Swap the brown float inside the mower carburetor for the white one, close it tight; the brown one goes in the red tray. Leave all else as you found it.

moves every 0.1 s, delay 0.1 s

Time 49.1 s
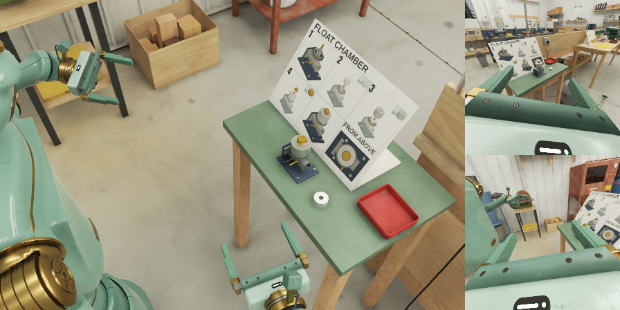C553 R505696351467507594594490534110e464726276 L427706465598508480479524405110e307718451

hold
B501499500
B504498501
B508496501
B512494501
L501500500 B516492502
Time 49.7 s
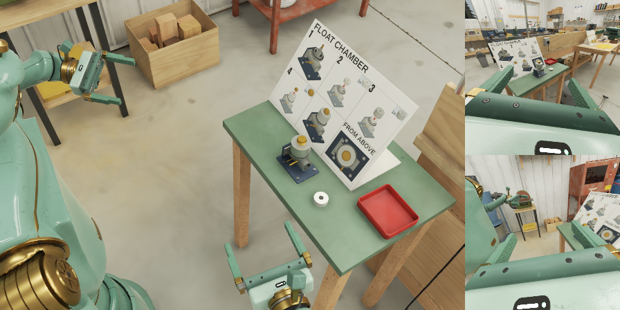C553 R508696351467507594594490534110e466726276 L429706465598508481479524405110e309718451

B520491503
B523489504
B526487504
B529486504
B531485504
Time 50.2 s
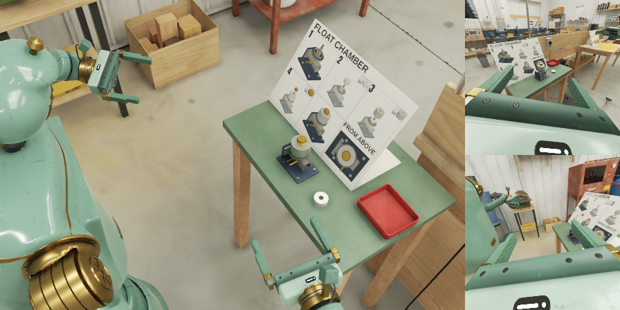C553 R521696353466507594593490535110e479726278 L441706466598508482480524405110e320718451

B533484505
B535483505
B536483505
B536483505
B536483505
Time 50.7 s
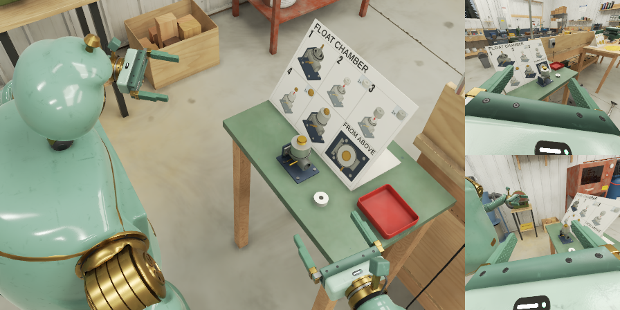C553 R542696357464507593592490537110e500726280 L460706468598508484482524404110e339718451

B535483505
B534483505
B533484505
B530485504
R499499500 B528486504
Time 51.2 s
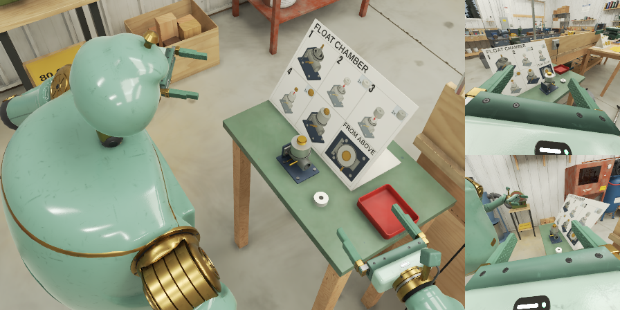C553 R562696360462507592592490538110e522726283 L478706470599508485484524404110e357718450

B525488504
B522490503
B518491502
B514493502
B511495502
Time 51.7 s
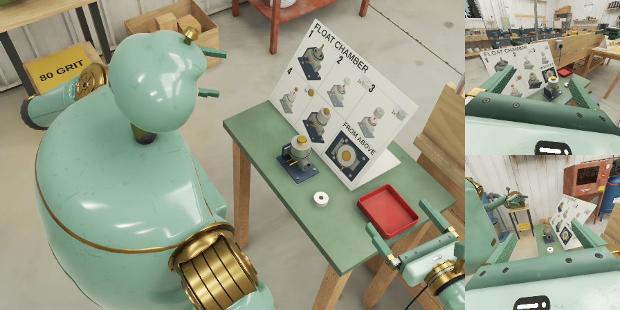C553 R575696363461507592591490539110e537725285 L490706471599508487485524404110e370718451

B507497501
hold
hold
R498500501 L500500499501501500500
R495506507498501500500 L510503498504503502500
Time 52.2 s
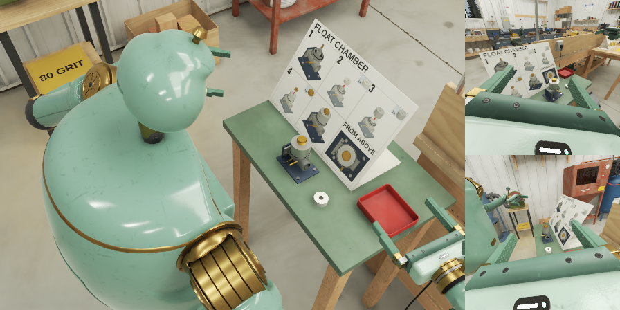C553 R578696363461507592591490540110e541725286 L492706472599508487485524404110e374718451

R492513515495503500494 L522506497507507503495
R486520523493504500500 L528508495509510504500
R482525529492505499494 L529509494511511505497
R479529533490507499500 L529510493512511505500
R478531535489507499496e486515509 L529510492513512505496
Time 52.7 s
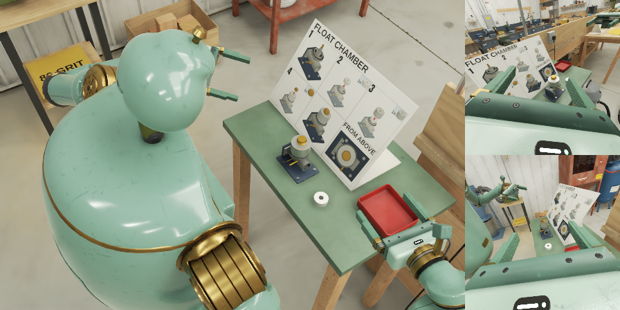C553 R571706374467517593594493534099e537730287 L505710469595517473469536412102e382714468

R477532536488507499500e488514512 L527510492513513506500e533482539
R476533537488507499495 L524510492513513506497
R476533537489508499500 L521510493513513506500
R476534536488508499496 L520509493513513506497
R477533536488507499500e495511520 L519509493513513506500
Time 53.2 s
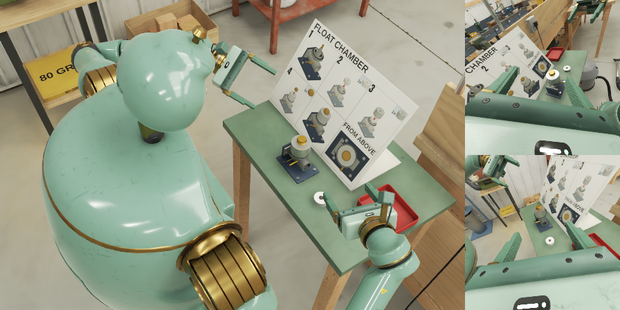C553 R559723394480537591597498522086e531736293 L518715465584535458445550433092e399706487

R477532536488507499496e495512525 L518509492514513506496
R478530534489507499500 L517509492514513505500
R480527530490506499500 L515508493513513505497
R484522524492505499500 L514508493513513506500
R488517517494504499500 L513508493513512506497
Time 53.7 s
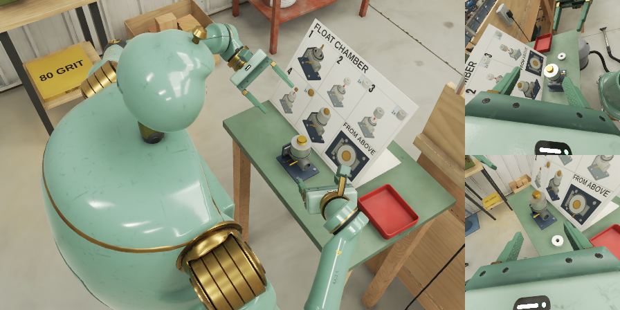C553 R547739412491554584599500511082e529742305 L528720461568554450427557462085e418708493

R493509509 L512508492513512505500
R497503503499501500497 L510507492513513505496
R500500500499500500497 L510507493513513506500
L510507494513512506497
R500500499500500500500 L509507494514512505500
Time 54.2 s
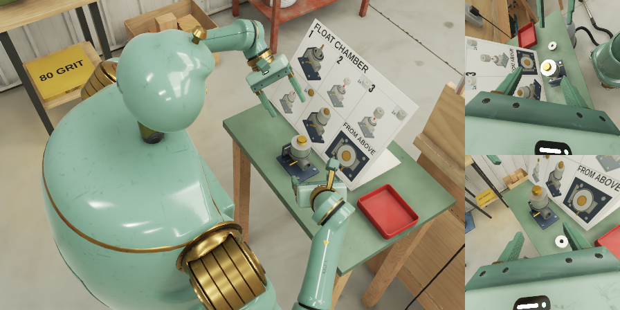C553 R545742415494558582600499508079e528743309 L534725458549572451416553494075e437708494

L507507494514513505497
L506507494513513506500
L507507494513512506497
L506506494513512505500e528494494
L505506494513513505496
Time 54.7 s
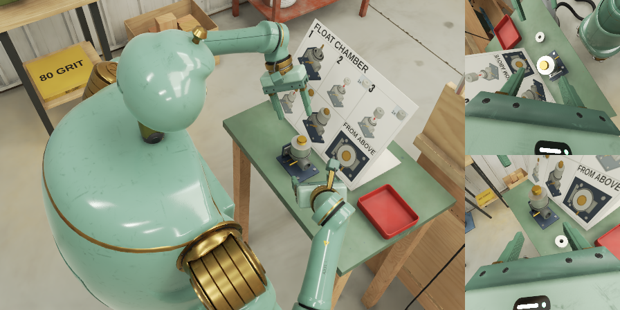C553 R545742415494557582600500508079e528743309 L538729455530587461413542527069e453703493

L505506494513513506500
L505506495513512506497
L505505495513512505500
L504505494513513505496
L503505494513513506500
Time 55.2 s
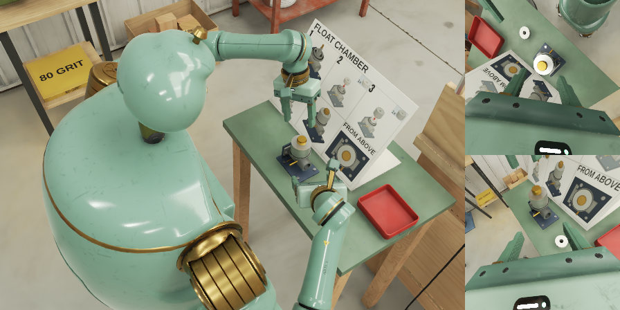C553 R545742415494557582600500508079e528743309 L541732452513597478420524555058e467699489

L503505495513513506497
L503504495513513505500
L503504495513515504500
L501502497508529502500e512503489
L500500499503544501500
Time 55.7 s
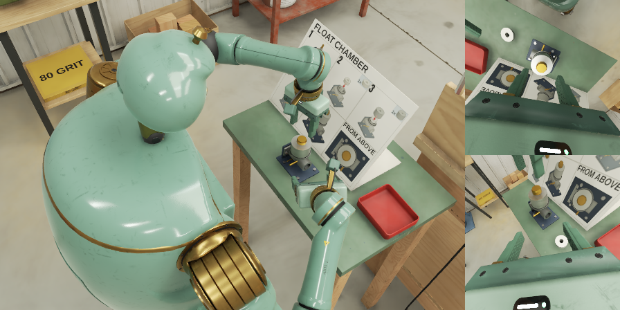C553 R545742415494557582600500508079e528743309 L543735449501600499438501578055e479693484

L499500500501551500500
L500500500501552499500e501516493
L500500500501552499500
R500499500 L500500499501552500500
L500499499501552500500e501501499
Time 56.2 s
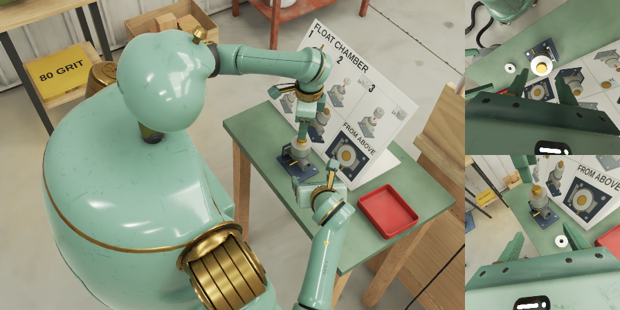C553 R545742415494557582600500508079e528743309 L543735449501600500527500596055e480700480

L499500500501552500500e500498501
L499500501501552500500e500498501
L499500500500552500500e500500500
L500499500500552500500e500500500
L500499500501552500500e500500499
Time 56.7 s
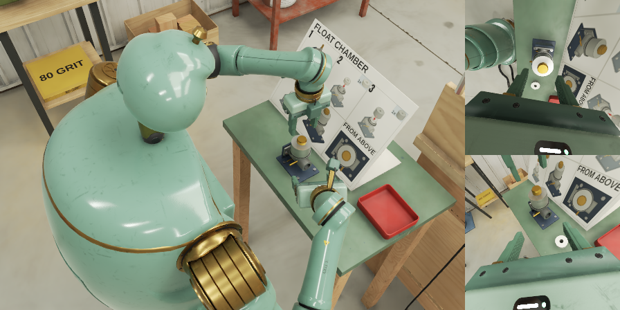C553 R545742415494557582600500508079e528743309 L542735449500600500595500532055e480701480

L500499499501552499500e501500499
L499500499501553500500e500501500
L499500500501553500500e500501500
L500500500500552500500e500499501
L500499500500552500500
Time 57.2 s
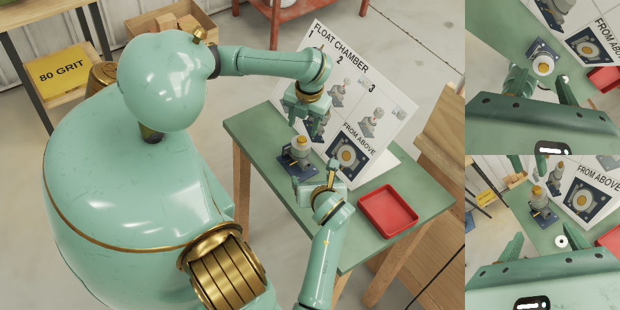C553 R545742415494557582600500508079e528743309 L543735449500600500580500440055e480701479

L500499500501552499500e500501500
L500500500501553499500e499498501
L499500500500552500500e499497501
L499499500500552500500
L499500500501552500500e500501500
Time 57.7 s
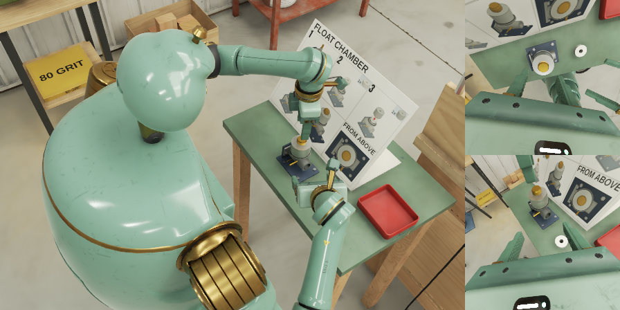C553 R545742415494557582600500508079e528743309 L542735449500600500496500400055e480700480

L500500499501553500500e500498501
L500499500500552500500
L500499500500552500500
L500500500501549500500
L500500499500531500500
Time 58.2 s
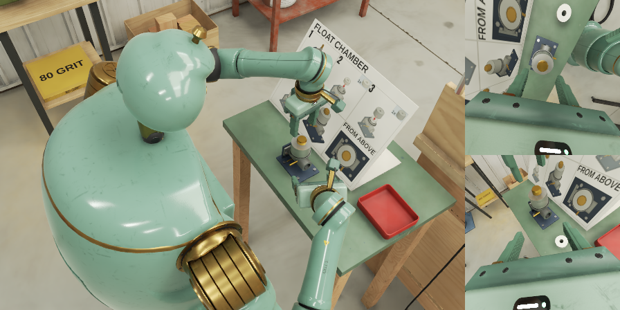C553 R545742415494557582600500508079e528743309 L543735449500600500415500447055e480703478

L499500499500511500500
L499499500
hold
hold
hold
L501507500500502500500
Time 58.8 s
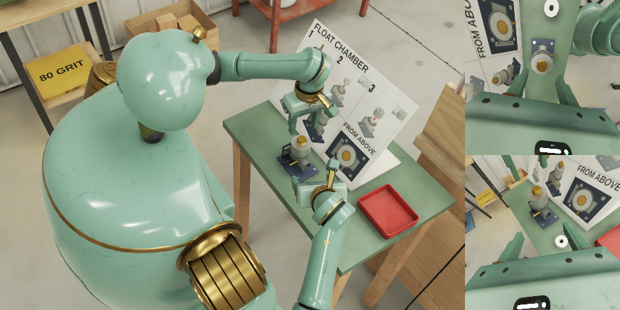C553 R545742415494557582600500508079e528743309 L542735449500600500407500464055e481704477

L501515500500505500489
L501522499500506500500
L501524499500506500500
L500523499500504500497
L500517500
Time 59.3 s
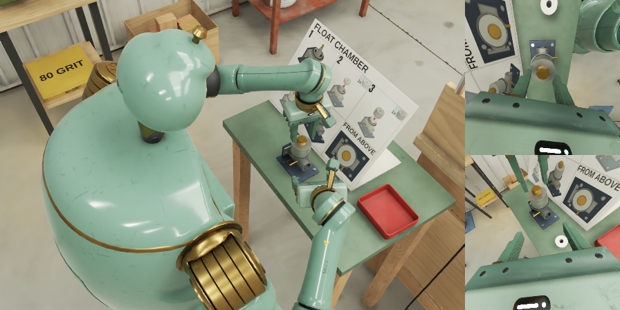C553 R545742415494557582600500508079e528743309 L543745449499600500404499472041e479712473

L500509500
hold
hold
L499500499500500500460
hold
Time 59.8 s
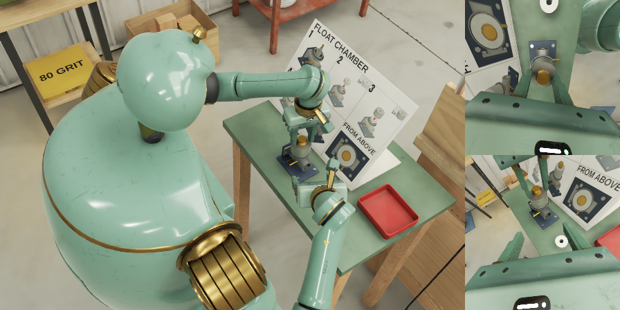C553 R545742415494557582600500508079e528743309 L543748449500600500404499472028e478716470

L500500500
hold
L500500500500497500500
L500500500500478500500
L500499500500457500500
L500499500500448500500
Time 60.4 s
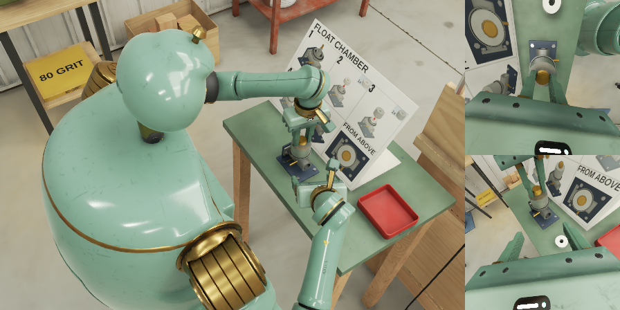C553 R545742415494557582600500508079e528743309 L543748449500600500408499460026e478715471

L500499500500446500500e501490509
L500499500500446500500
L500499500499445500500
L500499500499445500500
L500499500499446501500e501490505
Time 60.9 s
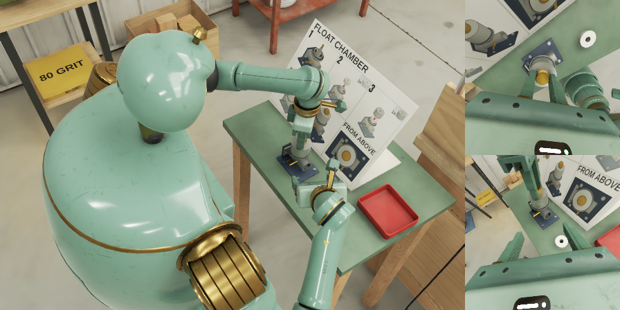C553 R545742415494557582600500508079e528743309 L543748449500600500483500401026e478709477

L500499500499446501500
L500499500500446500500
L500499500500445500500
L500499500500446500500
L500499500500445500500e501491504
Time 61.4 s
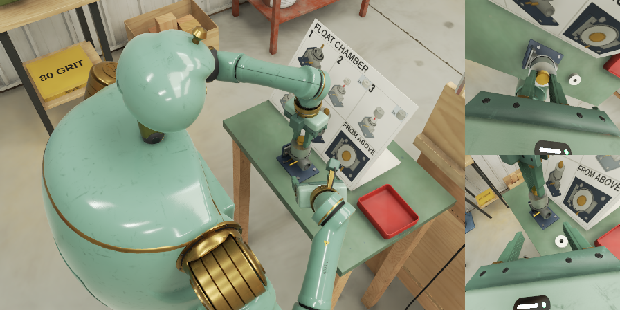C553 R545742415494557582600500508079e528743309 L543748449500600500574500433026e479703480

L500498500500445500500
L500498500500446500500
L500498500499446500500
L500498500499446500500
L500498500500446501500
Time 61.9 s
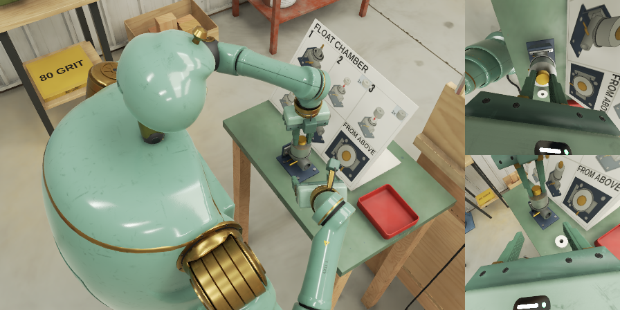C553 R545742415494557582600500508079e528743309 L543748449500600500596500528026e479697482

L499498500500446501500e502491502
L499498500499446501500
L499498500499445500500
L499498500499445500500
L499498500499446501500
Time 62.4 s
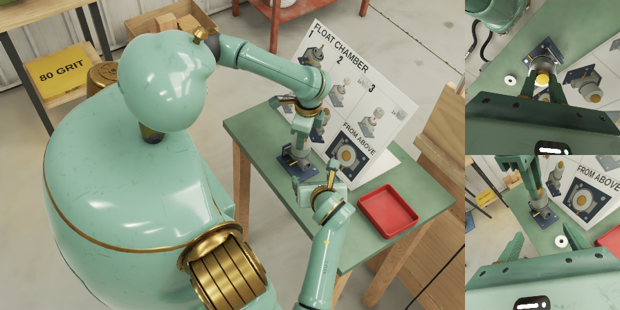C553 R545742415494557582600500508079e528743309 L543748449500600500528500596026e480692484

L499498499499446501500
L499498499500446500500
L499498499500445500500
L499498499500446500500e501491501
L499498499499446500500
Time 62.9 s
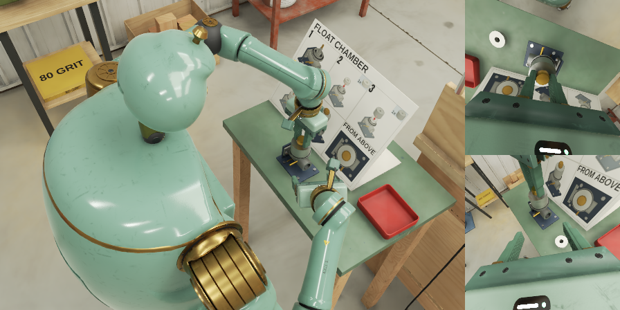C553 R545742415494557582600500508079e528743309 L543748449500600500434500575026e481685485

L499498499499446500500
L499498499499449501500
L499498499500468501500
hold
L499498499500498500500
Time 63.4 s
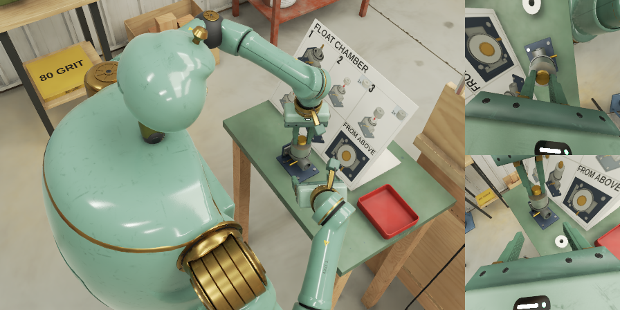C553 R545742415494557582600500508079e528743309 L543748449500600500400500497026e481680485

hold
hold
L499498499500501500513
hold
hold
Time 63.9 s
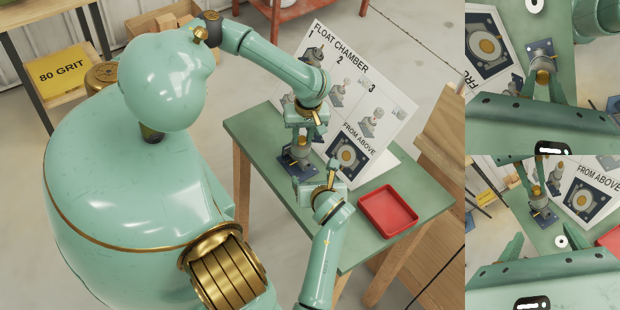C553 R545742415494557582600500508079e528743309 L543748449500600500400500495026e481680485

hold
L500500500500503500500
L500500500500522500500
L500499500500543500500
L499499500500553500500
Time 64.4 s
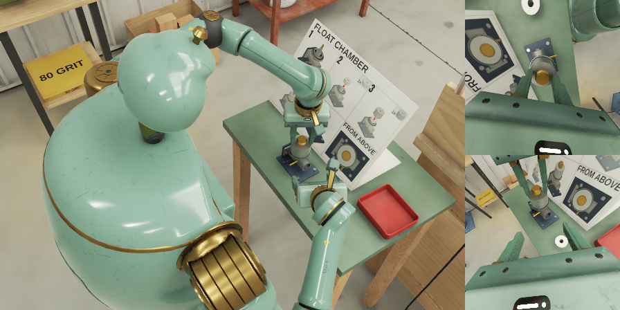C553 R545742415494557582600500508079e528743309 L543747449500600500400500509039e481681485

L500500500500555499500
L500501500500556499500
L500500500500555500500e498514498
L500499500501555500500
L499500500501555500500
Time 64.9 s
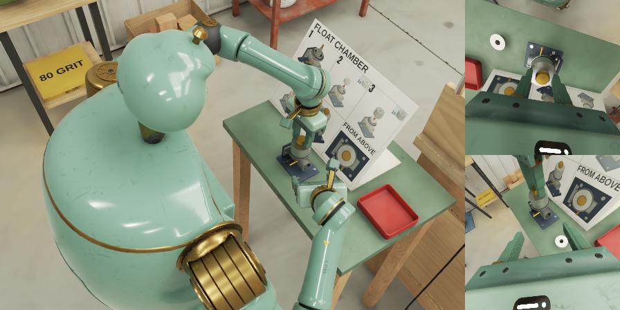C553 R545742415494557582600500508079e528743309 L543747449500600499454500589039e480687484

L499500500500555500500
L500500500500555499500
L500500500500555499500
L500500500501555500500e499513496
L500500499501555500500
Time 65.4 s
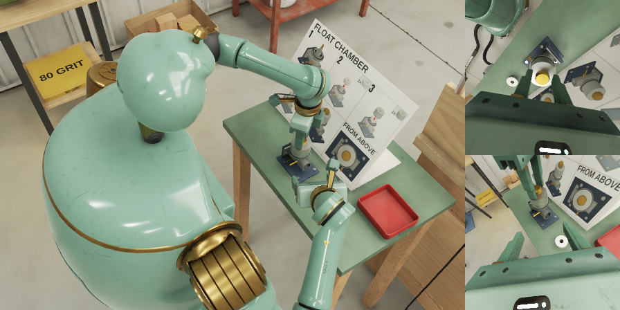C553 R545742415494557582600500508079e528743309 L543747449500600499552501585039e479693484

L500500499500555500500
L499500500500555499500
L499500500500555499500
L500500500501555499500
L500500500501554500500e500513494
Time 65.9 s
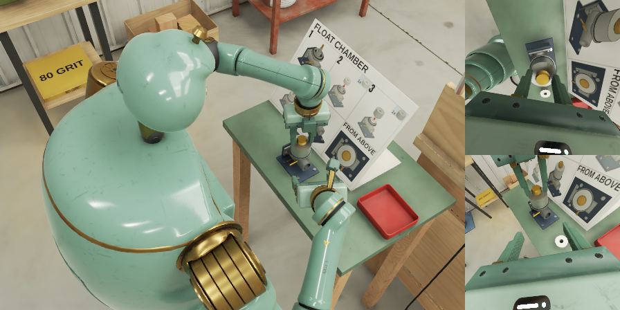C553 R545742415494557582600500508079e528743309 L543748449500600499600500500039e479699482

L500500500500555500500
L500500500500555500500
L500500500501555499500
L500499500501555499500
L499499500500555499500e499513493
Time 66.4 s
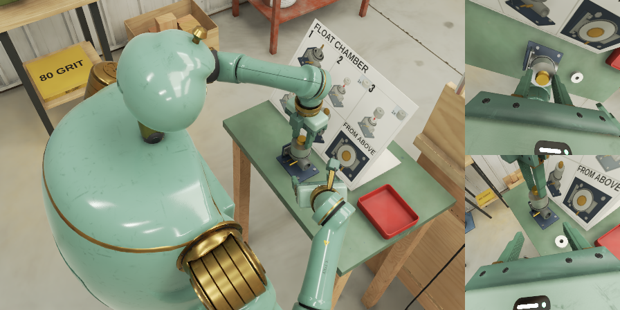C553 R545742415494557582600500508079e528743309 L543748449499600500552500415039e479705479

L499500500500555500500
L500501500500554500500
L500500500501555500500
L500500500501555499500e500513491
L500500500500552499500
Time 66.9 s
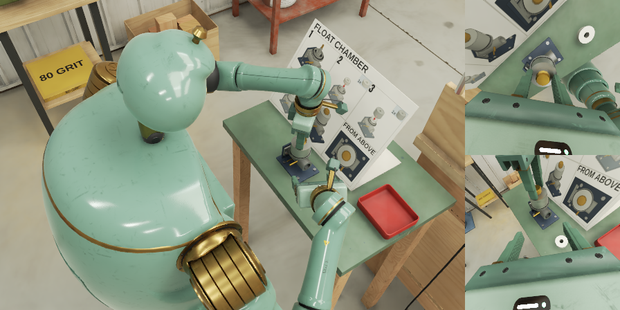C553 R545742415494557582600500508079e528743309 L543748449499600500455499411039e478710475

L499500499500532500500
L500499500500511500500
hold
L499500500500500500461
hold
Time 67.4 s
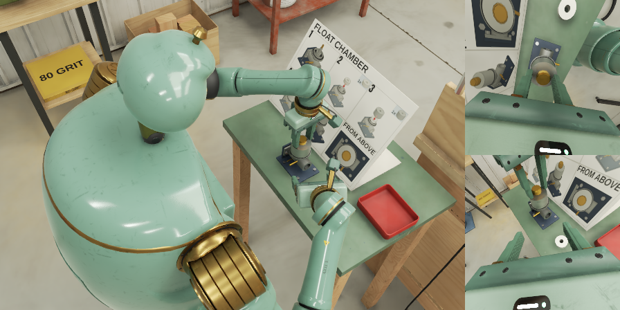C553 R545742415494557582600500508079e528743309 L543748449500600499418499443039e478714473

hold
hold
L500500501500496500500
L500499501500476500500
L500499501500456500500e501491506
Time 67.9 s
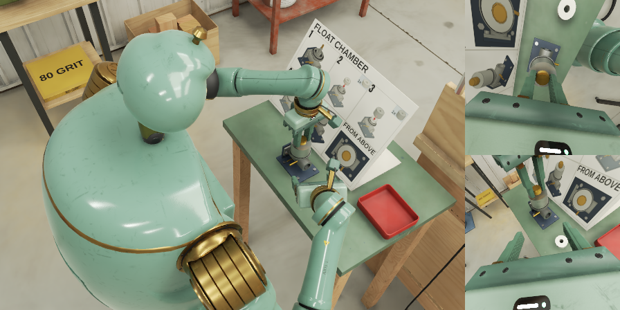C553 R545742415494557582600500508079e528743309 L543748448500600499419499442026e478714473

L500499501500445501500
L500499501500443501500
L500499500500443501500e501488507
L500499500500443500500
L500499500499443500500
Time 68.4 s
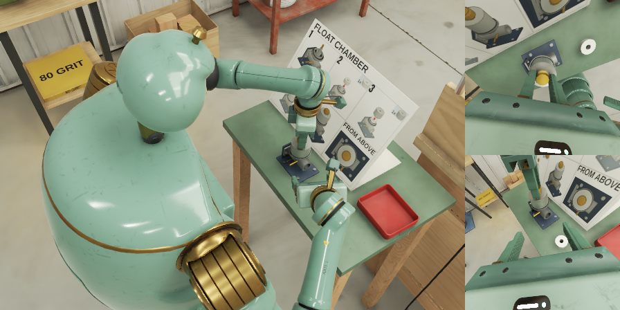C553 R545742415494557582600500508079e528743309 L543748449500600500499500400026e478708477

L500499500499443500500
L500498500499444500500
L500498500499444500500e501490505
L500498500499444500500
L500498500500444500500
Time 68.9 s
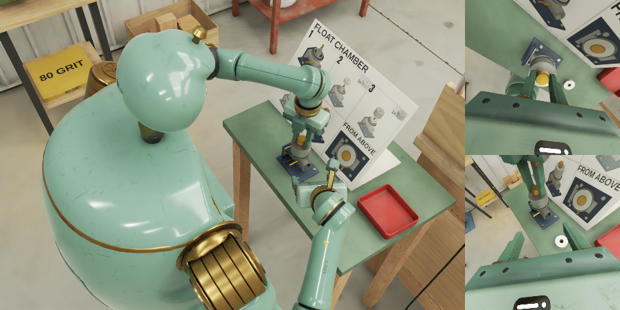C553 R545742415494557582600500508079e528743309 L543748449500600500586500449026e479702480

L500498500500444500500
L500498500500444501500
L500498500499444501500e502490503
L500498500499443500500
L500498500500444500500
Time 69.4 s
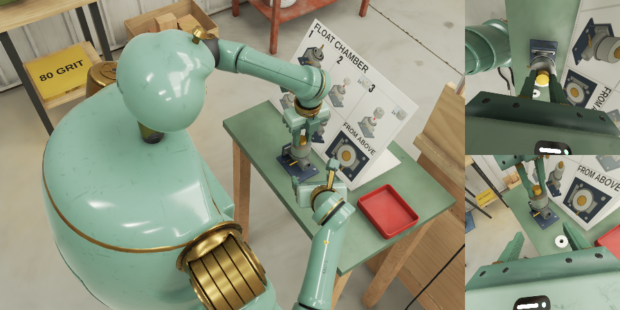C553 R545742415494557582600500508079e528743309 L543748449500600500587500548026e479696483

L500498500500444501500
L500497500500444501500
L500497500499443500500
L500497500499444500500e500491502
L500497500500444500500
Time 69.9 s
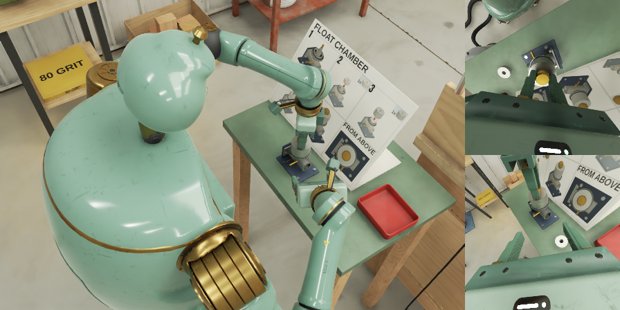C553 R545742415494557582600500508079e528743309 L543747449500600500502500600026e480689484

L500497500500444500500
L500497500500443500500
L500497500500443500500
L500497500500444500500
L500497500500444500500
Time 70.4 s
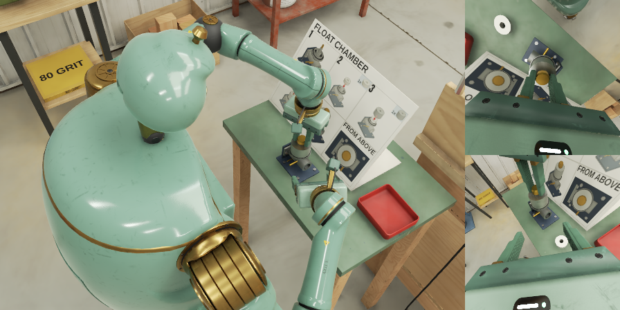C553 R545742415494557582600500508079e528743309 L543747449500600500414500552026e481683485

L500497500500448500500
L500497500500467500500
hold
hold
hold
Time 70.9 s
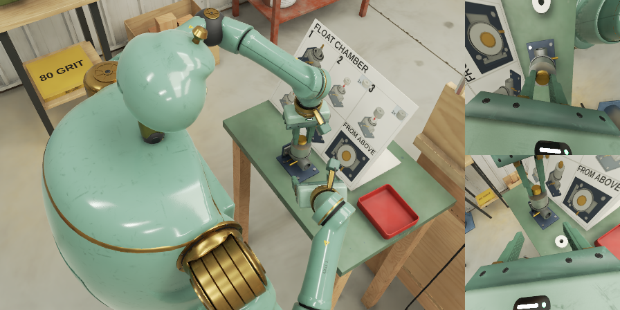C553 R545742415494557582600500508079e528743309 L543747449500600500401500484026e482678485

L500497500500500500513
hold
L500497500
hold
L499500500500513500500
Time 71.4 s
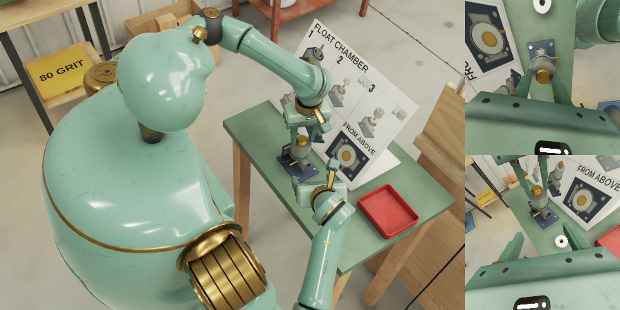C553 R545742415494557582600500508079e528743309 L543746449500600500401500483039e482678485

L499500500500535500500
L499500500500550500500e498515500
L500500500500554500500
L500501500500555500500
L500500499500555500500
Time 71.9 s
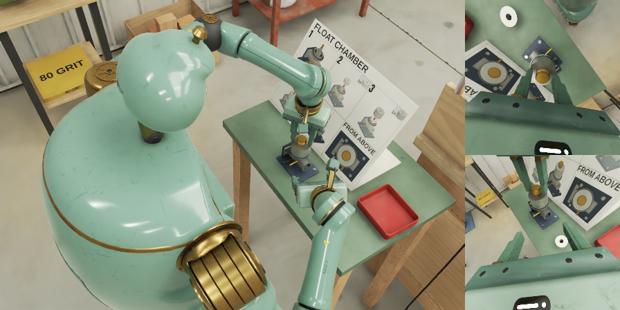C553 R545742415494557582600500508079e528743309 L543747449500600500416500554039e481683485

L500500499500556500500
L500500500500556499500
L499500500500556499500
L499500500501555499500
L499500500501555500500e499514497
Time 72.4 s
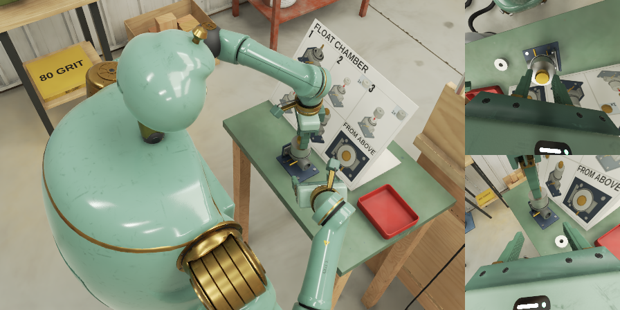C553 R545742415494557582600500508079e528743309 L543747449500600499503501600039e480689484

L500500499501556500500
L500500500500556500500
L500500500500555499500
L499500500500555499500
L499500500501555500500
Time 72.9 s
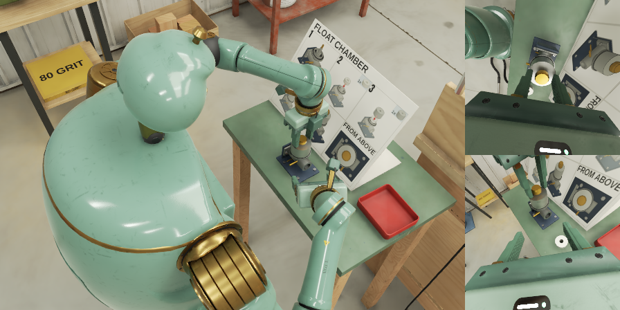C553 R545742415494557582600500508079e528743309 L543747449500600499587500548039e479695483

L500500499501555500500
L500500499500556499500e499513495
L500500500500556499500
L499500500501555500500
L500500500501555500500e500512494
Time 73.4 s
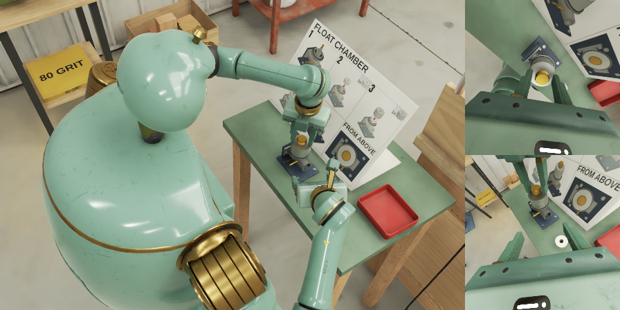C553 R545742415494557582600500508079e528743309 L543747449500600500587500450039e479701481

L500500500500556499500
L500500500500556499500
L499499500501556500500
L499500500501555500500e500512492
L500500500500555500500
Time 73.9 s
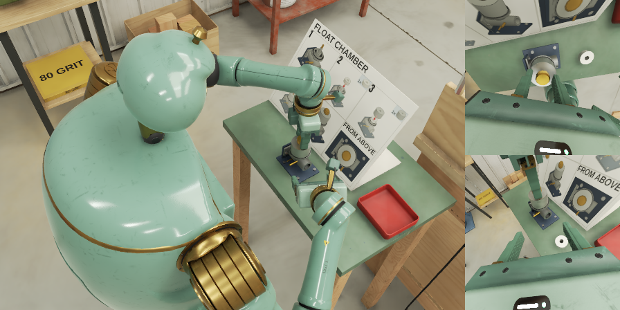C553 R545742415494557582600500508079e528743309 L543747449499600500501500400039e479707478

L500500500500555500500
L500500500500555499500e499513491
L499500499500544499500
L499500499500522500500
hold
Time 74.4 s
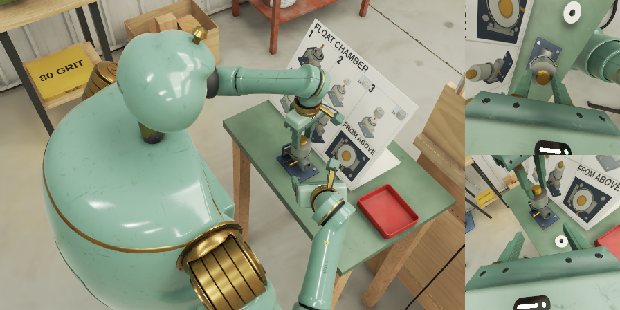C553 R545742415494557582600500508079e528743309 L543747449500600499423499437039e478713473

hold
L500499500500499500461
hold
hold
hold
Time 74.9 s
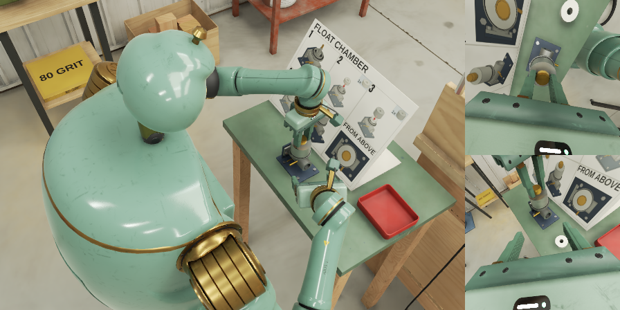C553 R545742415494557582600500508079e528743309 L543747448499600499422499437027e478713473

L500500501501488500500
L500500501501466500500
L500499501500450500500e500491507
L500499501500444500500
L500499501500444500500
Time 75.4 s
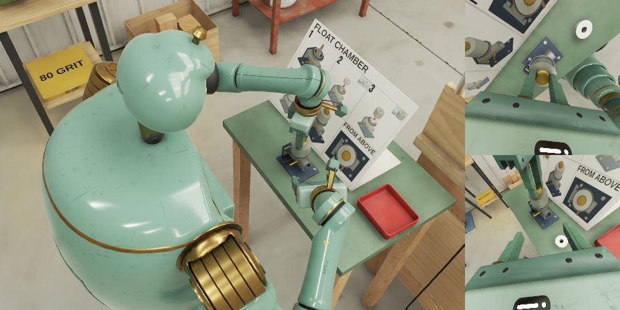C553 R545742415494557582600500508079e528743309 L543747449499600500464499407027e478711475

L500499501500444500500
L500499500500444501500e501489506
L500499500500443501500
L500499500500443500500
L500499500500444500500
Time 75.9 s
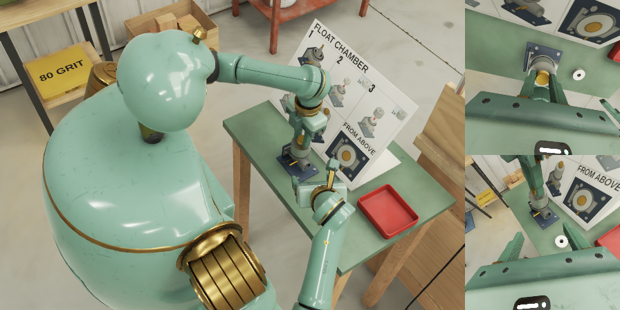C553 R545742415494557582600500508079e528743309 L543747449499600500562500422027e479705479

L500499500500445500500
L500498500500445500500e501490504
L500498500499444500500
L500498500499444500500
L500498500500444501500
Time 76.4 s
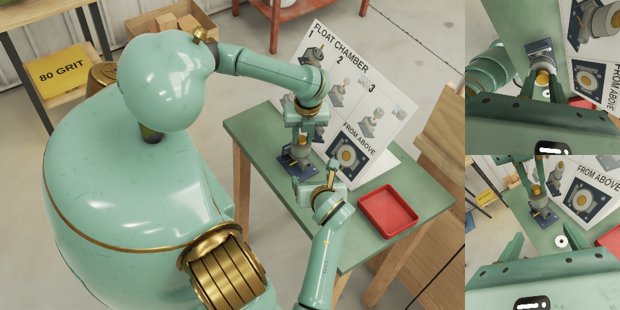C553 R545742415494557582600500508079e528743309 L543747449500600500599500513027e479698482

L500498500500445501500
L500498500499445500500e501490503
L500498500499444500500
L500498500499444500500
L500498500499445501500
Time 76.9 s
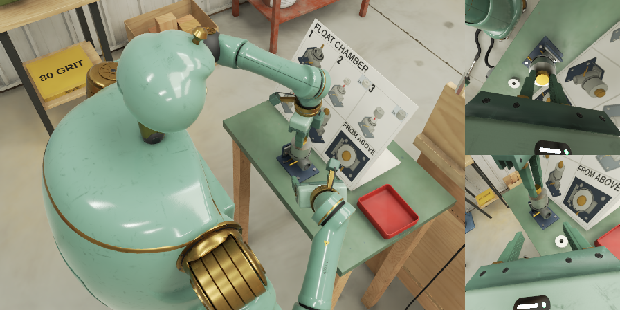C553 R545742415494557582600500508079e528743309 L543747449500600500539500592027e480692484

L500497500499444501500
L500497500500444500500
L500497500500444500500e501490501
L500497500500444500500
L500497500500445500500
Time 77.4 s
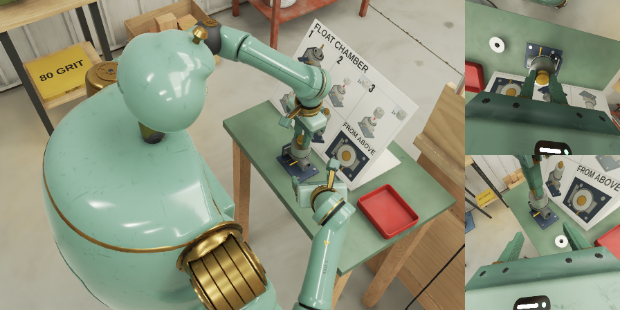C553 R545742415494557582600500508079e528743309 L543747449499600500441500581027e480686484

L500497500500445500500
L500497500500444500500
L500497500500444500500
L500497501500456500500
L500497501500479500500
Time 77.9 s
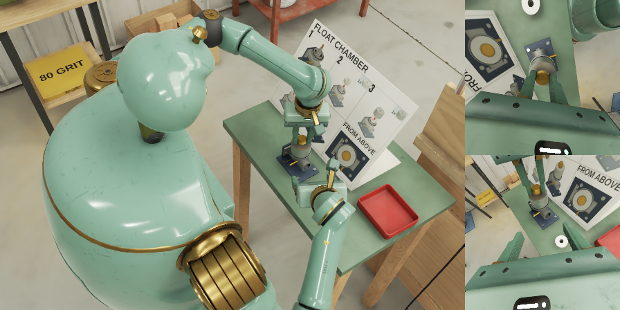C553 R545742415494557582600500508079e528743309 L543747449500600500400500493027e482679485

hold
hold
L500497501500500500512
hold
hold
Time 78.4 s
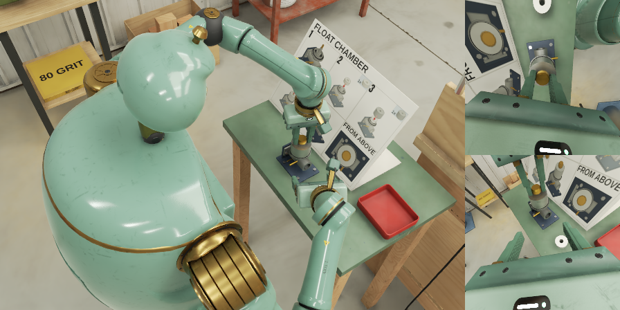C553 R545742415494557582600500508079e528743309 L543747449500600500402500482039e482678485

hold
L499500499500504500500
L499500499500523500500
L500500499500544500500
L500500500500553500500
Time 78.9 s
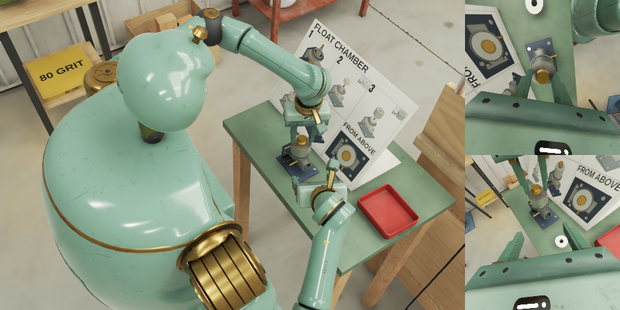C553 R545742415494557582600500508079e528743309 L543746449500600500400500505039e481678485

L500500500500555500500e498515500
L499500500500555500500
L499500500500555500500
L500500500500555499500
L500500499500555499500
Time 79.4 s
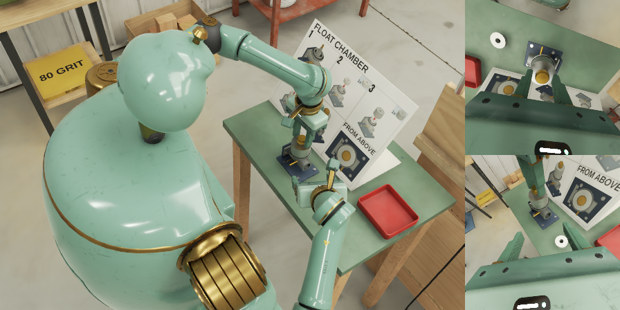C553 R545742415494557582600500508079e528743309 L543746449499600500452500588039e481685485

L499500499501555500500
L500500499501555500500
L500500500500554500500
L500500500500555500500e498514497
L499500500500555499500
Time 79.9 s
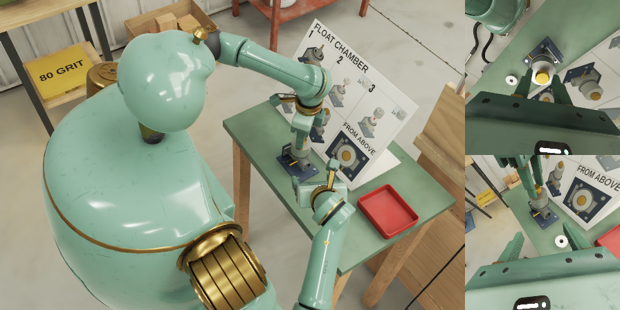C553 R545742415494557582600500508079e528743309 L543747449499600500549501587039e480691484

L499500500500554499500
L500500500501555499500
L500500500501556500500
L500500500500555500500e499513495
L500500500500555500500
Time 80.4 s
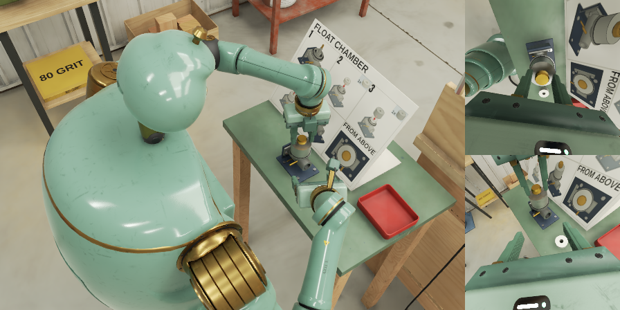C553 R545742415494557582600500508079e528743309 L543747449499600500600501503039e479697482

L499500499500554499500
L499500499500555499500
L500500500501555499500
L500500500501555500500e500513493
L500499500501555500500
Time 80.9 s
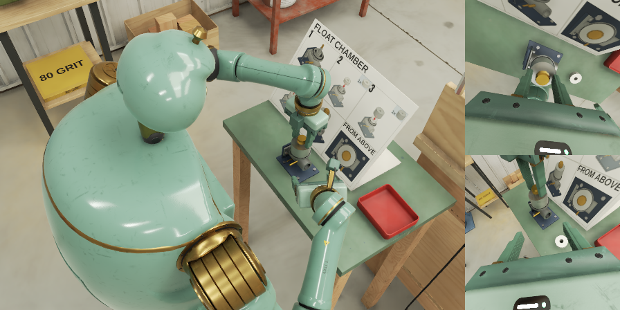C553 R545742415494557582600500508079e528743309 L543747449500600500555500417039e479703480

L499500500500554500500
L499500500500554499500
L500500499500555499500e499513491
L500500499500555500500
L500500500501551500500
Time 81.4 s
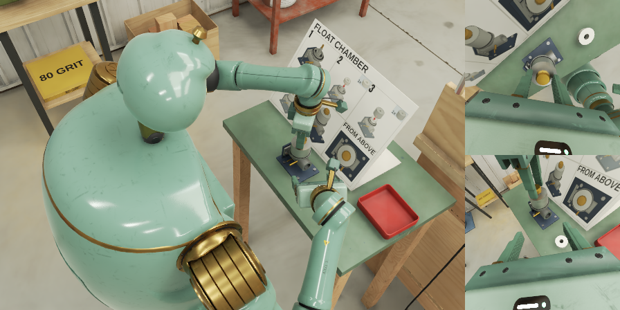C553 R545742415494557582600500508079e528743309 L543747449500600499458499409039e478710476

L500500500501533500500
L499500500500512500500
L499500500
L500500500500499500461
hold
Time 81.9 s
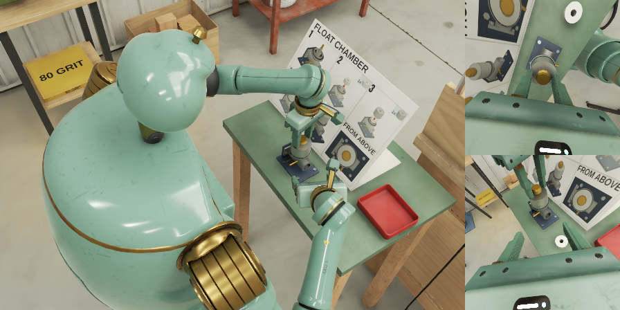C553 R545742415494557582600500508079e528743309 L543747449499600500426499432033e478712474

hold
hold
L500499501500496499500
L500499500500477500500e500498502
L500499500500457500500
L500499500500447500500
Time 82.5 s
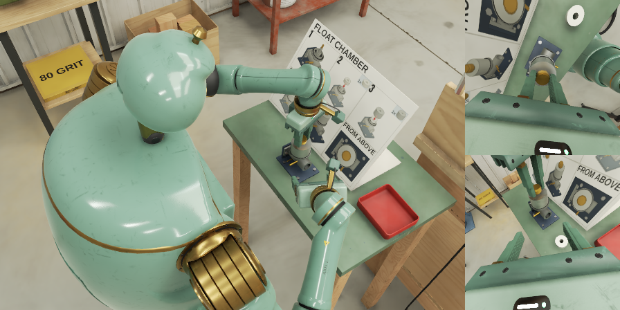C553 R545742415494557582600500508079e528743309 L543747449499600500437499423026e478712474

L500499500500445500500
L500499500500445500500e501489507
L500498500500445500500
L500498501500445500500
L500498501499445500500
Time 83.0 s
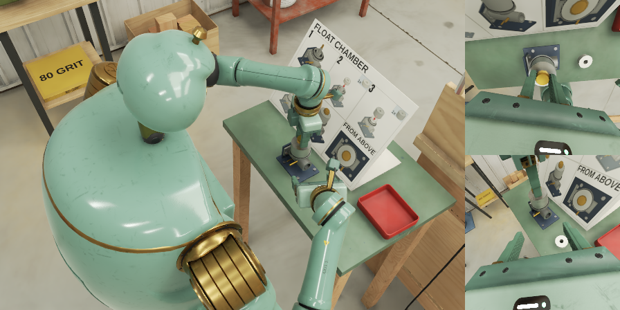C553 R545742415494557582600500508079e528743309 L543747449500600500531500405026e479706478

L500498500499444500500e501489505
L500498500500445500500
L500498500500445500500
L500498501499445500500
L500498501499445501500
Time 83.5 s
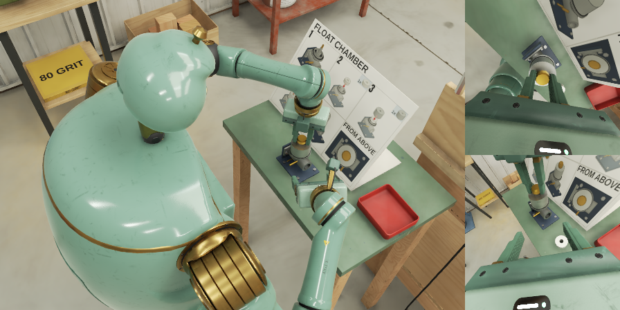C553 R545742415494557582600500508079e528743309 L543747449500600500597500477026e479699481

L500498501500445501500e501490503
L500497500500445501500
L500497500500445501500
L500497500500445500500
L500497500500445500500
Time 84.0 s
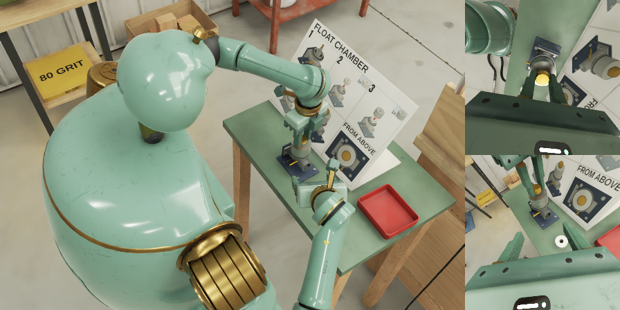C553 R545742415494557582600500508079e528743309 L543747449500600500571500571026e480694483

L500497500500445501500
L500497500500445500500e501490502
L500497500500445500500
L500497500499445500500
L500497500500445500500
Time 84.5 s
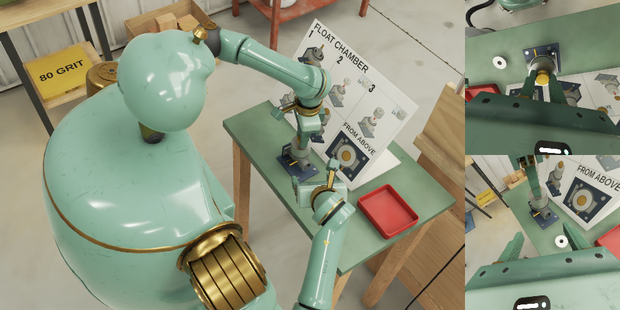C553 R545742415494557582600500508079e528743309 L543747449499600500477500597026e480688484

L500497500500445500500
L500496500500445500500
L500496500500445500500
L500496500500445500500
L500496500500448500500
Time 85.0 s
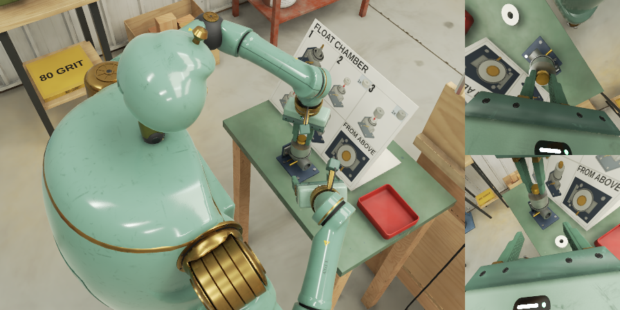C553 R545742415494557582600500508079e528743309 L543747449500600500405500532026e481681485

L500496500500468500500e502494499
L500496500500488500500
hold
hold
L500496500500500500513
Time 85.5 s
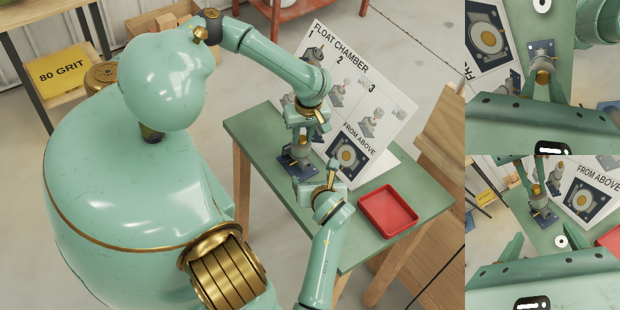C553 R545742415494557582600500508079e528743309 L543747449500600500402500482026e482678485

hold
hold
L500496500500501500500
hold
hold
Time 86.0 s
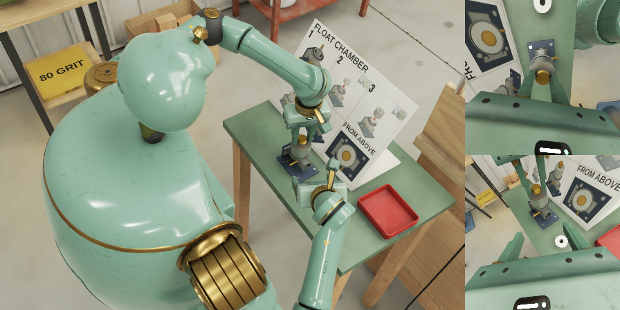C553 R545742415494557582600500508079e528743309 L543746449500600500402500482039e482678485

L499500500500504500500
L499501500500523500500
L499501500500543500500
L500500499500553500500
L500500499500555500500
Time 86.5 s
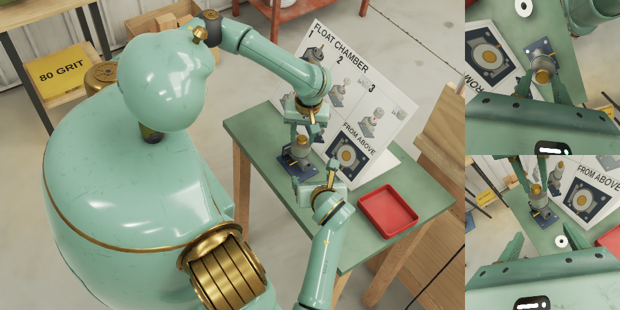C553 R545742415494557582600500508079e528743309 L543746449500600500403500524039e481680485

L499500499500556500500
L499500500500555500500
L500500500500555499500
L500500500500555499500
L500500500501555500500e498514498
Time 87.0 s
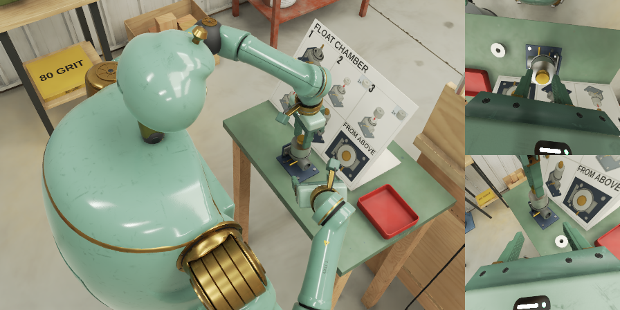C553 R545742415494557582600500508079e528743309 L543746449500600499471501596039e480686485

L500500500501554500500
L500500499500554500500
L499500500500555500500
L499500500500555499500
L499500500500555499500
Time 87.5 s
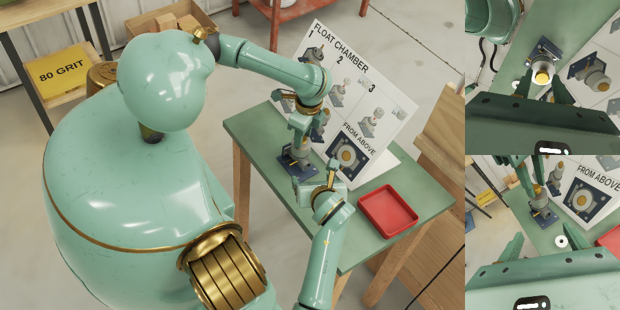C553 R545742415494557582600500508079e528743309 L543746449499600500566501575039e480692483

L500500500501555499500e499513496
L500500499501555500500
L500500499500555500500
L500499500500555500500
L499500500500554499500
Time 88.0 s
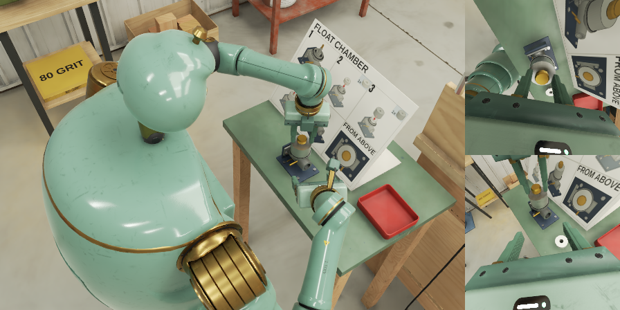C553 R545742415494557582600500508079e528743309 L543747449499600499599501483039e479698482

L500500500500555499500e498514494
L500500500501555499500
L500500500501555499500
L499500499501555500500
L499500500500555500500e500513493
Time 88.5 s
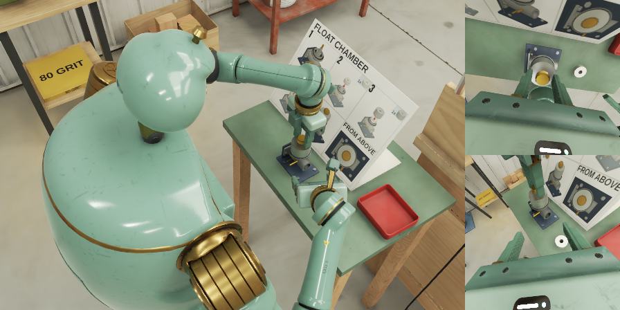C553 R545742415494557582600500508079e528743309 L543747449500600500537500407039e479704479

L500500500500555500500
L500500500500555499500
L500500499500555499500e499513491
L499500500501551500500
L499500500501532500500
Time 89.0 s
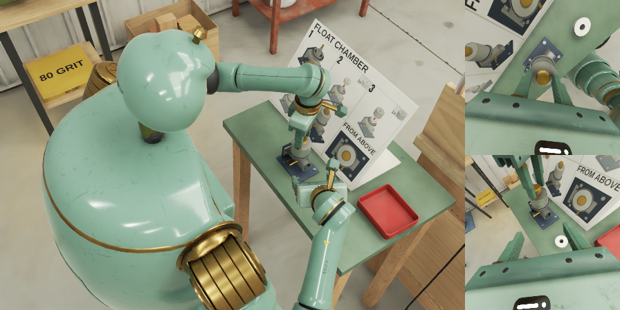C553 R545742415494557582600500508079e528743309 L543747449500600499441499419039e478711475

L500500500500512500500
hold
L500500500500500500461
hold
hold
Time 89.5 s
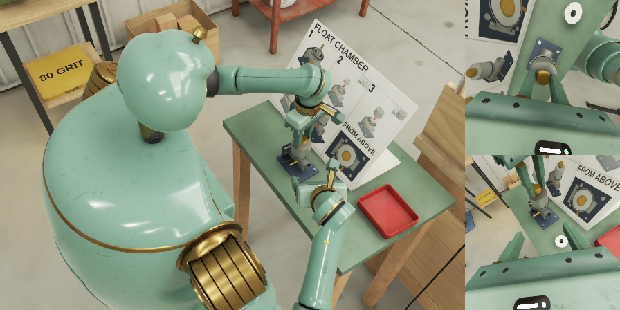C553 R545742415494557582600500508079e528743309 L543747448499600499426499433027e479712474

L500499501
L500499501501496500500
L500499501501477500500
L500498501500457500500e500492506
L500498501500447500500
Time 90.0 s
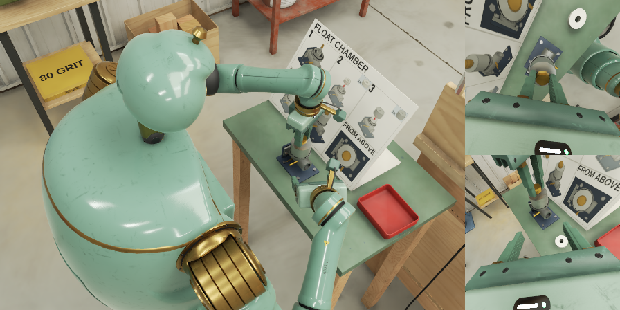C553 R545742415494557582600500508079e528743309 L543747448499600500443499418026e479711474

L500498501500446500500
L500498500500445500500
L500497500500445500500
L500497500500445500500e501489506
L500497500500446500500
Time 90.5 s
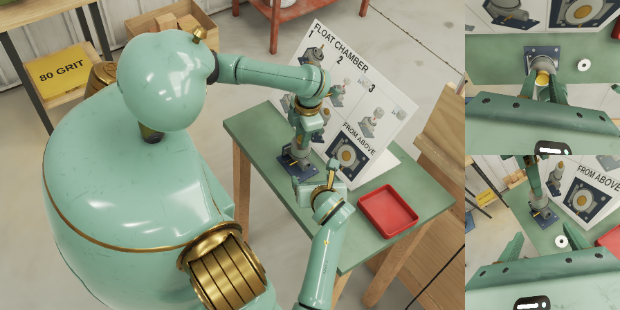C553 R545742415494557582600500508079e528743309 L543747449500600500539500408026e479705478

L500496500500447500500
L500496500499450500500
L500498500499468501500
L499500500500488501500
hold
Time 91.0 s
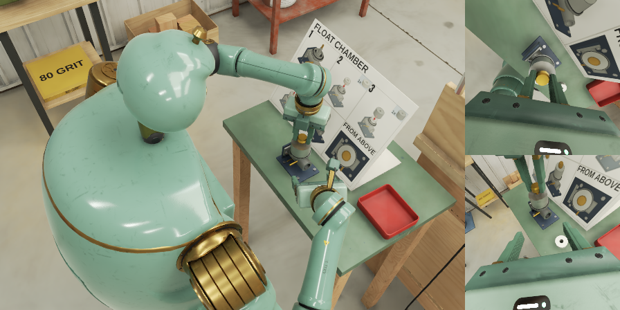C553 R545742415494557582600500508079e528743309 L543746449499600500593501462026e479699481

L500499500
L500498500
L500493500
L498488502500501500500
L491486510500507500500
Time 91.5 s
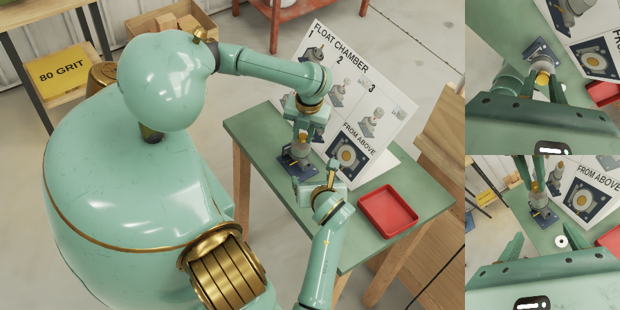C553 R545742415494557582600500508079e528743309 L543744449499600500593501462027e479699481

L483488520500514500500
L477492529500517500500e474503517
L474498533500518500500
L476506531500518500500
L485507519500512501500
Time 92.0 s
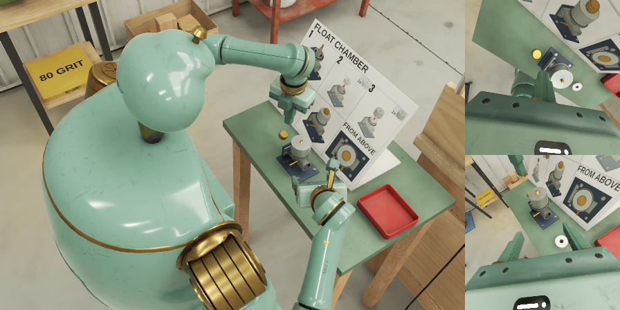C553 R545742415494557582600500508079e528743309 L533740462500600500579500439000e469698489

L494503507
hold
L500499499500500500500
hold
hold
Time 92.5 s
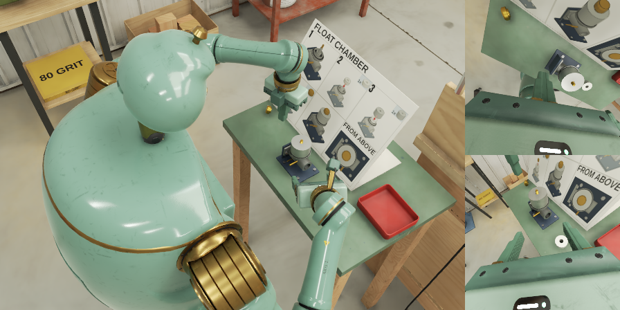C553 R545742415494557582600500508079e528743309 L531742465499600500574500433000e464700491

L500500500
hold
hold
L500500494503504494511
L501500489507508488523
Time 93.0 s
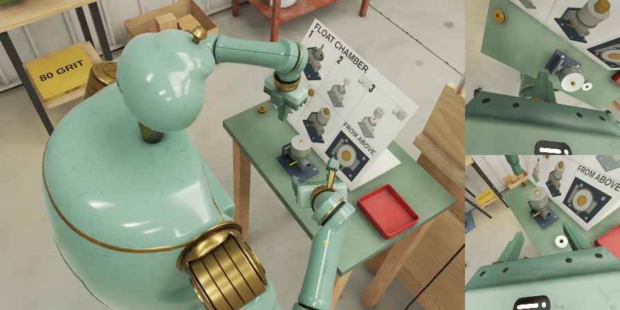C553 R545742415494557582600500508079e528743309 L531742465500600500574500433000e464700491

L502499486509509486500
L502499486509510485511
L502500487508510485500
L502500488508510486511
L502500488508509486500
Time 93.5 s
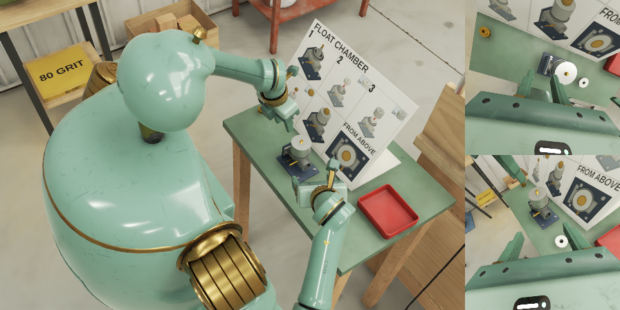C553 R545742415494557582600500508079e528743309 L532742458527595513560493420045e459707490

L503500487508509485511
L503501487508510485500
L502501488508510486512
L502501489508510486500
L502502489508509485511
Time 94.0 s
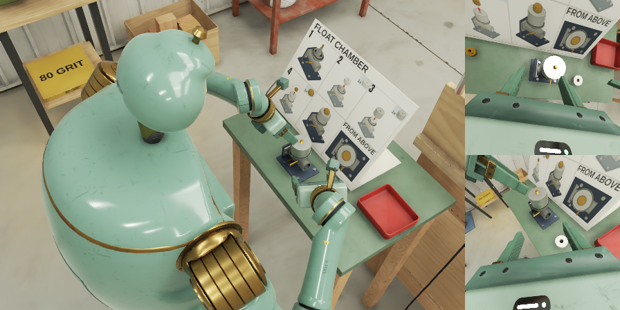C553 R545742415494557582600500508079e528743309 L533742452554582519543493410068e452715487

L502503491508509485500
L502504492508510485511
L502506494508510485500
L502506495508509486500
L501504497505505491500
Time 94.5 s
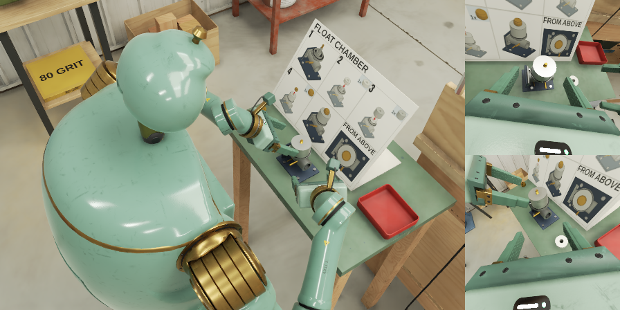C553 R545742415494557582600500508079e528743309 L535745447577562518525498403090e441720487

L500501499502502497500
hold
L500500500
L501501500500500500495
L505504501
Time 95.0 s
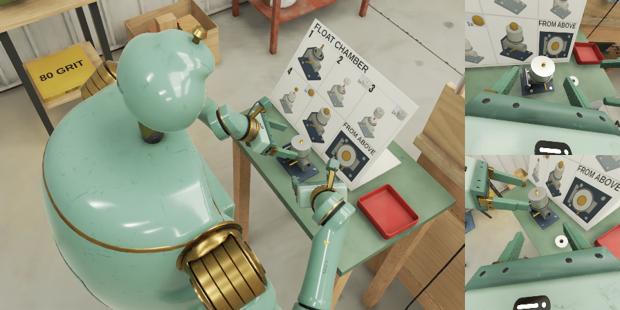C553 R545742415494557582600500508079e528743309 L535746447580557518521500402089e438720487

L511508502500500500491
L518514504
L522517505500500500496
L520515505
L515510504
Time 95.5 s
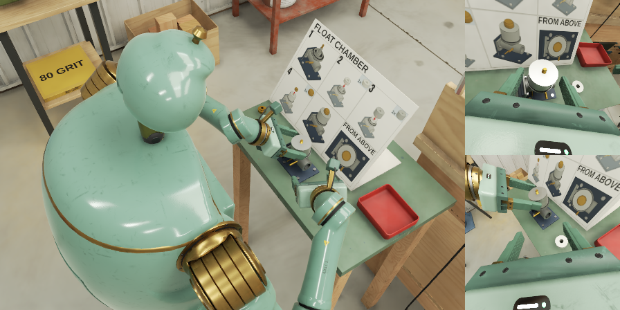C553 R545742415494557582600500508079e528743309 L543752449580557518521501402072e442722485

L508505502
hold
hold
L499500499500500500460
L500500500500500500460
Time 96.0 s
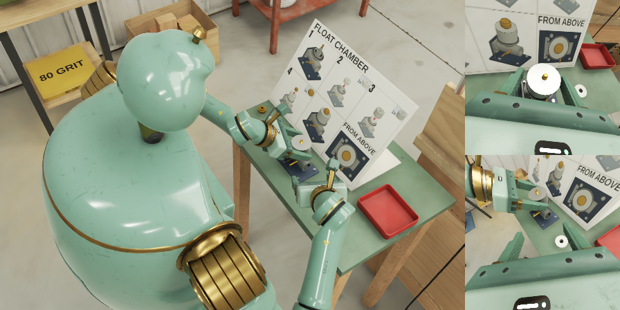C553 R545742415494557582600500508079e528743309 L546754450580557518521500402067e445722484

L500500500499500500460
L500500500500500500490
L499499500500500500490
L499495500500500500490
R500500501 L500489499
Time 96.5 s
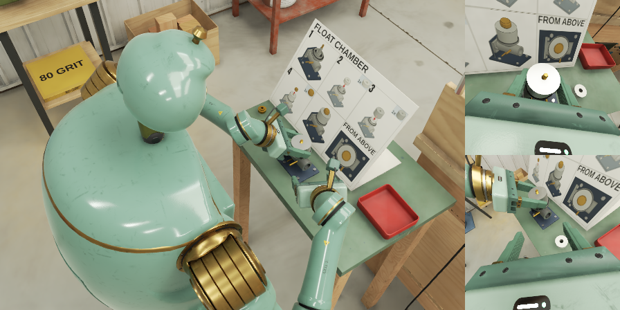C553 R545742415494557582600500508079e528743309 L546754450580557517521500402055e445722484

R499500508500498500500 L500481499
R499499518499495500496 L499475500500501500500
R498500531499492500500 L493473505500506500500
R498500540499490500497 L486475511500512500500
R498500545498488499500 L477482519500515500500
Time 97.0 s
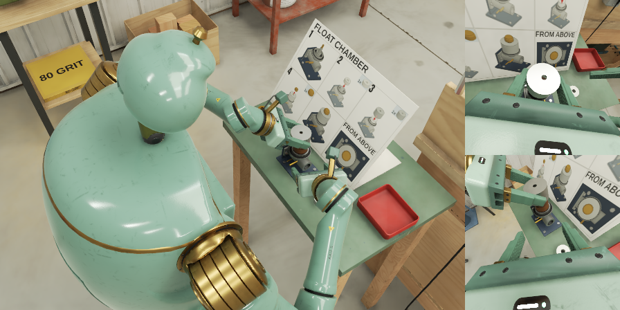C553 R545743425487558580599500517072e532742317 L544743451581557513516500401055e445717488

R497500544498488499500e515487546 L470491524500516500500
R498500534499491500500 L468497526500516499500
R498500523499493500500 L469500524500515499500
R500500511 L476500519500511500500
R500500503500499500497 L484502513500507500500
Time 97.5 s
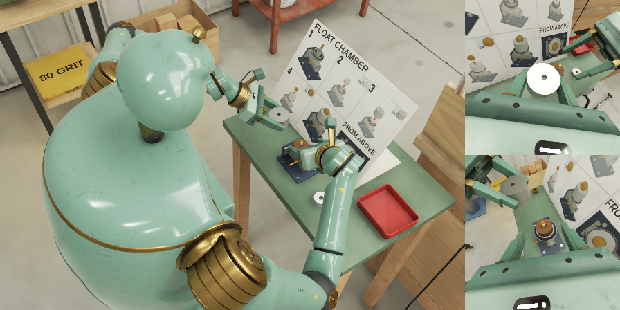C553 R544743443473561575594500534072e539736337 L529740463582557491489500401055e422697498

L492502507500504500500
hold
hold
hold
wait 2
R499504503500500500497
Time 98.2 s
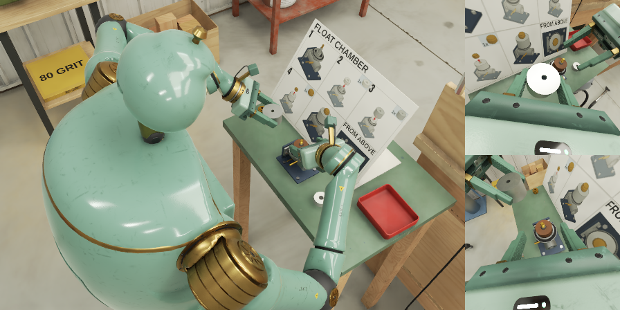C553 R544743443473560575594500534069e539735338 L526741465581557487484500401055e416692499

R497508507500500500496
R495513512500500500496
R494515514
R495513513500500499496
R496508510
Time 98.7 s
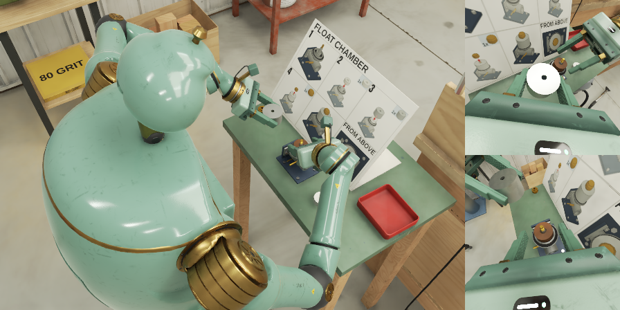C553 R542748448473560575594500534062e537736341 L526741465581557487484500401055e416692499

R498504505
hold
hold
R500499500500500500496
hold
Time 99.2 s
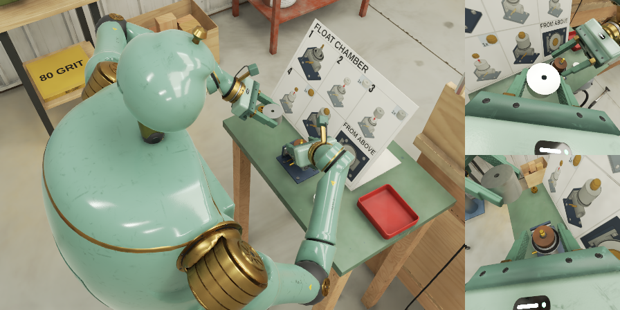C553 R541751451474561575594500534058e535736343 L526741465581557487484500401055e416692499

R500499500500500500496
R500500499
R500500499500500500496
hold
R499499500500500500496
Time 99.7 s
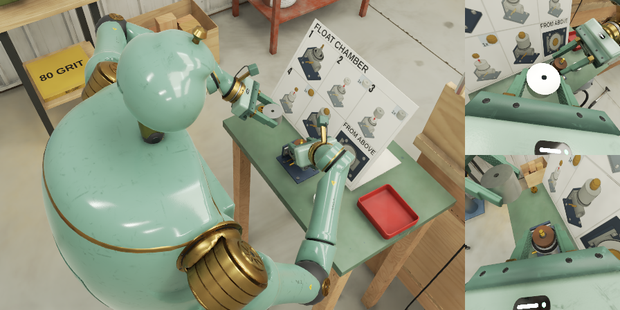C553 R542751451474561575594500534046e536736343 L526741465581557487484500401055e416692499

hold
R500499500501500500496
hold
R500500499500500500496
hold
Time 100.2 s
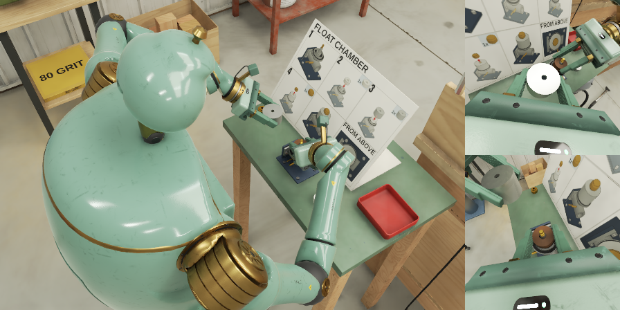C553 R542751451473560575594500534039e535736343 L526741465581557487484500401055e416692499

R500499500500500500496
R500495500
R500489500
R500484499
R500481499e512491499
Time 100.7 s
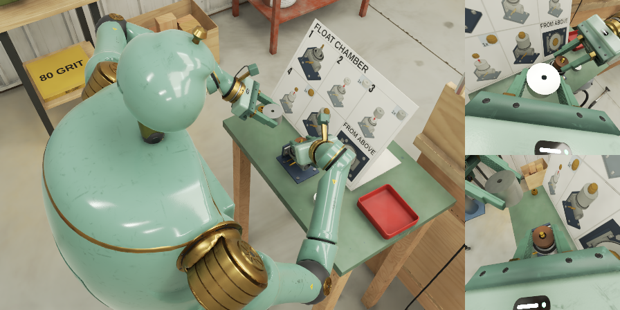C553 R542748451474560575594500533038e536736343 L526741465581557487484500401055e416692499

R500479499e514490500
R502479498
R511482492
R522485484
R532489476
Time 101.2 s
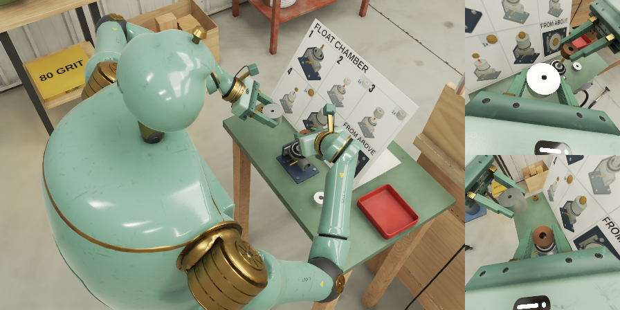C553 R545738448474560575594499534038e542731342 L526741466581557487484500401055e416692499

R538494471500500501500
R541497470e513493478
R541499470e511493480
R540500470
R540500470
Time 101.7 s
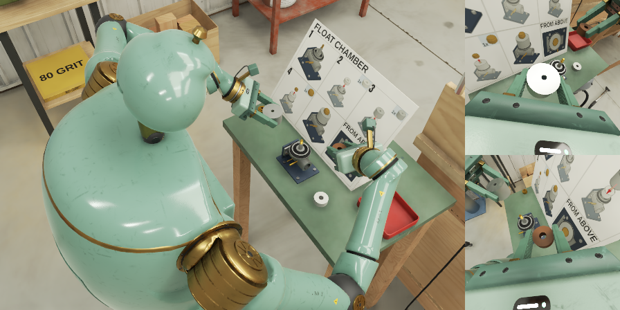C553 R566736433473560575594500534038e550727332 L526741465581557487484500401055e416692499

R540500470
R541500470
R539505470
R538512471e506493491
R533523475
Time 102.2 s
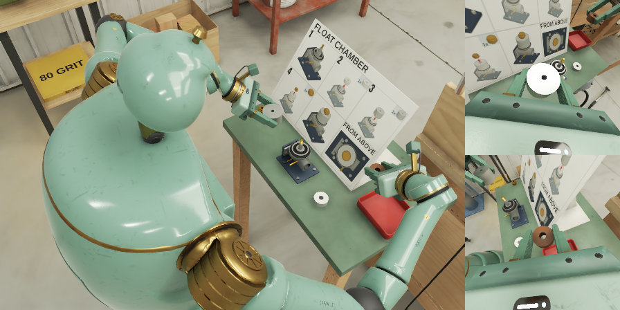C553 R587737417473560575594500534038e557720322 L526741465581557487484500401055e416692499

R526533480
R518539486
R511540491
R505532496
R501523498
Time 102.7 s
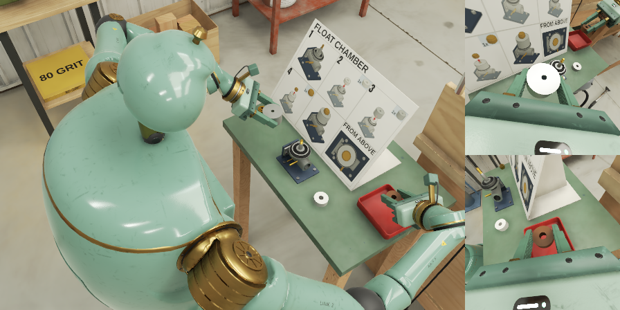C553 R598755410473560575594500534038e557720322 L526741465581557487484500401055e416692499

R499511499
R499504500
R500500500
hold
hold
hold
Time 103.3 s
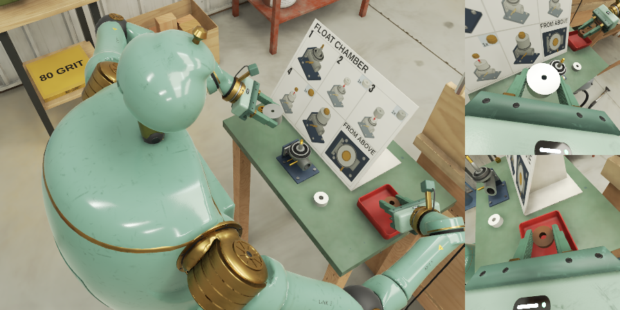C553 R599760409473560575594500533038e556722324 L526741465581557487484500401055e416692499

hold
R500498499
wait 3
R498507502500495500500
R497514503500491500500
R498518502500491500500
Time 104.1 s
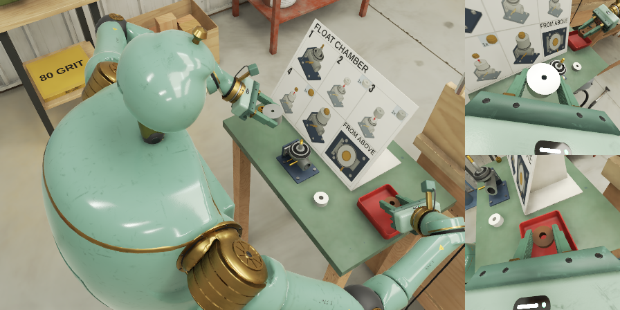C553 R598761409471560575593500536038e557721325 L526741465581557487484500401055e416692499

R498519500499493500500
R498516498499495500500
R499511499500498500514
R500505500
hold
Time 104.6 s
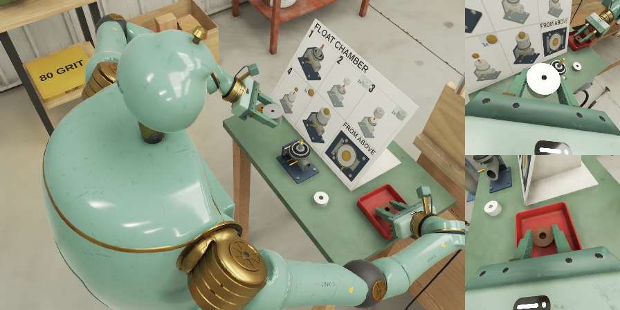C553 R598769410463560571589500546038e559716335 L526741465581557487484500401055e416692499

hold
R500498499
R500491500
R498483500500500500503
R488477502500501500500
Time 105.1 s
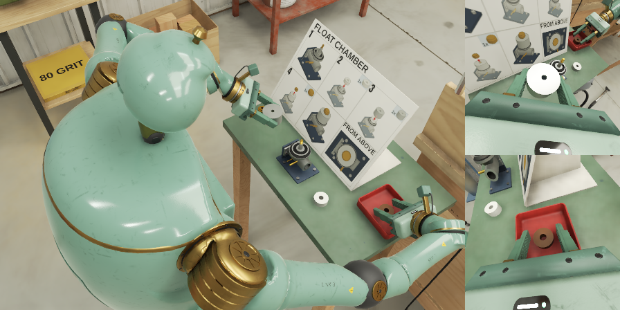C553 R598767410463560571589500546055e559716334 L526741465581557487484500401055e416692499

R475476505501502500500e488521470
R461482508501503500500e480527471
R453489509502503501505
R449495510502503501500
R448499510502502501500
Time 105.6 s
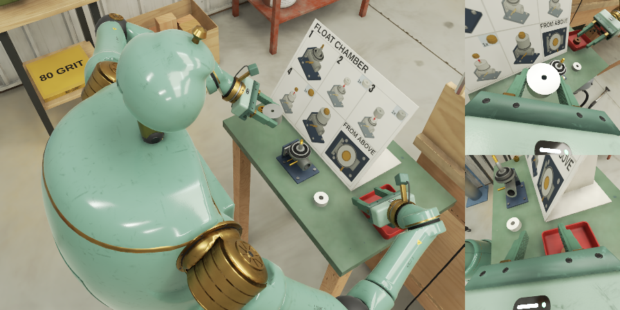C553 R580759413466559573591500542060e552727320 L526741465581557487484500401055e416692499

R450502510501502501500
R455504509501502501504
R466507506e479516496
R479508504501501500500
R490505502
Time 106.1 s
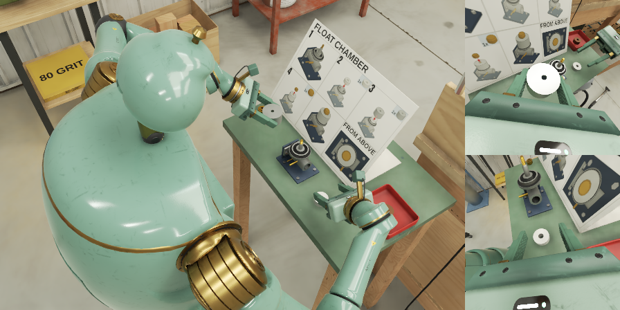C553 R558761417469558575592500539064e539737314 L526741465581557487484500401055e416692499

hold
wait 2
R500500500
hold
R500501500
hold
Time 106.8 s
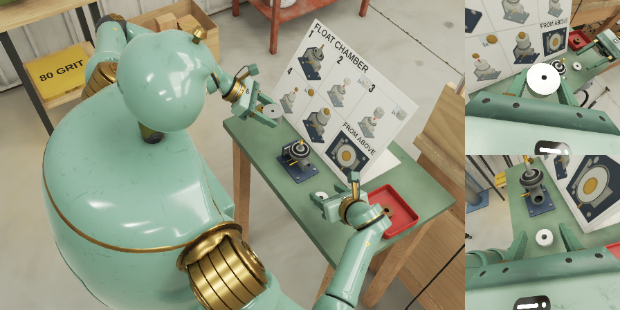C553 R556762418469558576592500538064e537738314 L526741465581557487484500401055e416692499

hold
hold
R498504501500500500497
R497510503500500500496
R496515505500500500496
R496518505500500500496
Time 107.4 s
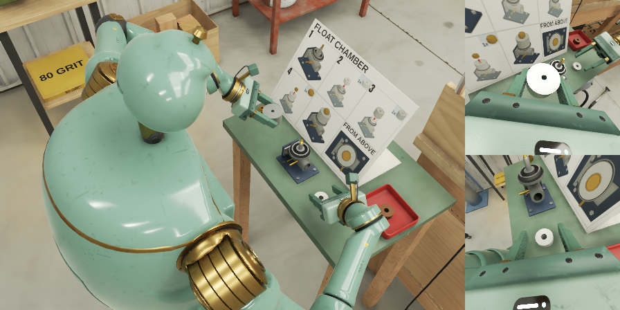C553 R556765419469558576592500538057e537739315 L526741465581557487484500401055e416692499

R497516503
R498512501
R499506500
R500502500500500500500
hold
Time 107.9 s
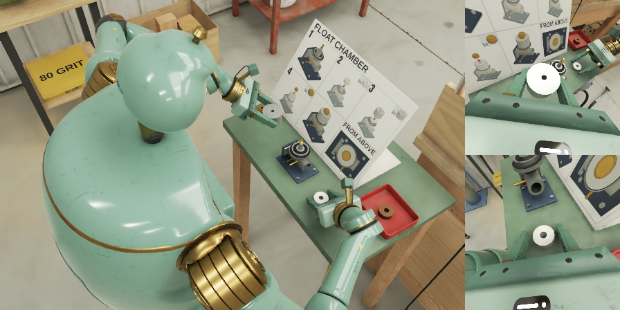C553 R555771420469558576592500538056e535740317 L526741465581557487484500401055e416692499

R500499500500500500496
hold
hold
R500500499500500500496
hold
R500500500500500500496
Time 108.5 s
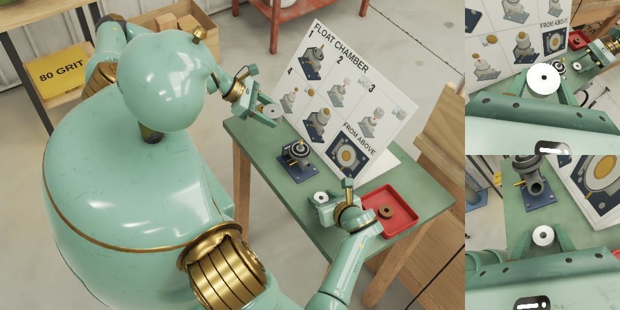C553 R555771420469558576592500538048e535740317 L526741465581557487484500401055e416692499

hold
R499499500500500500496
hold
R500500499500500500496
hold
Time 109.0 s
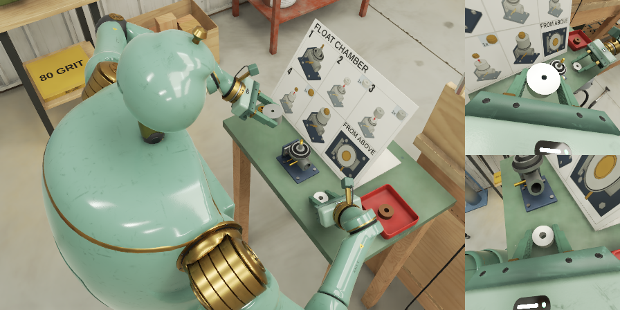C553 R555771420469558576592500538040e535740317 L526741465581557487484500401055e416692499

R500500500500500500496
R500496500
R500489500
R500479500
R500468501
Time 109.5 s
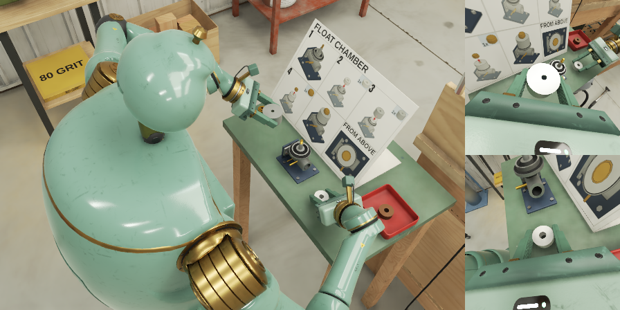C553 R555768420469558576592500538039e535740317 L526741465581557487484500401055e416692499

R499459504500501500500e509494502
R497453507e510493506
R494452513501501501500
R491455520500502501500
R487464530
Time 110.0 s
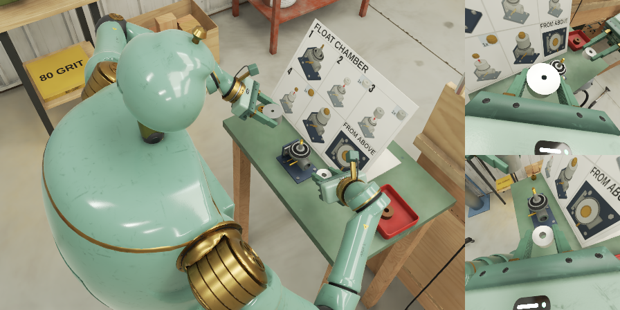C553 R553746424470557576593500536039e541736318 L526741465581557487484500401055e416692499

R483477539500501500500
R481489543e496498539
R481497542501501499500e490500538
R484501536501502499500
R488504525
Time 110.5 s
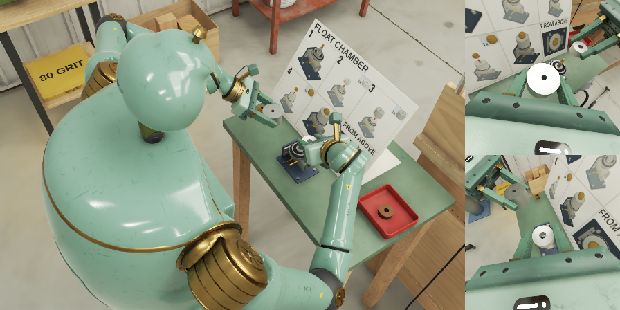C553 R544738445471558577594500535039e542733337 L526741465581557487484500401055e416692499

R493504514500501500500
R497502506
R499500501
hold
hold
hold
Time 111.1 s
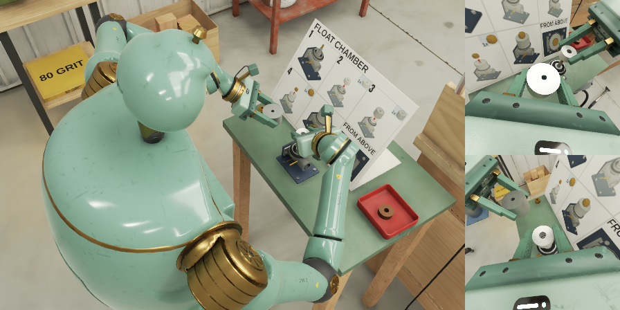C553 R542739450472557577594500534039e540733343 L526741465581557487484500401055e416692499

R500503500
R500507501
R499511500
R499514500
R500515499
R500515500
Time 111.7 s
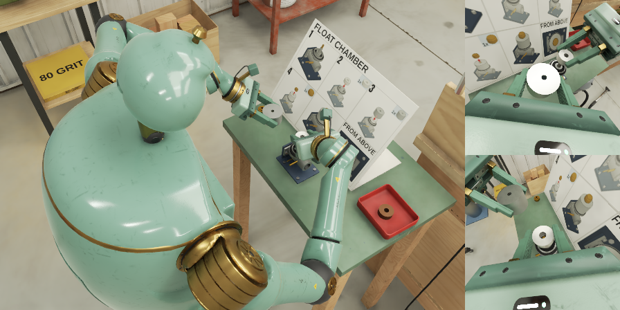C553 R542743451472557577594500534039e538734342 L526741465581557487484500401055e416692499

R500514500
R499512499
R499508499
R499506499500500500519
hold
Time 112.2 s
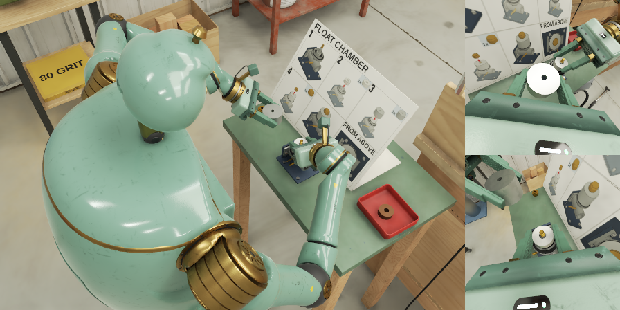C553 R542750451472557577594500534039e536736341 L526741465581557487484500401055e416692499

hold
hold
R501499499500500500504 L501499499
R503495494e501501497 L506499494500497500500
R505490487500500500504e503501492 L513500489500493500500
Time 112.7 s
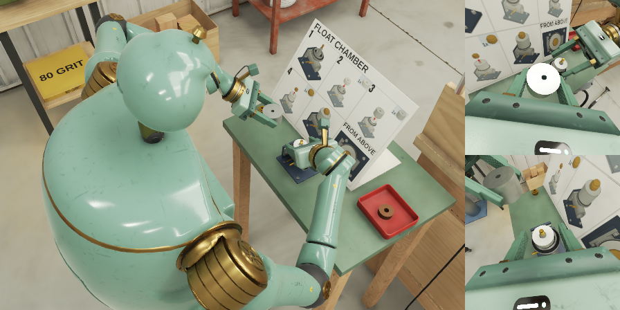C553 R542751451472557577594500534062e536736341 L527741465581557487484500401055e417692499

R507485480 L522500482500488500500
R509481474500500500505 L528499477500485500500
R511481470 L531499474500483500500
R511483468500500500504 L530499475500483500500
R512488464 L524498479500485499500
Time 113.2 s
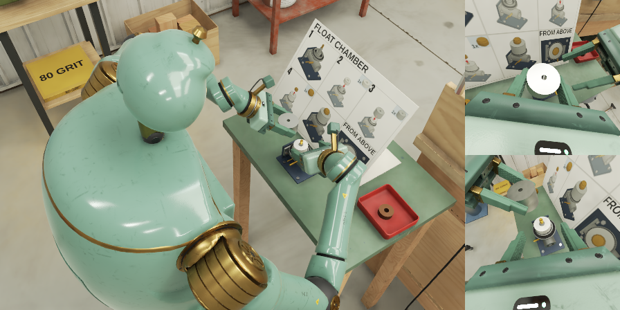C553 R546743439473558577594500533071e540736332 L538741456582558504505500400055e434708495

R513494462500499501504e504499468 L517498485501489499500
R512498464e501500470 L508499492
R511499468500500500500
R508499476
R506500483
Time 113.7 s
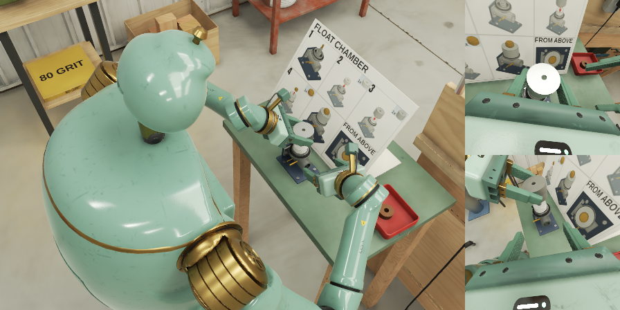C553 R552740421473557577594500533079e542735316 L546741449580557517521500402055e448718487

R503500491
hold
hold
hold
hold
R500500500 L500505499
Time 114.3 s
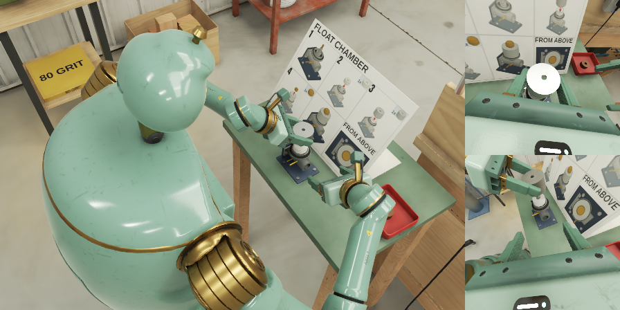C553 R554740416473558577594500534079e543734312 L546741449580557517521500402055e448717487

L501511499
L500516500
L500518500
L499518500
L499516499
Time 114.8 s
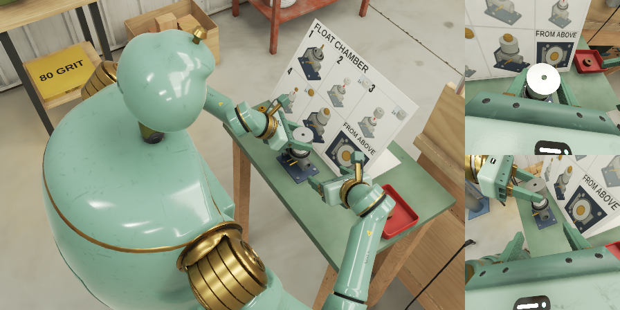C553 R554740416473558577594500534079e543734312 L547747449580557517521501402055e446720486

L499513500
L500510499
L500507500
L500505500500500500521
L499503500
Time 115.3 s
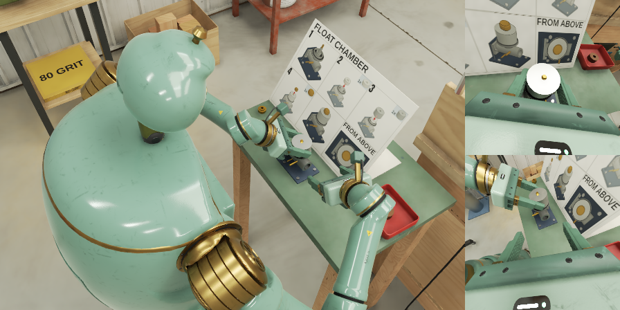C553 R554740416473558577594500534079e543734312 L546754449580557517521500402055e445722484

hold
hold
L499498499499500500504
L494495498
L487490497
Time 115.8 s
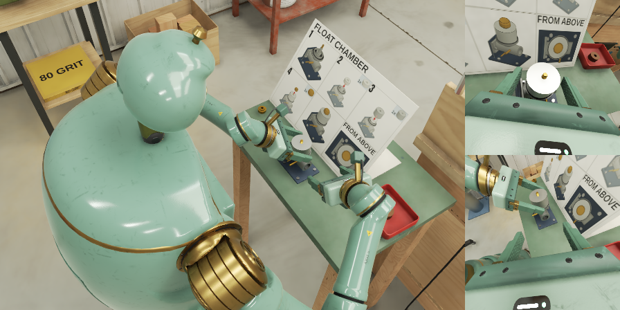C553 R554740416473558577594500534079e543734312 L546755449580557517521500402080e445722484

L478483496
L472477497501499500497
L476474509501497500500
L484475525500496501497
L487484538500496501500
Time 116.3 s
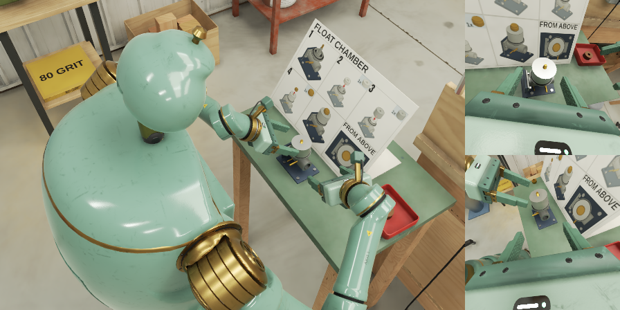C553 R554740416472558577594500534079e543734312 L535745449580557519522500403077e438719488

L486493546500495500497
L484497549500495500500
L484499548500496500497
L484499548500496500500
L484500547500496500496
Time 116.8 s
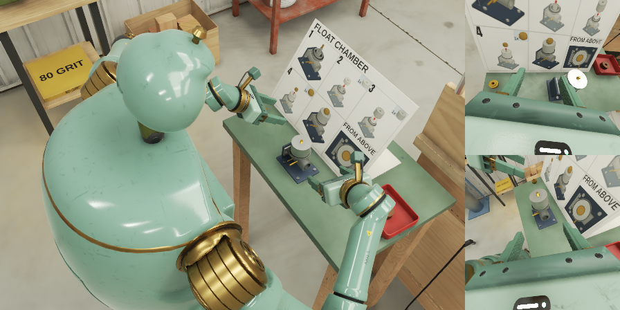C553 R554740416472558577594500534079e543734312 L528741473578557525530500405068e422704496

L484503547500495500500
L484509546500495500496
L487521539500495500500
L490533531500495500500
L493540520500495500500
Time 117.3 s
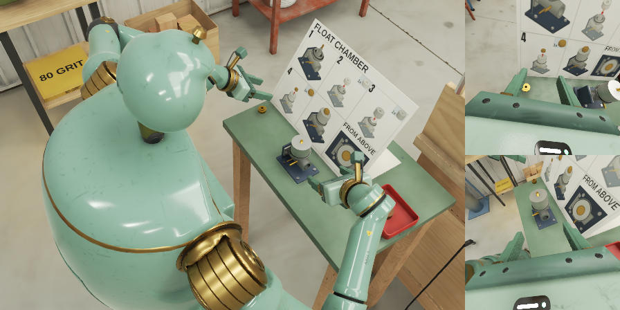C553 R554740416473558577594500534079e543734312 L520745497576557531538500408060e410694497

L496540510500495500496
L498532504500496500500
L499522501
L499511500500499500500
hold
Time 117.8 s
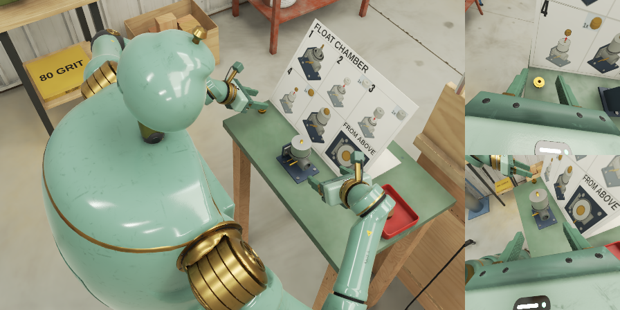C553 R554740416473558577594500534079e543734312 L517763503573558536544500410056e412702494

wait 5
L500499499
hold
hold
hold
L502504501500500500495
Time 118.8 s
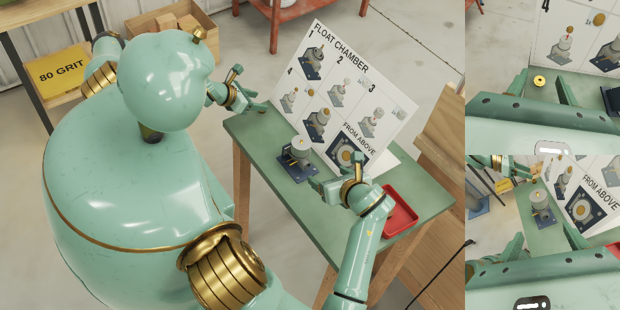C553 R554740416473558577594500534079e543734312 L517764503573558536545500411056e412702494

L504509502500501500500
L505515503501501500496
L505518503501501500500
L503516502500501500496
L502512501
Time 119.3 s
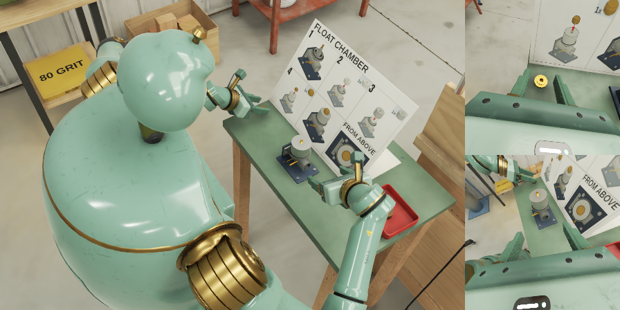C553 R554740416473558577594500534079e543734312 L520771504574557536543500410043e414706493

L500506500
L500502500
hold
L500499500500500500496
hold
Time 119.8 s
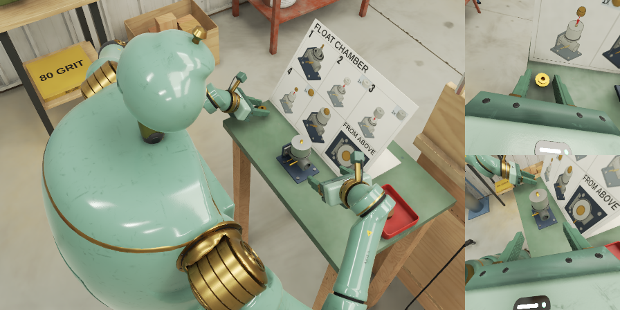C553 R554740416473558577594500534079e543734312 L520773504574557535543500410039e415708492

L500499500500500500496
hold
L500500500500500500496
hold
L499500499500500500496
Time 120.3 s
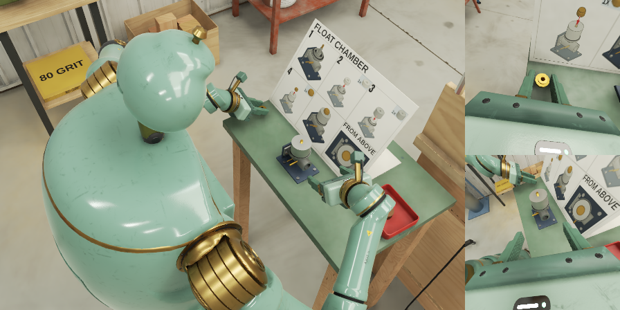C553 R554740416473558577594500534079e543734312 L520773504574558535543500410031e416708492

hold
L499500500500500500496
L500500500
L500498500500500500496
L500493500
L500485499499500500500
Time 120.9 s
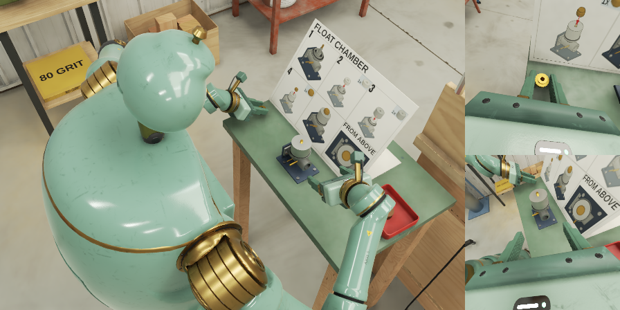C553 R554740416473558577594500534079e543734312 L520773504574558535543500410027e415708492

L499473496494498498500
L498464492488497496500
L498460488484496494500
L500461486482496494500
L502465484482496494500
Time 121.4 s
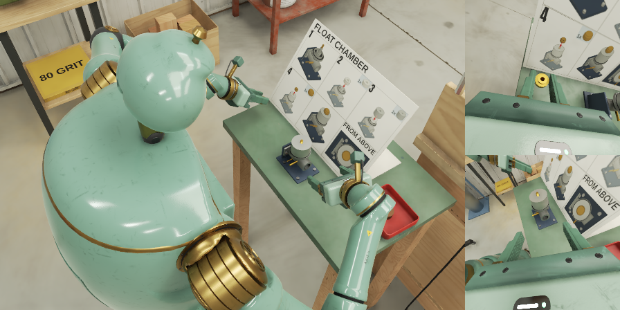C553 R554740416472558577594500534079e543734312 L519757501576559528547481414026e412699495

L503468482483496494500
L505471480483496494500
L506474478482496494500
L507477476482496494500
R499499501501500501496 L508479474483496494500
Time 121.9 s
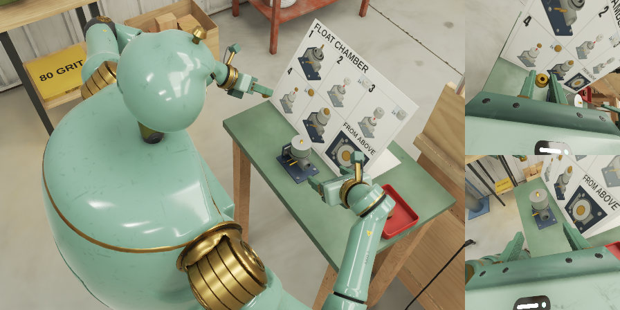C553 R554740416472558577594500534079e543734312 L522741490581557516550449430027e409693497

R497494505505499506500 L510482473483496494500
R494489509508497512496 L511485472482496494500
R493486512510497515500 L512487471482496493500
R493485513511497515496 L512488469483496493500
R492485513511497515500 L513490468483496494500
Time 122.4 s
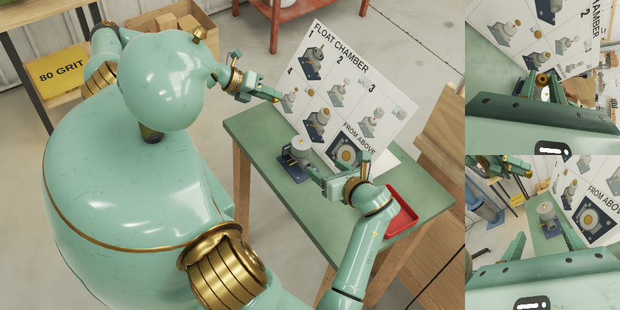C553 R552735420461542582592512538067e541736316 L528733476586551505547424454027e412696496

R493485513511497516496e487509519 L514492467483497494500
R494485513511497516500 L515494466483497494500
R493485512511497516496 L515495466482496493500
R493485511511498515500 L515495465482496494500
R494486510510498513497 L514494466483496494500
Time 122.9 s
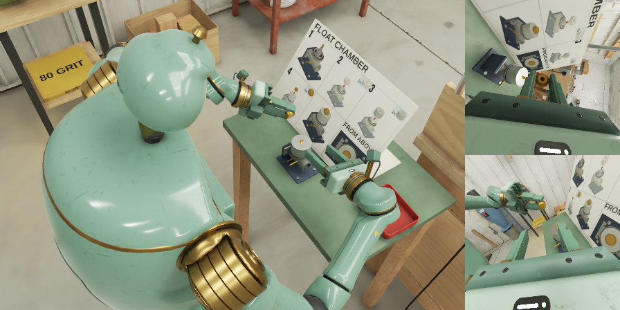C553 R548727427448512585583530547059e535740325 L536730458591541497540409485027e420710492

R497491506507499508500 L515494467483495494500
L515495467483495494500
R500499500500500501500 L512496472486497495500
L509497478489498496500
L505497488494499497500
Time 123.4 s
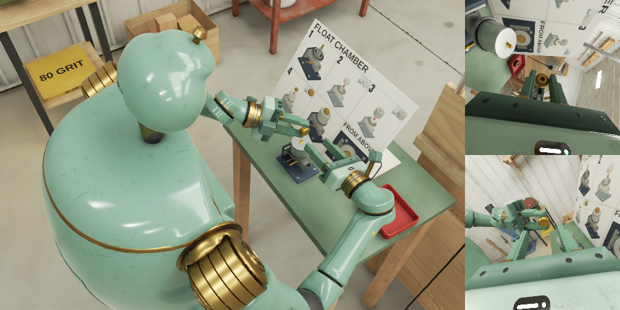C553 R548724429446500584579534551056e532741329 L544727441595530493531406515027e429729480

L501499496498499499500
hold
hold
R497500504500500500496
R494500509500500500488
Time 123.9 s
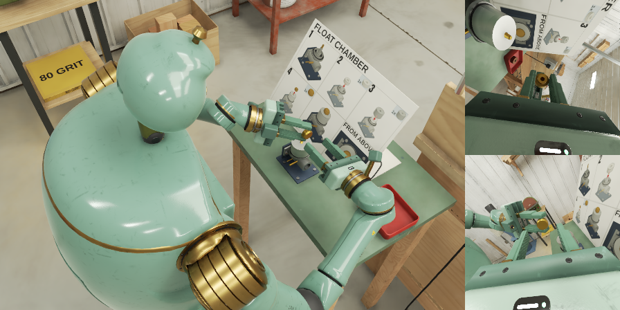C553 R547724429446500584579534551056e532741330 L545727439596528493529406518026e431732476

R491499513501500500500
R489499514501500500497
R489500515
R491500513
R495500508
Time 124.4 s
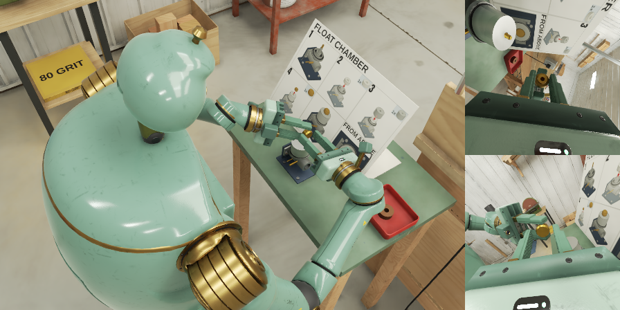C553 R543724437446499584579534551041e530742334 L544727439596528493529406518026e431732476

hold
hold
R500499499500501500460
hold
hold
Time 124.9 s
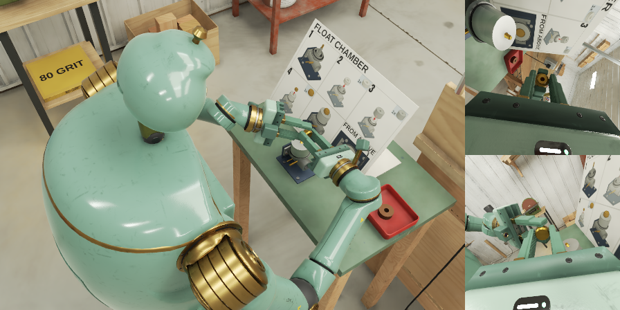C553 R542724438447499585579534550026e529742335 L545727439596528493529406518027e431732476

L500499500500500500505
hold
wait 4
L500499500500500500520
hold
hold
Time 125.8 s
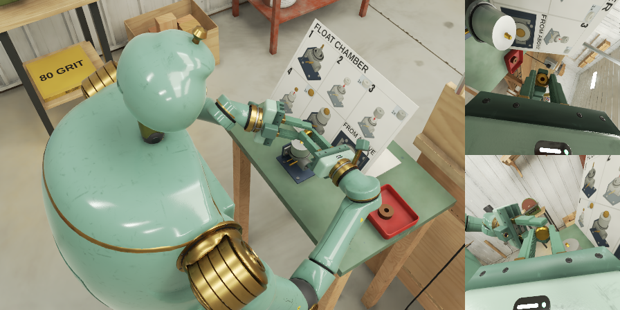C553 R542724438447499585579534550026e529742335 L545727439596529493529406518026e431732476

hold
L498500500500500499504
L491498502501500500500
R499500500499499499500 L483496505503501501505
R499501501495498495500 L478497509508503502500
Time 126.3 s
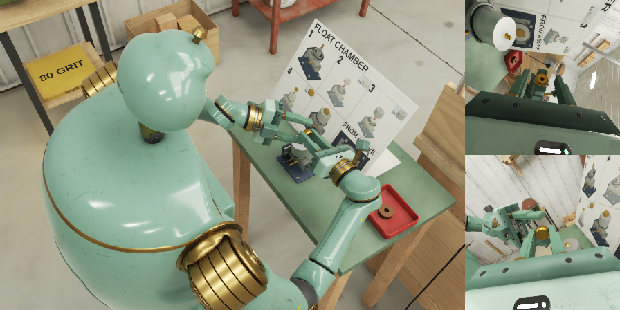C553 R542724438447499585579534550026e529742335 L543727440596528493529406518050e430731477

R499503503490498491500e516491502 L477500512512504502503
R500503504487497488500 L481502513515505503500
R500503503487497488500 L485504513517506503500
R501504502487497487500 L489505514518506504500
R500505503487497488500 L490506513518506504504
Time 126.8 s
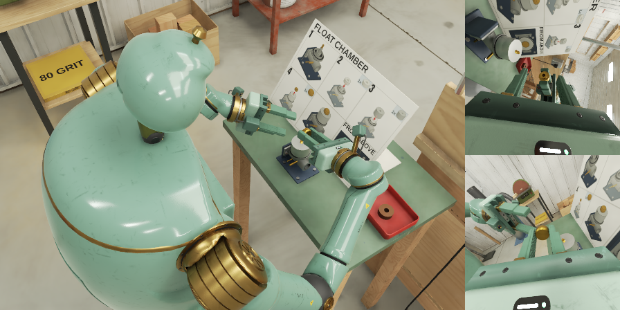C553 R542726440445522580582530549026e538737336 L533727446594534493534406494058e420719486

R500505503486497488500 L490506513518506504500
R500505503486497488500 L491506513517505503503
R501505503487497488500e516480512 L491505513517505503500
R501505503487497488500e514480514 L491506512518506504500
R500505503487497488500 L491505512518506504500
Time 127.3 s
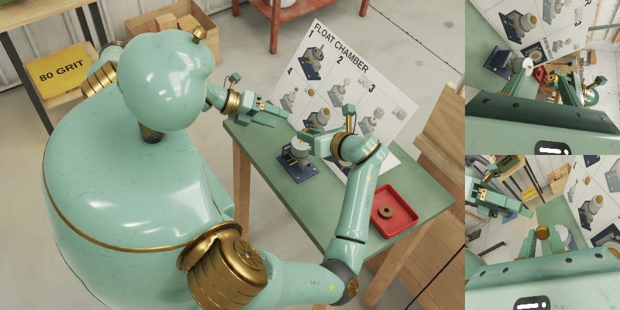C553 R542729441449552568585523547026e549726340 L528730453591542496537416461065e416708492

R500506503487497487500 L492506513517506504504
R501506503487497488500 L492506513517505503500
R501505503487497488500 L491505514517505503500
R500505503487497488500 L491505513518506504500
R500506503487497488500 L491505513518506504504
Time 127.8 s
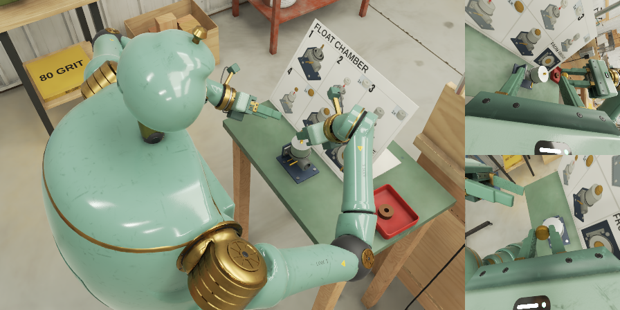C553 R542733443460577550587515547026e555714349 L523733460587549502537436432069e412700495

R501506504487497488500 L491506513517505504500
R501506504487497488500 L491505514517505503500
R500506504487497488500 L492505514518506503500
R500506504487497487500 L492505514518506504504
R501506504487497487500 L491505513517505504500
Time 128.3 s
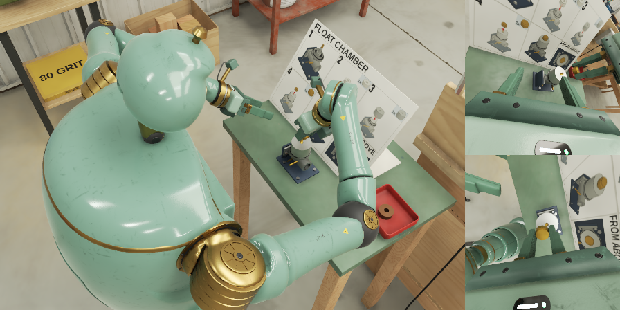C553 R542737446477594527587507550026e556701360 L518736468584553509531465412073e409694496

R501506504487497488500 L491505514517505503500
R501505504487497488500 L491505513517506503500
R501504504488497489500e484476526 L492504512517505504500
R500502502493499493500e490483515 L495502508511503502500
R500500500498500497500 L498501503504501501503
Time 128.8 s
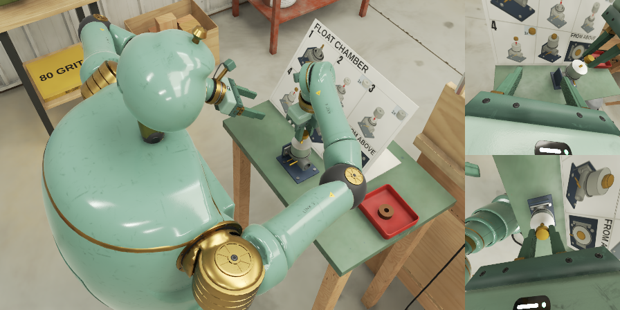C553 R542741448497600502584501554026e550688375 L514739475582555518523497403077e406691496

hold
hold
L500499499
hold
hold
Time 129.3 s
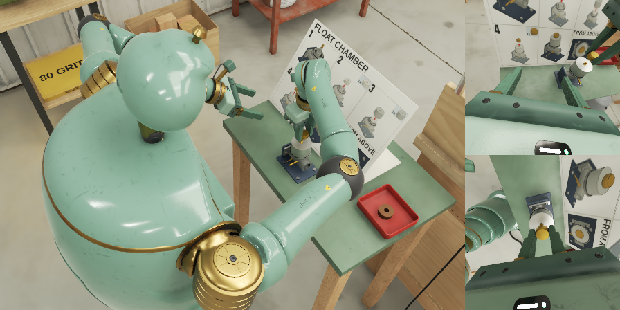C553 R542741448500600501584500554026e549687376 L513739476582555519522501402080e406690496

hold
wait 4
R499504499500500501500
R497510499
R498510500
R499508500
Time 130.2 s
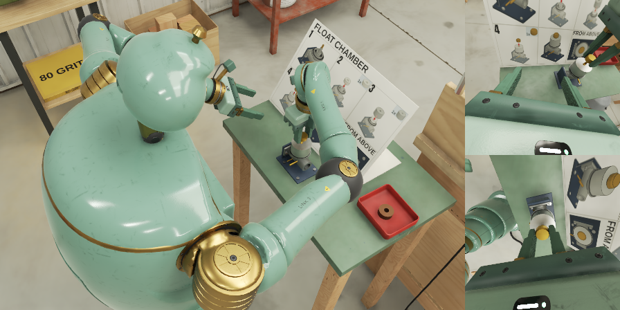C553 R542744448499600501584501554026e548688376 L514739476582555519522500402080e406690496

R500506500
R500504500500504500500
R500501500500523500500e500500500
R499500499500543500500e501498500
R499500499500553500500
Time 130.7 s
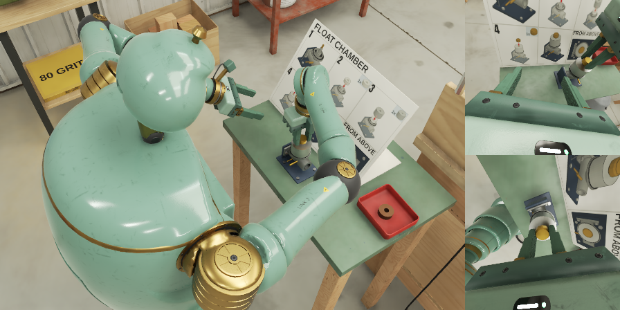C553 R542746448499600500594501533026e548690376 L514739476582555519522500402080e406690496

R499500500500555500500e500499500
R499500500500556500500
R500500500500555500500e500500500
R500500499500555500500
R500500499500556500500e501499499
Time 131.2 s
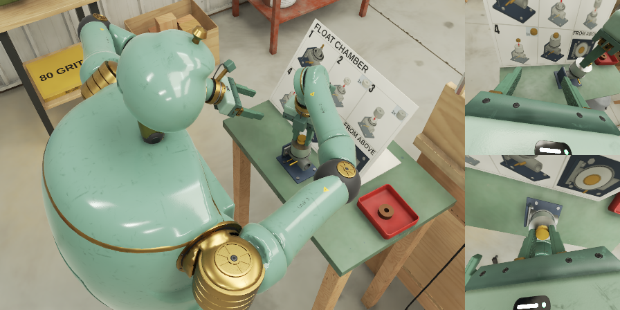C553 R542746448499600500578501437026e548689376 L514739476582555519522500402080e406690496

R500500499500556500500
R500500499500556500500e500500500
R500500500500555500500e500498500
R500500499500556500500
R500500499500556500500e501500499
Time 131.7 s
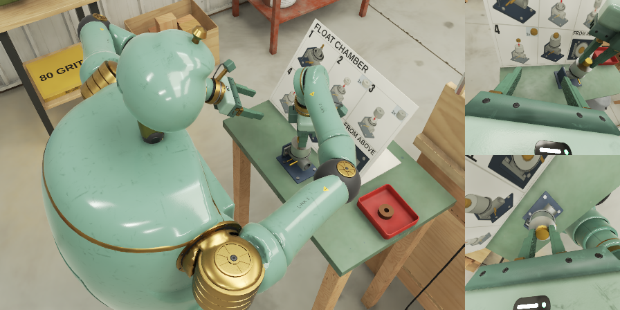C553 R542746448499600500486500401026e548689376 L513739476582555519522500402080e406690496

R500500499500556500500
R500500499500556500500e500499500
R500500499500556500500
R500500499500555500500e500500499
R499500499500556500500
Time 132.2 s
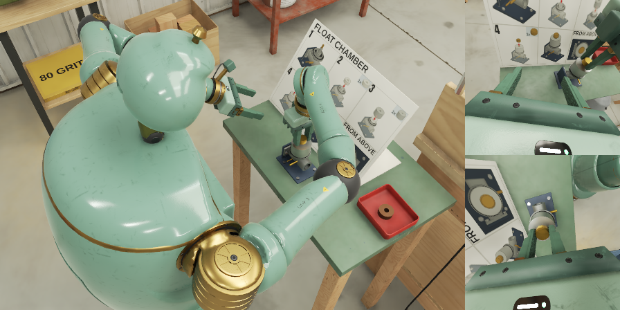C553 R542746448499600500408499461026e548690376 L513739476582555519522500402080e406690496

R499500499500556500500
R499500499500552500500e495516499
R499500499500533500500
R499500499500512500500
hold
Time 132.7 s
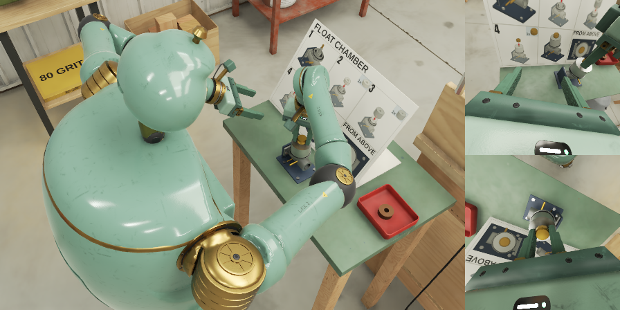C553 R542746448499600500408499539026e546694376 L514739476582555519522500402080e406690496

hold
R499500498500500501513
hold
hold
R500500500
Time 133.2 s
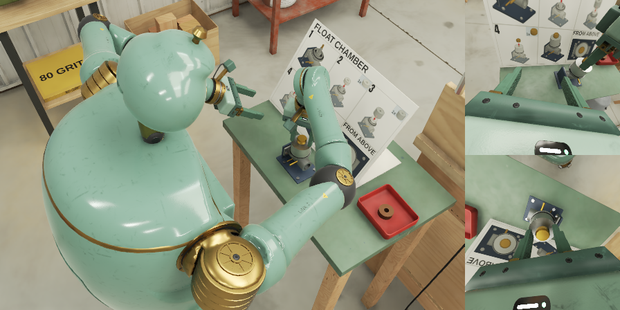C553 R542746448498600500408498540039e546694376 L514739476582555519522500402080e406690496

R500500500500496500500
R499500500500477499500
R500499500501456499500
R501498500501446500500
R500499500500444500500
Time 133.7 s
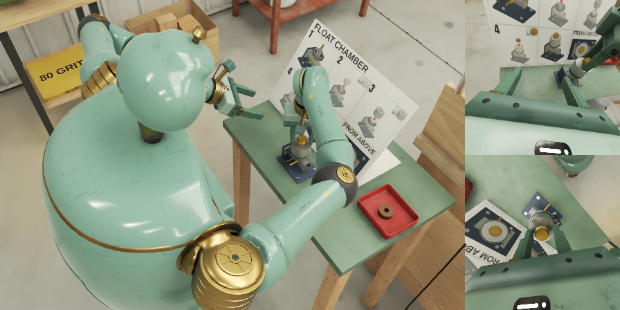C553 R542746448499600501400499497039e547693376 L513739476582555519522500402080e406690496

R500499500500444500500
R500499500500445500500
R501499500500444500500
R500499500500444500500
R499499500500444500500
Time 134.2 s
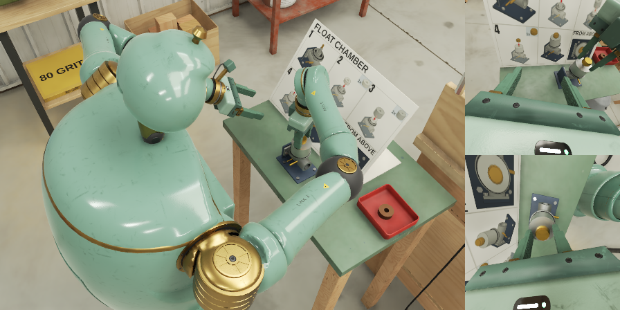C553 R542746448498600500451499413039e549687376 L514739476582555519522500402080e406690496

R499499500500444499500
R500499500501444499500
R500499500500444500500
R500499499500444500500e501496500
R500499500500444500500
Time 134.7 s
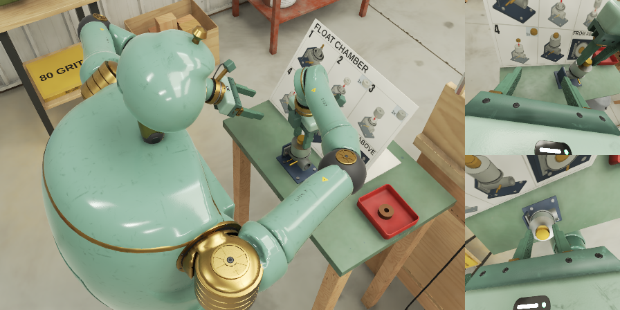C553 R542746448499600500551501414039e549682377 L514739476582555519522500402080e406690496

R500499500500444500500
R500499500500444500500
R500499499500444500500
R500499499500445500500
R500499500500445500500
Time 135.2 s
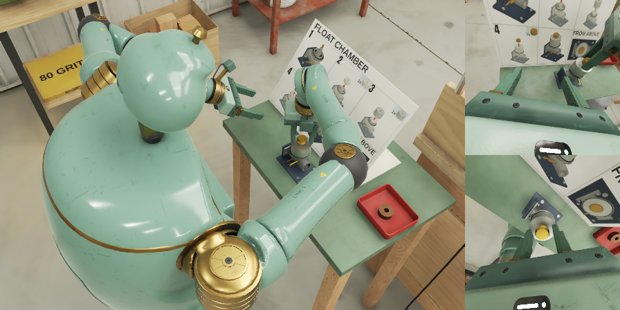C553 R542746448499600500600501500039e549679377 L514739476582555519522500402080e406690496

R500499500500444500500
R500499500501444500500
R500500499500444500500
R500499500500444499500
R500499500500445499500
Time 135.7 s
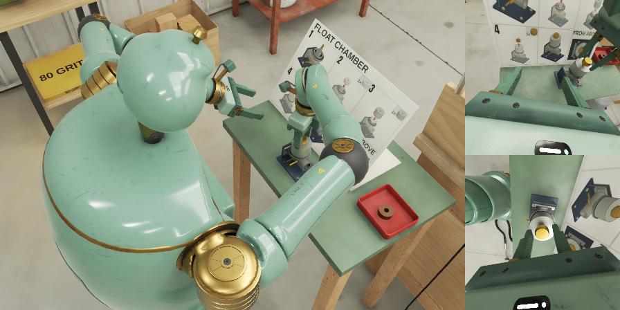C553 R542746448499600500551501586039e549675377 L514739476582555519522500402080e406690496

R499499500500444500500e500499500
R500499499500444500500
R500500499500444500500
R500500500500444499500
R500499500500444499500
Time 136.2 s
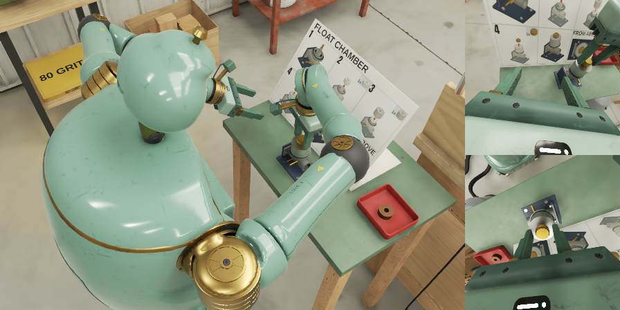C553 R542746448499600501452499588039e549674378 L514739476582555519522500402080e406690496

R500499500500448499500
R500499500499468500500
R500499500499488500500
R499499500500498500500
R499500499500500500461
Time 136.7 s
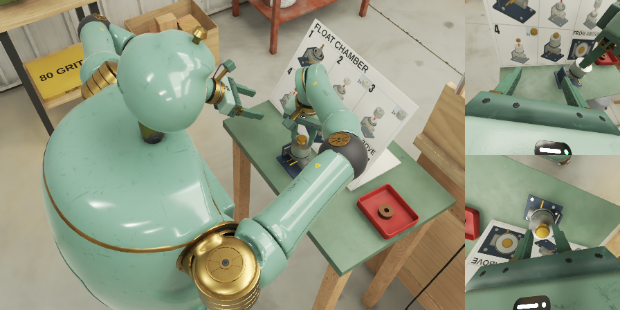C553 R542746448499600500410499545039e548672378 L514739476582555519522500402080e406690496

hold
hold
hold
R500500500500504500500
R500500500500523500500
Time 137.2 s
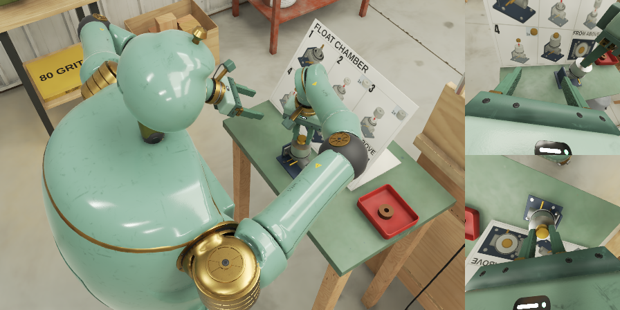C553 R542746448499600500411499545026e548672378 L514739476582555519522500402080e406690496

R500500500500543500500
R500500500501553500500
R500500500501554500500
R499500500500554501500e501506498
R499500500501555501500
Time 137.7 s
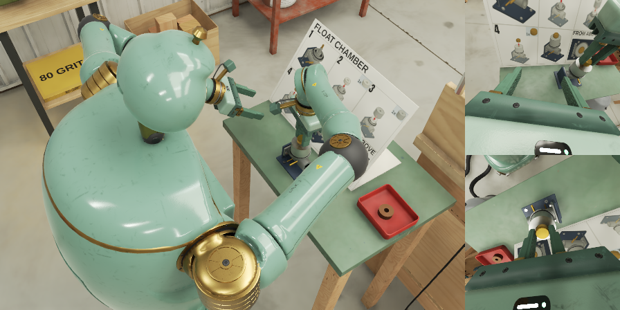C553 R542746448499600500472500596026e548673378 L514739476582555519522500402080e406690496

R499500500501555501500
R499500500501555501500
R499500501501555501500
R499500501501554500500
R500500501501554500500e502508497
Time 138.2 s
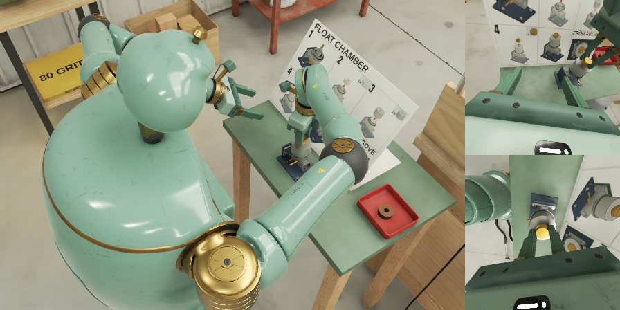C553 R542746448499600500567501574026e549675378 L514739476582555519522501402080e406690496

R500500501501555500500
R500500501501554500500
R500500501501555500500
R500500501501555500500
R500500501501555500500
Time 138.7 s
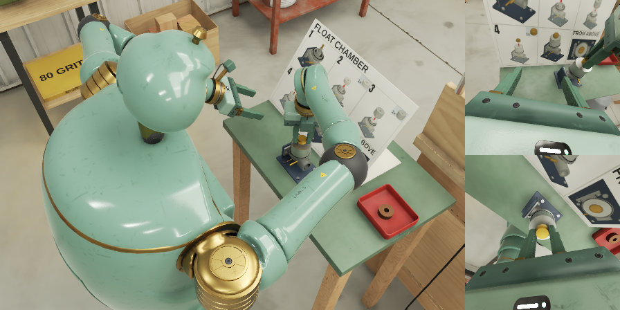C553 R542746448499600500598501482026e549678377 L513739476582555519522500402080e406690496

R501500501501554500500
R501500501501554500500
R501500501501555500500
R501501501501555500500e499511499
R501501501501555500500
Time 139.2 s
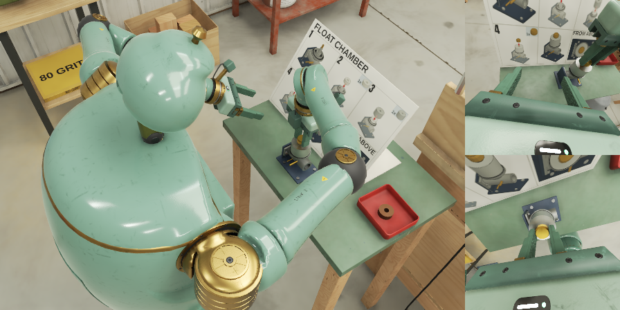C553 R541746448499600500537500407026e549681377 L513739476582555519522500402080e406690496

R501501500501555501500
R501501500501555501500
R501501500500555500500
R501501500500554500500
R501501499500555500500
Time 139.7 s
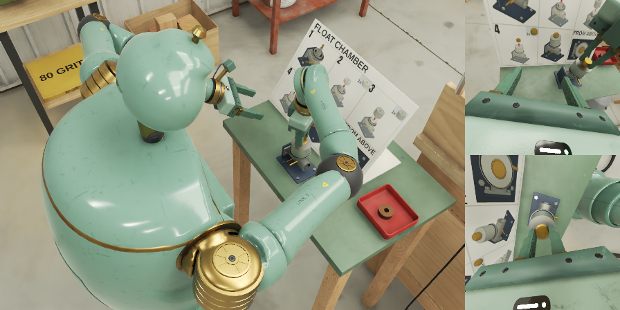C553 R542746448499600500441499419026e548686376 L513739476582555519522500402080e406690496

R501501499500555500500
R500501499500555500500e498513499
R500501499500554500500
R500501499500551500500
R500501499500532500500
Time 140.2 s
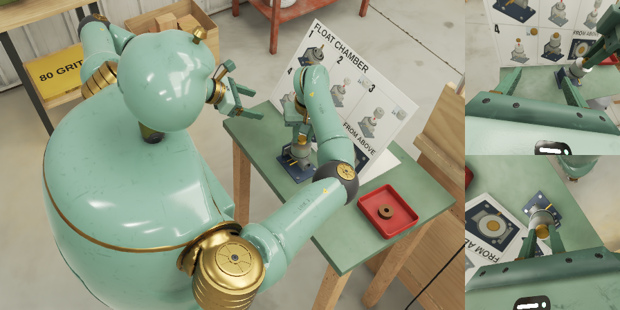C553 R542746449499600500400499507026e547691376 L514739476582555519522500402080e406691496

R500501498500512500500
hold
hold
R500501498500499500513
hold
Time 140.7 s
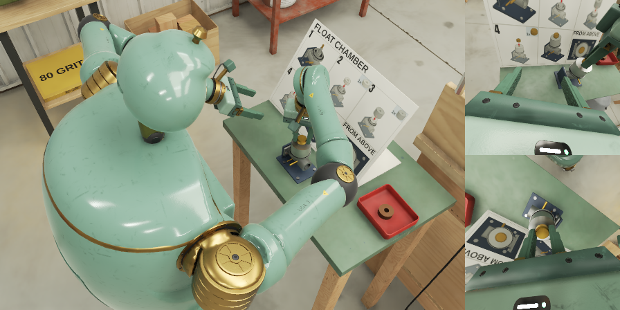C553 R542746449499600501404499526027e547692376 L514739476582555519522500402080e406690496

hold
R499500500
R499500500500496500500
R500499500500478500500
R500499500500459500500
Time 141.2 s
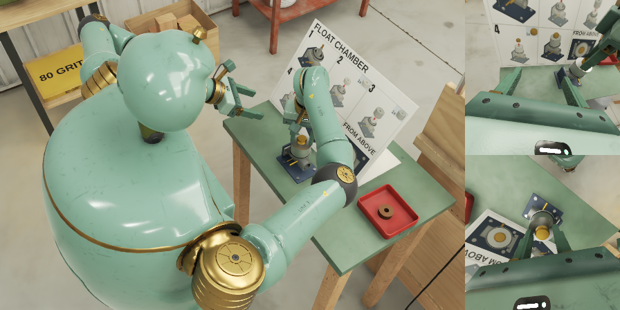C553 R542746448499600500402499520039e547693376 L514739476582555519522500402080e406690496

R500499500500450500500
R500499500500448500500
R500499500500447500500
R500499500500447500500
R500499499500448500500
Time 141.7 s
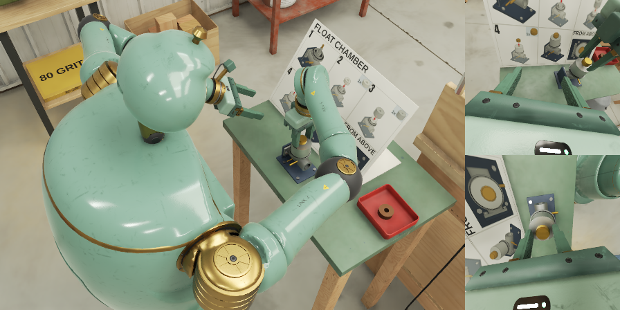C553 R542746448499600500426499433039e548688376 L514739476582555519522500402080e406690496

R500499499500448500500
R500499500501447500500
R500499500501447500500
R500500500500448499500e500496500
R500499500500448499500
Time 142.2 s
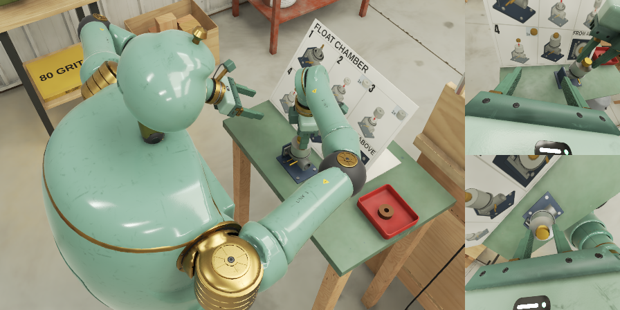C553 R542746448499600501514501401039e549683376 L514739476582555519522500402080e406690496

R499500500500447500500
R500499500500448500500
R500499500500447500500
R500499499500447500500
R500499499500448499500
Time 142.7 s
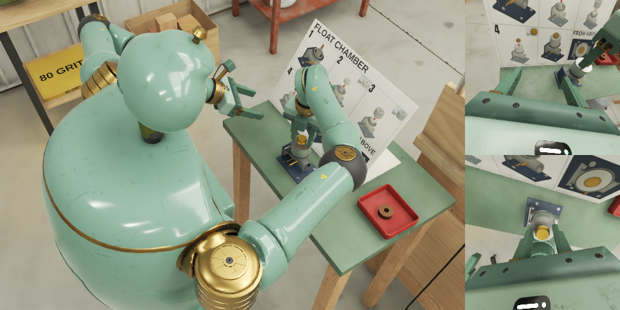C553 R542746448499600500590501456039e549680377 L514739476582555519522500402080e406690496

R500499500500448499500
R499500500500448500500
R500500500500447500500
R500499500500447500500
R500499499500447500500
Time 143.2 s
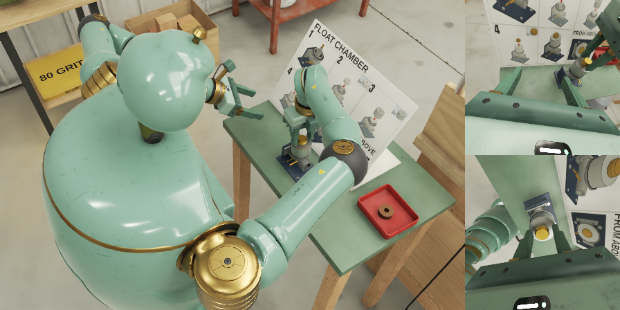C553 R542746448499600500587501549039e549677377 L514739476582555519522500402080e406690496

R500499499500447500500e500498501
R500499499500448500500
R500499500500448500500
R500500500500447500500
R500500500500447499500
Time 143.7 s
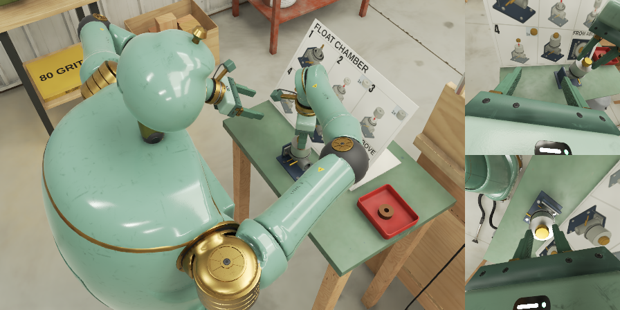C553 R542746448499600501508500600039e549674378 L514739476582555519522500402080e406690496

R500499500500448499500
R499499500500448500500
R500500499500451500500
R499500499500468500500
R500499500
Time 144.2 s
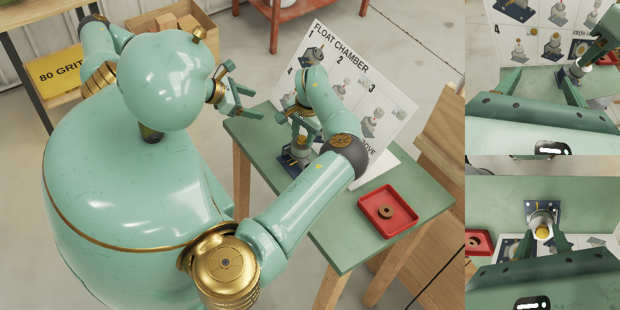C553 R542746448498600501425498566039e548672378 L514739476582555519522500402080e406690496

hold
R500499500500500500461
hold
hold
hold
R499500499500504500500
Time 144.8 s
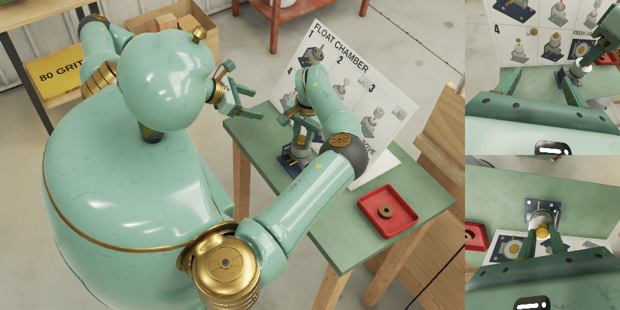C553 R542746448498600501422498563027e548672378 L514739476582555519522500402080e406690496

R499500499500524500500
R499500499500544500500
R499500499500554500500e501507500
R499500500500556501500
R499500500500557501500
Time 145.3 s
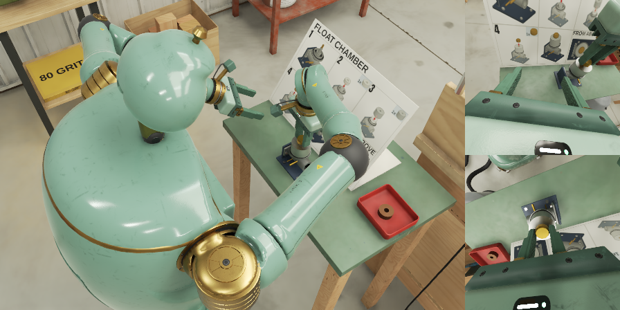C553 R542746448499600501465499594027e548673378 L514739476582555519522500402080e406690496

R499500500500557501500
R499500500500556501500
R499500501500556501500
R499500501501557501500
R499500501501557500500
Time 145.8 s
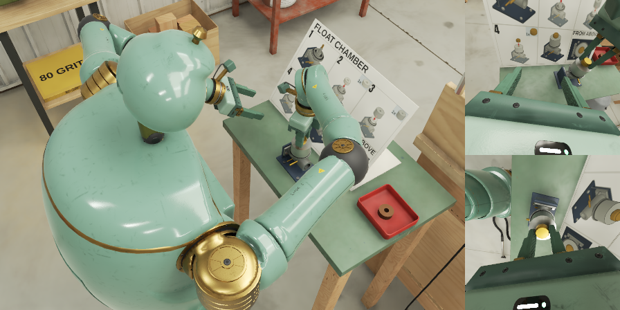C553 R542746448499600500563501577027e549676377 L514739476582555519522501402080e406690496

R499500502500556500500
R500500502501556501500e501509498
R500500502501556500500
R500500502501557500500
R500500502501556500500
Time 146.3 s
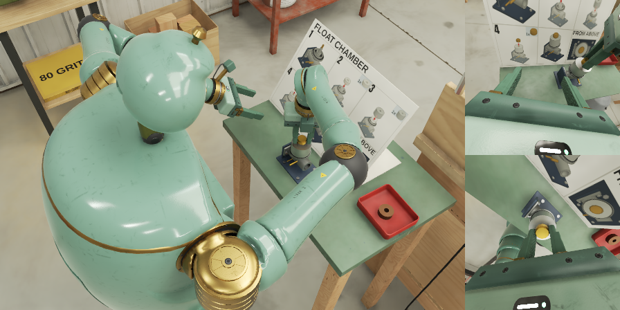C553 R542746448499600500599501484027e549679377 L513739476582555519522501402080e406690496

R501501502501556500500
R501501502501557500500
R501501501501557500500
R501501501501556500500
R501501501501556500500e499513500
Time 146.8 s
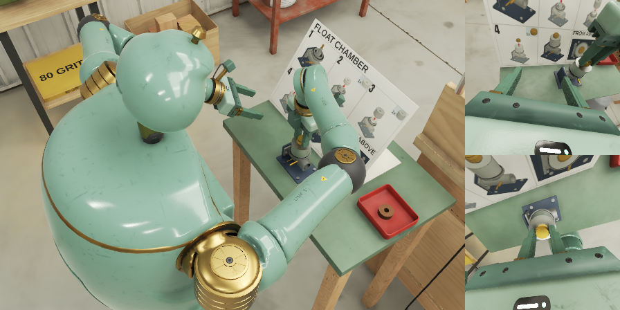C553 R541746448499600500535500406027e549682377 L513739476582555519522500402080e406690496

R502501501501556500500
R501501500501556500500
R501501500500557500500
R501501499500557500500
R501501499500556500500
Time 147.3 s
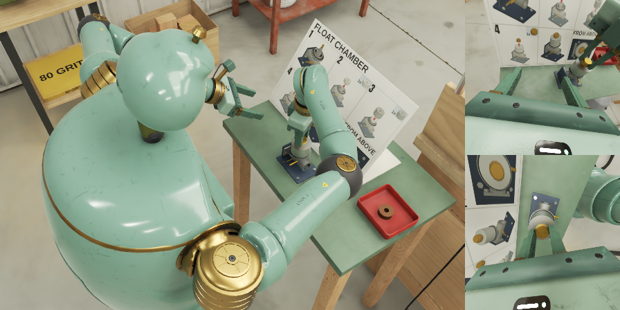C553 R542746448499600500437499422027e548687376 L513739476582555519522500402080e406690496

R501501499500557500500
R500501499500556500500
R500501498500552500500
R500501498500533500500
R500501498500513500500
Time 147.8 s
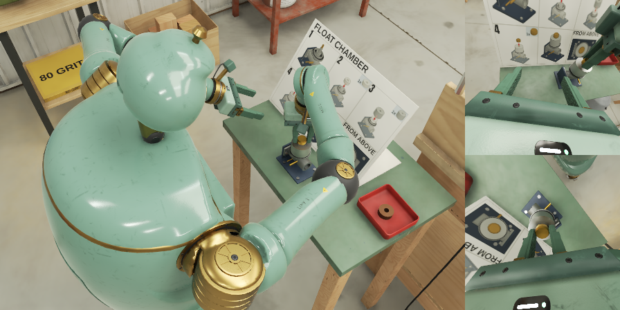C553 R542746449499600500401499512027e547691376 L514739476582555519522500402080e406690496

hold
hold
R499501498500500500512
hold
hold
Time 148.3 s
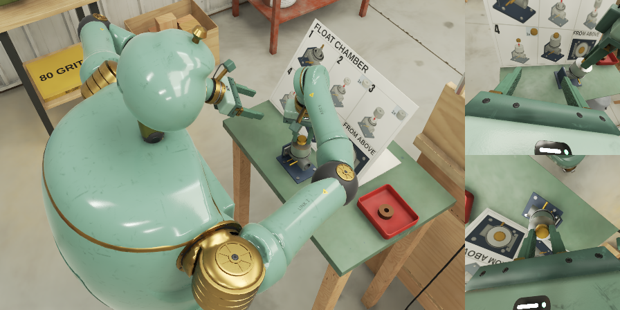C553 R542746449499600501403499523029e547692376 L514739476582555519522500402080e406690496

hold
R500500500500496500500
R500500500500477500500
R500499500500457500500
R500499500500447500500
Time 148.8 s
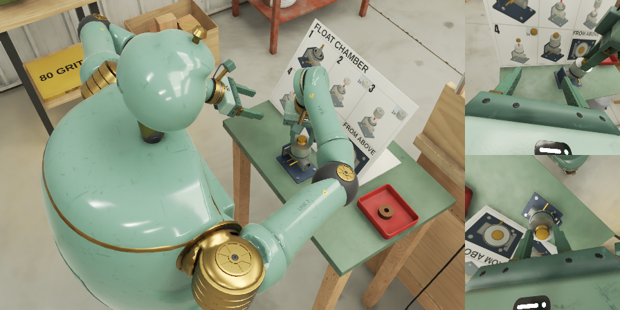C553 R542747448499600500400499509039e547691376 L514739476582555519522500402080e406690496

R500499500500445500500
R501499500500444500500
R500499499500445500500e502495500
R500499499500445500500
R500500500500444500500
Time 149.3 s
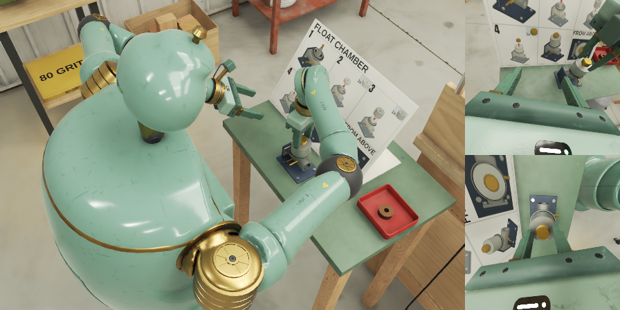C553 R542746448499600500439499421039e548686376 L514739476582555519522500402080e406690496

R500499500501444499500
R499499500501445500500
R500499499500445500500
R500499500500445500500
R499499500500444500500
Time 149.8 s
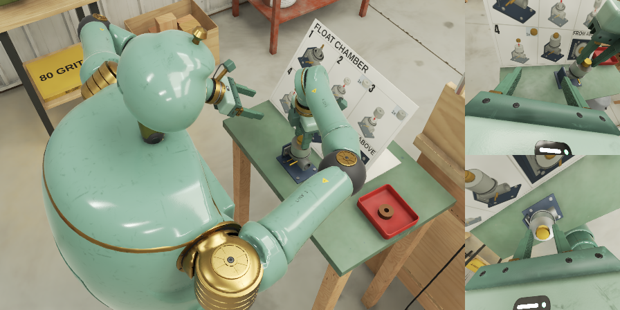C553 R542746448499600500536501407039e549682376 L514739476582555519522500402080e406690496

R500499500500444499500
R500500500500445499500
R500499500500445500500
R500499499500444500500
R500499499500445500500
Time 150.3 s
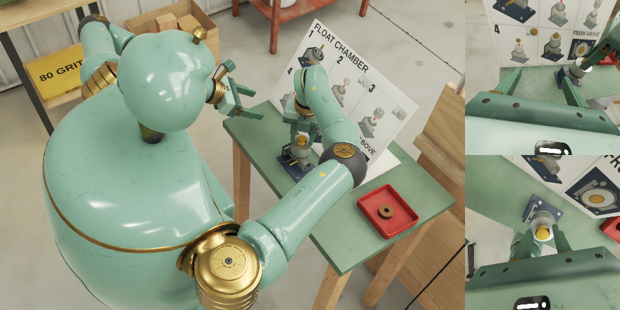C553 R542746448499600500599501483039e549678377 L514739476582555519522500402080e406690496

R500499500500445500500e499498501
R500500500500445500500
R500500500500445500500
R500500499500444500500
R500499499500444500500
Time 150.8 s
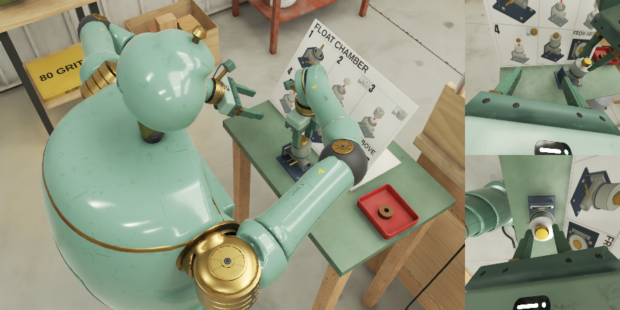C553 R542747448499600500565501576039e549676378 L514739476582555519522500402080e406690496

R500499500500445499500
R499499500500445499500
R499499500500445500500
R500499500500445500500
R500500499500448499500
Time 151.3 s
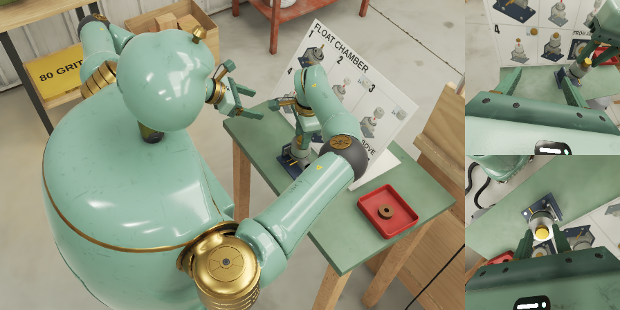C553 R542746448499600500469499595039e548673378 L513739476582555519522500402080e406690496

R499500499500467500500
hold
hold
R500499500500500500461
hold
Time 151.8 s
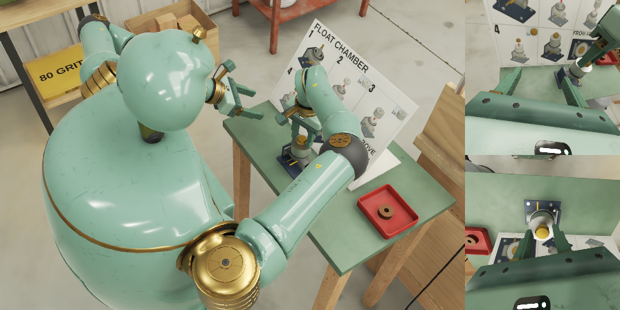C553 R542746448498600501427498569039e548672378 L514739476582555519522500402080e406690496

hold
hold
R500500500500504500500
R500500500500523500500
R500500500500544500500e501506499
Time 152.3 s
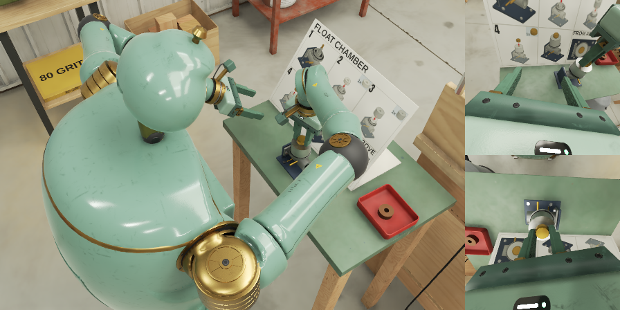C553 R542746448498600501428498570026e548672378 L514739476582555519522500402080e406690496

R499500500500553500500
R499500500500555501500
R499500500500556501500
R499500500500556501500
R499500500500556501500
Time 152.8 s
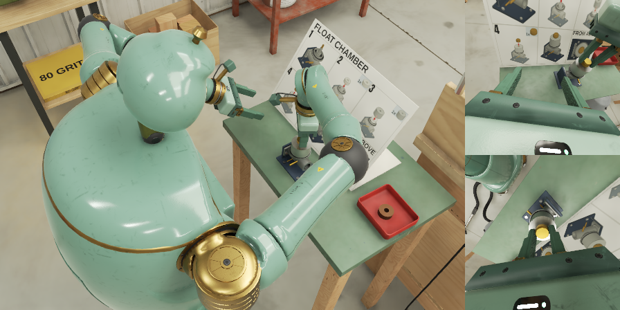C553 R542746448499600500512500599026e549675378 L514739476582555519522501402080e406690496

R499500501500556501500
R499500501500556501500
R499500501501555500500
R500500501501556500500
R500500501501555500500e501509499
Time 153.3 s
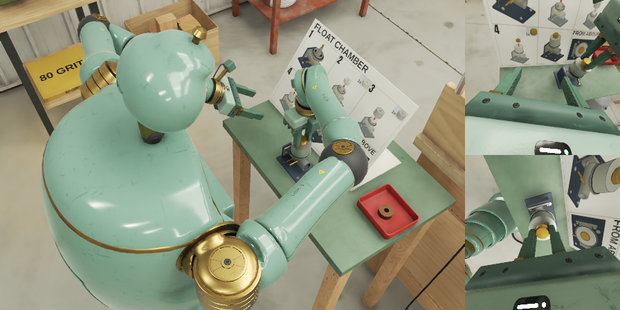C553 R542746448499600500591501540026e549676377 L514739476582555519522501402080e406690496

R500500501501556500500
R500500502501555501500
R500500502501556501500
R500500501501556500500
R501500501500556500500
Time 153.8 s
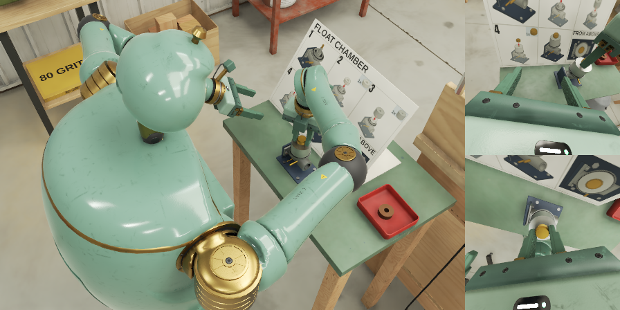C553 R542746448499600500582501443026e549680377 L513739476582555519522501402080e406690496

R501500501500556500500
R501501501501556500500
R501501501501556500500
R501501500500556500500e499512499
R501501500500555500500
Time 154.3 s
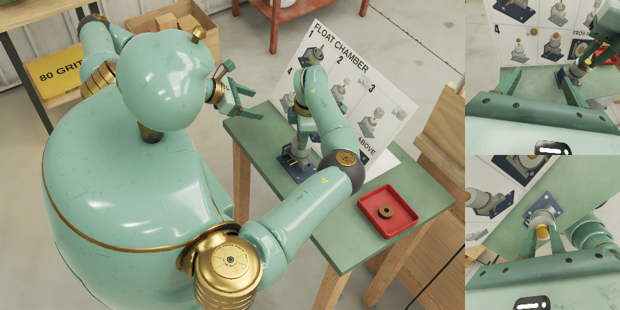C553 R541746448499600500493500400026e549683376 L513739476582555519522500402080e406690496

R501501500500556500500
R501501499500556500500
R500501499500556500500
R500501499500555500500
R500501499500555500500
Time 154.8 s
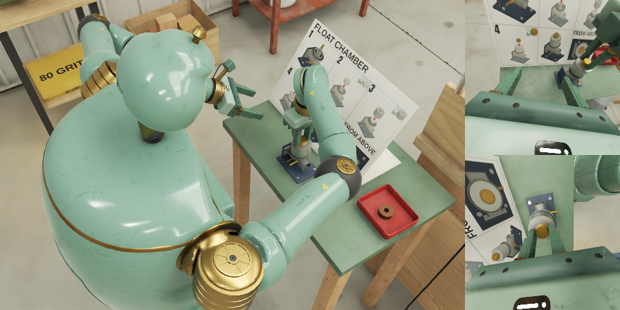C553 R542746448499600500411499454026e548688376 L513739476582555519522500402080e406690496

R500501499500552500500
R500501499500534500500
hold
hold
hold
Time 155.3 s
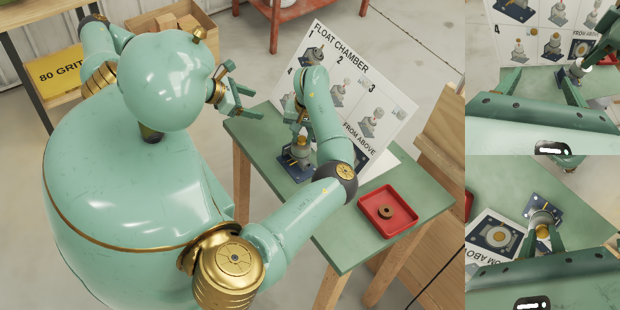C553 R542746449499600500403499522026e547691376 L514739476582555519522500402080e406690496

R499501498500500500513
hold
hold
hold
R500499500500488500500
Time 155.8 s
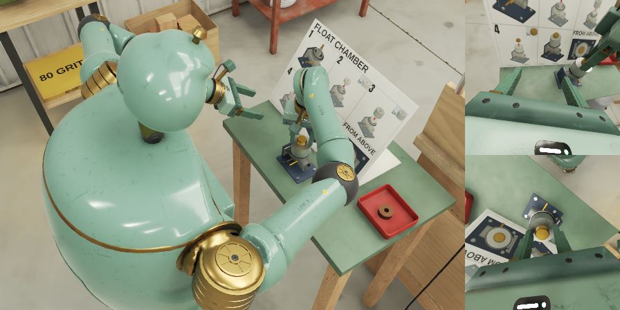C553 R542747448499600500403499523039e547692376 L514739476582555519522500402080e406690496

R500499500500468500500
R500499500500453500500
R500500500500448500500
R500499500500448500500
R500499500500448500500
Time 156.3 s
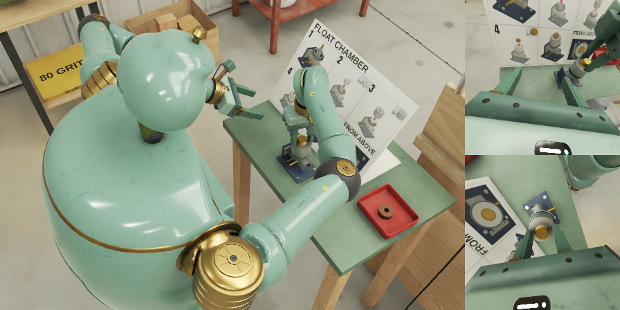C553 R542747448499600500407499463039e548688376 L514739476582555519522500402080e406690496

R500499500501448500500e502496499
R500500499500448500500
R500499499500448500500
R500499500500448500500
R500499500500448500500
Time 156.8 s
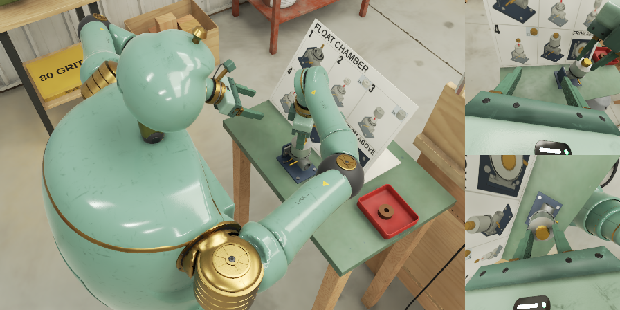C553 R542747448499600500477500403039e549685376 L514739476582555519522500402080e406690496

R499499500500447500500
R499499500500448500500
R500500500500448500500
R500499500501448500500
R500499499501448500500
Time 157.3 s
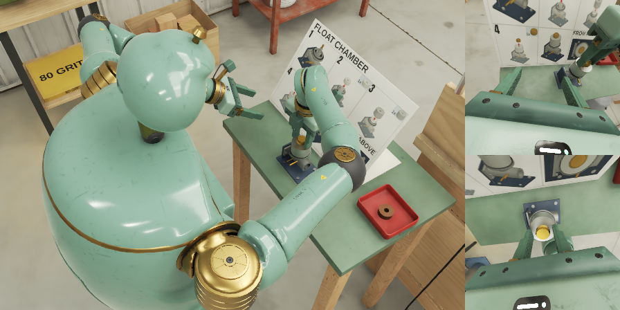C553 R542747448499600500568501426039e549680377 L514739476582555519522500402080e406690496

R500499499500448499500
R500499500500448499500
R500500500500448500500
R500499500500448500500e500499500
R500499499500448500500
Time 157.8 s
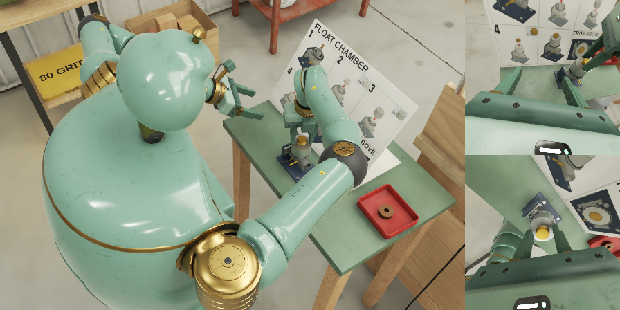C553 R542747448499600500599501514039e549677377 L513739476582555519522500402080e406690496

R500500499500448500500
R500500500500448499500
R499499500500447499500
R500499500500459500500
R500499500500480500500
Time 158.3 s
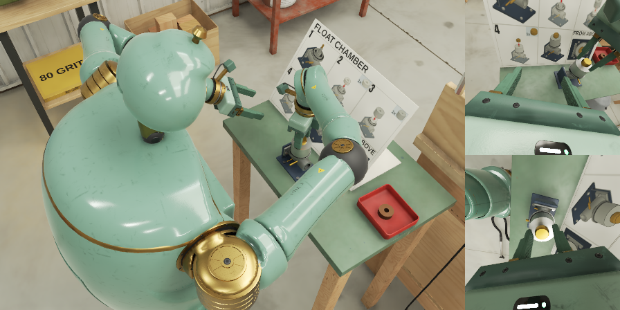C553 R542747448499600501545500589039e549675378 L514739476582555519522500402080e406690496

hold
hold
R500500499500500500461
hold
hold
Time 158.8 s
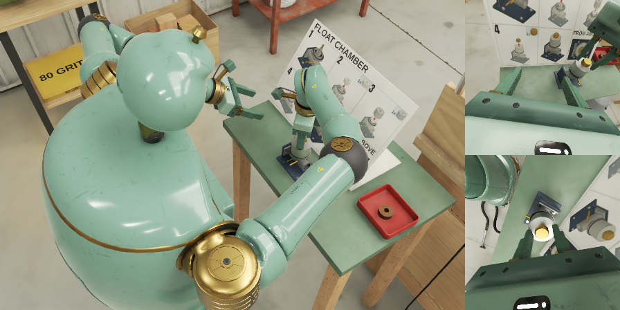C553 R542747448499600501528500596039e549675378 L514739476582555519522500402080e406690496

hold
R500499500500512500500
R500500500500531500500
R500500500500545501500
R500500500500550501500
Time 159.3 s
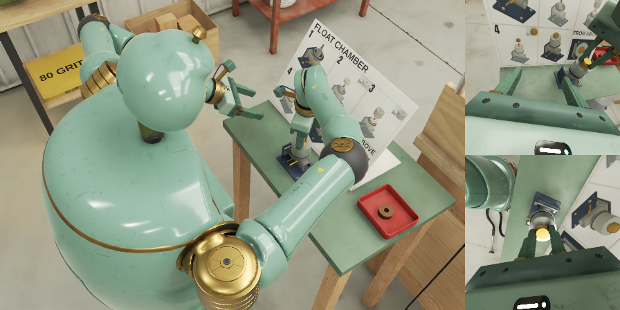C553 R542747448499600500547500588026e549675378 L514739476582555519522500402080e406690496

R500500500500551501500
R500500500500550501500
R500500500500550501500e501508499
R500500500500550501500
R500500500500551501500
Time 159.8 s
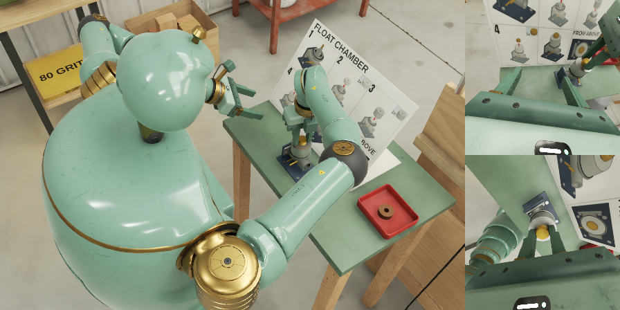C553 R542747448499600500599501515026e549678377 L513739476582555519522500402080e406690496

R500500500500551501500
R500500500500551500500
R500500500501551500500
R500500500501550500500
R500500500500550501500
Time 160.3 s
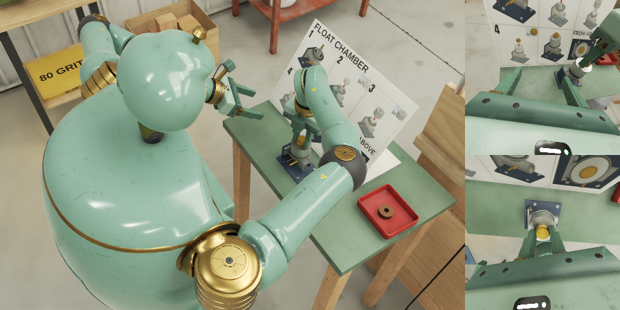C553 R542747448499600500570501428026e549680377 L513739476582555519522500402080e406690496

R500500500500551501500
R500500500501550500500e500510498
R500500500501550500500
R500500500500550500500
R500500500500546500500
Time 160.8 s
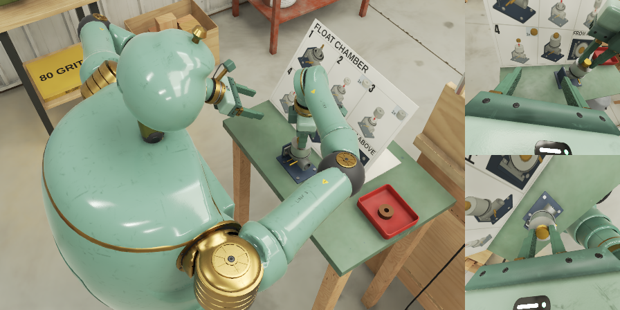C553 R542747448499600500484500401026e549684376 L514739476582555519522500402080e406690496

R500500500501540500500
R500500500501536500500
R500500500500535500500
R500501500500534500500
R500501500500535500500
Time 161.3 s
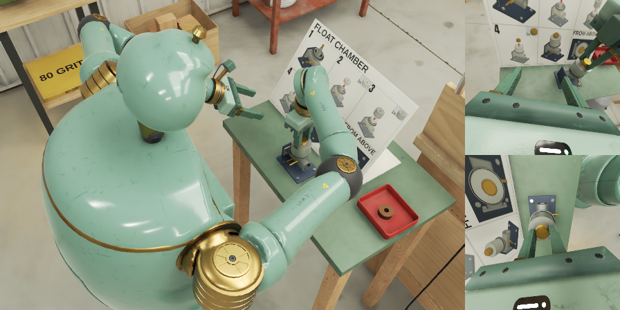C553 R542747448499600500422499437027e548687376 L513739476582555519522500402080e406690496

R500500500500528500500
R500500499500514500500
hold
hold
R500500500500501500523
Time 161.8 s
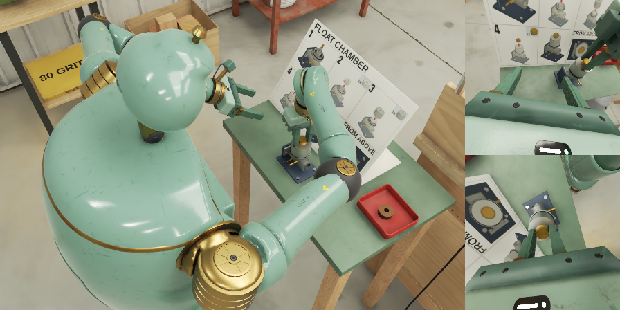C553 R542747448499600500405499469027e548689376 L513739476582555519522500402080e406690496

hold
hold
hold
R499498499500499500500
R499490499500496500500
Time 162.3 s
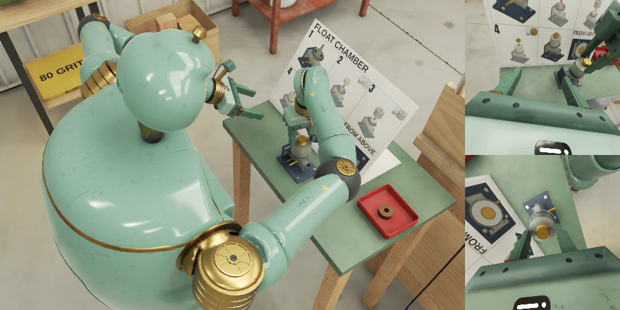C553 R542747448499600500405499470050e548689376 L514739476582555519522500402080e406690496

R500481499500492500504
R503471494500487500500
R507467485500483500511
R513471471500482500500
R518479459500482501510e531491462
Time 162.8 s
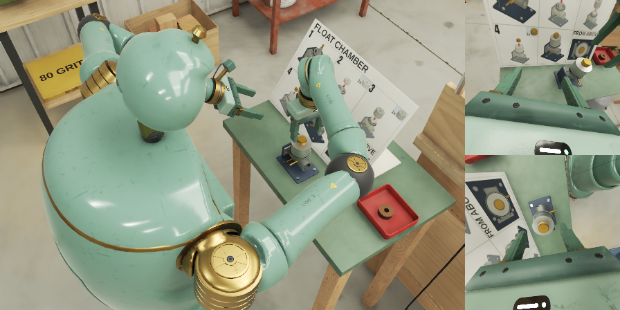C553 R544734444499600500413500450065e552681373 L513739476582555519522500402080e406690496

R521485454500482501500
R520488455500483500505
R516490464499487500500
R511493475499491500500
R505496487
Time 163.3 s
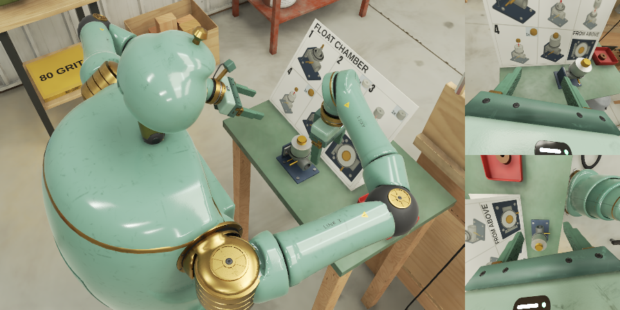C553 R553727423499600501431500428080e566677353 L514739476582555519522501402080e406690496

R502499495
hold
hold
hold
R500499500
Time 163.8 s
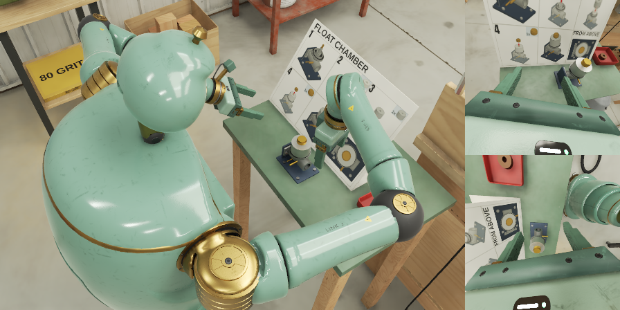C553 R554727421499600501432500426080e568676349 L514739476582555519522500402080e406690496

hold
hold
hold
hold
hold
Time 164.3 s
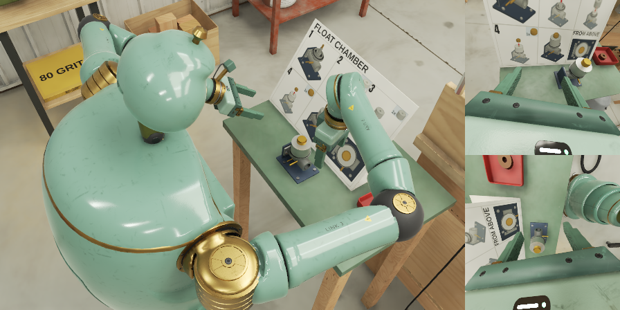C553 R554727421499600500432500426080e567676350 L514739476582555519522500402080e406690496

done
